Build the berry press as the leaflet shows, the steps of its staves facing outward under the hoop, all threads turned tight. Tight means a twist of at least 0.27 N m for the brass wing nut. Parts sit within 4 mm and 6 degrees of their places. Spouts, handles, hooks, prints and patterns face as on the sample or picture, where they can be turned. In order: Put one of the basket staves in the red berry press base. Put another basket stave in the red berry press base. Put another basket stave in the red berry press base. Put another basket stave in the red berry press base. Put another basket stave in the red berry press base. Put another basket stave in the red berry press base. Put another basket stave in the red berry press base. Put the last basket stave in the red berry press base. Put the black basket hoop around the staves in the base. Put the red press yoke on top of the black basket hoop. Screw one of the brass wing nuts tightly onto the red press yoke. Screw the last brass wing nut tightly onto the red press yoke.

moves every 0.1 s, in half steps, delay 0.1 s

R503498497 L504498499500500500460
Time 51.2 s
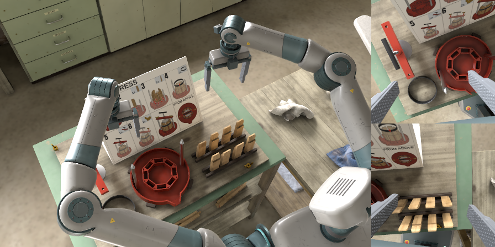C557 R539763465500600500595500530128e618708433 L445765407500600500595500530128e439711322

R506490500 L508490500500502500460
R511478503 L515480502500508500460
R536472514 L538480509500518500460
R568474529 L568492517500530500460
R596482546 L593508524500538500479
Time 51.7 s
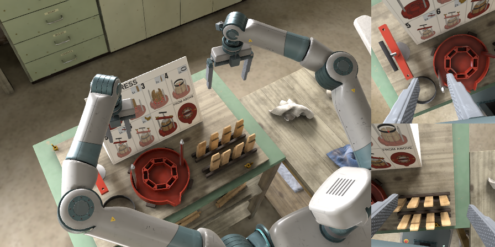C557 R544759467500600500595500530128e622707433 L450763408500600500598500521039e440710325

R611492554 L605520528500544500500e516490545
R616498556 L605526528500546500500e519488549
R616500556 L603530527500546500500
R615500554 L602528525500546500500
R615500554 L603528527502546499500
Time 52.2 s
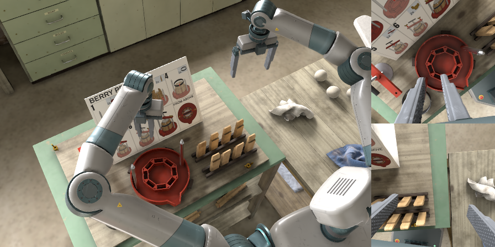C557 R566758479500600500595500530128e637707437 L470768414499600500599500490029e443708333

R615500554e569508508 L604530526501546497500e526496565
R616500556e564508505 L605530528501546497500
R613502555e559510503 L604528526500544500500
R611510554 L603530527500544500500
R591516543 L603532527500546500500
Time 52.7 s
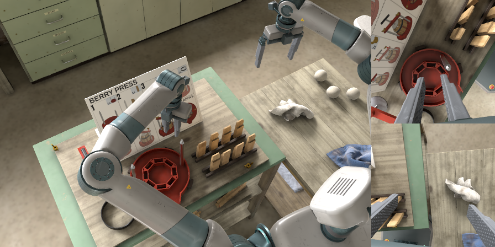C557 R591759492500600500595500530128e654709439 L493775421499600500590500456029e448707346

R563520529 L601536528499546498500
R534518515 L596546525501546497500e541514573
L586558522501546497500
L570572518502546499500
L555584515502544499500
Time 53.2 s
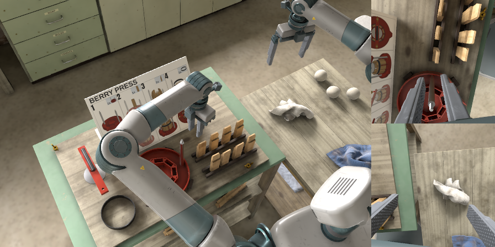C557 R602763498500600500595500530128e662712440 L515788428500600500566500425029e458710365

L536580508500538500500
L520566502499528498500e506538527
L508540500500516500500
L501518497
L501504497502502499500
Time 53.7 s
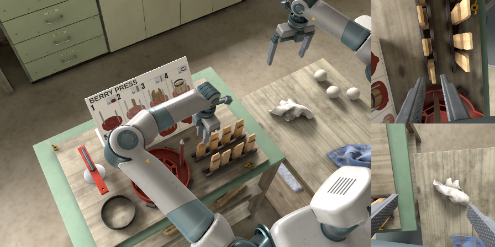C557 R601763498500600500595500530128e662712440 L520801429500600499550500414029e460716371

hold
R501498497
L499498498
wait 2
R503496495 L501496496
hold
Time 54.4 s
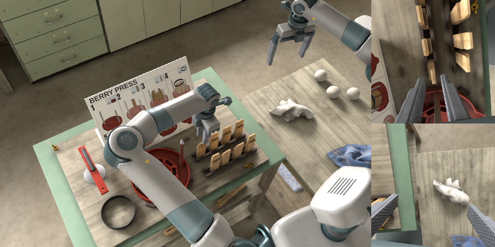C557 R602762498500600500595500530128e662712440 L520801429500600500550500413029e460717370

hold
hold
L499500498
L501508497
L501520497
L501532497
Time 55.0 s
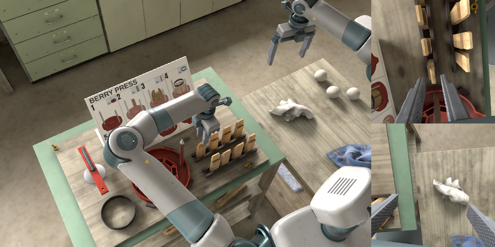C557 R602762497500600500595500530128e663712440 L520802429500600500550500413029e460718370

L501540497
L499544498
L501544497
L500538500
L501532497
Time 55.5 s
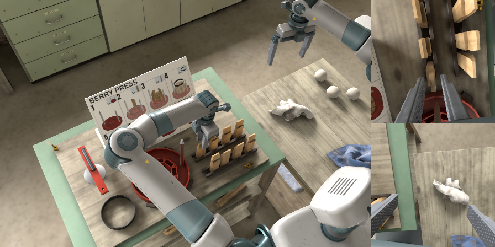C557 R602762497500600500595500530128e663712440 L520812429500600500550500413029e459723372

Le504508507
L501508497
hold
L501498497500498500471
hold
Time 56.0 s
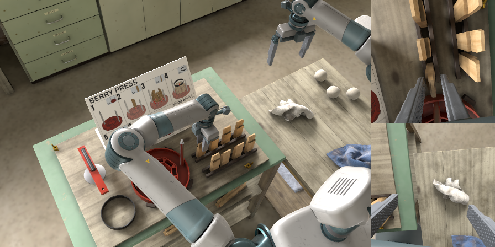C557 R602762497500600500595500530128e663712440 L520814429500600500550500413029e459724373

hold
hold
L501496497
L501484497
L499466498
L492436500500498500500
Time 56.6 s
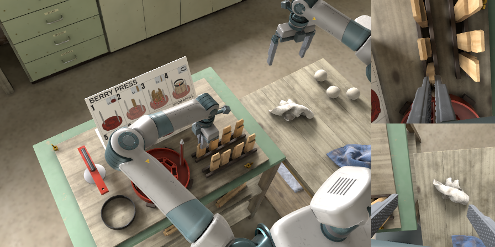C557 R602762497500600500595500530128e663712440 L520812429500600500551500414007e459723372

L476418505500494500500
L443428511500488500500e484472469
L409454516500482500500e471488459
L385478506500478500500e459502448
L379488487500476500500e451510438
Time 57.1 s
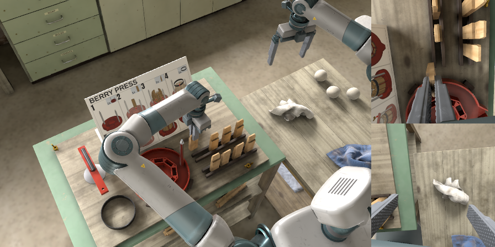C557 R602762497500600500595500530128e663712440 L506800431501600500559500419007e454718364

L381490468501476502500e448512428
L385490452501476502500e449512422
L388492442501478502500e449516415
L391494439500478500500e453518414
L395504438498478501500e458522417
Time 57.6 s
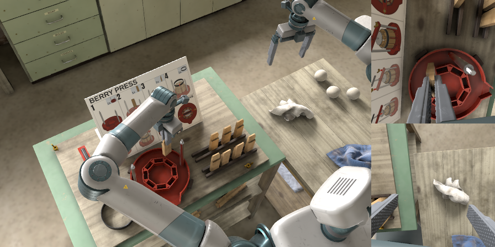C557 R602762497500600500595500530128e663712440 L483798423500600501571500430007e445720349

L405512443498478501500e464524425
L435522459499484503500e477522453
L468528478e490516482
L493522492
hold
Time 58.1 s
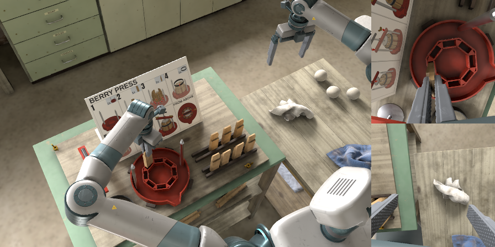C557 R602762497500600500595500530128e662712440 L467803413500600500579500439007e437725334

hold
hold
hold
hold
hold
hold
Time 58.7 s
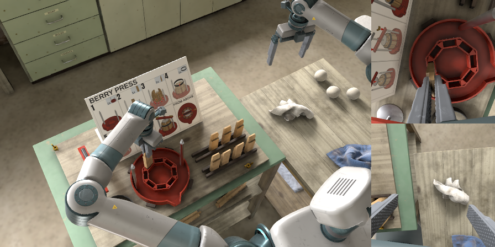C557 R602762497500600500595500530128e662712440 L467803413500600500579500439007e437725334

L504498499
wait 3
L502502499
L502508499
L500516500
L502520499
L502522499
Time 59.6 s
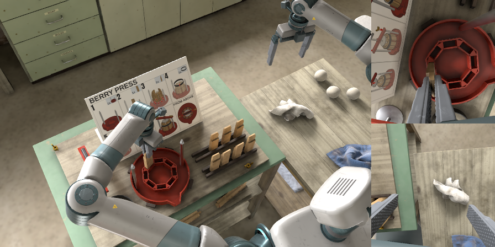C557 R602762497500600500595500530128e662712440 L467805414500600500579500439007e437726334

L504522499
L501522497
L501518497
L501512497
hold
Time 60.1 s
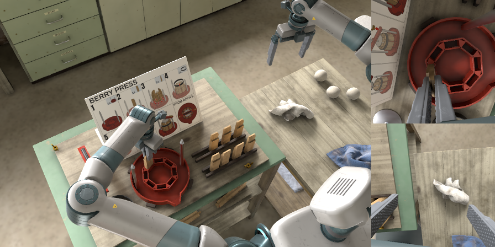C557 R602762497500600500595500530128e662712440 L467810414499600500579500439007e437728335

hold
L504500499500498500523
hold
hold
hold
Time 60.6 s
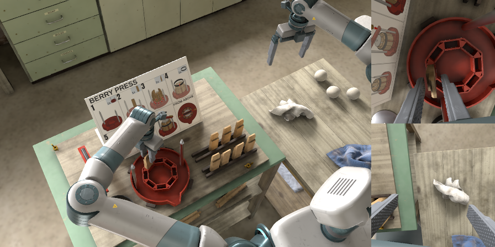C557 R602762497500600500595500530128e662712440 L467811414500600500580500440030e437729335

L501494497
L501482497
L503464497
L514440491500504500500
L530424482500506500500e507464496
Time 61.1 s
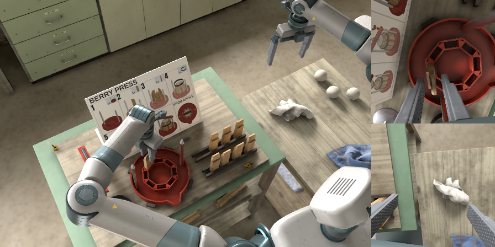C557 R602762497500600500595500530128e662712440 L467806413500600500579500439030e437727334

L560436465500512500500
L588460448500516500500
L606486438500518500500
L613496438500520500500
L619502451499520498500e518482536
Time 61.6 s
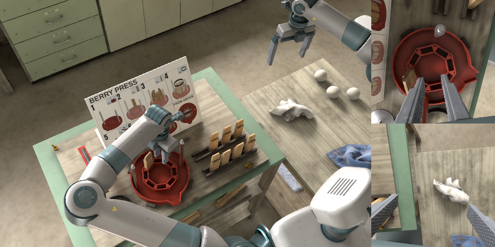C557 R602762497500600500595500530128e662712440 L485798403499600501572501431030e438722333

L626502467499520498500e529474560
L627502492497518499500e542472588
L627502513497518499500e556474606
L624504535499520498500e564478614
L618506551499520498500e574484617
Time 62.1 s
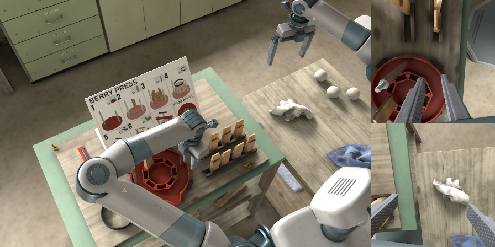C557 R602762497500600500595500530128e662712440 L510799402499600500562500422030e444716346

L611508560499520498500e577490612
L602514559499518498500
L576522542501514497500
L546526526502508499500
L520518511
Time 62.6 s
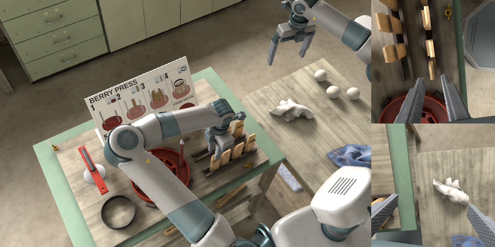C557 R602762498500600500595500530128e662712440 L531802414500600499551499414030e460714370

hold
hold
hold
hold
hold
hold
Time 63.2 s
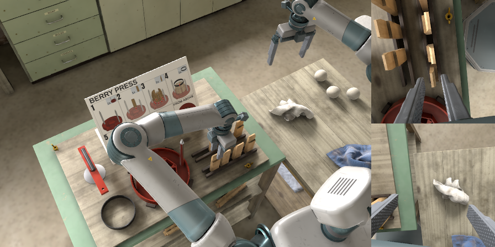C557 R602762497500600500595500530128e663712440 L533804415500600500551500414030e462715372

L499500496
hold
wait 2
L499510498500502500500
L499522498
L499536498
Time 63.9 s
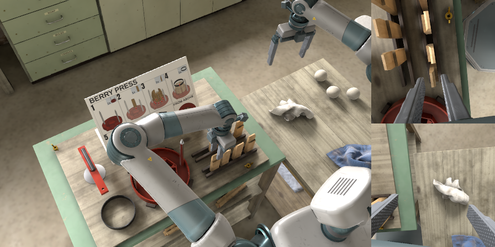C557 R602762497500600500595500530128e663712440 L533806414500600500550500413030e462717373

L499542498
L501540497
L501534497
L501520497
Le501504504
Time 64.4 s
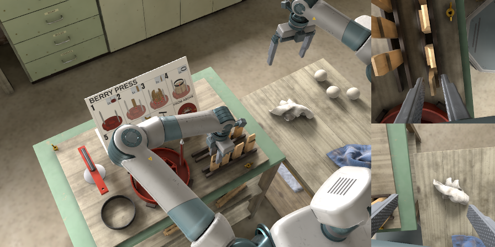C557 R602762497500600500595500530128e663712440 L533814415500600500550500413030e462721374

hold
L499498498500500500470
hold
hold
hold
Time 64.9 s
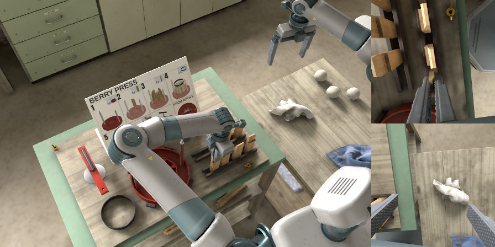C557 R602762497500600500595500530128e663712440 L533814414500600500550500413007e462721375

L501496497
L501482497
L501464497
L496440495502506499500
L490428486500514500500
L479438471500528500500
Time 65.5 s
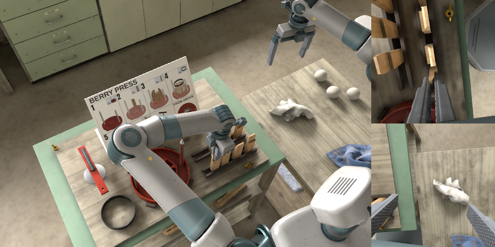C557 R602762497500600500595500530128e663712440 L532808414500600500548500412007e461717372

L466460458500538500500e467486454
L457480450500544500500
L454488445500546500500
L453492443498546501500
L453492443500546500500
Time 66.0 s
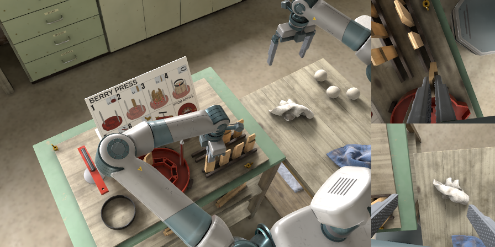C557 R602762497500600500595500530128e663712440 L524800405500600501520501402007e452716360

L453494443500546500500
L454496445500546500500
L451496448498546501500e463514436
L448496453498546501500
L443494459500546500500
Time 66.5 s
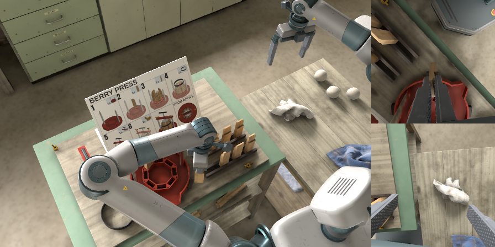C557 R602762497500600500595500530128e662712440 L513800393501600500484500401007e442720344

L441494464500546500500
L435496474501546502500
L432496483501546502500
L432496496501548502500
L433494506500548500500e484518455
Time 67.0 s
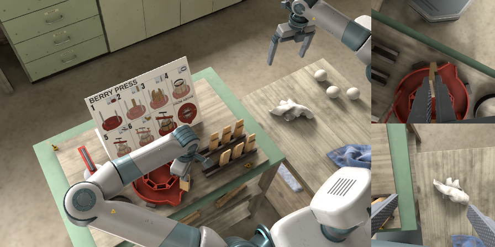C557 R602762497500600500595500530128e662712440 L501799387501600500454500411007e437725331

L433494514500548500500e489512466
L434494523501546502500
L437496528501546502500
L439496533501546502500
L440496535501546502500
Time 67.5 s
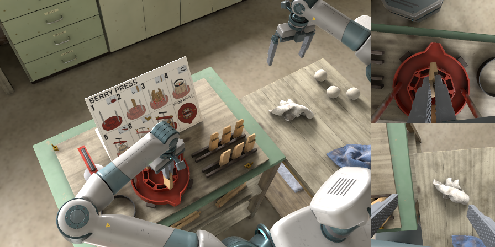C557 R602762497500600500595500530128e662712440 L486798390501600500426500433007e434728323

L442496537503546501500
L442498537502546499500
L442500537502548499500
L442506537501548502500
L446512535501546502500e503502516
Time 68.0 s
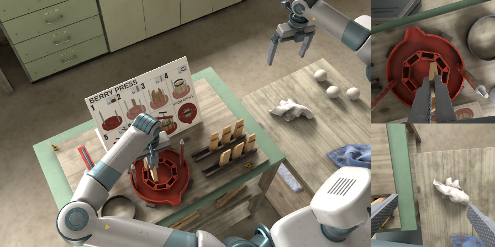C557 R602762497500600500595500530128e662712440 L471798399501600500406501467007e433731323

L462522526501534502500
L479528513503522501500
L495522504
hold
hold
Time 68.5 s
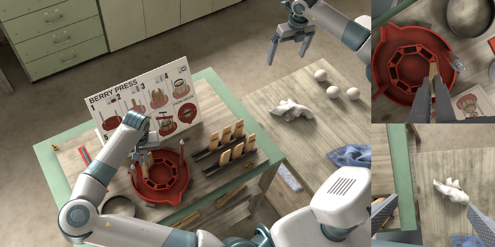C557 R602762497500600500595500530128e662712440 L464803404500600500401500487007e433733324

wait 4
L504496499
hold
hold
L502502499
L501508497
L501516497
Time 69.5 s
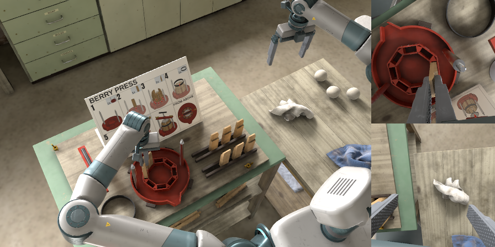C557 R602762497500600500595500530128e662712440 L464804404500600500401500487007e433733324

L503522497
L504524499
L504524499
L502524499
L502520499
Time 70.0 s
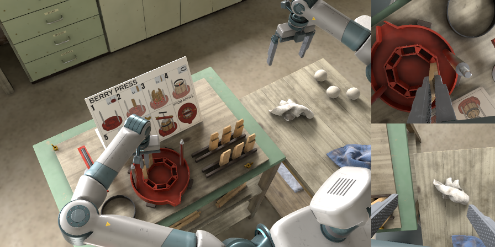C557 R602762497500600500595500530128e662712440 L464809404500600500401500487007e433735324

L504512499
hold
hold
hold
L502498499500500500500
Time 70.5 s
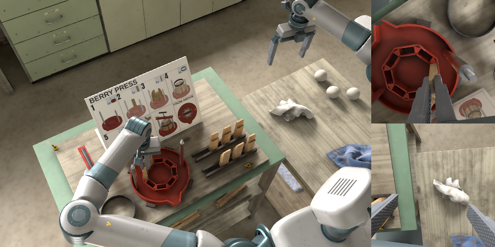C557 R602762497500600500595500530128e662712440 L464811404500600500401500487007e433736325

hold
hold
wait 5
L501498497500500500523
hold
hold
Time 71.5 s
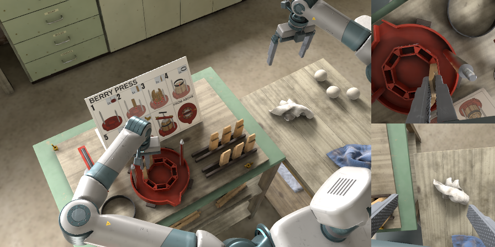C557 R602762497500600500595500530128e662712440 L464811404500600500401500487025e433736325

hold
hold
L504488499
L504476499
L505456503502496499500
L508436506502490499500
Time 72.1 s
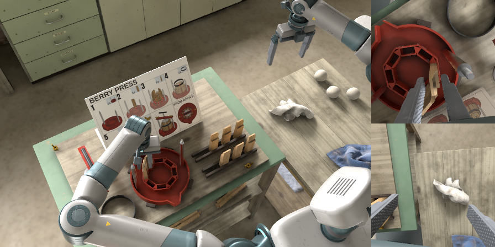C557 R602762497500600500595500530128e662712440 L464809404500600500401500487030e433735324

L516434518500480500500
L530448535500468500500
L538470549498460501500
L545482557500454500500e527472573
L545488557500454500500
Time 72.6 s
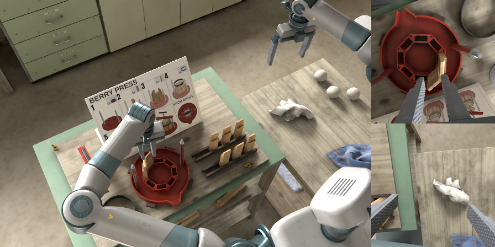C557 R602762497500600500595500530128e662712440 L469798411500600500406500466030e435731330

L545488557500454500500
L544492555500454500500
L546494555500454500500
L548494552500454500500
L551494551502454499500
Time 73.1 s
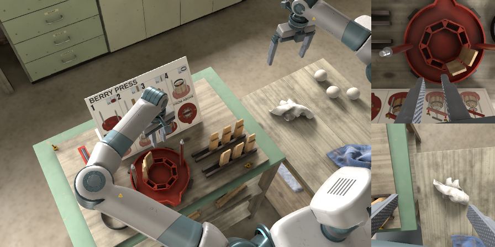C557 R602762497500600500595500530128e662712440 L480797425500600500426500433030e443726348

L555494548502454499500
L559494542502454499500e537486560
L562492537500454500500e541480558
L564492532500454500500
L567492527500454500500
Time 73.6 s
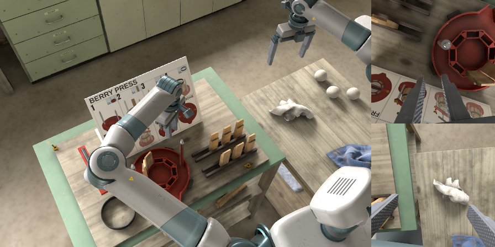C557 R602762497500600500595500530128e663712440 L491796434500600500451500413030e449723358

L569494521500456500500
L572494516500456500500
L572494509500454500500
L573494505500454500500e540482540
L573494500500454500500e538480534
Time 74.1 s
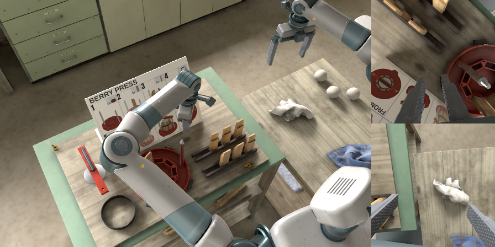C557 R602762497500600500595500530128e663712440 L506795438500600500484500401030e457720368

L573496498500454500500e538482534
L572498497500454500500e538486534
L572504497500454500500e540488536
L572510497500454500500
L568520496500454500500
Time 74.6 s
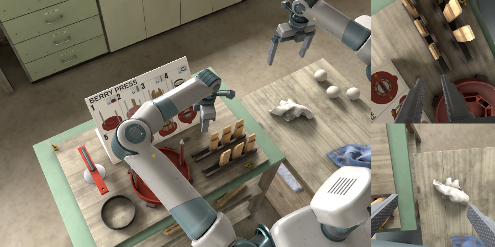C557 R602762497500600500595500530128e663712440 L524795439500600500523500403030e467714377

L560532496500454500500
L545540497502460499500
L527542498502468499500
L512530498501480497500
L503516497499490498500
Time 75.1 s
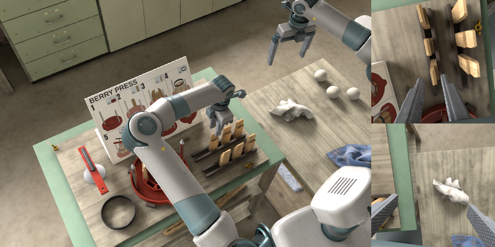C557 R602762497500600500595500530128e663712440 L533803439500600500549500413030e472716382

hold
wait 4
L499498496
L497498497
hold
hold
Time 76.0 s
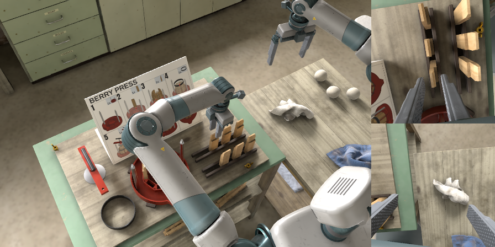C557 R602762497500600500595500530128e663712440 L533804438501600500550500414030e471717382

hold
L499510498e506502506
L499522498e505512509
L501536497e505518511
L501542497
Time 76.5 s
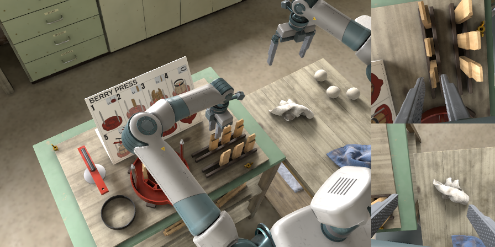C557 R602762497500600500595500530128e663712440 L533808438500600500550500414030e472718382

L499542498
L499534498
L499520498
L501508497
hold
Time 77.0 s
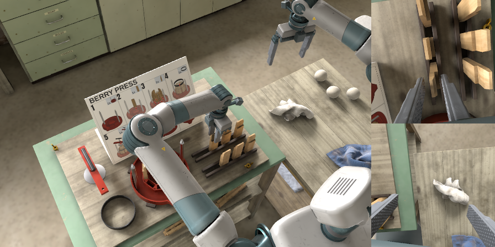C557 R602762497500600500595500530128e663712440 L532814438500600500550500414030e472722384

L501498497501500502470
hold
L499498498
hold
L499496498
L499482498
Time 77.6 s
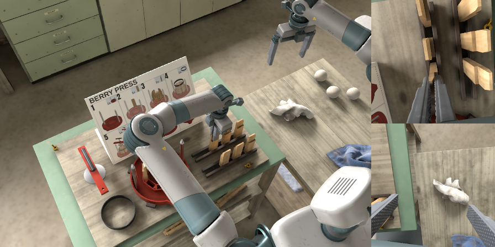C557 R602762497500600500595500530128e663712440 L533814438500600500550500414007e472722384

L499464496
L494438487500506500500
L487424473500514500500
L473434446500526500500e463468455
L459456421499536498500e446478439
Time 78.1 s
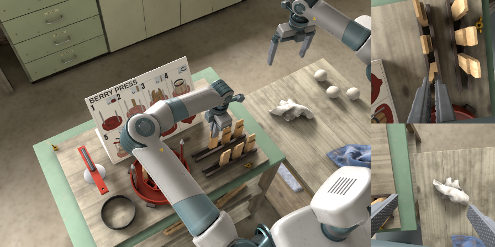C557 R602762497500600500595500530128e663712440 L531804436500600500546500411007e470717381

R499498496 L450478405499542498500
L446488399497544499500
L442492401498546501500
L437494404498546501500
L429494411498544501500e432518410
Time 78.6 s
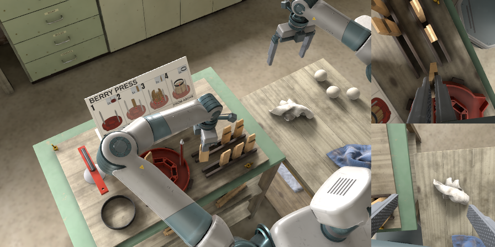C557 R602762497500600500595500530128e663712440 L518800414500600500511500401007e453716361

L419494420498544501500e437516404
L410494433500544500500
L403494444500546500500
L397494458500546500500
L392494470499544503500
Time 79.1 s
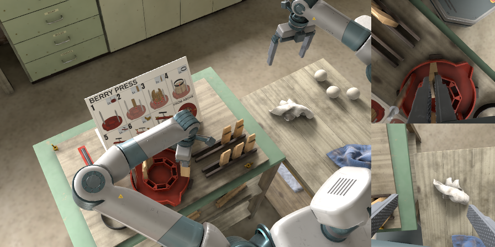C557 R602762497500600500595500530128e662712440 L498799399501600500477501403007e439721337

L391496479499544503500e467530420
L390498484501544502500e475526426
L393504485501544502500
L402512486501542502500
L430524490501532502500
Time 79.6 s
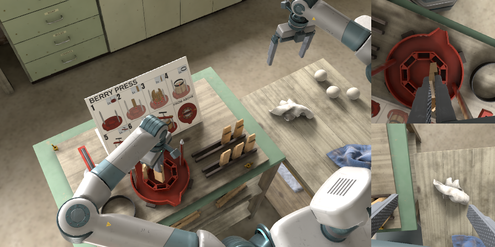C557 R602762497500600500595500530128e662712440 L474799395501600500446500416007e433729320

L463530495501520502500
L489522497
hold
hold
hold
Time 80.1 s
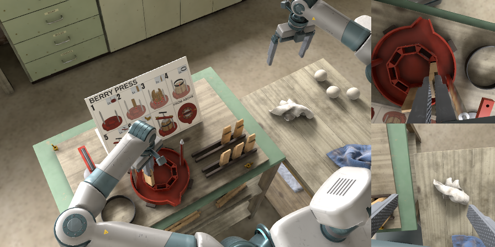C557 R602762497500600500595500530128e662712440 L469804395500600500439500421007e432732318

hold
L502498499
hold
L504498501
hold
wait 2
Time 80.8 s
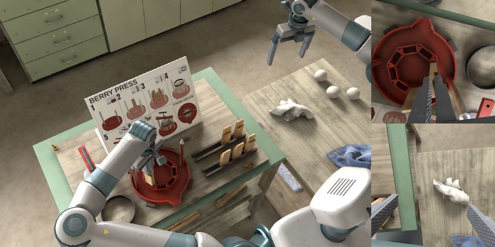C557 R602762497500600500595500530128e662712440 L469804395500600500439500421007e433731318

L503502497
L503510497499500498500
L503516497
L501520497
L501522497
L501524497
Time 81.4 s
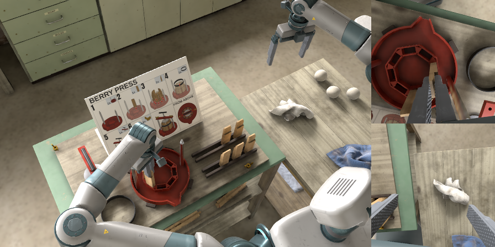C557 R601762497500600500595500530128e662712440 L469808395501600500439500421007e432733318

L502522499
L502520499
hold
hold
hold
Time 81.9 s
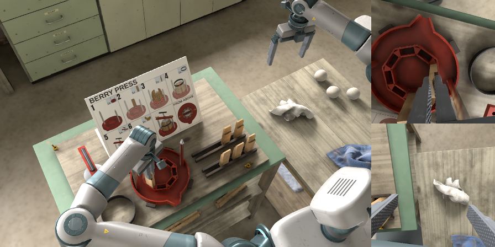C557 R602762497500600500595500530128e662712440 L469811395501600500439500421007e432734318

hold
L502498499
hold
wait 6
L502498499500500500523
hold
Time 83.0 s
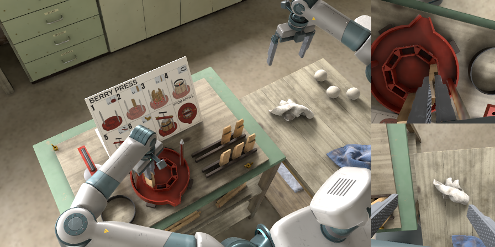C557 R602762497500600500595500530128e662712440 L469811395501600500439500421025e432734318

hold
hold
L503494497
L503484497
L503466497500498500500
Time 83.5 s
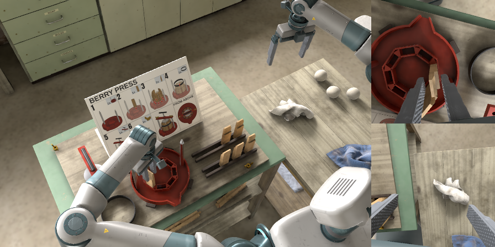C557 R602762497500600500595500530128e662712440 L469810395501600499439500421030e432734318

L511440496500492500500
L526426496500486500500
L558438492500474500500
L586462492501464502500e513468542
L603486495499458503500e519466563
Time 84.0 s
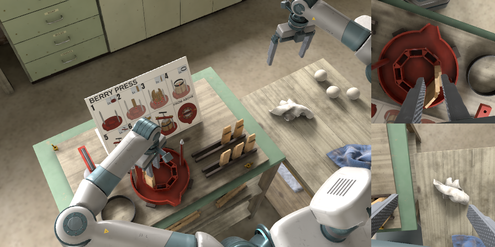C557 R602762497500600500595500530128e662712440 L477799394501600500451500413030e433729321

L609496502498456501500e525462576
L609500513499456498500
L607500521499456498500
L603500529500456500500
L602502533500456500500
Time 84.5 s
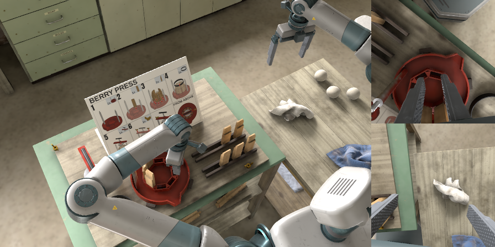C557 R602762497500600500595500530128e662712440 L501799398500600500483500402030e440722339

L600502540500456500500e557470604
L600500545500456500500e563470602
L598500547502454499500e568472598
L596500548502456499500e568478592
L596502548501456497500e571482587
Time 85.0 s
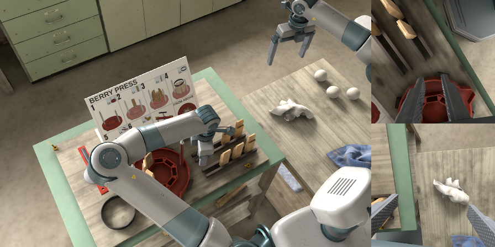C557 R602762497500600500595500530128e662712440 L520799407500600500513500401030e451716357

L594506548501456497500
L594510548502456499500
L587516544500458500500
L564520532500468500500
L539522517502480499500
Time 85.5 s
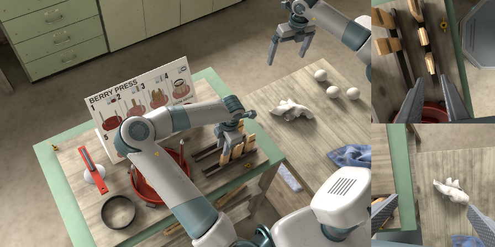C557 R602762497500600500595500530128e662712440 L542802418500600499547499412030e470713379

L516514505502490499500
L504506501
hold
hold
hold
hold
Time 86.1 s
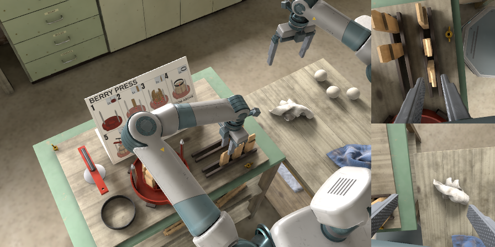C557 R602762497500600500595500530128e663712440 L544804420500600500551500414030e472714381

hold
L499498496
L498498494
hold
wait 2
L499510498
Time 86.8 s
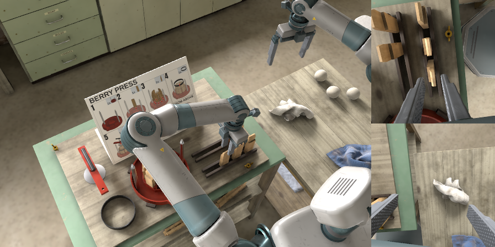C557 R602762497500600500595500530128e662712440 L544804419500600500551500414030e471714380

L499522498e502512508
L499536498e504518511
L501542497
L501542497
L501534497
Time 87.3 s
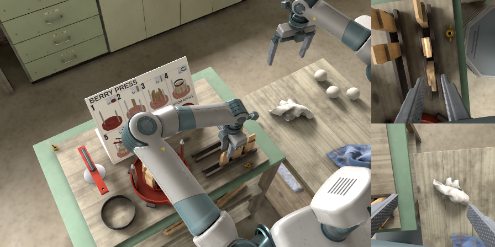C557 R602762497500600500595500530128e663712440 L544811419500600500551500414030e472716382

L499522498
hold
hold
L501498497500498500470
hold
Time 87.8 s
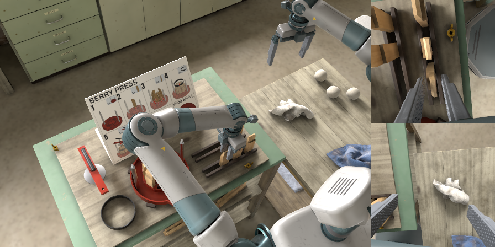C557 R602762497500600500595500530128e663712440 L544815419500600500551500414028e472719383

hold
hold
L499496498
L499482498
L497462499502502499500
L485436507502504499500
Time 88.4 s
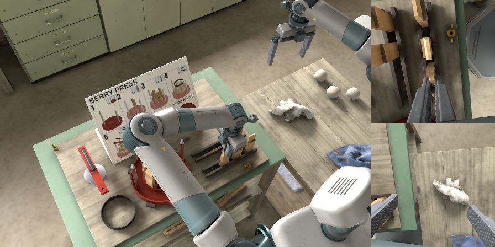C557 R602762497500600500595500530128e663712440 L544814419500600500551500414007e472719383

L467422516500508500500
L438432536500512500500e470482465
L409456551500516500500e464496463
L390478559500518500500
L382488557500520500500
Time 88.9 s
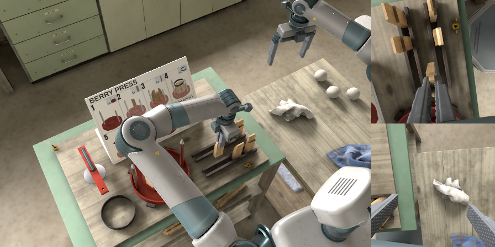C557 R602762497500600500595500530128e663712440 L532800426501600500544500410007e464715374

L376492545501520502500
L372492527503520501500
L370492500503520501500e446518441
L372492479503520501500e443514430
L376492457501520502500e442512422
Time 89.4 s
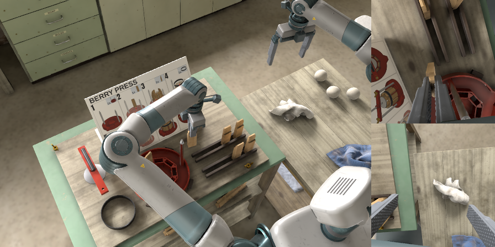C557 R602762497500600500595500530128e663712439 L504799433501600500530500404007e452719362

L382496442501518502500e440522414
L388502436500518500500e443526411
L397512438500518500500e452528419
L428524455498514501500
L463532476
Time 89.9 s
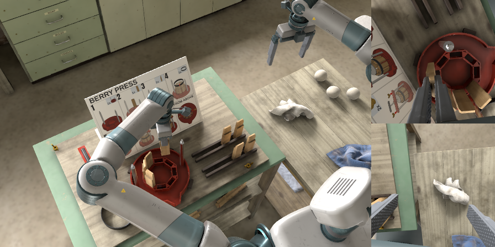C557 R602762497500600500595500530128e663712440 L478800421501600501516500401007e440724342

L491524490
L499512498
hold
hold
hold
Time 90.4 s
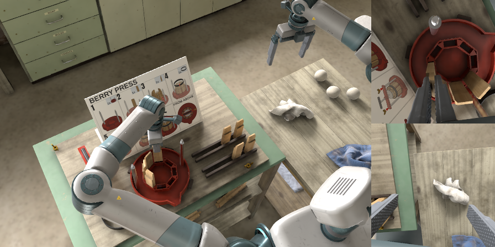C557 R602762497500600500595500530128e663712440 L475804419500600500514500401007e440726342

hold
hold
L504496499
L506496498
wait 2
L502498499
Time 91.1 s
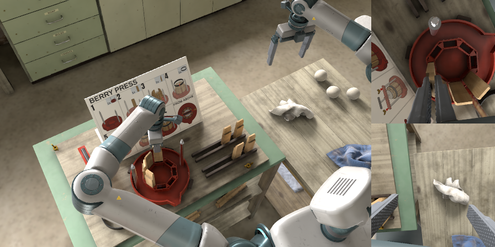C557 R602762497500600500595500530128e663712440 L476804419500600500514500401007e440726342

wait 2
L502502499
L501508497501502502500
L501516497
L501522497
L501524497
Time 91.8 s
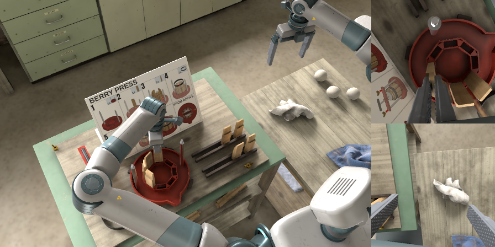C557 R602762497500600500595500530128e663712440 L476806419500600500513500401007e440727342

L502524499
L502522499
L502518499
L501512497
hold
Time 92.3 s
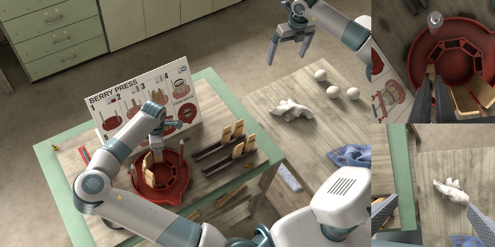C557 R602762497500600500595500530128e663712440 L476811419500600500513500401007e440730343

L501502497
hold
hold
L502498499
hold
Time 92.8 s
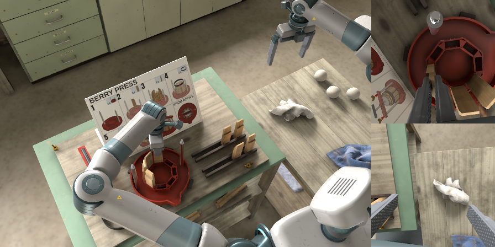C557 R602762497500600500595500530128e662712440 L476811419500600500513500401007e440730343

hold
hold
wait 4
L501498497500500500523
hold
hold
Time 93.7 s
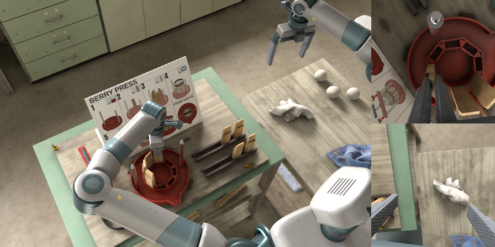C557 R602762497500600500595500530128e662712440 L476811419500600500513500401029e440730343

hold
L502494499
L502482499
L504464501502498499500
L514438510502496499500
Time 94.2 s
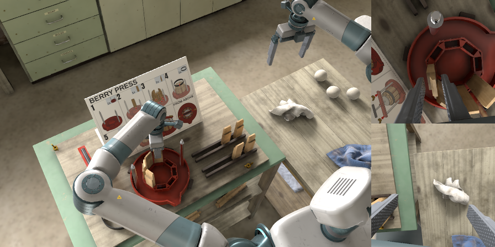C557 R602762497500600500595500530128e663712440 L476810419500600500513500401030e440729343

L530424524500492500500
L558438551500488500500e542460569
L584466570500484500500
L605488574501482502500
L617498567500482500500
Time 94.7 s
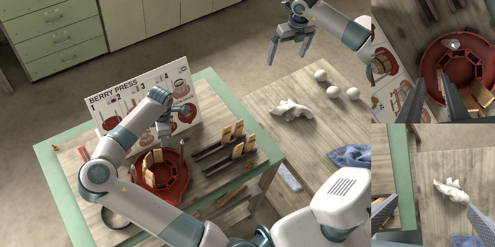C557 R602762497500600500595500530128e662712440 L486798429500600500521500402030e448722356

L623500552500482500500e572488597
L626502543502480499500e573486588
L630502533502480499500e576486583
L632502526502480499500e577492579
L633502524500482500500e580494576
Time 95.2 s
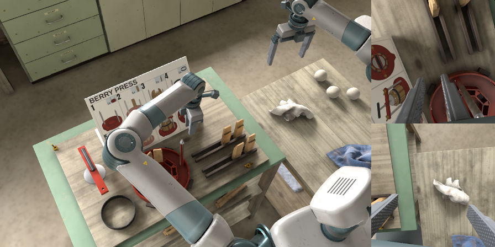C557 R602762497500600500595500530128e663712440 L510799439499600500534500406030e460719372

L632506522500482500500e586496574
L630510521501482497500e586500570
L619514518501482497500e581504561
L588520513501486497500
L554524506
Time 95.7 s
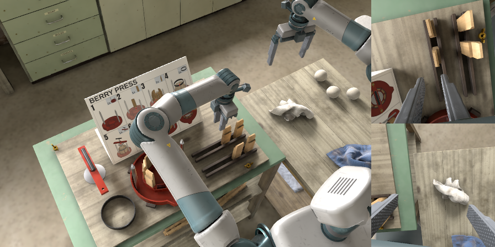C557 R602762497500600500595500530128e663712440 L542801445500600500548500412030e481717389

L523518501502496499500
hold
hold
hold
hold
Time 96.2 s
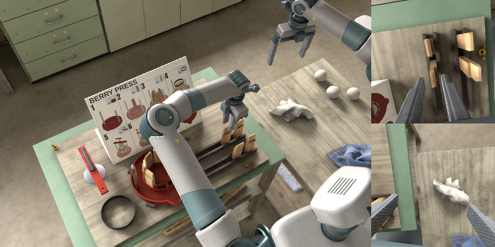C557 R602762497500600500595500530128e663712440 L546804446500600501551501414030e483719391

hold
hold
L497498497
hold
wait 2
L499500498
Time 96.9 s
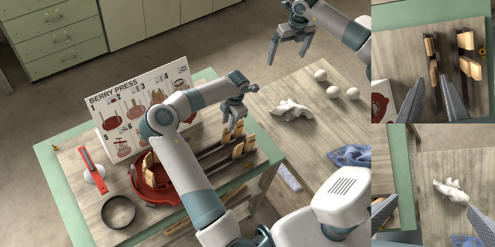C557 R602762497500600500595500530128e663712439 L546804446500600501550501414030e483719391

L499510498
L499522498498500501500
L499534498
L499542498
L499540498
L501534497
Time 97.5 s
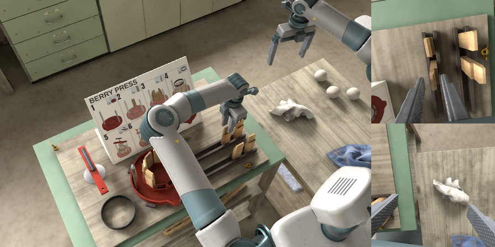C557 R602762497500600500595500530128e663712440 L546811446500600500550500414030e483723392

L499520498
hold
hold
L499498498502500499470
hold
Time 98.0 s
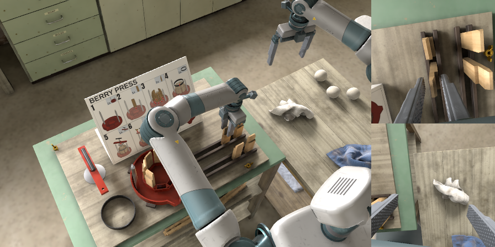C557 R602762497500600500595500530128e663712440 L546815446500600500550500414030e483725393

hold
hold
L501494497
L501480497e504486499
L498462494
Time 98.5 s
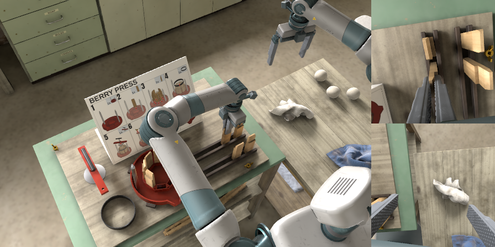C557 R602762497500600500595500530128e663712440 L546814446500600500550500414007e483724393

L489438485500502500500
L475424468500506500500
L454432439498510501500
L434456414497514499500e423474434
L418478398497516499500
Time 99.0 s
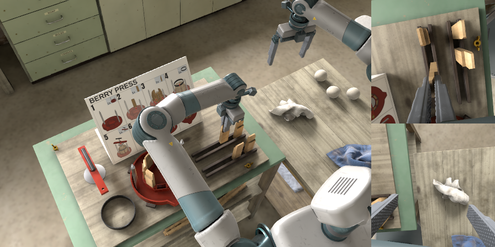C557 R602762497500600500595500530128e663712440 L539801437500600500546500411007e474716384

L413488395499518498500
L411494396498518501500
L409494401498518501500e414506405
L402494407498516501500e419508399
L396494413498516501500e420514391
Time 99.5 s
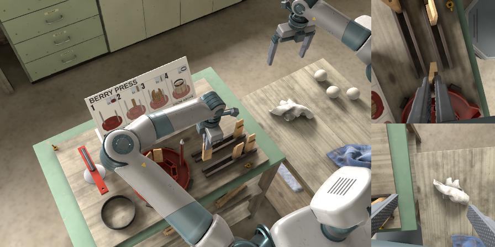C557 R602762497500600500595500530128e663712440 L522799418501600501535500406007e458716367

L392494420498516501500e423524388
L387494426498518501500e431530385
L385494433500518500500e439532383
L382498438501516502500e448534384
L386504441501516502500e454538386
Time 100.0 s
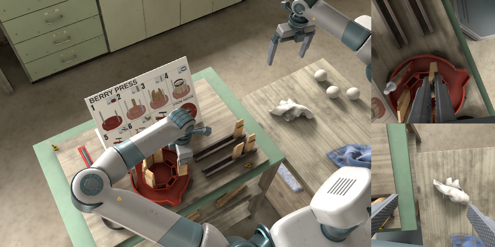C557 R602762497500600500595500530128e662712440 L497798401501600500522500402007e441721341

L394512447499516503500
L424522463
L460530479499506503500
L487524491
L499512498
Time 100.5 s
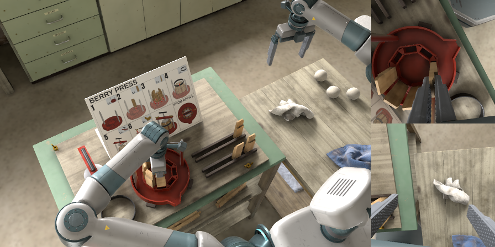C557 R601762497500600500595500530128e662712440 L479803392500600500513500401007e433729320

hold
hold
hold
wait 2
L504496501
hold
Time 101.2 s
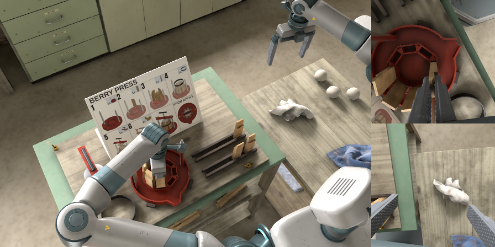C557 R602762497500600500595500530128e662712440 L479804392500600500513500401007e433729320

hold
L504498499
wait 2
L503502497
L503508497
L503516497501500497500
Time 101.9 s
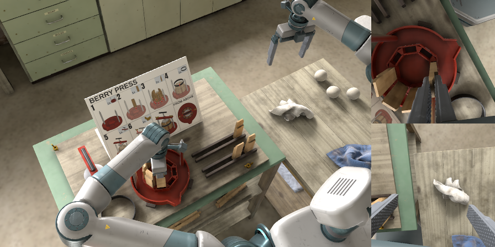C557 R602762497500600500595500530128e662712440 L479804392500600500513500401007e433730321

L501522497
L501524497
L503524497
L504522499
L504520499
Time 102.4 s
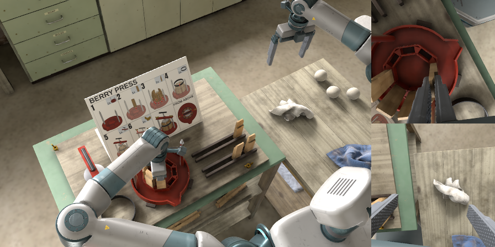C557 R601762497500600500595500530128e662712440 L479809392501600500513500401007e433732321

L504514499
hold
hold
hold
L502498499500500500500
hold
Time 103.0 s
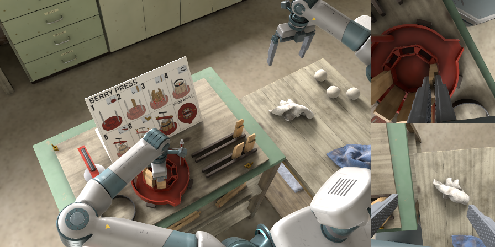C557 R602762497500600500595500530128e662712440 L479811392500600500513500401007e433733321

hold
hold
L501498497500500500523
hold
hold
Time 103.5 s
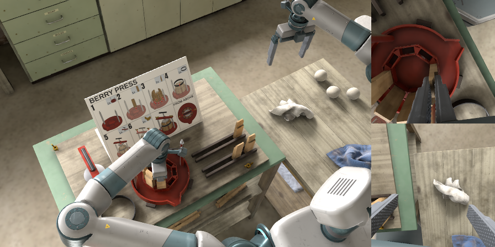C557 R602762497500600500595500530128e662712440 L479811392500600500513500401029e433733321

L502498499
hold
L502486499
L504472499
L508440500
L516412504502496499500
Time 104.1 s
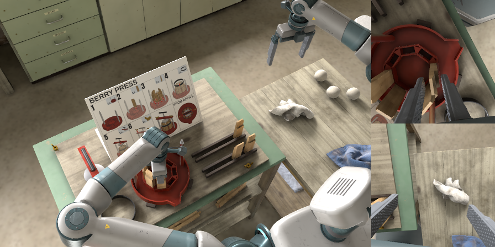C557 R602762497500600500595500530128e662712440 L479807392500600500513500401030e433731321

L543408518500492500500e518448538
L578428535500486500500
L606462547498484501500
L619486553500484500500
L623502554500484500500e557464625
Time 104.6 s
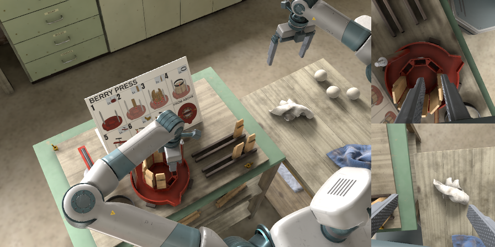C557 R602762497500600500595500530128e662712440 L496794400500600500523500403030e439721336

L623508552499484498500e565466622
L623510552499484498500
L621510553501484497500
L621510553502484499500
L619510553502482499500e587490607
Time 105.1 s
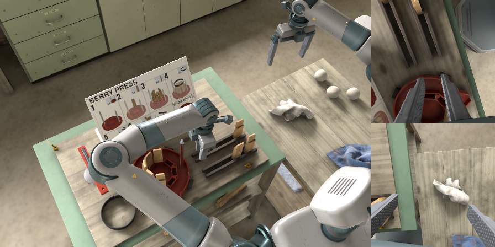C557 R602762497500600500595500530128e663712440 L520796411500600500533500406030e451715358

L621512553502484499500e594490603
L621512553502484499500e599494597
L618516551502484499500e599502591
L612520551502484499500e599508583
L587526538499488498500e578516564
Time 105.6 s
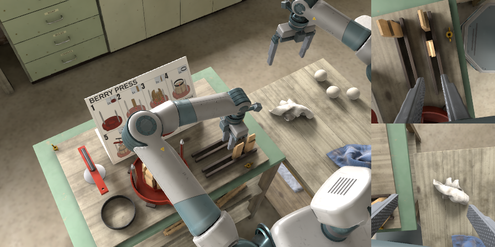C557 R602762497500600500595500530128e663712440 L549800425500600500546500411030e477713384

L558530524501492497500
L526522509
L507510502502498499500
hold
hold
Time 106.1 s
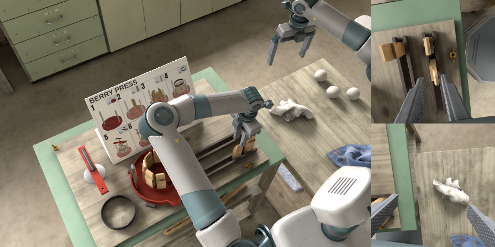C557 R602762497500600500595500530128e663712440 L556804428500600500550500413030e483715390

hold
hold
hold
L497500497
hold
hold
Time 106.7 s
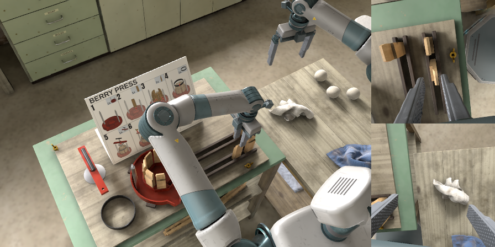C557 R602762497500600500595500530128e663712440 L556804428500600500550500413030e483715390

hold
L504506492500498500500
L509514489
L509530489
L506542494
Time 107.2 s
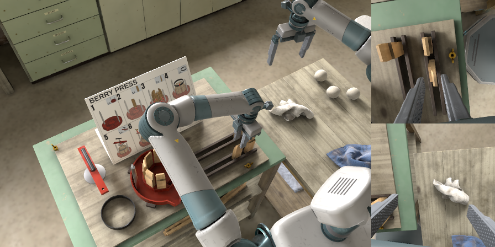C557 R602762497500600500595500530128e663712440 L557807427500600500550500414030e483716390

L501546497
L499540498
L499524498
hold
hold
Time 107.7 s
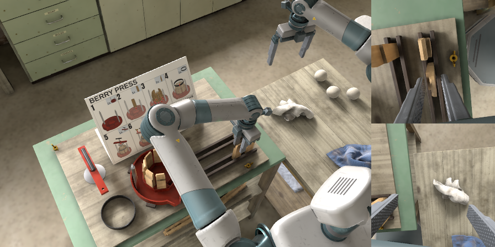C557 R602762497500600500595500530128e663712440 L557814427500600500550500414030e484721392

L499498496500500500470
hold
hold
hold
L499496498
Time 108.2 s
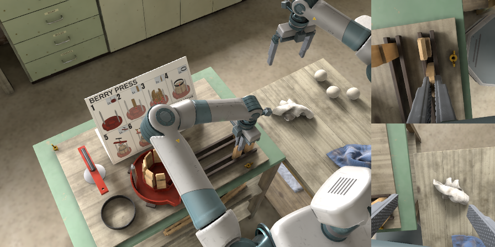C557 R602762497500600500595500530128e663712440 L557814427500600500550500414007e484721392

L499482498
L499464496
L488438489502506499500e488464481
L474422477500514500500e473456466
L447430458500526500500e447464449
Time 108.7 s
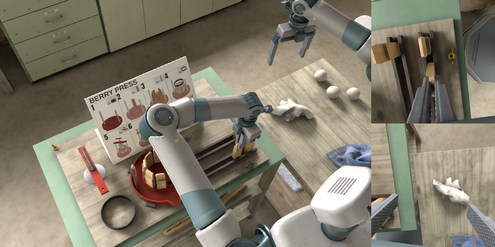C557 R602762498500600500595500530128e663712440 L556807426500600500549500413007e483718391

L424450438500536500500e424482436
L410468425500542500500e408496426
L402478419500544500500e408502418
L402482419498546501500
L401484422498546501500
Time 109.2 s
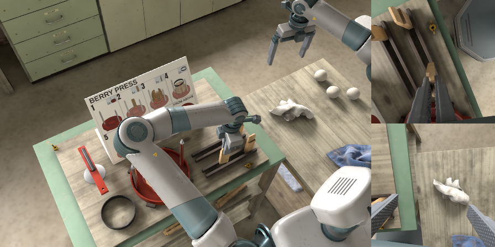C557 R602762497500600500595500530128e663712440 L537798410501600501519501402007e462713371

L398484429498546501500
L395484438498544501500
L388484455498544501500e428526397
L384484475501544502500e438526400
L385484508501546502500e452526420
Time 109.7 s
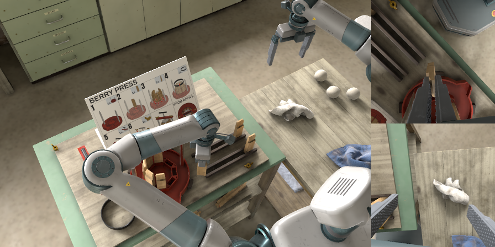C557 R602762497500600500595500530128e663712440 L513794398501600500484500401007e444718348

L390484538501546502500e470526451
L400492564501546502500e486524483
L411502578501546502500e495522504
L425526575501544502500e503526522
L440548564503542501500
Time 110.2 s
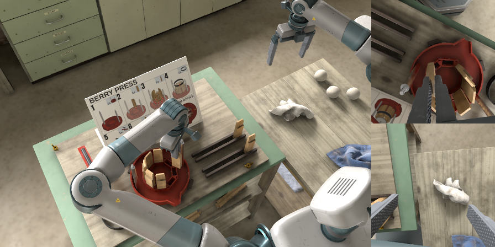C557 R602762497500600500595500530128e662712440 L491794411501600499451500413007e440724342

L462556541503530501500
L483550520503518501500
L498530507
hold
hold
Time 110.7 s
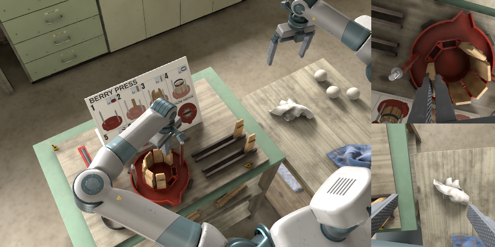C557 R602762497500600500595500530128e663712440 L485804416500600500439500421007e440729344

L502498499
hold
hold
hold
L504498499
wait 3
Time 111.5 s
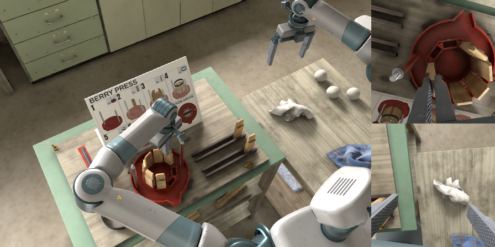C557 R602762497500600500595500530128e663712440 L486804416500600500439500420007e440729344

L504502499
L504508499
L503516497
L501520497
L501524497
L501524497500500500500
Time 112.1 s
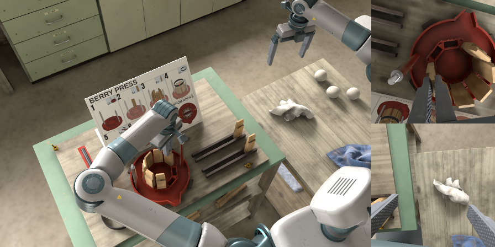C557 R602762497500600500595500530128e663712440 L486807416500600500439500420007e440731345

L501522497
L501518497
L501512497
hold
hold
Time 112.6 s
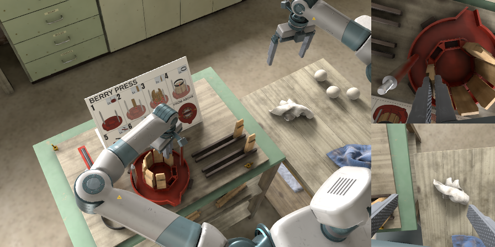C557 R602762497500600500595500530128e663712440 L486811416500600500439500420007e440733345

L501498497
hold
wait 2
L501498497500500500523
hold
hold
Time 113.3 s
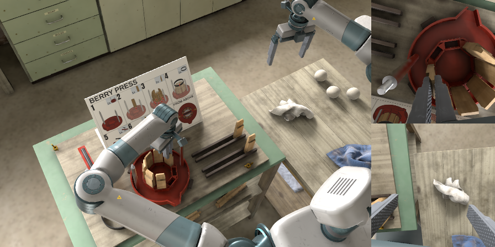C557 R602762497500600500595500530128e663712440 L486811416500600501439501420022e440733345

L502498499
hold
L502486499
L502472499
L506446506500496500500
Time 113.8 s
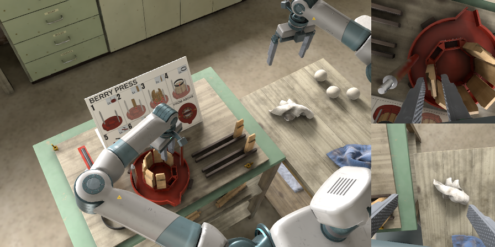C557 R602762497500600500595500530128e663712440 L486810416500600500439500420030e440733345

L512426519500488500500
L525430549500476500500
L539454578500466500500e548468580
L553482597500460500500
L562494600501456502500
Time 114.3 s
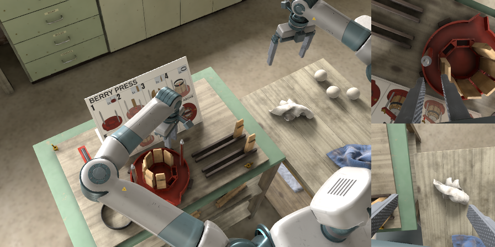C557 R602762497500600500595500530128e663712440 L491798428501600500455500411030e446726356

L575500588501456502500
L590500575501454502500e575490594
L602500559502456499500e574490584
L610500546502456499500e574490578
L614500536502456499500e574492571
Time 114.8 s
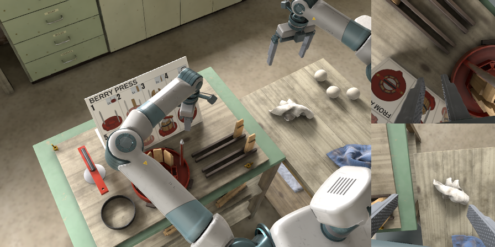C557 R602762497500600500595500530128e663712440 L508798444500600500485500401030e459723372

L615502527502454499500e578490568
L617502520502454499500
L618502516502456499500
L619502513500456500500
L619504513500456500500e588494554
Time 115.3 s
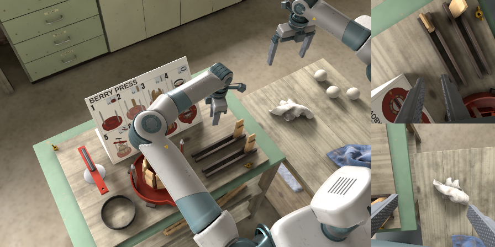C557 R602762497500600500595500530128e663712440 L534799450500600500519500402030e475721386

L615508515500456500500e591494551
L611512514502458499500
L586518509501466497500
L556522504501476497500
L525518501
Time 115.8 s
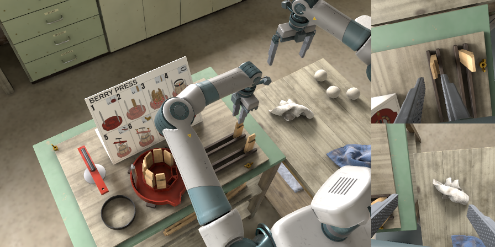C557 R602762497500600500595500530128e663712440 L558802454500600500548500412030e494720397

L508510498500494500500
L501502497
hold
hold
hold
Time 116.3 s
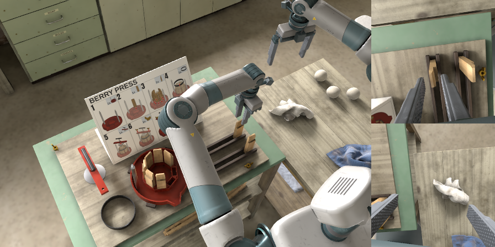C557 R602762497500600500595500530128e663712440 L560804454500600500552500414030e497721399

hold
L497498497
L495498497
hold
L497498497
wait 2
L499508498500496500500
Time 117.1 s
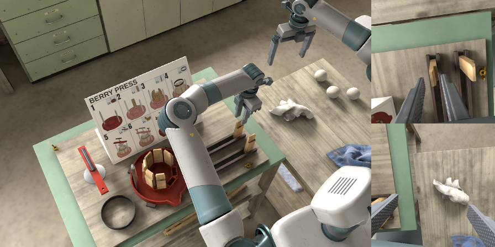C557 R602762497500600500595500530128e663712440 L559804454500600500552500414030e496721399

L499520498500494500500
L499536498500494500500
L499542498
L499542498e504522507
L499534496e502520506
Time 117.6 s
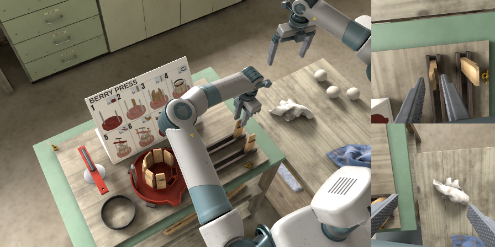C557 R602762497500600500595500530128e663712440 L559811454500600500554500416030e496725400

L499520496e501514504
hold
hold
L499498498502500499470
hold
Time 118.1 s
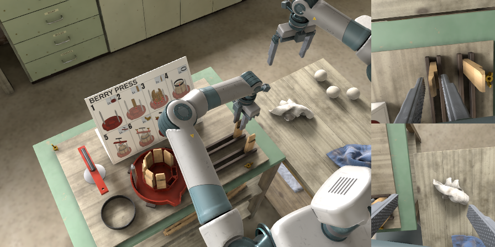C557 R602762497500600500595500530128e663712440 L559814454500600500554500416030e496726400

hold
hold
L499496498
L499482498
L499466496
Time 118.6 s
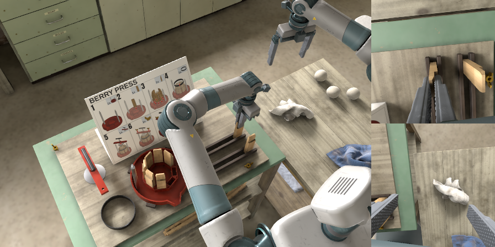C557 R602762497500600500595500530128e663712440 L560814454500600501554500416007e496726400

L492440488500498500500
L480424475500496500500
L459430448500492500500e451454463
L438454423497490499500e426462450
L422476405497488499500e410474440
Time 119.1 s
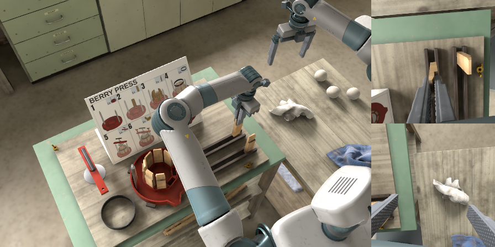C557 R602762497500600500595500530128e663712440 L555802449500600501557501418007e492719396

L417488400497486499500e406482433
L415494401498486501500e407488428
L414494403498486501500e410492425
L410494406498488501500e411498421
L406496412498488501500e413502416
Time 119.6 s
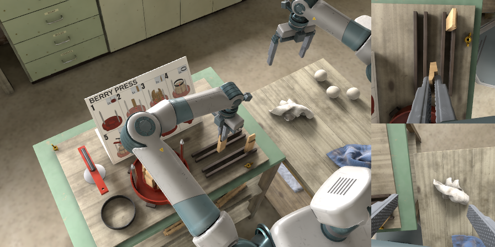C557 R602762497500600500595500530128e663712440 L535799426500600501566501425007e467713376

L399496418498486501500e415506409
L397494423498486501500e418510404
L394494428498486501500e423514400
L391494433498488501500e426520395
L389496440498488501500e434522395
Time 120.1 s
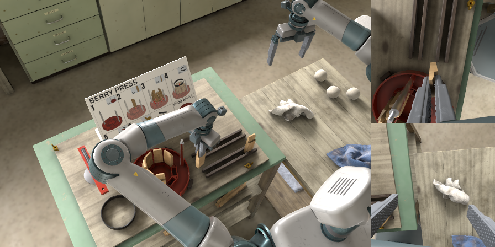C557 R602762497500600500595500530128e663712440 L512798409501600501573500432007e449715353

L388500442498488501500
L391506446500488500500
L401514451501488502500
L431524465501490502500
L465530481
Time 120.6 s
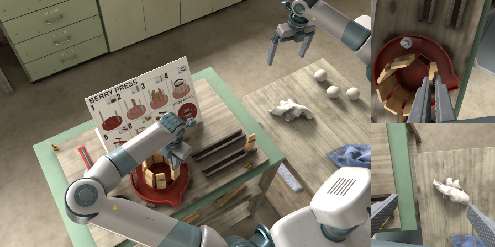C557 R601762497500600500595500530128e663712440 L489801398501600501579500438007e437723331

L491524492
hold
hold
hold
hold
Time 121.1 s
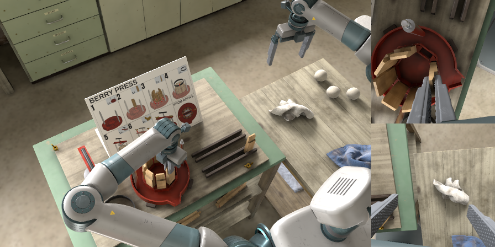C557 R602762497500600500595500530128e662712440 L488804397500600500579500439007e436725330

hold
hold
L503496501
L504496501
hold
L504498499
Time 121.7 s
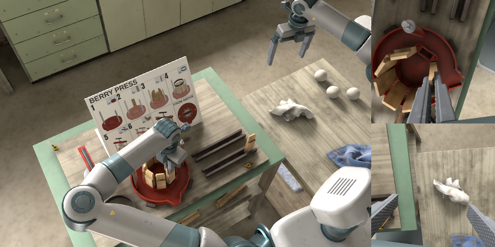C557 R602762497500600500595500530128e662712440 L488804397500600500579500439007e436725330

hold
hold
L504504499
L504508499498500501500
L504516499e505500515
L502520499e504500513
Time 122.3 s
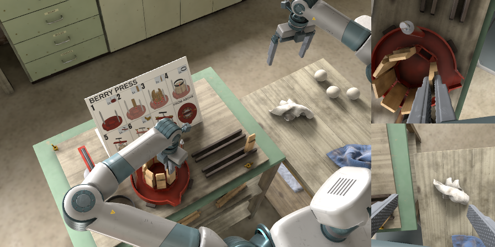C557 R602762497500600500595500530128e662712440 L488805397500600500579500439007e436725331

L502524499
L501526497
L501524497
L502522499
hold
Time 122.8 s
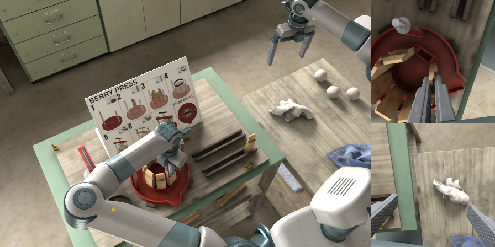C557 R602762497500600500595500530128e662712440 L488811397500600500579500439007e436727332

L502506499
hold
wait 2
L502498499
hold
hold
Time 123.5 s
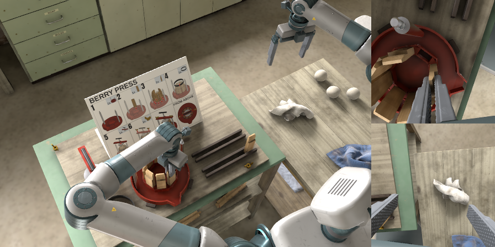C557 R602762497500600500595500530128e662712440 L488811397500600499579500439007e436727333

hold
hold
hold
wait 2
L501498497500500500523
hold
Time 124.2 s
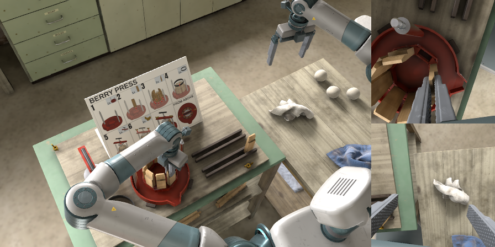C557 R602762497500600500595500530128e662712440 L488811397500600499579500439022e436727333

hold
hold
hold
L502490499
L502480499502500499500
L510458499
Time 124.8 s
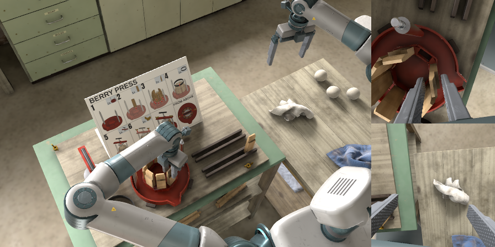C557 R602762497500600500595500530128e662712440 L488810397500600499579500439030e436726332

L521430500502502499500
L549426504500506500500
L583444506500510500500e533454559
L612470511498514501500e546454588
L623484519500514500500e560458605
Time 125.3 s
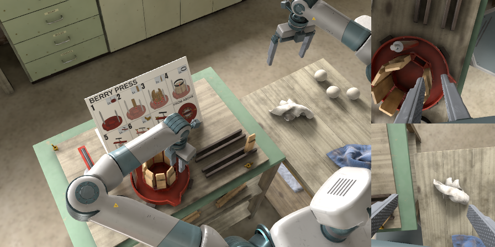C557 R602762497500600500595500530128e662712440 L501798399500600500576500435030e441718339

L624490529500516500500e566466612
L621490538500514500500e572470612
L619492547499514498500e578478612
L615492554499514498500e584484608
L613492559501516497500e588488601
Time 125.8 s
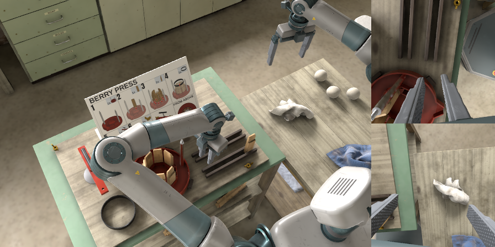C557 R602762497500600500595500530128e662712440 L527796408500600499568500427030e457711364

L609492563502514499500e590492596
L608492565502514499500e592496589
L607494568502514499500e595502586
L605498570502516499500e598506579
L605504568502514499500e598514574
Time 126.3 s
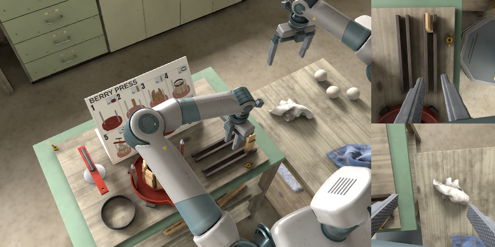C557 R602762497500600500595500530128e663712440 L549795422500600499561500420030e474709380

L600518566502514499500e597522569
L594532561501514497500e591534564
L570542545502512499500
L542544527502508499500
L516532510
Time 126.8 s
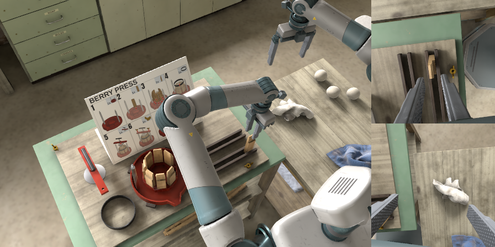C557 R602762498500600500595500530128e663712440 L569801435499600499552499415030e495714395

hold
hold
hold
hold
hold
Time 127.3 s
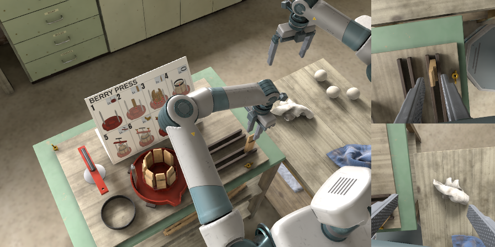C557 R602762497500600500595500530128e663712440 L570804436500600500551500414030e497716397

hold
L497500497
L494500495
hold
hold
hold
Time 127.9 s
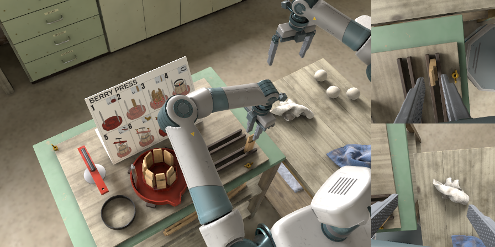C557 R602762497500600500595500530128e663712440 L569804436500600500551500414030e496716397

hold
L500508500500502500500
L503520501
L503534501
L500542500
L499540498
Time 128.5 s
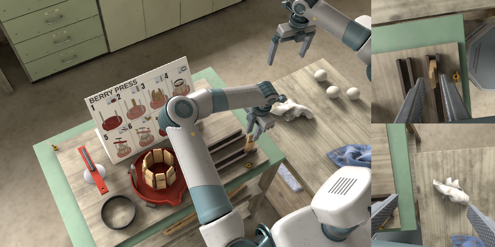C557 R602762497500600500595500530128e663712440 L570809436500600500550500414030e497720399

L499534498
L501520497
hold
hold
L499498496500500500470
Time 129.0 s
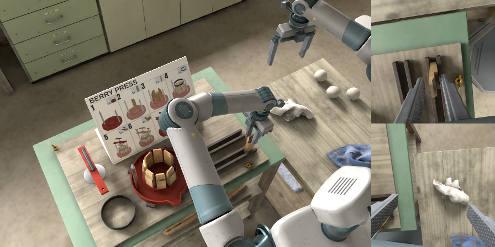C557 R602762497500600500595500530128e663712440 L570814436500600500551500414030e497723399

hold
hold
hold
L499496498
L499482498
L497464497e498482494
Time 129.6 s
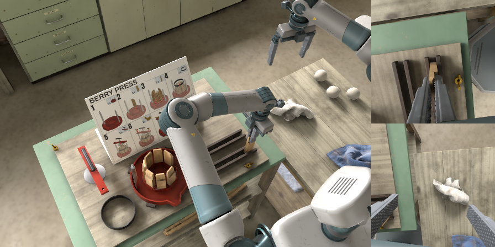C557 R602762497500600500595500530128e663712440 L570814436500600500550500414007e497723399

L488438489502494499500e486462483
L478424475502486499500e473452473
L454434452499474498500e450452459
L433456431497464499500
L416478417498458501500
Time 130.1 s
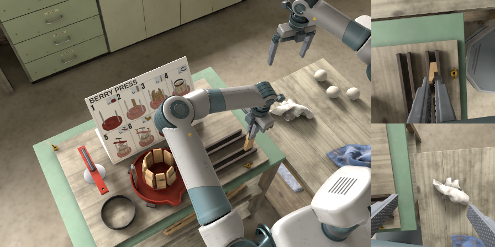C557 R602762497500600500595500530128e663712440 L565802431500600501559500419007e489712392

L410488413498456501500
L408492413498454501500
L404492419498454501500e412486425
L398494429498454501500e412490418
L392494441498456501500e412494412
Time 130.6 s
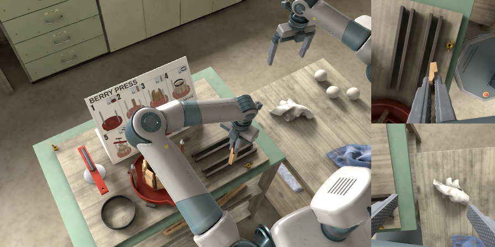C557 R602762497500600500595500530128e663712440 L547799415500600500581500441007e473709379

L388496455498456501500
L383494467500456500500
L380496483500454500500
L379494493501454502500
L377496502499456503500e447518422
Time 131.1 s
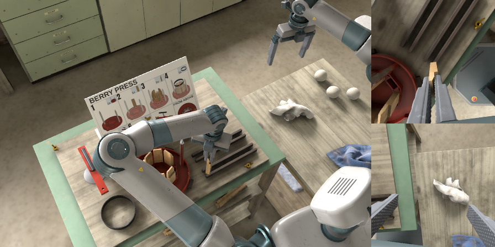C557 R602762497500600500595500530128e663712440 L522799405501600500596499472007e454710358

L379498508499456503500e455518430
L384506511498456501500e462520438
L394512510501460502500
L425524507501472502500
L461530502501484502500
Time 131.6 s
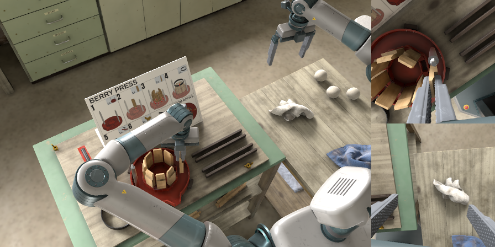C557 R602762497500600500595500530128e663712440 L494800407501600500600499508007e442716340

L489524499
L500510500
hold
hold
hold
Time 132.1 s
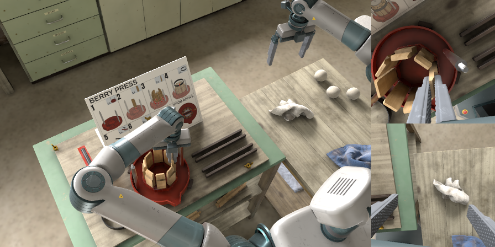C557 R602762497500600500595500530128e662712440 L490804407500600500599500513007e441718340

hold
hold
L506498498
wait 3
L502496499
hold
L502498499
L502504499500498500500
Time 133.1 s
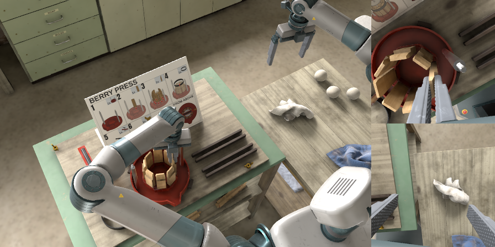C557 R602762497500600500595500530128e662712440 L491804407501600500599500513007e442718340

L502510499
L502516499
L502520499
L502522499
L502524499
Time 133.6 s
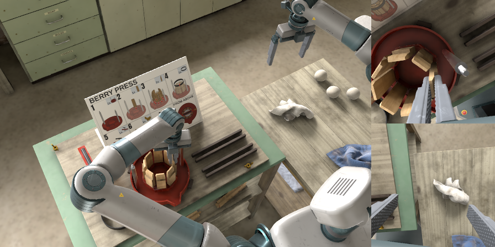C557 R602762497500600500595500530128e662712440 L491807408501600499599499513007e441719341

L502522499
L502520499
L502512499
hold
hold
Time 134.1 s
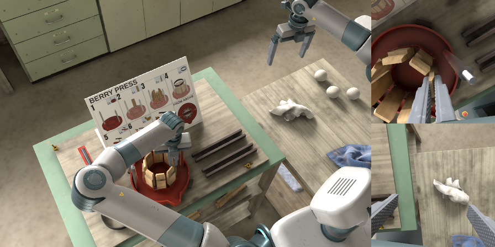C557 R602762497500600500595500530128e662712440 L491811408500600499599500513007e441721342

hold
L500498500
hold
hold
hold
L501498497500500500500
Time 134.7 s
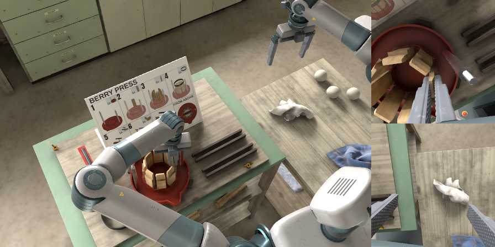C557 R602762497500600500595500530128e662712440 L491811408501600499599499513007e441721342

hold
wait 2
L501498497500500500523
hold
hold
L502498499
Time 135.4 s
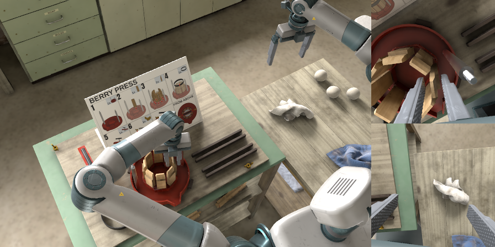C557 R602762497500600500595500530128e663712440 L491811408501600499599499513030e441721342

hold
L502490499501500502500
L502480499
L501452497
L501420496500502500500
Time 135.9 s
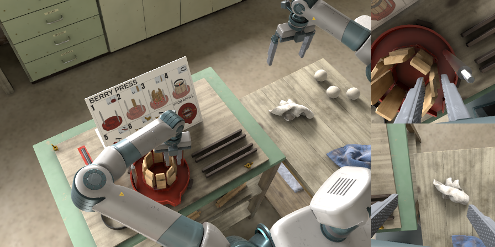C557 R602762497500600500595500530128e662712440 L491809408500600499599500513030e441721342

L495404476500506500500
L484410448500508500540e488472441
L475444418500510500540e473494414
L466484397500510500540e468518403
L462520390500512500540
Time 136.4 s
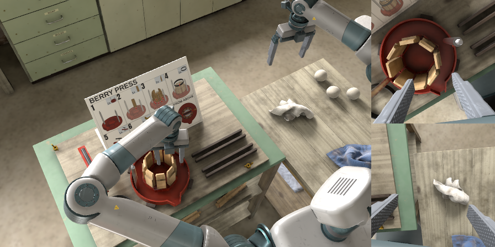C557 R602762497500600500595500530128e663712440 L487793396500600500600500508082e438717327

L456542392500512500540
L450552398500512500519
L441556405498512501500
L432556414498512501500
L421556426498510501500
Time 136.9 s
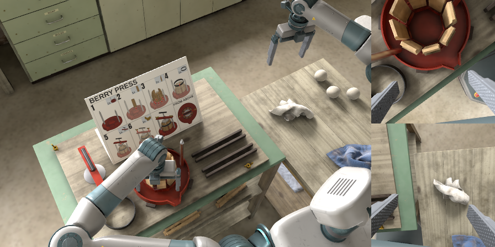C557 R602762497500600500595500530128e662712440 L475804374501600500600499498128e431733301

L410554440500510500500
L402554453501510502500
L396554463501512502500
L394554470501512502500
L396556474501512502500
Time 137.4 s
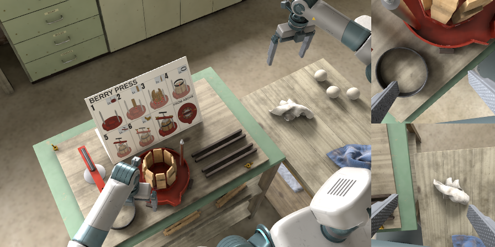C557 R601762497500600500595500530128e662712440 L456815364501600500600499491128e432746283

L401558476501510502500
L421554482501508502500
L452546488
L478530496
L493514498501502502500
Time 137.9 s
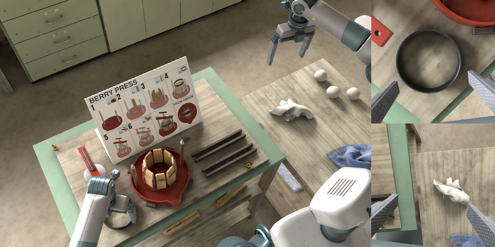C557 R601762497500600500595500530128e662712440 L438828359501600500599499484128e434752274

hold
hold
hold
L504512499
L503526497499498503500
L503540497
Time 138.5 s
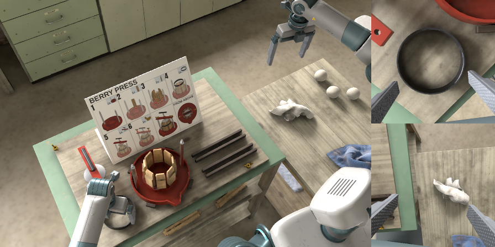C557 R602762497500600500595500530128e662712440 L437830359501600500599499483128e434752275

L503542501501500502500
L505532509
L505516515
L504502513
hold
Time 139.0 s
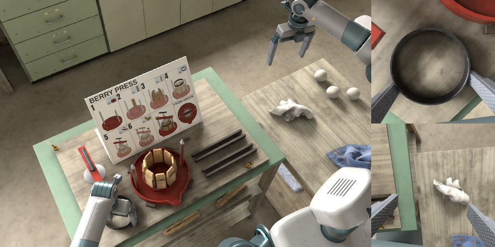C557 R601762497500600500595500530128e662712440 L438838361500600500599500484128e433751278

hold
L502496499500500500490
L502496499500500500490
L502496499500500500490
hold
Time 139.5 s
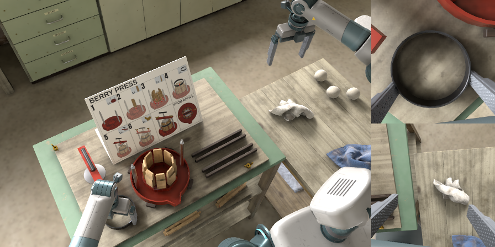C557 R601762497500600500595500530128e662712440 L438838362500600500599500484127e433751278

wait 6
L502480499
L502460499
L502424499500502500500
L504396499500504500500
L504374501500506500500
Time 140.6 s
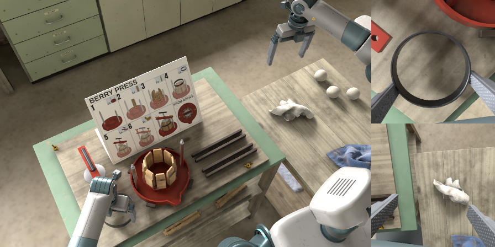C557 R601762497500600500595500530128e662712440 L438830362500600500599500483127e433751277

L507368502500506500500
L508366506500506500500
L511366507500506500500
L516366512500506500500
L522368516498506501500
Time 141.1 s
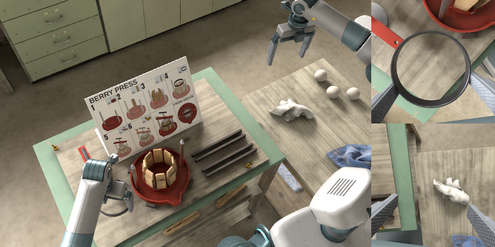C557 R602762497500600500595500530128e662712440 L439801363500600500598500479127e433748278

L532374528498508501500
L544386541
L564420560500506500500e496436581
L580454576500506500500
L592478587500508500500
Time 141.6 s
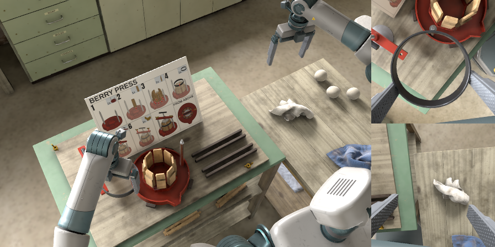C557 R601762497500600500595500530128e662712440 L448778372500600500597500474127e431738291

L595490592502508499500
L595496592502506499500
L592506589502506499500e518454607
L582536577502506499500e516474593
L568568565502506499500e514494579
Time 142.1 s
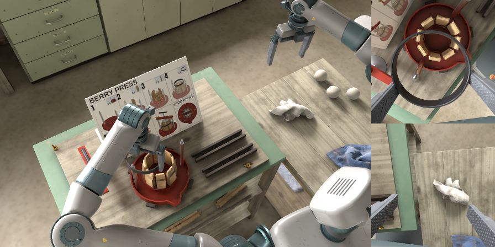C557 R601762497500600500595500530128e662712440 L468777392500600499595500469127e433725314

L546598542502506499500e504522555
L526608523502506499500e500532535
L513592509
L504566501
L502534499502502499500
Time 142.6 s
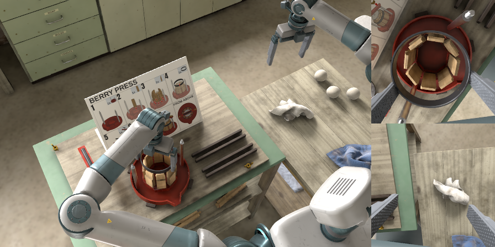C557 R601762497500600500595500530128e662712440 L475797400499600499594500465127e435728326

hold
hold
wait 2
L501500497
L503506495
L503512495
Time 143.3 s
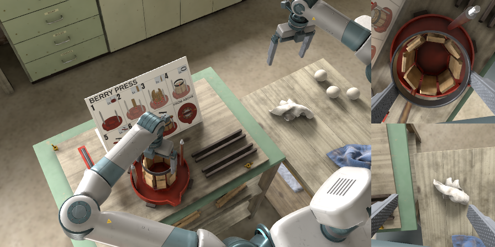C557 R602762497500600500595500530128e662712440 L475801400500600500593500464127e434730326

L503516497
L502518499
L502520499502500499500
L502518499
L501518497
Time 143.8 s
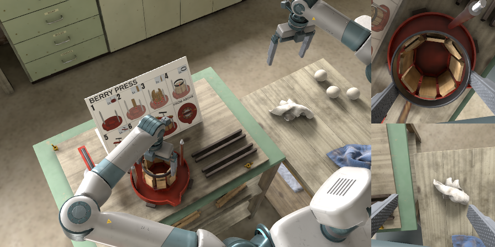C557 R602762497500600500595500530128e662712440 L475805400500600500593500464127e434732326

L501520497
L502520499
L502518499
L504516499
hold
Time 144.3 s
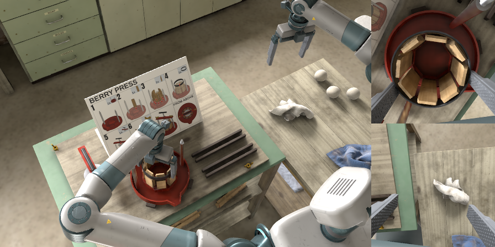C557 R601762497500600500595500530128e662712440 L475810400500600500593500464127e434734326

hold
hold
L502500499500500500510
hold
L501500497
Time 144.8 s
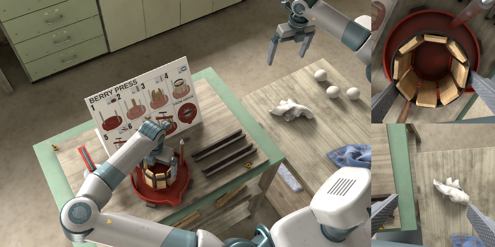C557 R602762497500600500595500530128e662712440 L475811400500600500593500464128e433735326

L499498490
L495490485
L495466485e498488486
L499442490e502476493
L503436495e504472499
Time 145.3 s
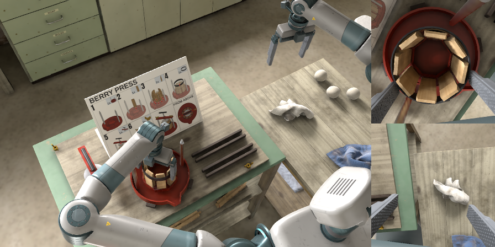C557 R601762497500600500595500530128e662712440 L475810398500600500593500464128e433734324

L504444499
L502466499
hold
L501494497
hold
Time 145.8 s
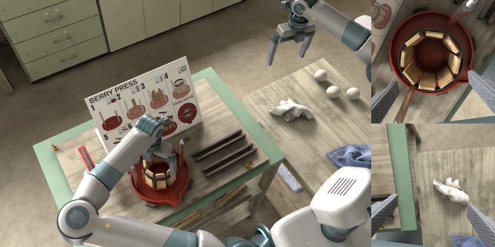C557 R602762497500600500595500530128e662712440 L475800398500600500593500464128e433730323

hold
L496486501500496500460
L485474507500490500460
L455472522500478500460
L428478537500466500468
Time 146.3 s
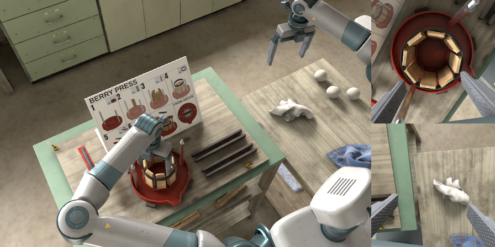C557 R602762497500600500595500530128e662712440 L473797399500600500595500468082e434729322

L404488548500458500500
L394496551501456502500
L388500545501454502500e505500522
L386500537501454502500e504500520
L382500526501454502500e503502516
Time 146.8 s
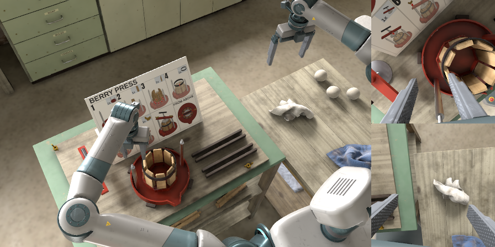C557 R601762497500600500595500530128e662712440 L451796409501600500600499499056e434730325

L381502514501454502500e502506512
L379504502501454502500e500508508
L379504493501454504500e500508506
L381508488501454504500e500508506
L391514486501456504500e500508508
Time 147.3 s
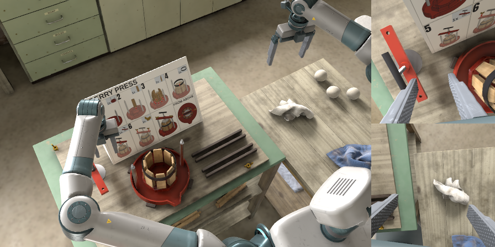C557 R601762497500600500595500530128e662712440 L424797410501600500594499534056e434731325

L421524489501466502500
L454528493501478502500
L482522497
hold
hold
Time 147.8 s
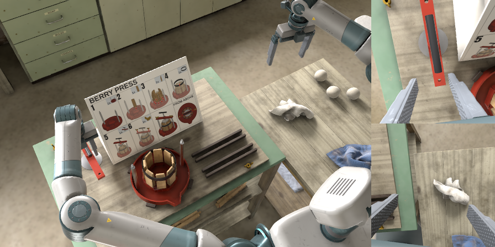C557 R601762497500600500595500530128e663712440 L410802409501600500586499552056e434733326

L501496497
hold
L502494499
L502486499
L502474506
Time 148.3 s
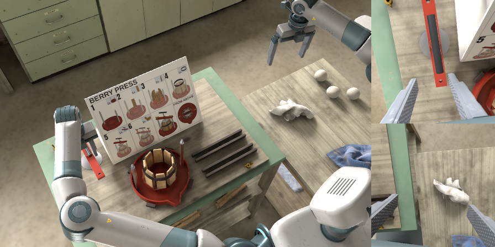C557 R602762497500600500595500530128e663712440 L410802409500600500586500552056e434733326

L492470530500498500500
L484472557
L477488576
L476506579
L483522553
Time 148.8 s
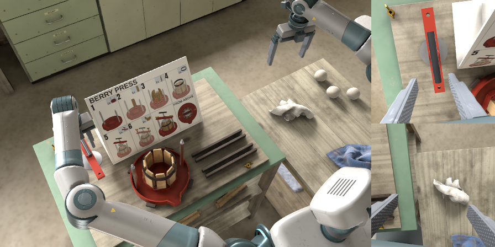C557 R602762497500600500595500530128e663712440 L407798417501600500585499552056e437732337

L492526528
L497518505
hold
hold
hold
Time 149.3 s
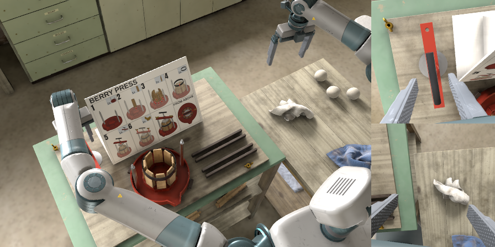C557 R601762497500600500595500530128e663712440 L405802424501600500585500553056e440734346

hold
hold
hold
hold
L505496496
Le505494509
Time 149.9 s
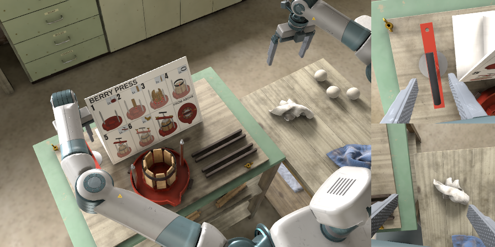C557 R601762497500600500595500530128e663712440 L405802424500600500585500552056e440734346

hold
hold
hold
L502498499
L502506499
L504522499
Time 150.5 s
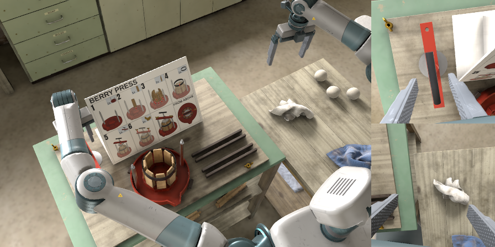C557 R602762497500600500595500530128e663712440 L405803424500600500585500553056e440733346

L504550499
L504584499
L502600499
L501600497
L501580497e505536515
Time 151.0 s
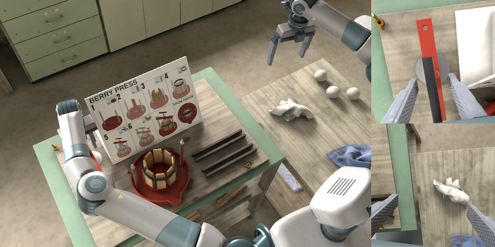C557 R601762497500600500595500530128e663712440 L405820424501600500585500552056e439742347

L503560497
L504536499
hold
hold
hold
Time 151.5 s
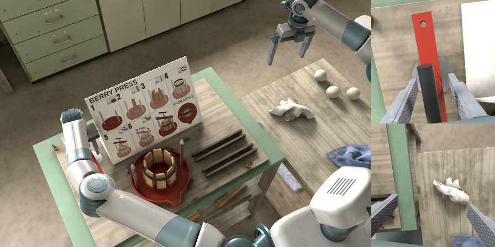C557 R602762497500600500595500530128e663712440 L405829424500600500585500552056e440745347

L501496497501500502460
L501496497501500502460
L503496497500500500460
L504496499500500500490
L504488499500500500490
L504472499500500500490
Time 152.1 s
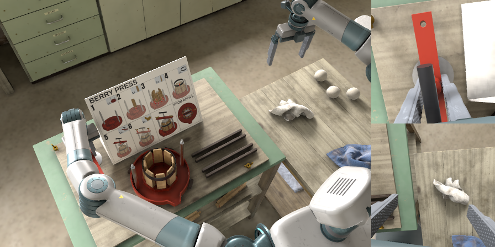C557 R602762497500600500595500530128e663712440 L405829424500600500585500553030e439745347

L503442497
L504402499500504500500
L507366489503514501500
L513356475503530501500e494440473
L521366454501540502500e487446450
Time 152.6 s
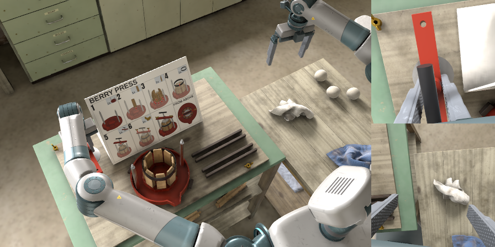C557 R601762497500600500595500530128e663712439 L405817424500600500587500550030e439740345

L531384432500544500500e481456431
L538402413499544498500e477468413
L545416400499546498500e477480398
L557422401499546498500e481488399
L573422411500546500500e486492414
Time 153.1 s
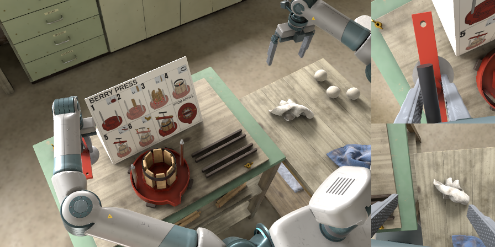C557 R601762497500600500595500530128e663712440 L412792407500600500599500516030e433730321

L588418431500546500500e494486439
L599414455500546500500
L607414475499546498500
L610414491499546498500
L612414505499546498500
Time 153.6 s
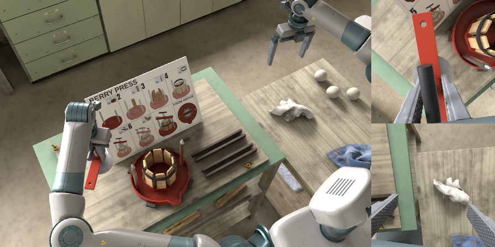C557 R601762497500600500595500530128e663712440 L429777395499600501599501485030e432728311

L614416515500546500500e515454543
L616420523500548500500e520448552
L619426526500548500500e524446557
L622444529500546500500e524458564
L625472531500546500500e524466566
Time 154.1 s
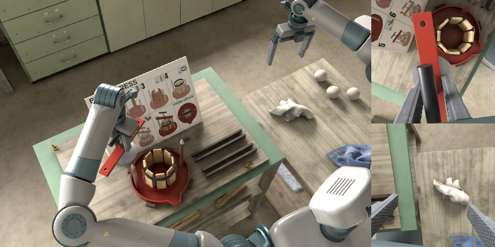C557 R601762497500600500595500530128e663712440 L455760399500600500585500448030e437717321

L616514529500546500500e519484561
L595558523499546498500e512504551
L567590515499546498500e502528539
L540608509499544498500e493544525
L524600503499536498500e493542519
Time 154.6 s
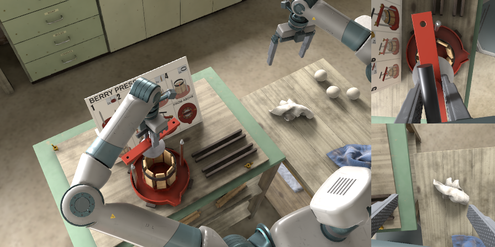C557 R602762497500600500595500530128e663712440 L475767405499600500565501424030e438717329

L513576500500524500500
L508544498500512500500
hold
hold
L504492499
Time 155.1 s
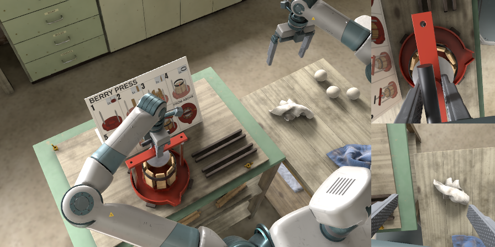C557 R601762497500600500595500530128e663712440 L477784405500600500550500414030e437724331

hold
hold
hold
L506492498497500505500
L506496500496500508500
L506502500496502508500
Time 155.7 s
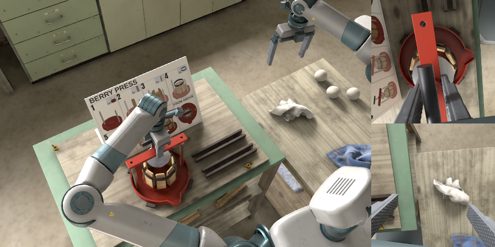C557 R601762497500600500595500530128e663712440 L478785406498600499550500414030e437723332

L506506498
L506508498
L506508498
L504508499
L504510499
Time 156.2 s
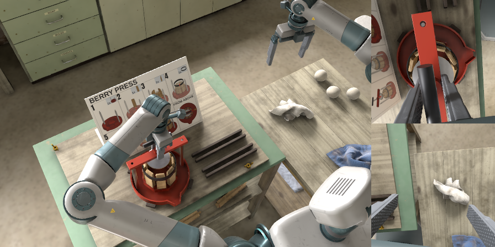C557 R601762497500600500595500530128e663712440 L478788406496600498550500413030e437724333

L504510499
L506508498
hold
L504502499
hold
hold
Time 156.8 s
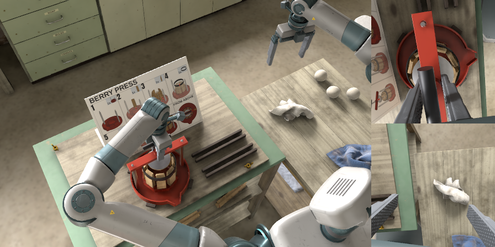C557 R601762497500600500595500530128e662712440 L478790406497600499550500413030e437726333

L504492499500500500500
hold
hold
hold
L504490499
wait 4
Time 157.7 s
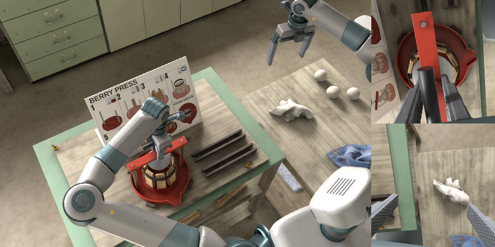C557 R601762497500600500595500530128e663712440 L478790406498600499550500413030e437726333

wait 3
L503496497500500500525
hold
hold
L501502497
hold
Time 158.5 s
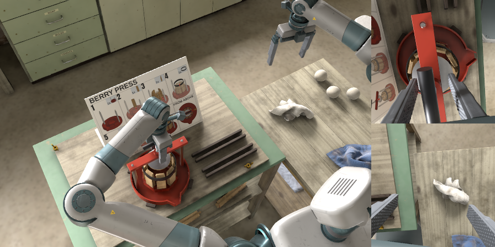C557 R602762497500600500595500530128e663712440 L478790406498600499550500413055e437726333

L502492499499500503500
L504480499
L504452499499500503500
L504424499
L501400497
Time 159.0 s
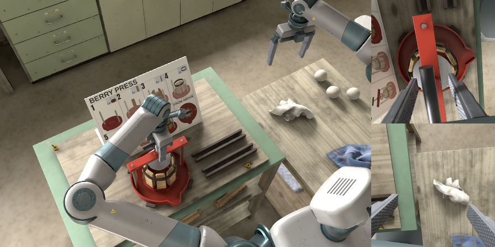C557 R602762497500600500595500530128e662712440 L478785406497600498550500413055e437724333

L503388497e517450507
L503388497
L504392499
L502414499
L502440499
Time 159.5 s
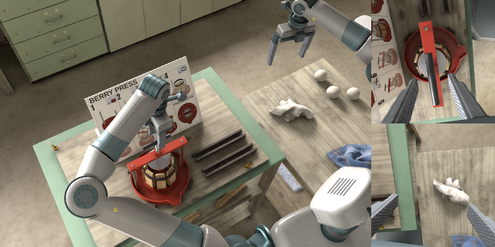C557 R602762497500600500595500530128e662712440 L478760406497600498550500413055e441713334

L501468497
L501484497
hold
L502498499501500502500
hold
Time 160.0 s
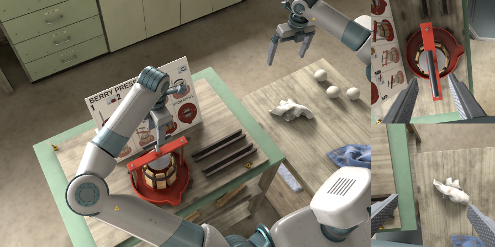C557 R602762497500600500595500530128e662712440 L478756406496600498550500413055e442712335

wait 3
L501498497
hold
hold
B500502500
B499508498
L499500498 B499519496
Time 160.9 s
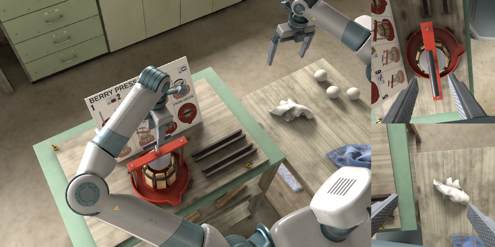C557 R601762497500600500595500530128e662712439 L478756406496600498550500413055e441712335

L497500497 B498530494
B497540493
B497548491
B497555489
B496561488
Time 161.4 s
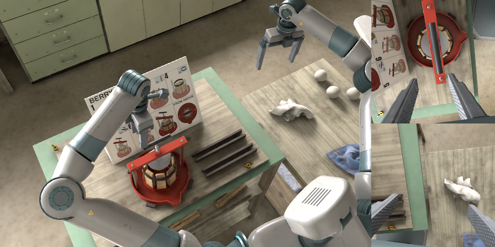C557 R586762489500600500596500527128e645712429 L459756401496600498547500412055e421712332

B496565487
B496567487
B496568487
B496567487
B497565487
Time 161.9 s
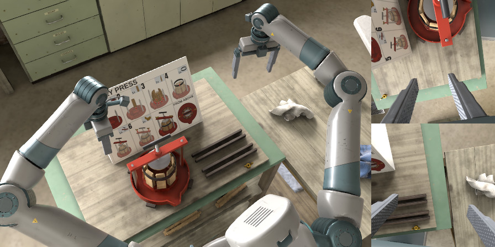C557 R561762477500600500598500522128e617712415 L430757396496600498543500410055e389712328

B497560488
B496554490
B496547491
B497539493
B498529494
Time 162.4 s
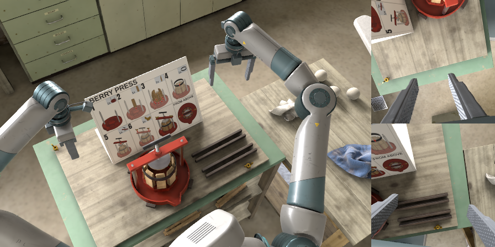C557 R541762468500600500598500518128e596712404 L408757392496600498539500408055e364711326

B499518496
B500508498
hold
hold
hold
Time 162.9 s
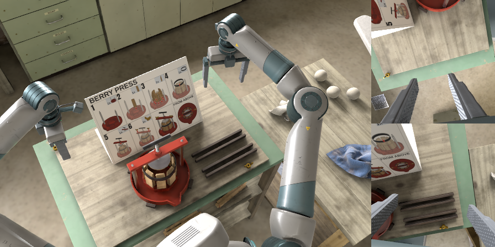C557 R539762468500600500598500518128e592712402 L405756392496600498539500408055e360711326

hold
hold
hold
hold
hold
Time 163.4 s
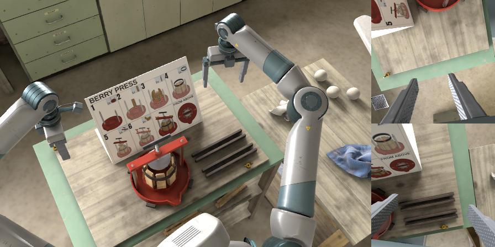C557 R538762467500600500598500518128e591712402 L404757392496600498539500408055e359712326

R507494489500500500460
R514496477500498500460
R526522456500494500460
R539558438500492500466
R548586425500490500500
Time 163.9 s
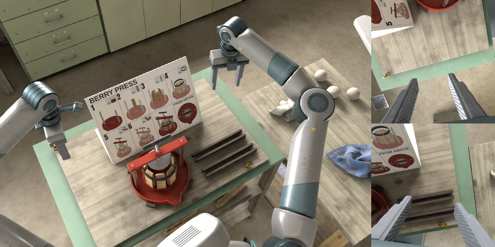C557 R541764463501600500598499520064e596712401 L404757392496600498539500408055e359712326

R551598420501490502500
R548600418499490503500
R549600420498490501500e587548469
R547600421498490501500e575546471
R549600420498490501500e574548467
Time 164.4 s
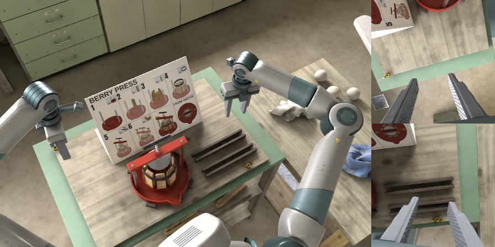C557 R552786446500600501596499527054e618722396 L404756392496600498539500408055e359712326

R548602418498490501500e569552466
R549602420498490501500e563552466
R547602421498490501500
R545600423498490501500
R544602426500492500500
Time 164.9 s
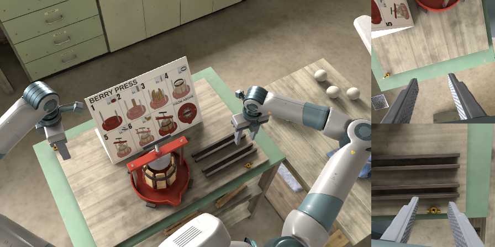C557 R563811427500600500594500535054e637735386 L404756392496600498539500408055e359712326

R540600433500492500500
R528584449500494500500
R518562469500494500500
R507532487
hold
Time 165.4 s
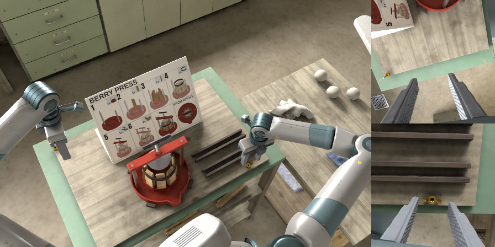C557 R569828418500600500592500540054e644744380 L405756392496600498539500408055e359712326

R499500498
hold
hold
R499508498e494498506
R499516498
R499528498
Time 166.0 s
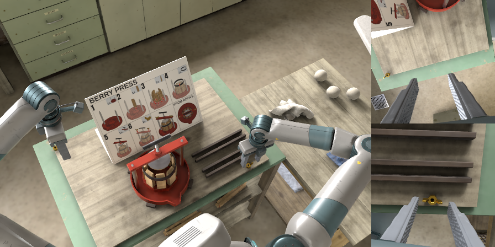C557 R569830417500600500592500540054e644744381 L404756392496600498539500408055e359711326

R499534498498498501500
R501534497
R501528497500500500500
hold
R499506498
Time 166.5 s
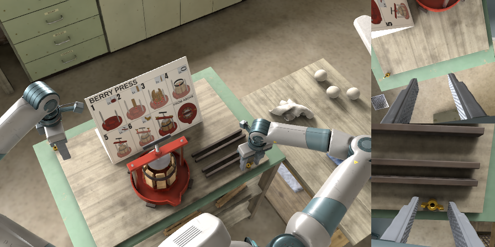C557 R569837417500600500591500540054e643747381 L404756392496600498539500408055e359711326

hold
R499498498500500500460
R499498498500500500460
R501498497500500500461
hold
R501496497
R499482498
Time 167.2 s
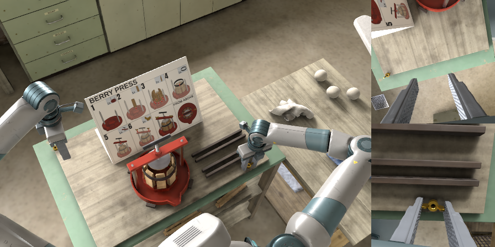C557 R569837417500600500592500540039e643747381 L404756392496600498539500408055e359711326

R498460501500498500500
R485428505500492500500
R469404508500484500500e480456517
R444394515500478500500e458446534
R425396521500476500500e443444545
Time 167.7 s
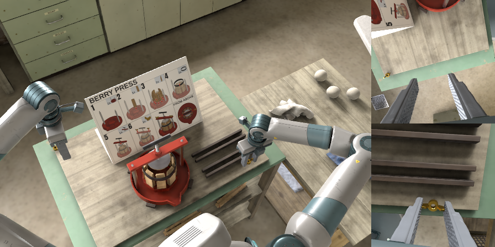C557 R566824418500600500589500546039e641740383 L405756392495600498539500408055e359711326

R408404526500476500500
R399412527500476500500
R396416524500476500500
R393418518500474500500
R392418510501474502500e405450544
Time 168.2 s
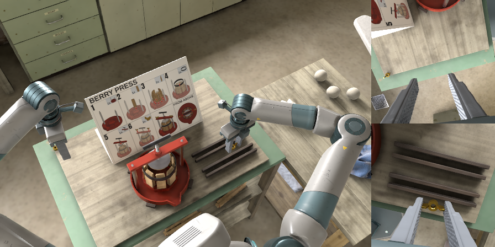C557 R545804424500600499579500561039e622730395 L404757392496600498539500408055e360712326

R392418502500474500500
R391418494501476502500
R391418487500476500500
R393420479501476502500
R393426472501476502500
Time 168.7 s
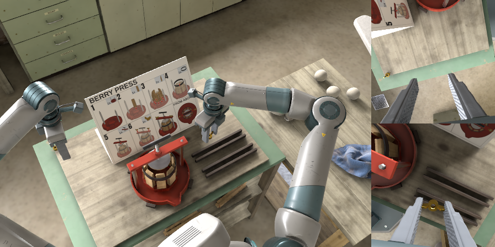C557 R523788424500600499567500574039e605721401 L404757392496600498539500408055e360712326

R392450470501476502500e400466516
R399476471500476500500
R430508478500482500500
R465528488
R492526496501496502500
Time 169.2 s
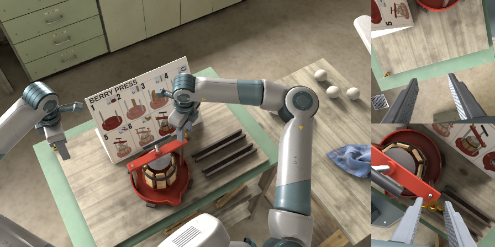C557 R500780418501600499552500585039e583715405 L404757392496600498539500408055e360712326

hold
R504502499
hold
hold
hold
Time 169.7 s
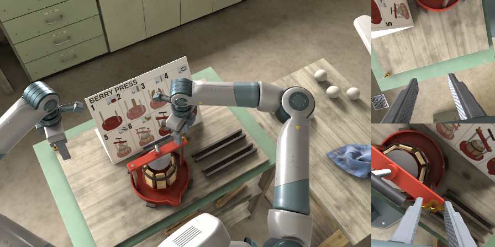C557 R499782418500600500551500586039e583716406 L404756392496600498539500408055e360712326

hold
R504498499
R504498499
R504498499
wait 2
R503502497
R505504496
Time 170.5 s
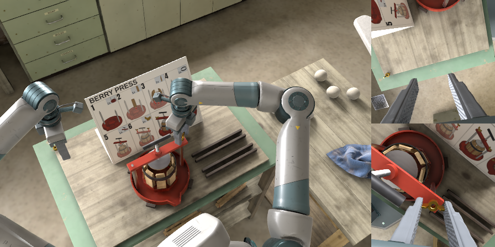C557 R499783418500600500551500586039e584716406 L404757392496600498539500408055e360712326

R505508496
R503508497
R503508497
R502508499
hold
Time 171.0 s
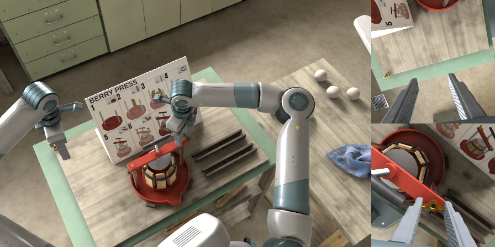C557 R500784418500600500551500586039e584717406 L404757392496600498539500408055e359712326

hold
hold
R502506499500506500500
R502504499500532500500
R502502499500562500500
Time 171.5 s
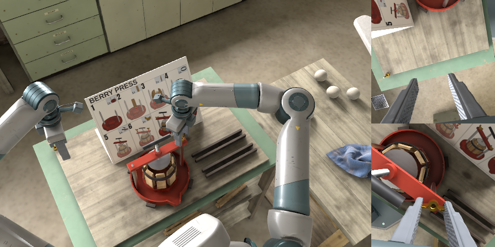C557 R500784418500600500553500585039e584717406 L404757392496600498539500408055e360712326

R502502499502584499500
R502502499502592499500
R502500499500594500500
R502502499500594500500
R502500499502594499500
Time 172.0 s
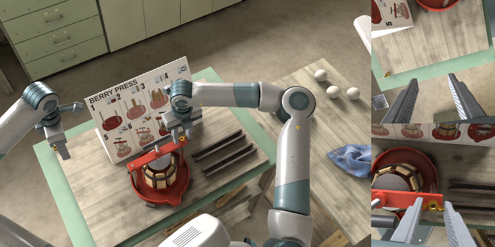C557 R500784418500600499595500530039e584714405 L404757392496600498539500408055e360712326

R502500499502594499500
R502502499500594500500
R502502499500594500500
R502500499500592500500
R503500501500592500500
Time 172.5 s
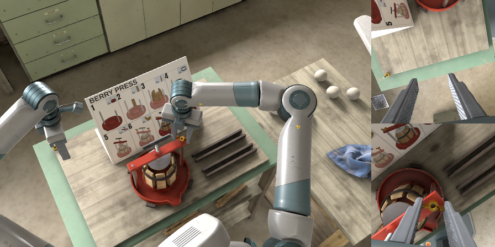C557 R499784418500600500592500460039e584711404 L404756392496600498539500408055e360712326

R503502501502592499500
R503502501502594499500
R503500501502594499500
R503500501501594502500
R503502501501592502500
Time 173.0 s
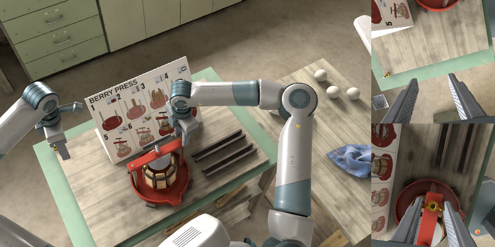C557 R499784418500600500543500410039e583707402 L404757392496600498539500408055e360712326

R503502501501592502500
R503502501502592499500
R504502501502594499500
R504502501502594499500
R504502501500592500500
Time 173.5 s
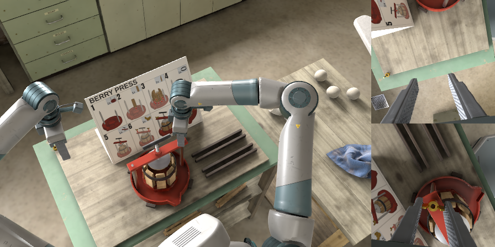C557 R499784418500600500474500404039e582703400 L404757392496600498539500408055e360712326

R504502501500592500500
R504500501502592499500
R504500501502594499500
R504502499502594499500
R504502499500594500500
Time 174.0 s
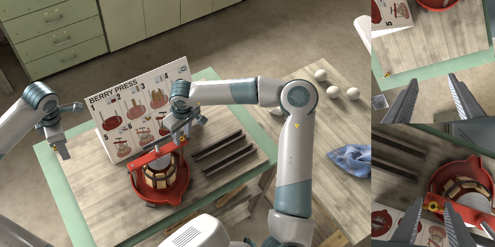C557 R499784418500600500421500438039e581699398 L404757392496600498539500408055e360712326

R504502499500592500500
R504500499500592500500
R504502499502592499500
R504502499502594499500
R504502499500594500500
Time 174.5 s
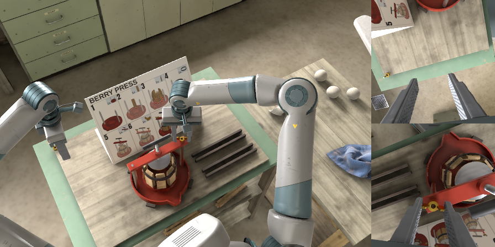C557 R500784418500600501400500505039e578693396 L404757392496600498539500408055e360712326

R504502499500592500500
R504502499500592500500
R504502499500592500500
R504500499500592500500
R504500499500574500500
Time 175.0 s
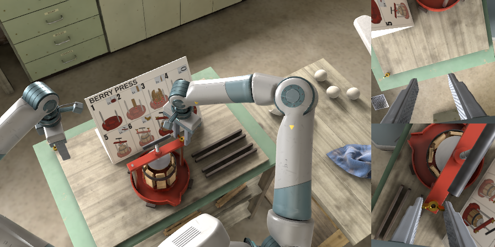C557 R500784418500600500428500569039e575687392 L404757392496600498539500408055e360712326

hold
R504500499500516500500
hold
hold
R504498499500500500500
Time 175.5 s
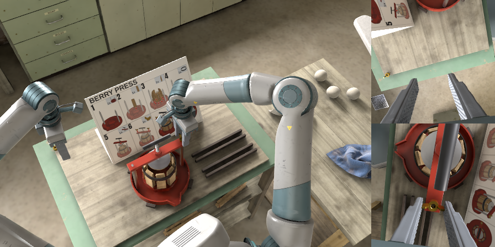C557 R500784418500600500448500586039e573684390 L404757392496600498539500408055e360712326

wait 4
R504498499500498500510
R504498499500498500508
hold
R501498497
R499498498500480500500
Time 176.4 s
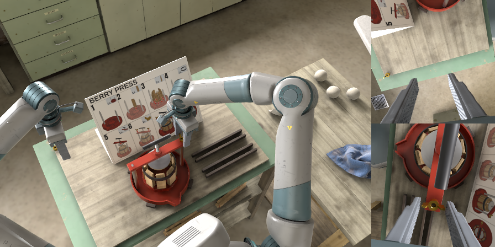C557 R500784418500600500448500585047e573684390 L404757392496600498539500408055e360712326

R499500498502438499500
R502500499500400500500
R504500499500380500500
R504500499500374500500
R503498497500372500500
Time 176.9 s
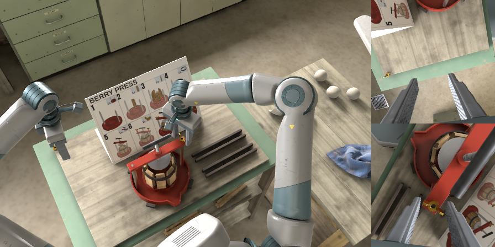C557 R500784418501600500414500551047e576689393 L404757392496600498539500408055e360712326

R501498497500372500500e516544524
R501498497500372500500
R501498497500372500500
R503500497500372500500
R504498499498374501500e508540519
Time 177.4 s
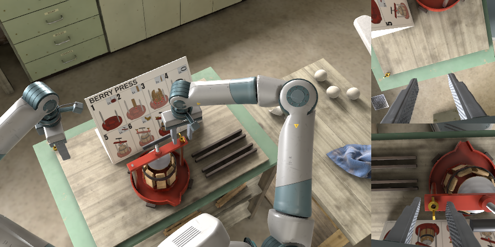C557 R500784418500600501415501448047e581700399 L404757392496600498539500408055e359712326

R502498499498374501500
R502498499500372500500
R501498497500372500500
R503500497500372500500e502534514
R503498497499372498500
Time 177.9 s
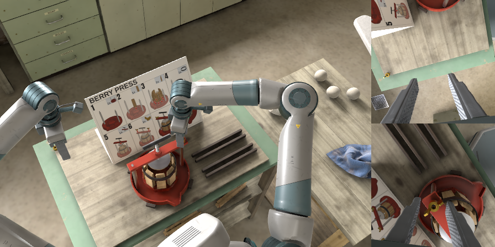C557 R500784418500600500486500401047e583707402 L404757392496600498539500408055e360712326

R501498497500372500500
R501498497500372500500
R502500499500372500500e500532513
R504498499499372498500
R504498499499372498500
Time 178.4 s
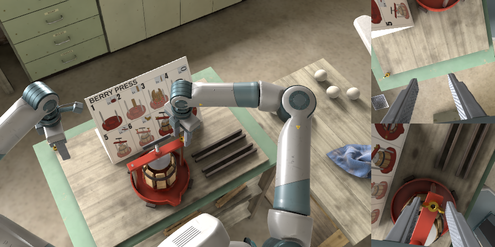C557 R500784418500600501581500441047e584715405 L404756392496600498539500408055e360711326

R501498497500372500500
R501498497500372500500e499528509
R501498497500372500500
R504498499499392498500
R502498499500434500500
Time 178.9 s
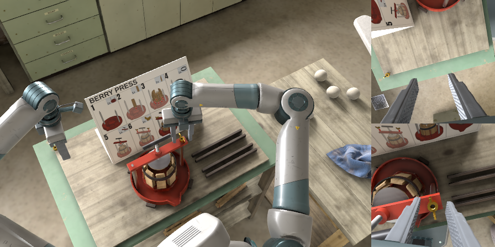C557 R500784418500600501594500534047e584721407 L404757392496600498539500408055e359711326

R504500499500472500500
R501498497
R503498497500500500460
R501498497500500500460
R501498497500500500460
hold
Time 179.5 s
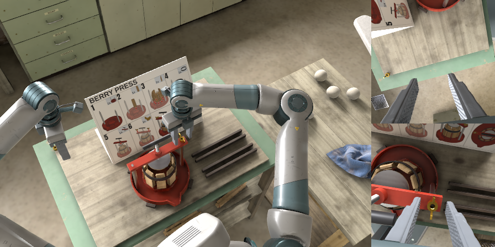C557 R500784418500600500585499552047e584721407 L404757392496600498539500408055e359711326

hold
R504498499500500500462
R504498499
hold
R504498499500520500500
R504498499500562500500e499486496
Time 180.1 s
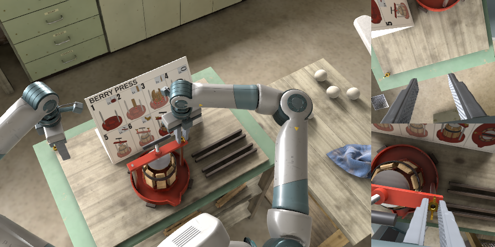C557 R499784418500600500585499552018e584721407 L404757392496600498539500408055e359711326

R504498499500600500500
R504498499502622499500
R504498499503626501500e498474492
R504498499503628501500
R504498499501628502500
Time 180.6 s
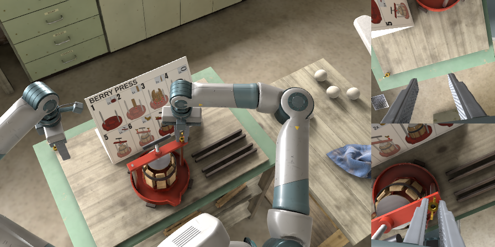C557 R500784418500600500597500477018e584716405 L404757392496600498539500408055e360712326

R504498499501628502500e495474491
R502498499501628502500
R502498499502628499500
R502498499502628499500e493470490
R502498499503628501500
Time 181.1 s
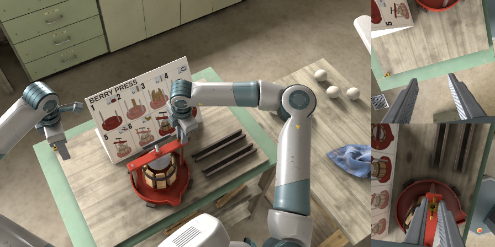C557 R500784418501600500535500406018e583710403 L404756392496600498539500408055e360712326

R502498499503628501500
R502498499502628499500e490466486
R502498499502628499500
R502498499502628499500
R502498499502628499500e486462483
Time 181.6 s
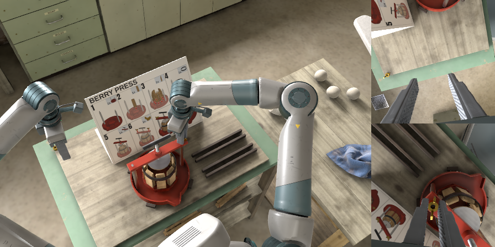C557 R500784418500600499441500419018e582702400 L404757392496600498539500408055e360712326

R503498501502628499500
R503498501502628499500
R503498501502628499500
R503498501502628499500e476456478
R503498501502628499500
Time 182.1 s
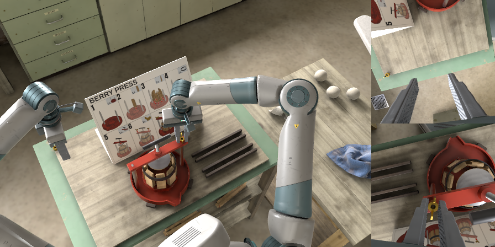C557 R500784418500600500400500504018e579694396 L404756392496600498539500408055e360712326

R504498501501628497500
R504498501501628497500
R504498501501608497500
R504498501501568497500
hold
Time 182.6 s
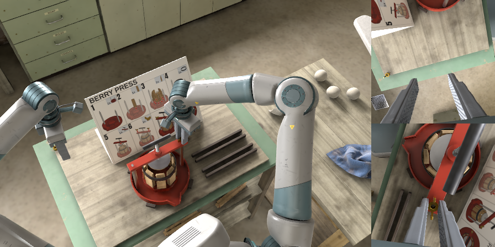C557 R499785418500600500437500578018e575686391 L404757392496600498539500408055e360712326

hold
hold
hold
R504498499500500500500
hold
hold
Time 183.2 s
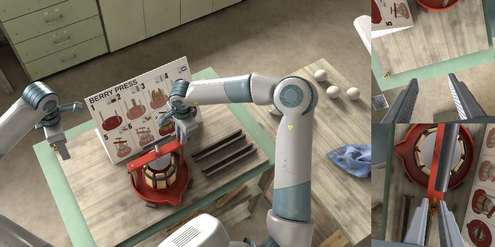C557 R499785418500600500449500586018e574684390 L404757392496600498539500408055e360711326

hold
R504498499500500500500
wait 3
R504498499500498500529
hold
hold
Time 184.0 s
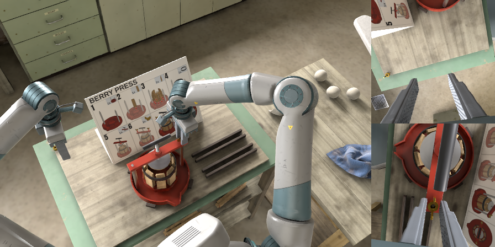C557 R500784418500600500449500586047e574684390 L404757392496600498539500408055e360711326

hold
R501498496500492500500
R501500497501454497500
R504500499501412497500
R504500501500384500500
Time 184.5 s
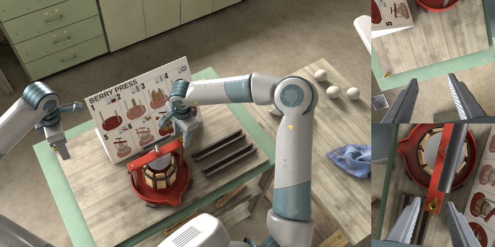C557 R499785418501600501430500571047e575687392 L404757392496600498539500408055e360712326

R504498501498374501500
R502498499500372500500
R501498497500372500500e513542523
R501498497500374500500
R501498497500374500500
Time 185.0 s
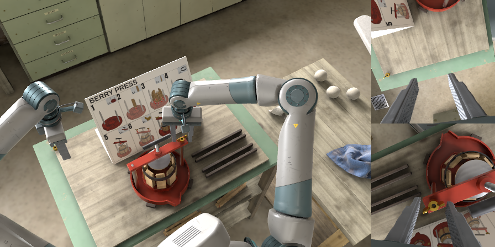C557 R500784418500600500402501482047e580696397 L404757392496600498539500408055e360712326

R504500499500372500500
R503500497500372500500
R501498497500372500500e505538517
R501498497499372498500
R501498497499372498500
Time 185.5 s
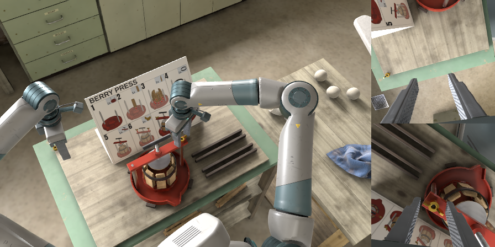C557 R500785418500600501451501413047e582704401 L404757392496600498539500408055e360712326

R502500499500372500500e503536516
R504500499498372501500
R504498499500372500500
R503500497499372498500
R501498497499374498500e499530511
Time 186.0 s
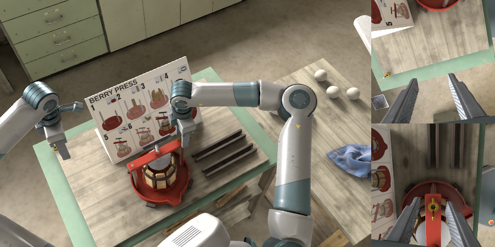C557 R500785418500600501554500416047e584712404 L404757392496600498539500408055e359711326

R501498497499374498500
R501498497500372500500
R504500499500372500500e500528508
R504498499500372500500
R502498499499372498500
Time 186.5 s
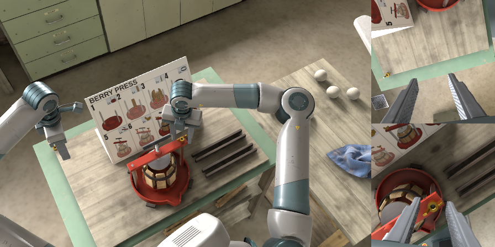C557 R500785418500600501599500488047e584717406 L404757392496600498539500408055e359712326

R501498497499380498500
R501500497500416500500
R503500497500458500500
hold
R504498499500498500460
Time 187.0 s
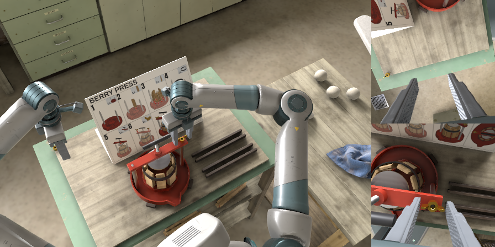C557 R500785418500600501586499552047e584722407 L404757392496600498539500408055e359712326

R502498499500500500460
R504498499500500500461
hold
R502498499500508500500
R502498499500544500500e495488497
R502498499500586500500
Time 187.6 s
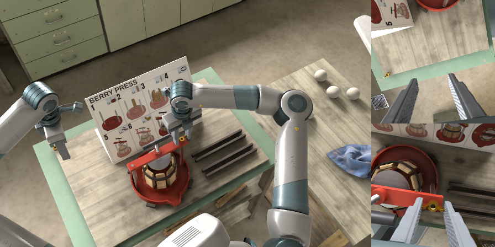C557 R500785418500600500587499549039e584722407 L404757392496600498539500408055e360712326

R502498499500616500500
R504498499500626500500e498478494
R504498499501628502500
R504498499501628502500
R504498499503628501500e495472491
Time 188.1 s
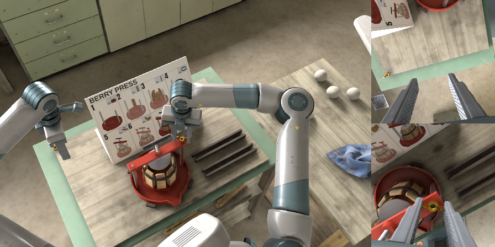C557 R500785418501600500597500475039e584717406 L404756392496600498539500408055e360712326

R502498499503628501500
R502498499503628501500
R502498499503628501500e495472491
R502498499503628501500
R504498499503628501500e494464487
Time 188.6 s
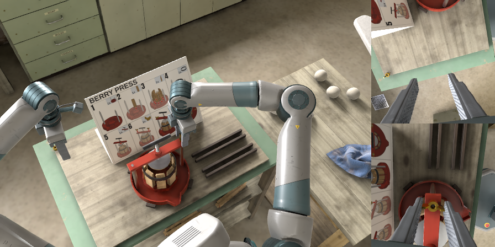C557 R500785418501600500533500405039e583711404 L404757392496600498539500408055e360712326

R504498499503628501500
R504498499502628499500
R504498499502628499500
R504498499502628499500e486462483
R504498499502628499500
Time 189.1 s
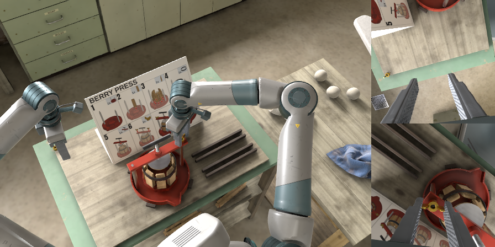C557 R500785418500600500432500427039e582702400 L404757392496600498539500408055e359712326

R504498499502628499500
R504498499502628499500
R504498499502628499500e477460480
R504498499502626499500
R504498499502628499500
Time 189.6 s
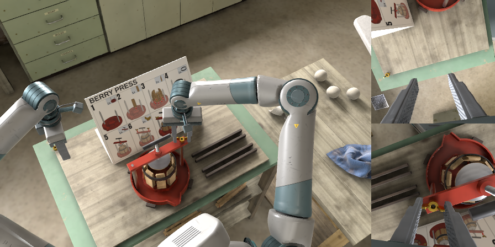C557 R500785418500600500401500516039e579693396 L404757392496600498539500408055e360712326

R504498499501628497500
R504498499500620500500
R504498499500584500500
hold
hold
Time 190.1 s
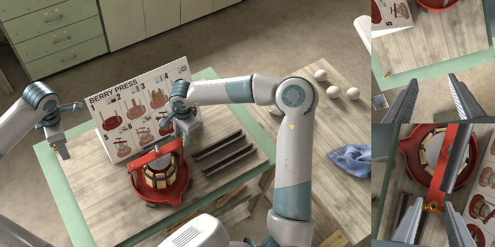C557 R500785418500600500443500582039e575687392 L404757392496600498539500408055e360712326

hold
hold
R504498499500500500510
R504498499500500500508
hold
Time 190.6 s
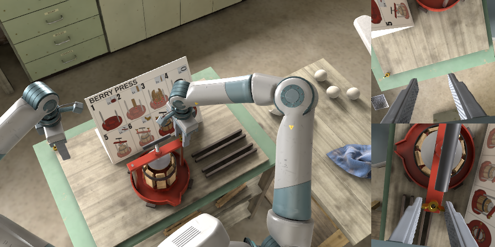C557 R500785418500600500447500585049e575686391 L404757392496600498539500408055e360712326

hold
R501498497500478500500e495506506
R501498497500436500500
R501498497500398500500
R502500499500378500500
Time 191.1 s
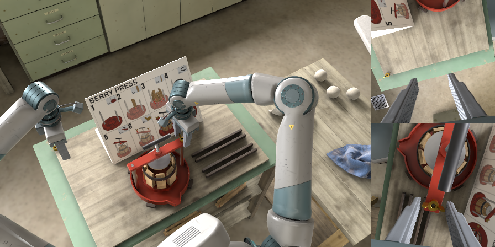C557 R500785418500600500430500571047e576689393 L404756392496600498539500408055e360712326

R502500499500372500500
R502498499500372500500
R501498497500372500500e511540522
R503498497500374500500
R503498497500372500500
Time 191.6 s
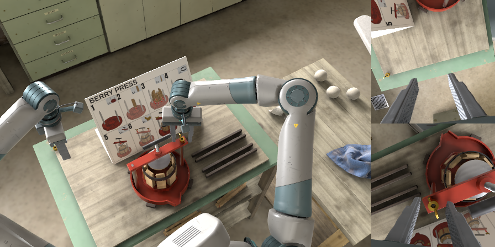C557 R500785418500600500400500492047e580697398 L404757392496600498539500408055e360712326

R504498499500372500500
R502500499500372500500
R502500499500374500500e503538518
R501500497500374500500
R503498497500372500500
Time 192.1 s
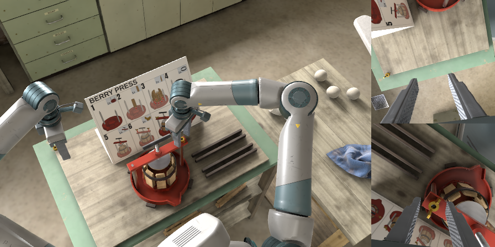C557 R500785418500600500459500409047e583706402 L404757392496600498539500408055e359711326

R503498497499372498500
R502498499500372500500e500534513
R502498499500372500500
R501498497500372500500
R503498497500372500500e499530511
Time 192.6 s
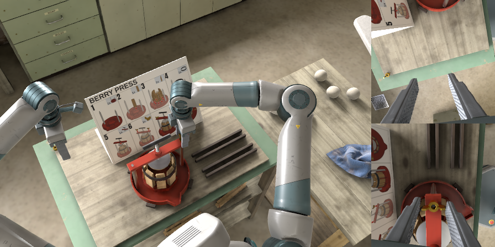C557 R500785418500600500545500411047e584712404 L404757392496600498539500408055e359712326

R503500497499372498500
R504500499499372498500
R502498499500374500500e494526508
R501498497500374500500
R503498497500372500500
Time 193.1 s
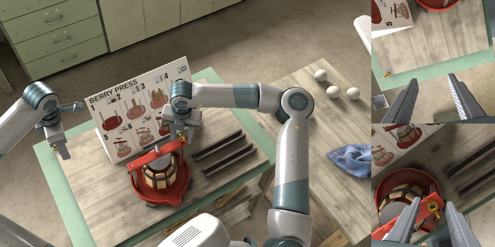C557 R500785418500600500599500488047e584718406 L404757392496600498539500408055e359711326

R503498497500396500500
R502500499500438500500
R502498499500474500500
hold
R501498497500500500460
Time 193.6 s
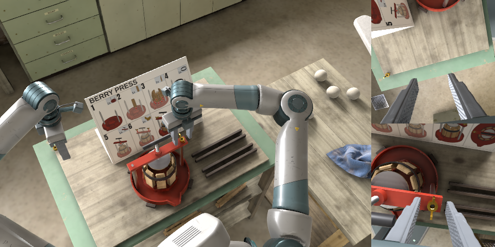C557 R500785418500600500586500551047e584722407 L404757392496600498539500408055e360712326

R503498497500502500460
R503498497500500500468
R504498499
R504498499500524500500
R504498499500566500500e497484497
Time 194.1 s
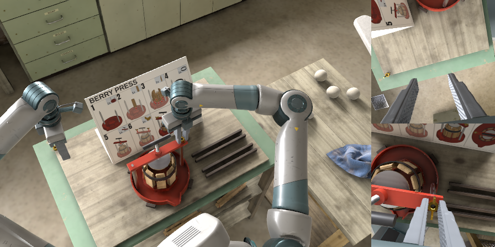C557 R499785418500600500586500551018e584722407 L404757392496600498539500408055e359712326

R504498499500604500500
R504498499502622499500
R504498499502628499500
R504498499500628500500e496474493
R504498499500628500500
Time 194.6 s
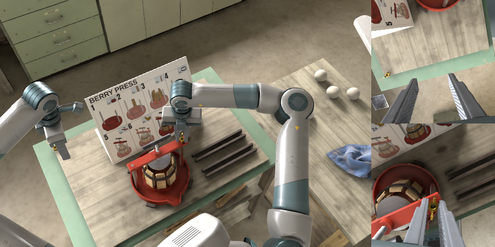C557 R500785418500600500597500474018e584717406 L404757392496600498539500408055e359711326

R504498499502628499500
R502498499502628499500
R502498499503628501500e495474491
R502498499503628501500
R502498499503628501500e492466488
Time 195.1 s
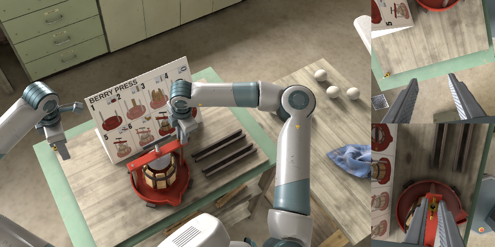C557 R500785418500600500532500405018e583711404 L404757392496600498539500408055e360712326

R502498499502628499500
R502498499502628499500
R502498499503628501500e490466486
R502498499503628501500
R502498499502628499500
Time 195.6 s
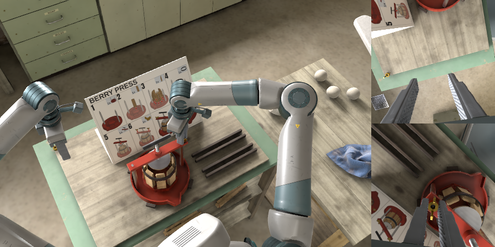C557 R500785418500600500439500420018e582703401 L404757392496600498539500408055e360712326

R502498499502626499500
R503498501502626499500e482460483
R503498501502628499500
R503500501502628499500
R503500501502628499500
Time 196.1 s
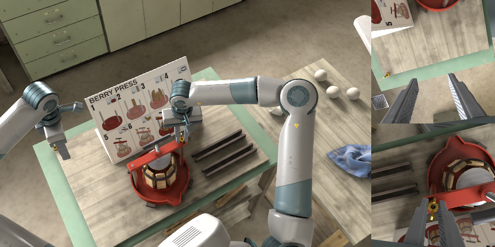C557 R500785418500600500400500506018e579695397 L404756392496600498539500408055e359711326

R504500501502628499500
R504498501502628499500e471456473
R504498501502604499500
R504498501502562499500
R504498501501526497500
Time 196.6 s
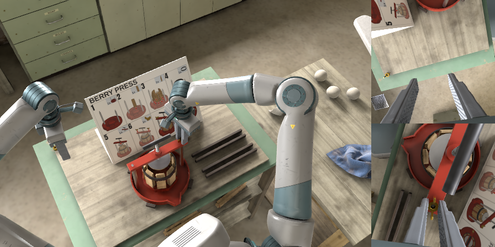C557 R499785418500600500443500582018e575687392 L404757392496600498539500408055e360712326

hold
hold
hold
R502498499500500500500
hold
hold
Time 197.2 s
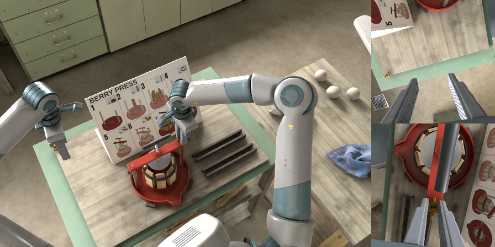C557 R499785418500600500448500586018e575686391 L404757392496600498539500408055e360712326

hold
R504498499500498500529
hold
hold
hold
R501498497500482500500
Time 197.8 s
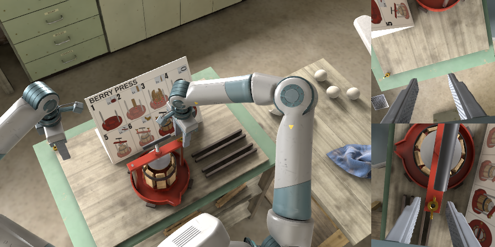C557 R500785418500600500448500585047e575686391 L404757392496600498539500408055e360712326

R501498497500442500500
R504500499500404500500
R504500499500380500500
R504500499500374500500
R502498499500372500500e513542523
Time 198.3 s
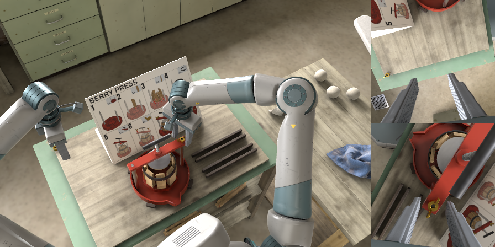C557 R500785418500600500410500543047e579693396 L404757392496600498539500408055e360712326

R501498497500372500500
R501498497500372500500
R503500497500372500500
R504500499500372500500
R502498499500372500500e507538517
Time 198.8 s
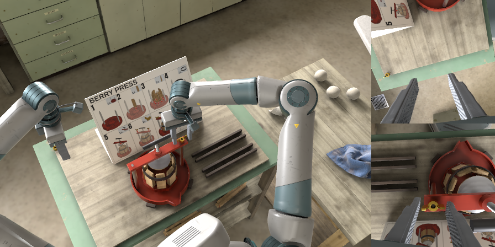C557 R500785418500600500414501449047e582702400 L404757392496600498539500408055e359712326

R502498499500372500500
R501498497500372500500
R501500497500372500500
R503500497499372498500e502534514
R504498499499372498500
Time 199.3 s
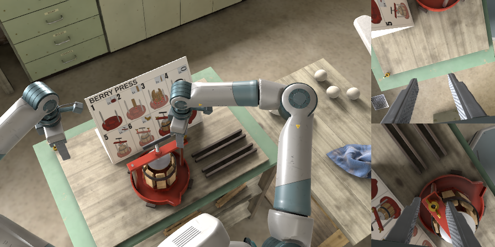C557 R500785418500600501485501401047e583709403 L404757392496600498539500408055e360712326

R501498497499372498500
R501498497500372500500e501530510
R501500497500372500500
R504498499500372500500
R504500499499374498500
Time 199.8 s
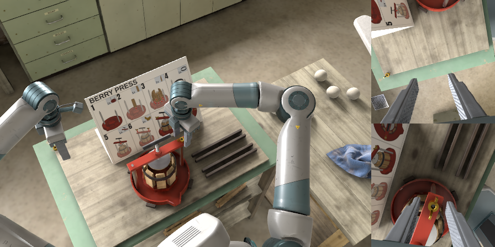C557 R500785418500600501580500440047e584716405 L404757392496600498539500408055e360712326

R504498499499374498500e497528509
R501500497499372498500
R501498497500372500500
R501498497500388500500e497518505
R504498499500428500500
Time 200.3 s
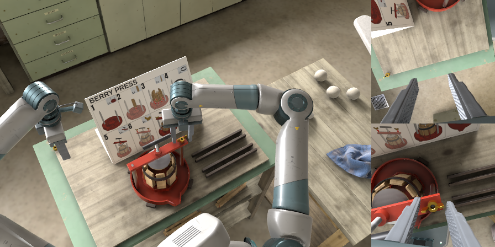C557 R500785418500600501597500523047e584721407 L404757392496600498539500408055e359712326

hold
hold
R501498497500500500460
R501498497500500500460
R504498499500500500490
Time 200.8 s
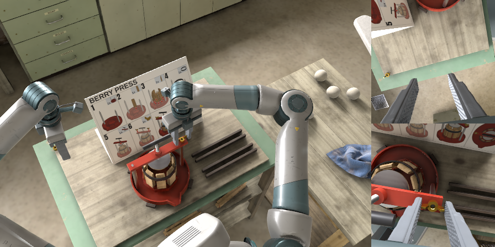C557 R500785418500600501585500553039e584722407 L404757392496600498539500408055e359712326

R504498499500500500490
R504498499500516500490
R504498499500558500500
R504500499500596500500
R504498499500620500500
R504498499500626500500e498478494
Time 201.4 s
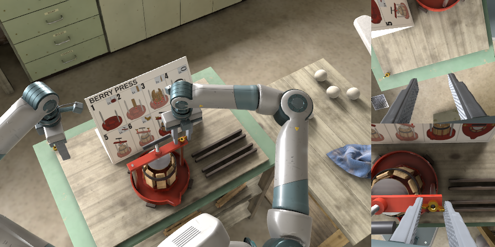C557 R500785418500600501598500518039e584720407 L404757392496600498539500408055e360712326

R504498499500628500500
R504498499500628500500
R504500499500630500500e495470491
R502500499501630502500
R502500499503628501500
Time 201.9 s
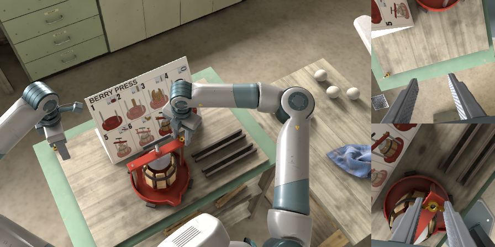C557 R500785418500600500570500428039e584714405 L404757392496600498539500408055e360712326

R502500499502628499500
R502500499502628499500
R502500499503628501500e493470490
R502500499503628501500
R502498499503628501500
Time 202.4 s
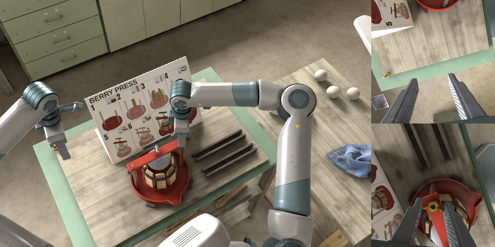C557 R500785418500600500479500402039e583708402 L404757392496600498539500408055e360712326

R502498499502628499500e490466486
R504500499502628499500
R502500499502628499500
R504500499502628499500e484462482
R504500499502628499500
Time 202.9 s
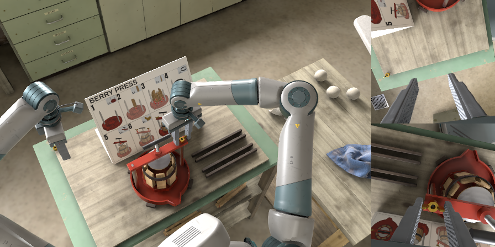C557 R500785418500600500411500454039e581702400 L404757392496600498539500408055e360712326

R504500499502628499500
R504500499502628499500
R504500499502628499500
R504500499502628499500e472456477
R504498499500612500500
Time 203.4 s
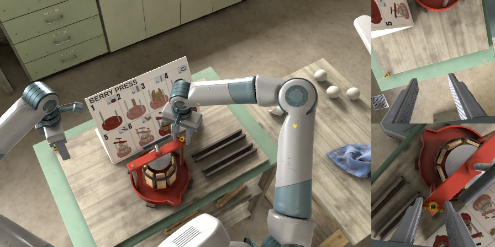C557 R500785418500600500418500557039e577691394 L404757392496600498539500408055e360712326

R504498499500572500500
hold
hold
hold
hold
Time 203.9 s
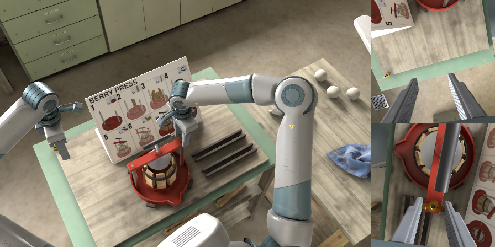C557 R500785418500600500448500585039e575687392 L404757392496600498539500408055e360711326

R504498499500500500510
R504498499500500500508
hold
R502498499
R501498497500482500500
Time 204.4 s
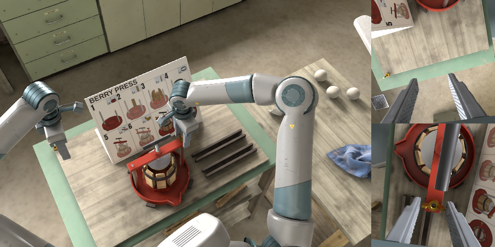C557 R500785418500600500448500585047e575687392 L404756392496600498539500408055e360711326

R501498497500442500500
R501498497500404500500
R502500499500382500500
R504500499500374500500e514544525
R504498499500372500500
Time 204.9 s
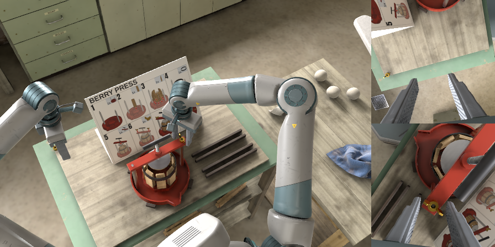C557 R500785418500600500406500535047e579694396 L404757392496600498539500408055e359711326

R501498497500372500500
R501498497500372500500
R502498499500374500500
R504500499500372500500e507538517
R504500499500372500500
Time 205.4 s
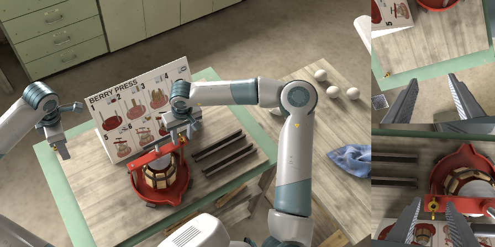C557 R500785418500600500419500441047e582703401 L404757392496600498539500408055e359712326

R501498497500372500500
R501498497500374500500
R501498497500374500500e502534514
R504500499500372500500
R504498499499372498500
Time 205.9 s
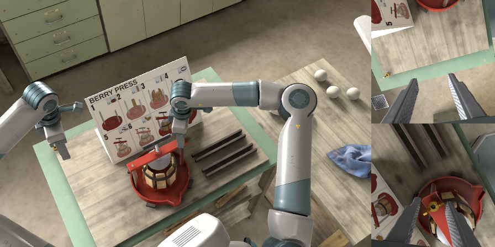C557 R500785418500600501503501400047e583710403 L404756392496600498539500408055e360712326

R501498497499372498500
R501498497499372498500e499530511
R501500497500372500500
R504498499500372500500
R504500499500372500500e500528508
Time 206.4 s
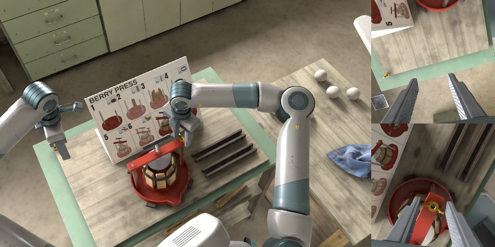C557 R500785418500600501585500447047e584717406 L404757392496600498539500408055e359712326

R504498499499372498500
R501498497499374498500
R501498497499374498500
R501498497500390500500e498524507
R504500499500428500500
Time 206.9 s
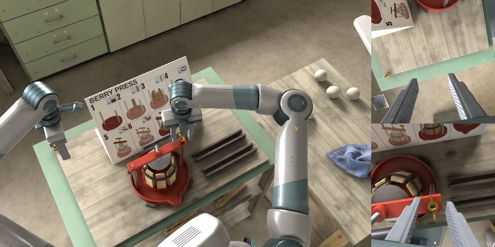C557 R500785418501600501592499539047e584722407 L404757392496600498539500408055e359712326

hold
hold
R501498497500500500460
R501498497500500500460
R501498497500500500460
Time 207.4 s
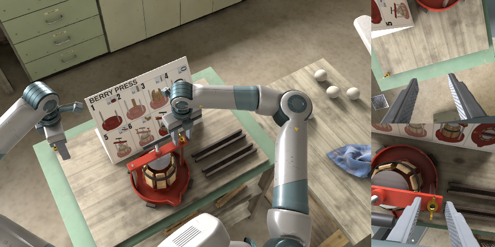C557 R500785418500600501586499551029e584723407 L404757392496600498539500408055e359712326

R504498499500500500491
R504498499500516500491
R504498499500556500491
R504498499500596500500e496478495
R504498499500620500500
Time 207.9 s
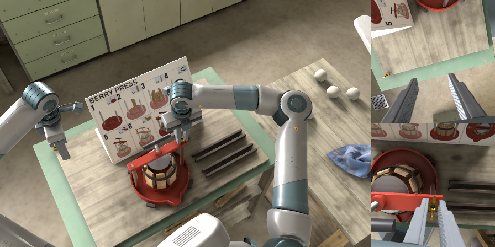C557 R500785418500600500594499535018e584723407 L404757392496600498539500408055e359712326

R504498499500628500500
R504498499501628502500
R504498499501628502500
R504498499503628501500e496474493
R502498499503628501500
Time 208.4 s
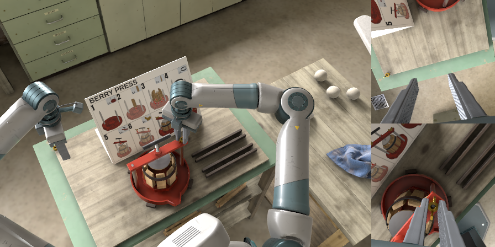C557 R500785418501600500576500435018e584716406 L404757392496600498539500408055e360712326

R502498499503628501500
R502498499503628501500e495470489
R502498499503628501500
R502498499503628501500
R502498499503628501500e492466488
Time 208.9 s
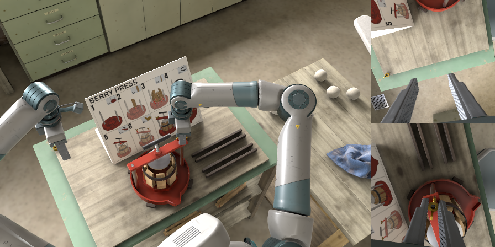C557 R500785418500600500488500401018e583710403 L404757392496600498539500408055e360712326

R502498499502628499500
R502498499502628499500
R502498499502628499500
R502498499502628499500e487464485
R504498499502628499500
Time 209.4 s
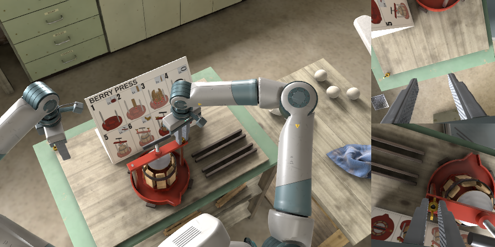C557 R500785418500600500416500446018e582704401 L404757392496600498539500408055e360712326

R504498499502628499500
R504498499502628499500
R504498499502628499500e477458480
R504498499502628499500
R504498499502628499500
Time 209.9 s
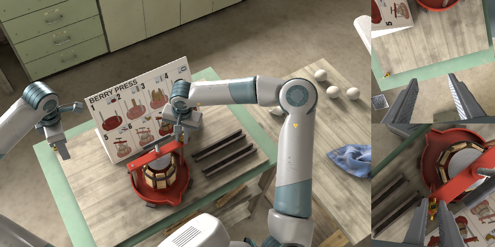C557 R500786418500600500413500549018e579693396 L404757392496600498539500408055e359711326

R504498499502610499500
R504498499502570499500
R504498499500534500500
R501498497500480500500
hold
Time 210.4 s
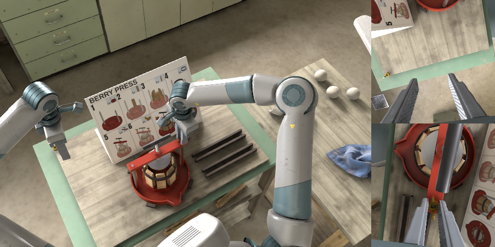C557 R500786418500600501445499583018e576688393 L404757392496600498539500408055e360711326

hold
hold
hold
R504498499500500500529
hold
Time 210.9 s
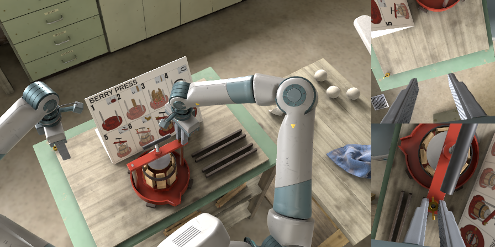C557 R500786418500600501437499578032e577689394 L404757392496600498539500408055e359711326

hold
R501498497
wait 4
R504500499500492500500
R504500499500460500500
R504498499500426500500
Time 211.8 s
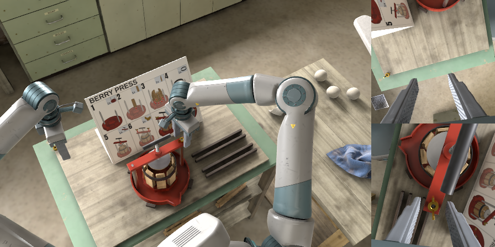C557 R500786418500600501435500576047e577690394 L404757392496600498539500408055e359711326

R502498499500400500500
R502498499500390500500
R501500497500388500500e510538520
R501498497500388500500
R501498497500388500500
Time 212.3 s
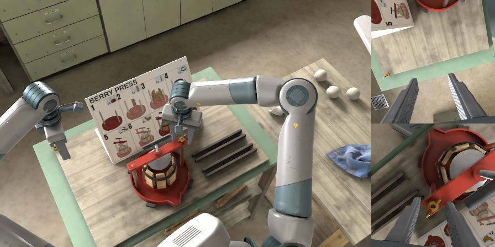C557 R500786418500600500402500518047e580697398 L404757392496600498539500408055e359711326

R503498497500388500500
R504500499500388500500
R504500499500394500500e505532515
R502498499500426500500
R501498497
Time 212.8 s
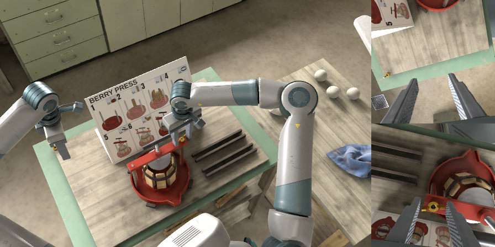C557 R500786418500600500426500432047e582705401 L404756392496600498539500408055e359711326

hold
R503498497500498500460
R504498499500500500460
R504498499500500500460
R502498499500500500490
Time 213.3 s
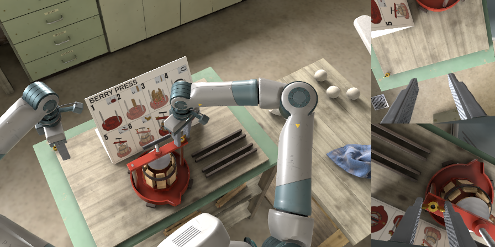C557 R500786418500600500433500426039e582705402 L404757392496600498539500408055e359711326

R502498499500504500490
R502498499500520500490
R502498499500534500500
R502498499500532500500
hold
hold
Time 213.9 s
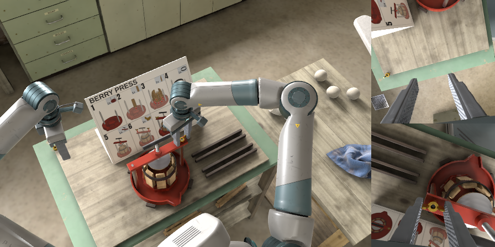C557 R500786418500600500424500436039e582704401 L404757392496600498539500408055e359711326

hold
hold
hold
R502498499500502500510
hold
hold
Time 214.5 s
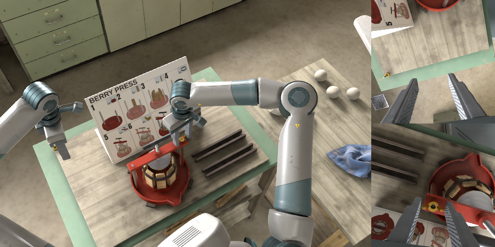C557 R500786418500600500422500438049e582704401 L404757392496600498539500408055e359711326

hold
R503490497 L500496500500496500500
R503474497 L495492506500492500500
R518454497 L486502515502480499500
R546438494 L475522527502468499500
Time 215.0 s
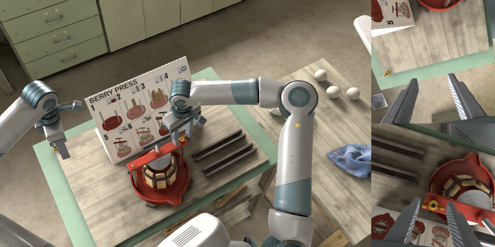C557 R500782418500600500422500438049e583702400 L403756393496600498543500410055e360711327

R581440492 L468544533503460501500
R610456489e603486466 L465556536503456501500
R626476488e614498463 L467560535503454501500
R632486488e617508460 L465562536502454499500
R614498490e599516467 L467562535504454499500
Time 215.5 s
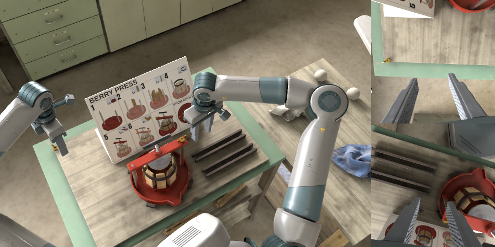C557 R523773417500600500421500438049e605700393 L395768401497600498570501429055e358717328

R579512492e569520479 L465562536504454501500
R544518495 L467562535504454501500
L464564534503454501500
R506504498 L464564534502454499500
R501500497500500500500 L464562534502454499500e503522518
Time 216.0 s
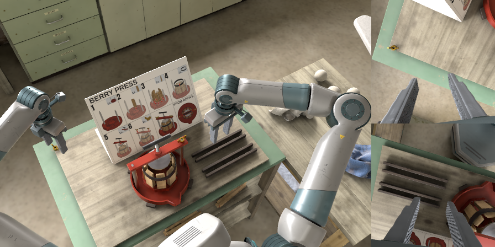C557 R533776416500600500422500438049e614702390 L387783409497600499591502458055e358723331

L466562533502454499500e506518519
R503498497 L466560533503454501500
L467560535503454501500
L467560535504454499500
L466562533504454499500
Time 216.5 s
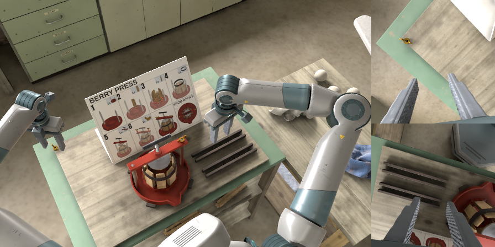C557 R533776416500600500422500438049e615702390 L380795417498600499599502489055e359726334

L464562534502454499500
L464562534503454501500
L467562535503454501500
L468562533502454499500
L468564533502454499500e519532536
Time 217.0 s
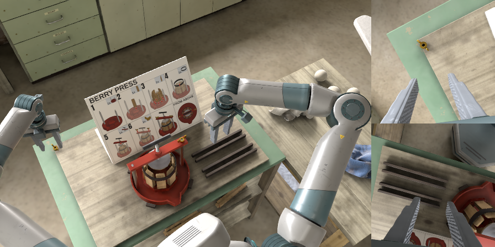C557 R533776416500600500422500438049e615702390 L371811425499600499596501528055e361735341

L468564533502454499500e523532539
L470566530503454501500e523530535
L477560526503460501500
L484554515502470499500
L492534509502482499500
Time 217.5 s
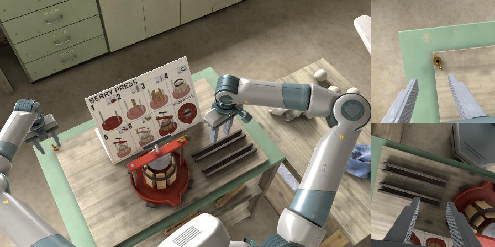C557 R533776416500600500422500438049e615703389 L365826432500600500582500557055e365742348

R501498497 L498518501
L500504500501496502500
hold
hold
hold
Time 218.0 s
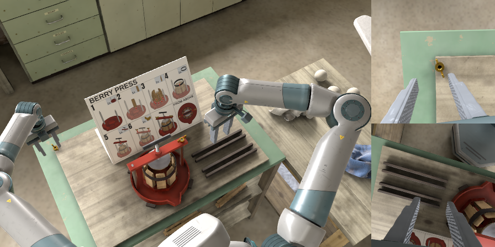C557 R533776416500600500422500438049e614703389 L364829432500600500579500561055e366743348

L502498508500500500480
L506498519502498499500
L507504529502496499500
L506512532500496500500
L505526524
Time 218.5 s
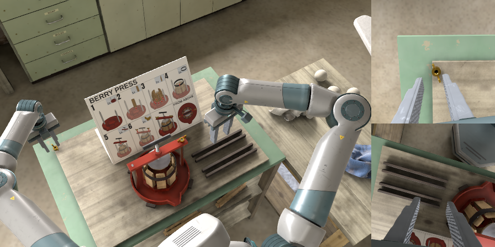C557 R533776416500600500422500438049e614703389 L365829436500600500579500562035e368744351

L504536511
L503538501
L501532497
hold
L501506497
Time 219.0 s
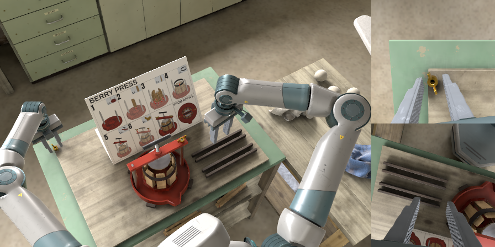C557 R533776416500600500422500438049e614703389 L365837438500600500578500562035e371749355

hold
L501498497502500499464
hold
hold
hold
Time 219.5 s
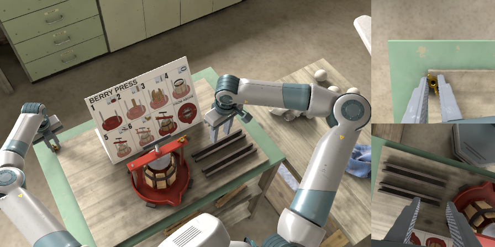C557 R533776416500600500422500438049e614703389 L365837438500600500578499562017e371749355

L501494497
L501480497
L505462496500498500500
L527438485500492500500e494458494
L554422471498486501500e485448479
L579416457498480501500e480440469
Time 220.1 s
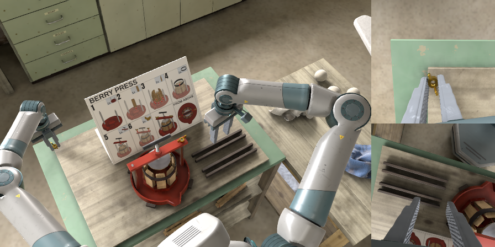C557 R533776416500600500422500438049e614702390 L367831437500600501576499565017e369743352

L595420448498478501500
L602426445499476498500
L606428444499476498500
L606430442499476498500
L606430444497476499500
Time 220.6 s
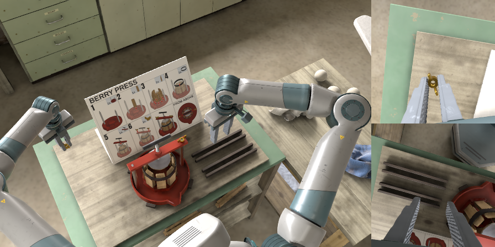C557 R533776416500600500422500438049e614703390 L388814427499600501564500577017e364732344

L606430444497476499500e508454498
L606432444497476499500e510452499
L608432444497476499500e516450505
L608432442497476499500
L606430444499476498500
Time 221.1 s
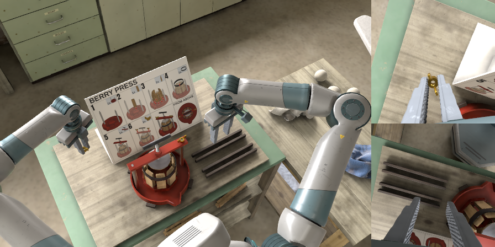C557 R533776416500600500422500438049e614702390 L411799415499600501549500587017e366721343

L606430444499476498500
L606432444499476498500
L608432444497476499500
L608436444497476499500e547442523
L608442444497478499500
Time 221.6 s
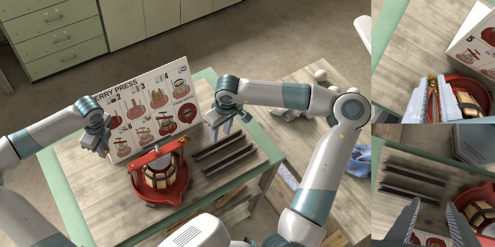C557 R533776416500600500422500438049e614702390 L435784403500600501532500595017e373710346

L608462444499478498500
L601486446499478498500
L570512462500484500500
L537530478499490498500
L512526492
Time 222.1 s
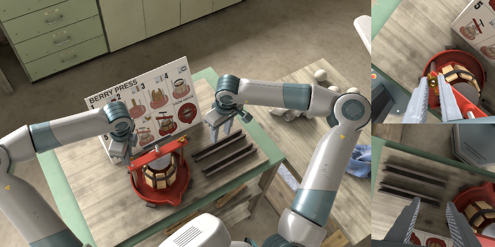C557 R534776416500600500422500438049e614702390 L455780393499600500517500598017e382703352

L501514497499498498500
hold
L499498498
hold
hold
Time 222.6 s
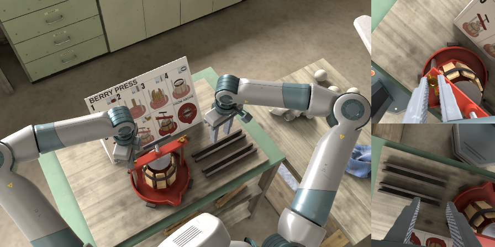C557 R533776416500600500422500438049e614702390 L456783393500600500516500599017e382704352

hold
L497498499
hold
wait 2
L500502500
L502506499
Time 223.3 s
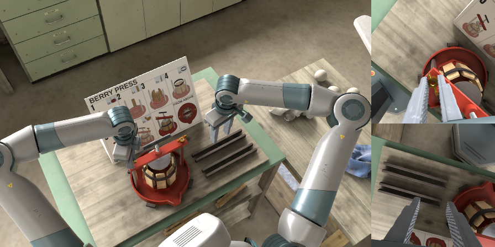C557 R533776416500600500422500438049e614702390 L456783393500600500516500599017e381704352

L502508499
L501508497
L501508497
L499508498
hold
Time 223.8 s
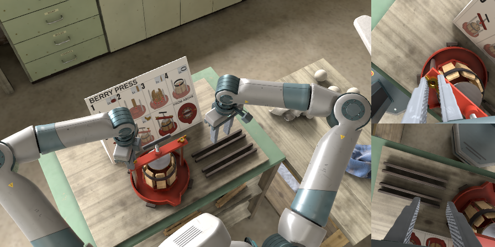C557 R533776416500600500422500438049e614702390 L456784393500600500516500599017e382705353

hold
L499506498500506500500
L499504498500532500500
L499504498500562500500
L499502498500584500500
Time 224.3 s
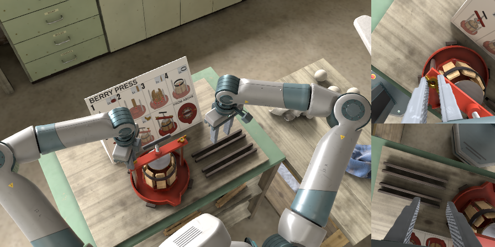C557 R534776416500600500422500438049e614703390 L456784393500600500532500595017e381707353

L499502498500592500500
L499502498500594500500
L499500498500594500500
L499500498500594500500
L499500498500594500500
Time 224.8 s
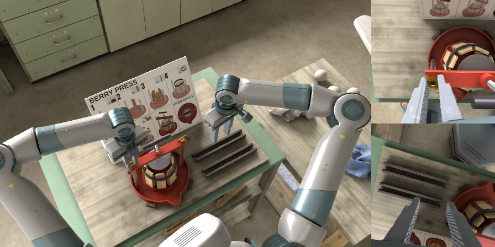C557 R534776416500600500422500438049e614702390 L456784393500600500586500552017e380713355

L501500497500594500500
L501502497500594500500
L501502497500594500500
L499500498500594500500
L499500498500594500500
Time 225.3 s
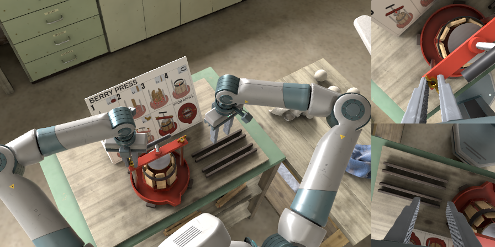C557 R533776416500600500422500438049e614702390 L456784393500600500598500482017e379718357

L499500498500592500500
L499502498500592500500
L499502498500592500500
L499500498500594500500
L499500498500594500500
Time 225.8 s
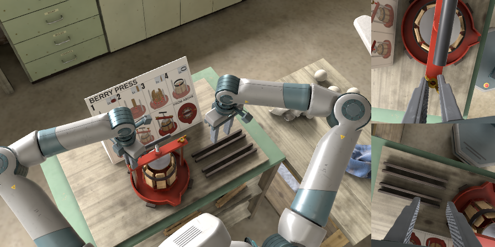C557 R534776416500600500422500438049e614702390 L456784393500600500563500422017e379723359

L499502498500594500500
L499500498500592500500
L499500498500592500500
L499502498500592500500
L499502498500594500500
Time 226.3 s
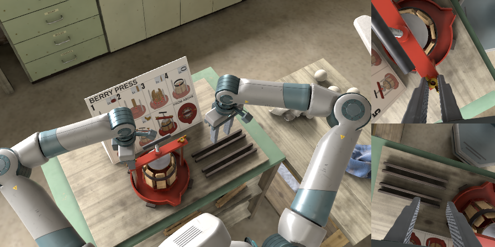C557 R534776416500600500422500438049e614702390 L456784393500600500497500400017e379728360

L499500498500594500500
L499500498500594500500
L499502498500592500500
L499502498500592500500
L499500498500592500500
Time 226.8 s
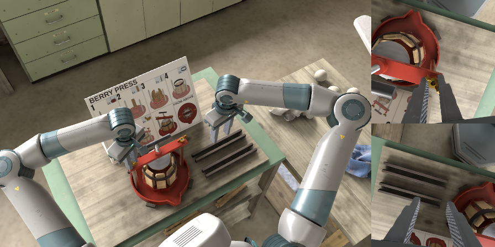C557 R534776416500600500422500438049e614702390 L456785393500600500432500427017e379733361

L499500498500594500500
L499500498500594500500
L499502498500594500500
L499502498500592500500
L499500498500592500500
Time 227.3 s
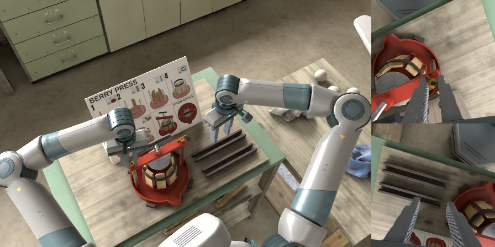C557 R534776416500600500422500438049e614702390 L456785393500600500401500489017e379737362

L499500498500592500500
L499502498500594500500
L499502498500594500500
L499500498500574500500
L499500498500542500500
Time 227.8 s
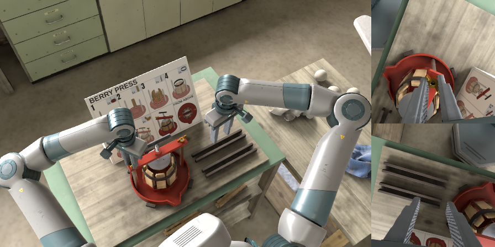C557 R534776416500600500422500438049e614702390 L456785393500600501417500555017e380741363

hold
hold
hold
L499500498500500500530
hold
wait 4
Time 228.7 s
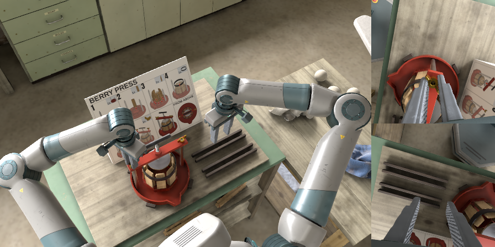C557 R534776416500600500422500438049e614702390 L456785393500600500420500561023e380742363

L499500498
hold
L501498497500490500500e499486498
L501498497500452500500e493438485
L499498498500410500500e492426481
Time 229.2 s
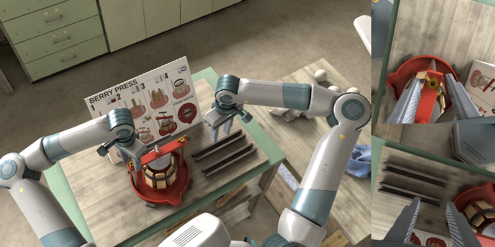C557 R533776416500600500422500438049e614702390 L456785393500600500416500553047e379738363

L499496498500380500500
L501496496500370500500e497464490
L499498498500368500500
L499498498502368499500
L501498497502370499500e500478494
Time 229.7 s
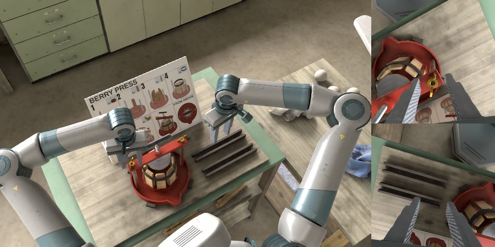C557 R534776416500600500422500438049e614702390 L456785393500600500408500462047e378728360

L501496497500370500500
L501496497500370500500
L499498498500368500500e503476495
L499498498500368500500
L499498498500368500500
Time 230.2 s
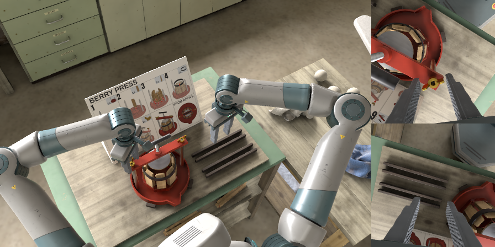C557 R533776416500600500422500438049e614702390 L456785393500600500473500404047e379724359

L499498498500372500500e505474494
L501498497500374500500e503484497
L501496497500372500500
L501498497500370500500
L499498498500370500500
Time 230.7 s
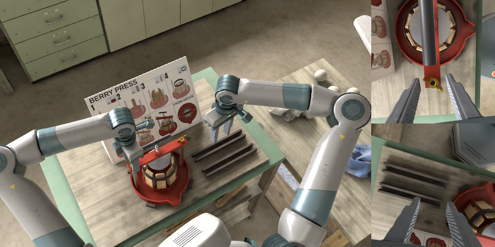C557 R534776416500600500422500438049e614702390 L456785393500600500565500424047e379719357

L499498498500370500500
L499498498500370500500
L501498497500368500500e506472494
L501496497500368500500
L501496497501368502500
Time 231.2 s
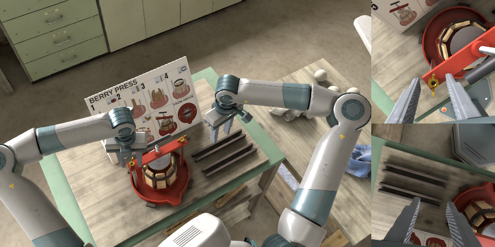C557 R533776416500600500422500438049e614702390 L456784393500600500597500525047e380712355

L499498496501368502500
L499498498502370499500e508472491
L499498498502370499500e511462488
L499496498502376499500e514454485
L499496498500412500500
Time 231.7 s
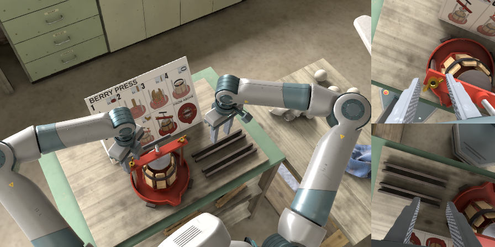C557 R533776416500600500422500438049e614702390 L456784393500600500541500591047e381707354

hold
L501500497
L499500498500498500460
L499500498500500500460
L499498498500500500460
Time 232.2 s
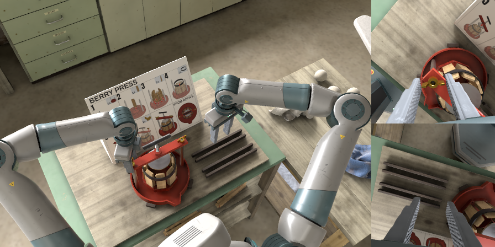C557 R533776416500600500422500438049e614702390 L456784393500600500513500599039e383702352

L499498498500500500490
L499498498500508500490
L501498497500546500490
L501498497500588500500e495522510
L501498497500618500500
L501498497500628500500
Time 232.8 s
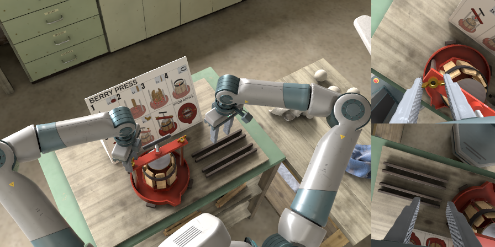C557 R533776416500600500422500438049e614702390 L456784393500600500545500590039e382705353

L501498497500630500500e491534511
L501498497500632500500
L499498496500632500500
L499498496500632500500e495532510
L499498496500630500500
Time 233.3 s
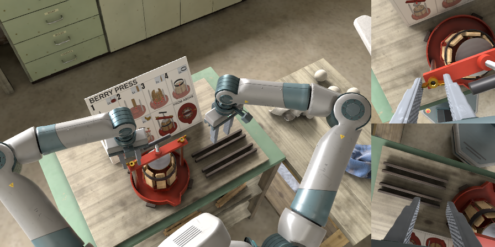C557 R534776416500600500422500438049e614702390 L456784393500600500599500511039e380713355

L499498496498630501500
L499498496498632501500e497530511
L499498496498632501500
L499498498500632500500
L499498496500630500500e499528509
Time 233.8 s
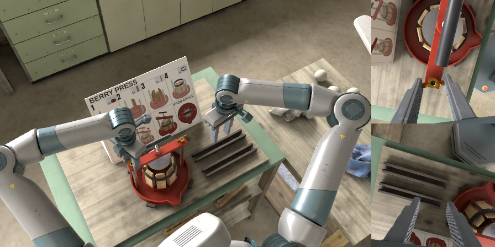C557 R534776416500600500422500438049e615702390 L456784393500600500562500422039e379719357

L499498498500630500500
L499498498498632501500
L499498498498632501500e501526510
L499498498498632501500
L499498498498630501500
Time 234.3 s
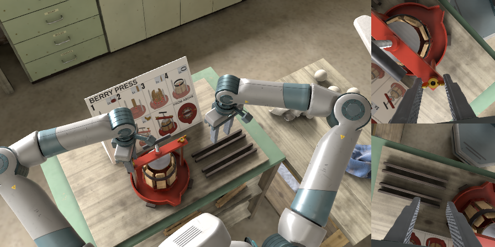C557 R533776416500600500422500438049e614702390 L456784393500600500467500405039e379725359

L499498498498630501500e500524508
L499498498498632501500
L499498498498632501500
L499498498498632501500
L499498498500632500500e505524509
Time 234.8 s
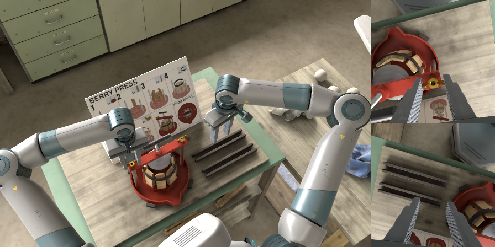C557 R533776416500600500422500438049e614702390 L456784393500600500403500477039e378731360

L499498498501632502500
L499498498501624502500
L499498498500586500500
L499498498500544500500
hold
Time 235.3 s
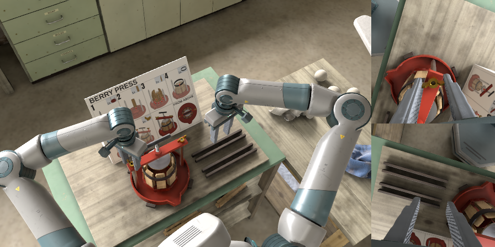C557 R533776416500600500422500438049e614702390 L456785393500600500417500556039e379734362

hold
hold
L499498498500500500510
L499498498500500500508
hold
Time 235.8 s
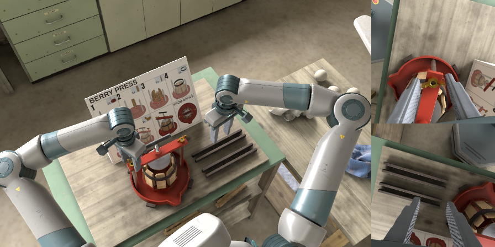C557 R533776416500600500422500438049e614702390 L456784393500600500421500561048e379735362

L501498497
L501498497501492502500e503492501
L501498497501456502500e499486498
L501498497502416499500
L499498498502386499500
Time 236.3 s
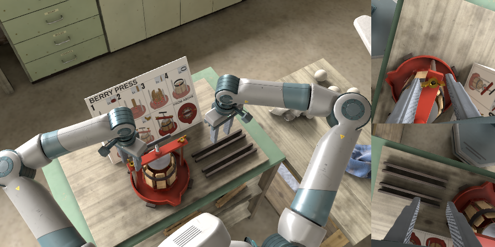C557 R534776416500600500422500438049e614702390 L456785393500600500409500542047e379733361

L499498498500376500500
L499498498500372500500e501478496
L501498497500372500500
L501498497500372500500
L501498497500372500500e503476495
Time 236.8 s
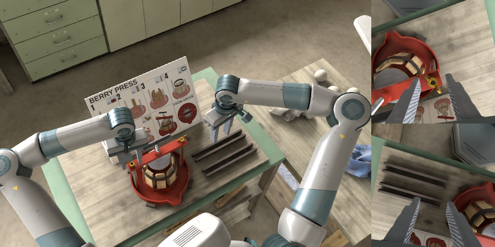C557 R534776416500600500422500438049e614702390 L456785393500600500414500449047e379728360

L499498498501372502500
L499498498501372502500
L499498498500374500500
L499498498502374499500e500476492
L499498498502374499500
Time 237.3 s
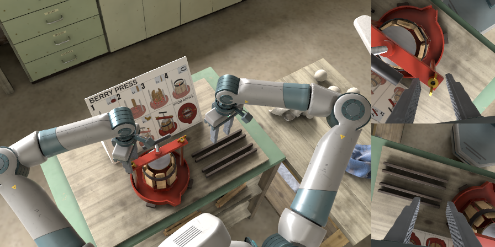C557 R534776416500600500422500438049e614702390 L456785393500600500494500400047e379723358

L501498496500372500500
L501498496500372500500
L499498498500372500500e505474494
L500498500500372500500
L499498498500372500500
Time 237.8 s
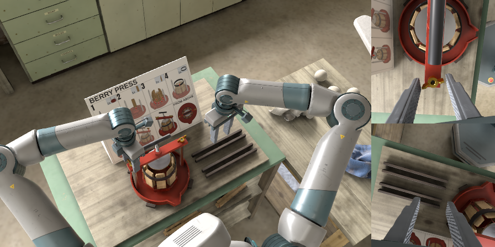C557 R533776416500600500422500438049e614702390 L456784393500600500580500439047e379717357

L501498497500374500500
L501498497500374500500e506474494
L501498497500374500500
L499498498500372500500
L499498498500372500500e508470491
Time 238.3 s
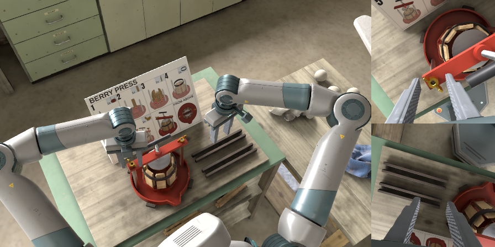C557 R533776416500600500422500438049e614702390 L456784393500600500598500522047e380712355

L499496498500380500500
L501496497500416500500
hold
L499500498
L499500498500498500460
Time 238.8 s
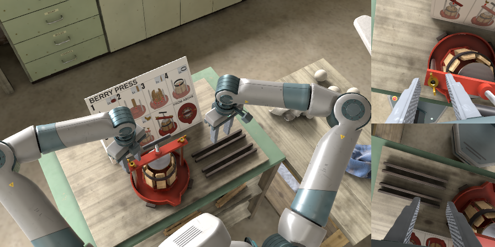C557 R534776416500600500422500438049e614702390 L456784393500600500563500578047e381707354

L499498498500500500460
L499498498502500499462
hold
L499498498500506500500
L499498498500544500500
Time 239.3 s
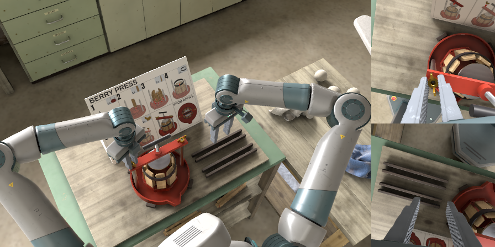C557 R534776416500600500422500438049e614702390 L456784393500600500564500577018e381707354

L499498498500584500500
L499498498500614500500e495528510
L499498498500624500500
L499498498500628500500
L499498498500628500500e495530510
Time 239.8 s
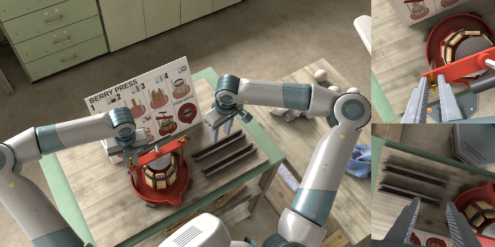C557 R534776416500600500422500438049e614702390 L456784393500600500600500509018e380713355

L499498496500628500500
L499498496500628500500
L499498496500628500500e497528509
L499498498500626500500
L499498498500626500500
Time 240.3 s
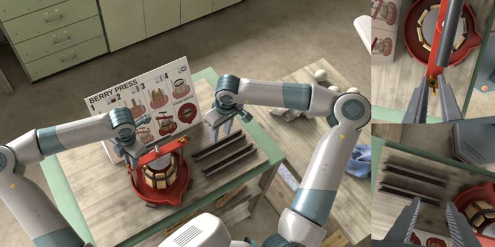C557 R534776416500600500422500438049e614702390 L456785393500600500563500423018e379718357

L499498498500628500500e499526509
L499498498500628500500
L499498498500628500500
L499498498498628501500
L499498498498628501500e500524508
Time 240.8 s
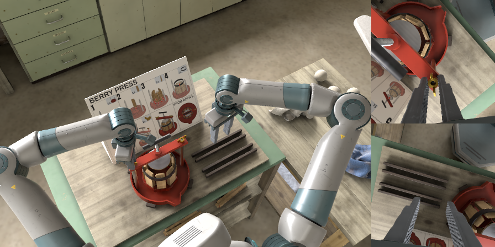C557 R534776416500600500422500438049e614702390 L456785393500600500471500404018e378724359

L499498498498626501500
L499498498500626500500
L499498498500628500500
L499498498500628500500e502522508
L499498498500628500500
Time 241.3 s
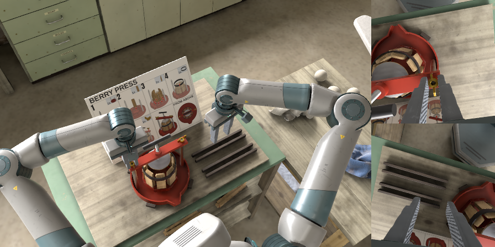C557 R534776416500600500422500438049e614702390 L456785393500600500408500461018e378729360

L499498498500628500500
L499498498500628500500
L499498498500620500500e504520507
L499498498500584500500
hold
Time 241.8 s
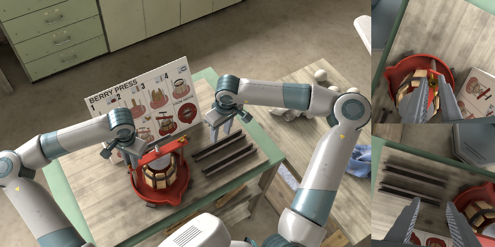C557 R533776416500600500422500438049e614702390 L456785393500600500415500552018e379734361

hold
hold
hold
L499498498500500500529
hold
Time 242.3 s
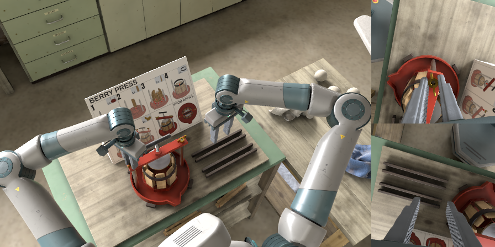C557 R534776416500600500422500438049e614702390 L456785393500600500420500561021e379734361

hold
L501498497
L501498497501478502500
L501498497501436502500
L501498497500396500500e501484497
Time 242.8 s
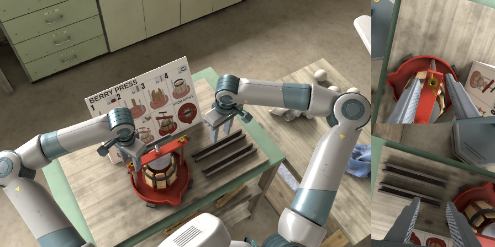C557 R533776416500600500422500438049e614702390 L456785393500600500413500549047e379733362

L501498497500376500500
L499498498500372500500
L499498498500372500500e498480494
L499498498502370499500
L499498498502370499500
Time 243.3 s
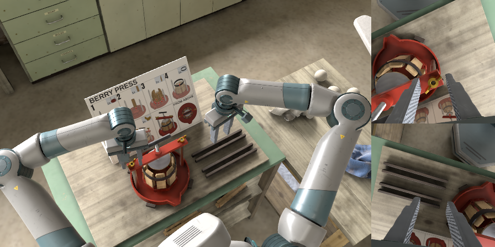C557 R533776416500600500422500438049e614702390 L456785393500600500406500466047e379730361

L501498496500370500500e500476494
L499498498500372500500
L499498498500372500500
L499498498500370500500e505474494
L501498497500370500500
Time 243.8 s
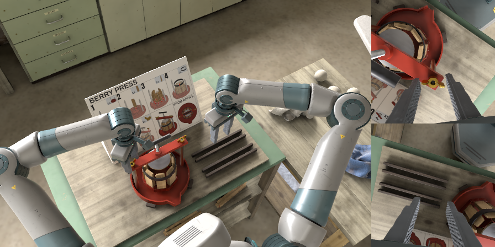C557 R533776416500600500422500438049e614702390 L456785393500600500487500401047e378723358

L501498497500370500500
L501498497500372500500
L499498498500372500500e505476494
L499498498500370500500
L499498498500370500500
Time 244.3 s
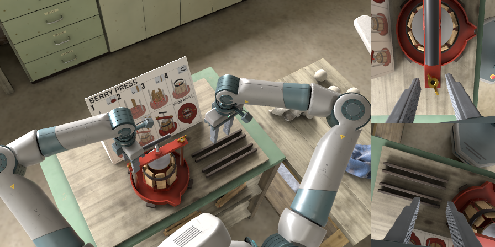C557 R533776416500600500422500438049e614702390 L456785393500600500569500428047e379719357

L499498498500370500500e506474494
L501498497500372500500
L501498497500370500500
L501498497500370500500e508472493
L499498498500370500500
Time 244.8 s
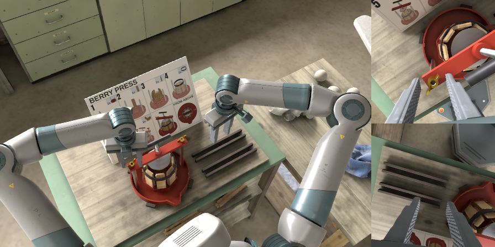C557 R533776416500600500422500438049e614702390 L456785393500600500598500519047e380713355

L499496498500372500500
L499498496500396500500
L499498498500436500500
hold
hold
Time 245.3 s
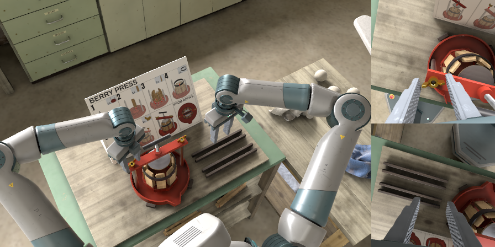C557 R533776416500600500422500438049e614702390 L456785393500600500558500581047e381707354

L501498497500500500460
L501498497500502500460
L501498497502500499460
hold
L499498498500500500500
L499498498500500500460
hold
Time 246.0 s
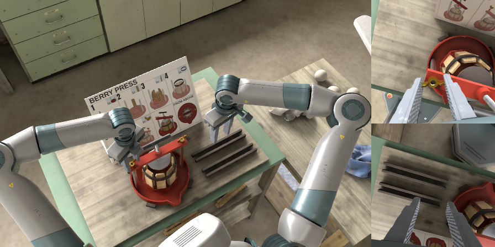C557 R533776416500600500422500438049e614703390 L456784393500600500557500582039e381707353

hold
L499498498501524502500e504502505
L499498498501566502500
L499498498500604500500
L499498498500624500500e495530512
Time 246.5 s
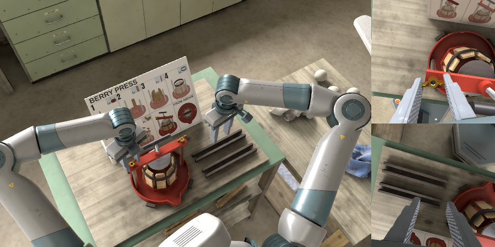C557 R534776416500600500422500438049e614702390 L456784393500600500574500567039e381708354

L499498498500628500500
L499498498500630500500
L499498498500628500500e497530511
L499498498500630500500
L499498498500630500500
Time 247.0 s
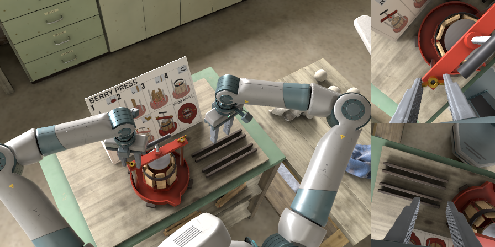C557 R534776416500600500422500438049e614702390 L456785393500600500594500466039e379716356

L499498498500630500500e499528511
L499498498500628500500
L499498498500628500500
L499498498500630500500e500524508
L499498498500630500500
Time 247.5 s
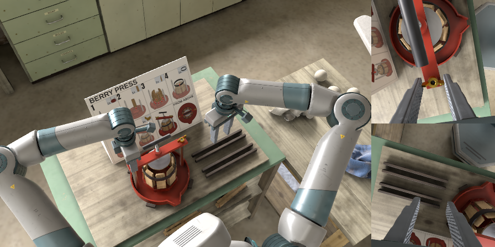C557 R534776416500600500422500438049e614702390 L456785393500600500523500403039e378722358

L499498498500630500500
L499498498500628500500
L499498498500630500500e503526510
L501498497500630500500
L501498497500630500500
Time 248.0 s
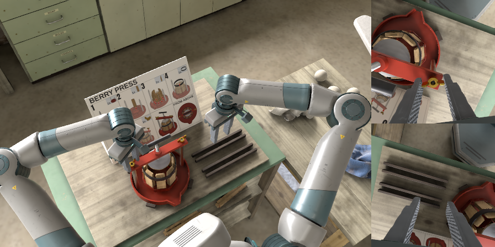C557 R534776416500600500422500438049e614702390 L456785393500600500439500421039e378726359

L499498498500628500500e502522508
L499498498500628500500
L499498498500630500500
L499498498500630500500
L499498498500630500500e505524509
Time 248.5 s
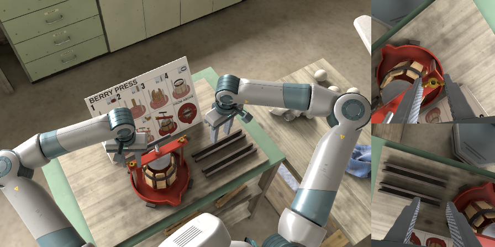C557 R534776416500600500422500438049e614702390 L456785393500600500400500508039e379731361

L499498498500606500500
L499498498500564500500
hold
hold
hold
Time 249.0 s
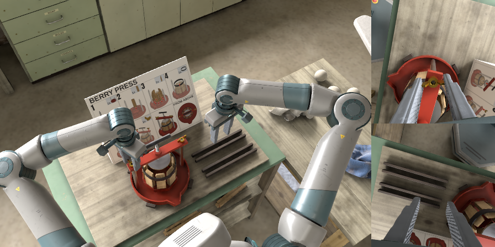C557 R534776416500600500422500438049e614702390 L456785393500600500421500561039e379735362

hold
L499498498500500500510
L499498498500500500508
hold
hold
L501500496500476500500
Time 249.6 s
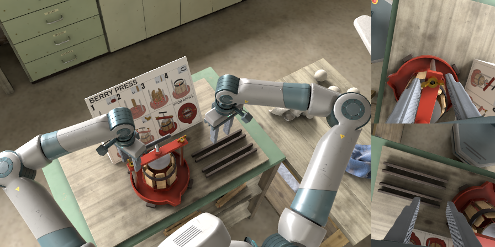C557 R533776416500600500422500438049e614702390 L456785393500600500421500561047e379735362

L501500496500434500500e501488497
L501498497500398500500
L499498498500380500500
L499496498500374500500
L499498498500374500500e501478496
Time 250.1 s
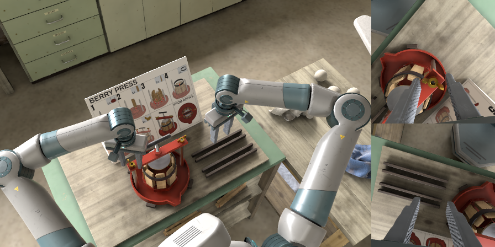C557 R534776416500600500422500438049e614703390 L456785393500600500400500496047e378731361

L501498497501374502500
L501498497501374502500
L501500497500372500500e500476494
L499498498500372500500
L499498498500372500500
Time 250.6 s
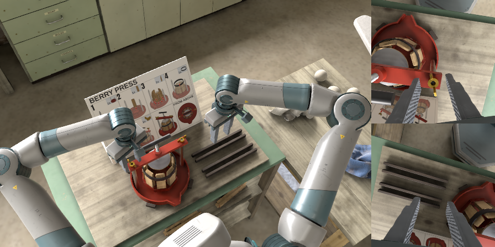C557 R534776416500600500422500438049e614702390 L456785393500600500447500415047e379726359

L499498498500374500500
L499498498502374499500
L499498498501374502500e503476495
L499498498501374502500
L501498497500374500500
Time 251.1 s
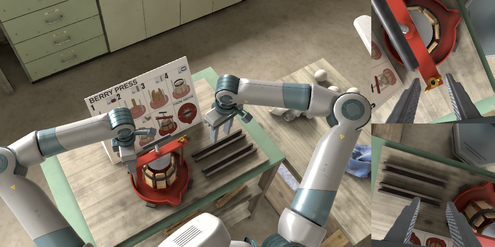C557 R533776416500600500422500438049e614702390 L456785393500600500540500408047e379721358

L501498497500374500500e502476493
L501498497500374500500
L499498498500372500500
L501498497500372500500e504474492
L499498498502372499500
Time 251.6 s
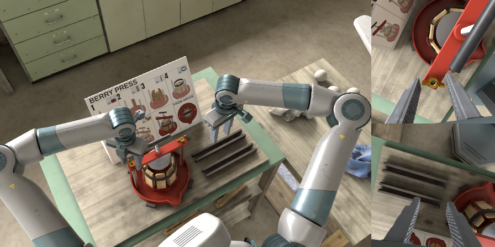C557 R533776416500600500422500438049e614702390 L456785393500600500598500482047e379715356

L499498498500374500500
L501498497500374500500
L501500497500374500500e508470493
L501498497500396500500
L499498496500438500500
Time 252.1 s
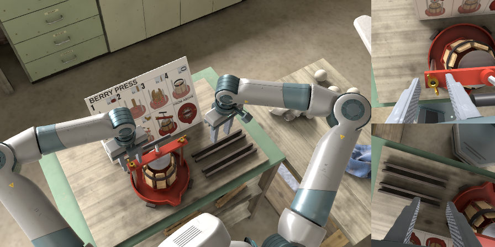C557 R533776416500600500422500438049e614702390 L456785393500600500578500563047e380710355

hold
hold
L499498498500500500460
L499498498500500500460
L501498497501500502460
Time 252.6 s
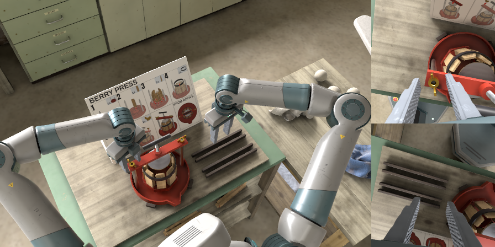C557 R533776416500600500422500438049e614702390 L456785393500600500565500576018e381708354

L499498498501500502482
hold
hold
L499498498500524500500
L499498498500564500500
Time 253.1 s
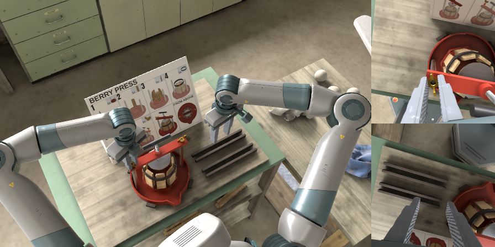C557 R534776416500600500422500438049e614702390 L456785393500600500565500576018e381707354

L499498498500602500500
L499498498500620500500e495530510
L499498498500626500500
L499498498500626500500
L499498498500626500500e497530511
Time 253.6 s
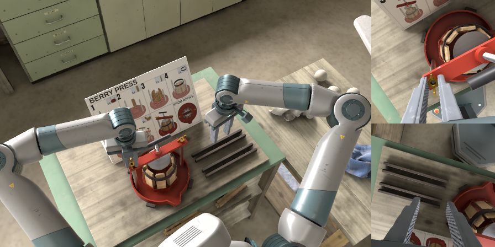C557 R534776416500600500422500438049e614702390 L456785393500600500600500497018e380714356

L499498498500626500500
L499498498500628500500
L499498498500628500500e499526509
L499498498498626501500
L499498498498626501500
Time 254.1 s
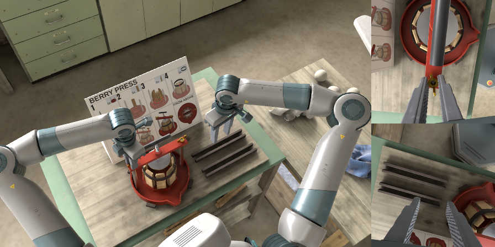C557 R534776416500600500422500438049e614702390 L456785393500600500554500416018e379720357

L499498498498626501500e499526509
L499498498500628500500
L499498498500626500500
L499498498500626500500e500526508
L499498498500626500500
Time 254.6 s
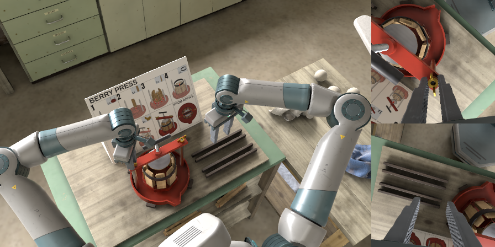C557 R534776416500600500422500438049e614702390 L456785393500600500471500404018e379724359

L499498498498628501500
L499498498498628501500e502520508
L499498498498628501500
L499498498500626500500
L499498498500626500500
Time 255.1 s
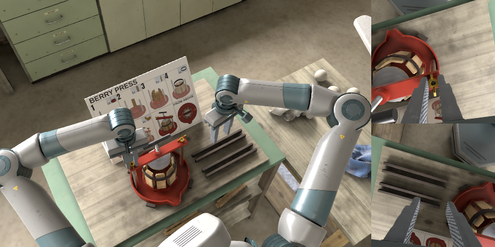C557 R534776416500600500422500438049e614702390 L456785393500600500402500480018e378730360

L499498498500626500500e502524508
L499498498500626500500
L499498498500604500500
L499498498500564500500
hold
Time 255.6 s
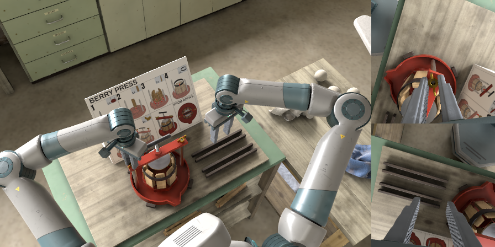C557 R534776416500600500422500438049e614702390 L456785393500600500417500556018e379734362

hold
hold
hold
L499498498500500500529
hold
hold
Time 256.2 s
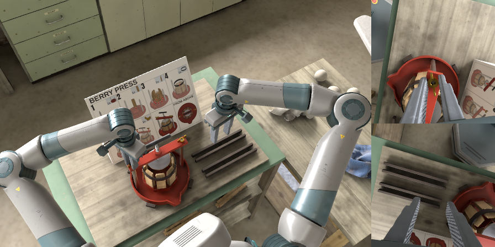C557 R533776416500600500422500438049e614702390 L456785393500600500421500561047e379735362

hold
L501498497500476500500
L501498497500434500500e501484497
L501498497500396500500
L501498497500376500500
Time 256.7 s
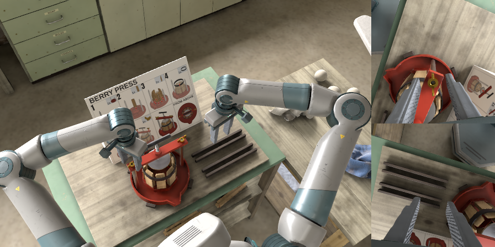C557 R533776416500600500422500438049e614702390 L456785393500600500409500542047e379734362

L499498498500372500500
L499500498500370500500e501480496
L499498498500370500500
L499498498501370502500
L501498497501372502500e501478496
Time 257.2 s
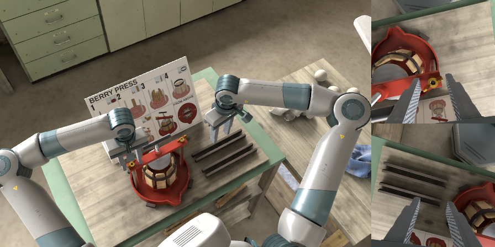C557 R533776416500600500422500438049e614702390 L456785393500600500421500439047e378728360

L501498497501372502500
L501498497502372499500
L499498498502370499500e502474493
L499498498500370500500
L499498498500370500500
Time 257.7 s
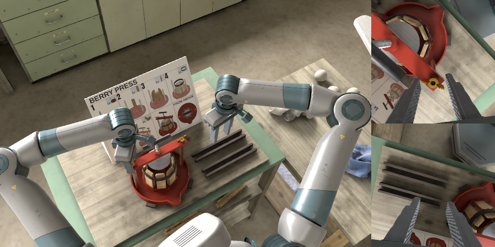C557 R533776416500600500422500438049e614702390 L456785393500600500497500400047e379724359

L501498497500372500500
L501498497500372500500e502476493
L499498496500372500500
L499498498500370500500
L499498498500370500500
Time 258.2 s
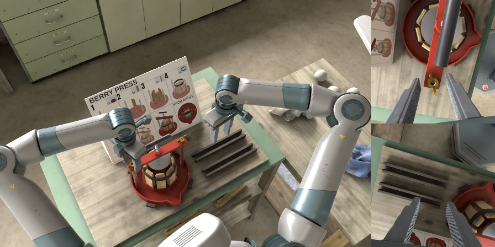C557 R533776416500600500422500438049e614702390 L456785393500600500587500451047e379717357

L501498497500370500500e506472494
L501498497500372500500
L501498497501372502500
L499498498501372502500
L499498498502370499500e508470491
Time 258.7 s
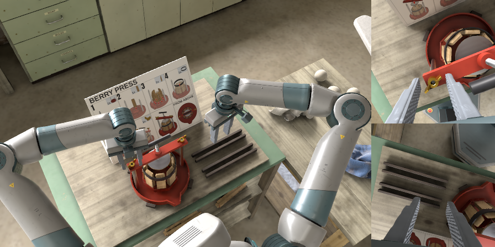C557 R533776416500600500422500438049e614702390 L456785393499600500589501546047e381711355

L499498498502394499500
L499498496502436499500
hold
hold
L499498498500500500460
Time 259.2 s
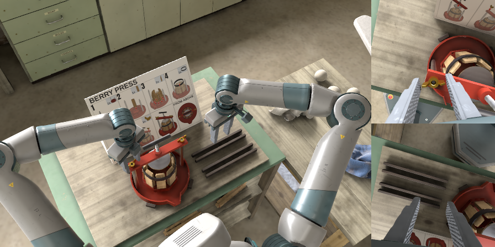C557 R533776416500600500422500438049e614702390 L456785393500600500558500582047e381707354

L501498497500500500460
L501498497498500501460
hold
L501498497500524500500
L501498497500566500500
L501498497500604500500
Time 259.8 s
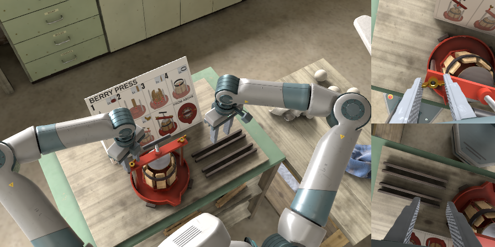C557 R533776416500600500422500438049e614702390 L456785393500600500560500580039e381708354

L501498497500622500500e495532512
L501498496500628500500
L501498496498628501500
L499498496498630501500e499526511
L499498496500628500500
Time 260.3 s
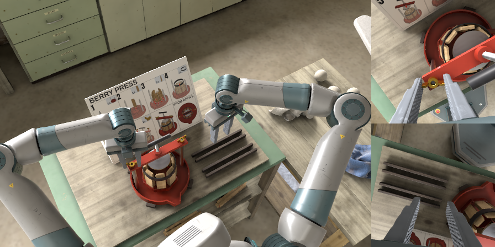C557 R533776416500600500422500438049e615702390 L456785393500600500600500495039e379715356

L499498498500628500500
L499498498500628500500
L499498498500630500500e499530511
L499498498500630500500
L499498498500630500500
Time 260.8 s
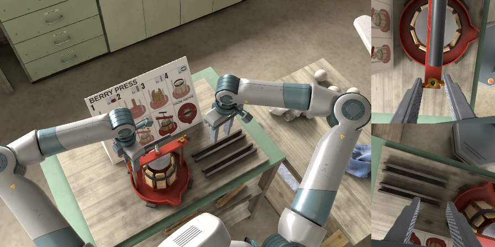C557 R534776416500600500422500438049e615702390 L456785393500600500551500414039e379721358

L499498498500628500500e500524508
L499498498500628500500
L499498498500628500500
L499498498500628500500e500522506
L499498498500630500500
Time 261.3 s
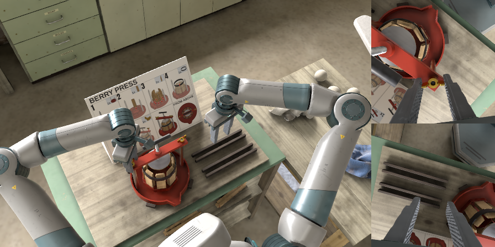C557 R534776416500600500422500438049e614702390 L456785393500600500456500410039e378727359

L499498498500614500500
L499498498500588500500
L499498498500564500500
L499498498500554500500
L499498498500550500500
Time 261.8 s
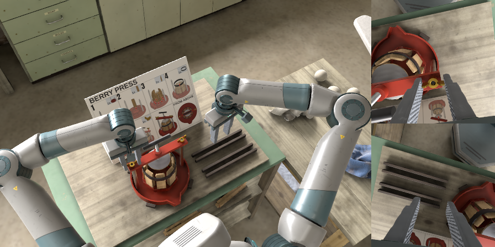C557 R534776416500600500422500438049e614702390 L456785393500600500407500462039e378730360

L499498498500548500500
L499498498500548500500e503504503
L499498498500548500500
L499498498500500500500
hold
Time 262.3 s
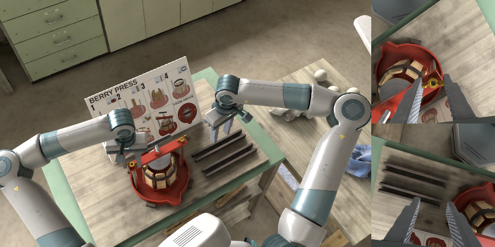C557 R533776416500600500422500438049e614702390 L456785393500600500400500497039e378731361

hold
hold
hold
hold
L499498498500506500500
L499498498500514500500
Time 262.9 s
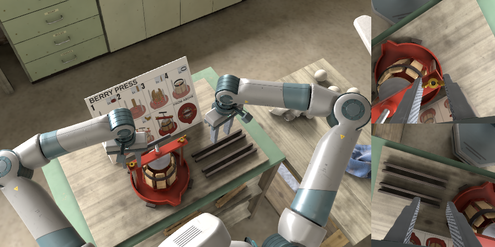C557 R534776416500600500422500438049e614702390 L456785393500600500401500488039e378731361

L499498498500522500500
L499498498500524500500
hold
L499498498500510500500
hold
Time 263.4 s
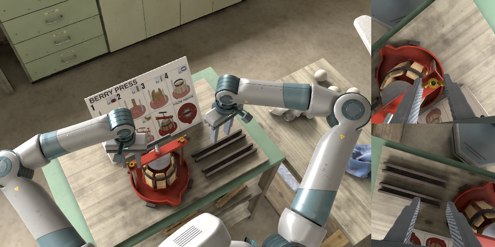C557 R534776416500600500422500438049e614702390 L456785393500600500400500499039e378732361

hold
hold
L499498498500504500510
hold
hold
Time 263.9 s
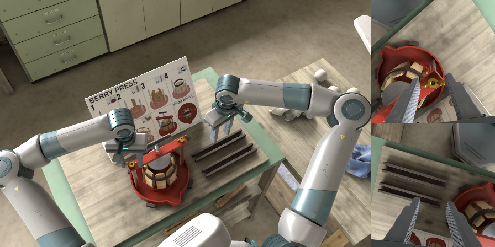C557 R533776416500600500422500438049e614702390 L456785393500600500400500501049e378732361

hold
L501490497
L501476497
L498450488
L491424471
L482410449e482434464
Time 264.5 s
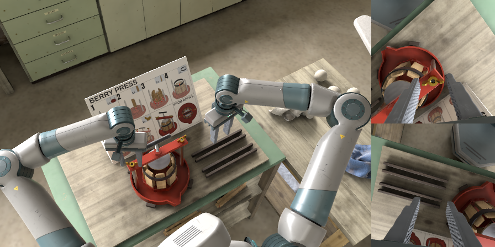C557 R533776416500600500422500438049e614702390 L456782393500600500400500502049e379730361

L475410424e470422444
L469418407e465428435
L467424401
L471444413
L478474436
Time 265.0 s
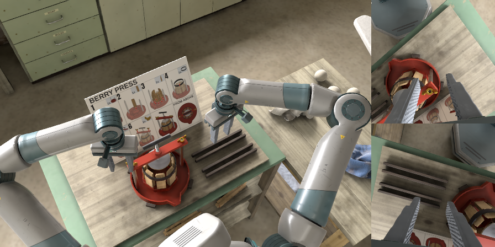C557 R533776416500600500422500438049e614702390 L450762375500600501400500502049e371714347

L488496460
L494504481
hold
hold
hold
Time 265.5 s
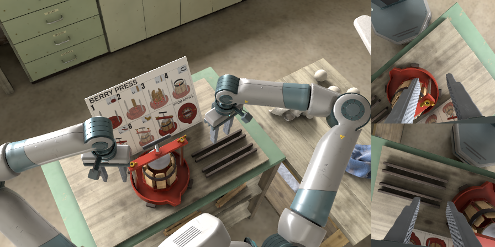C557 R533776416500600500422500438049e614702390 L447760368500600500400500502049e369714344

hold
hold
hold
hold
hold
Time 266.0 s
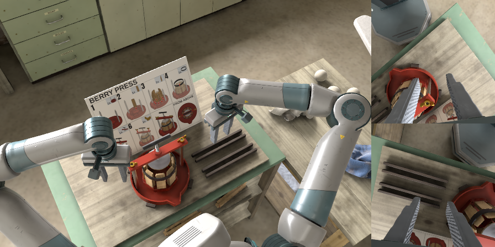C557 R533776416500600500422500438049e614702390 L447760368500600500400500502049e369714344

hold
hold
hold
hold
hold
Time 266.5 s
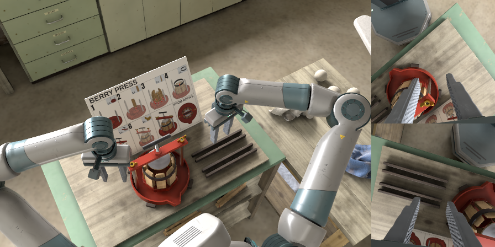C557 R533776416500600500422500438049e614702390 L447760368500600500400500502049e369714344

done
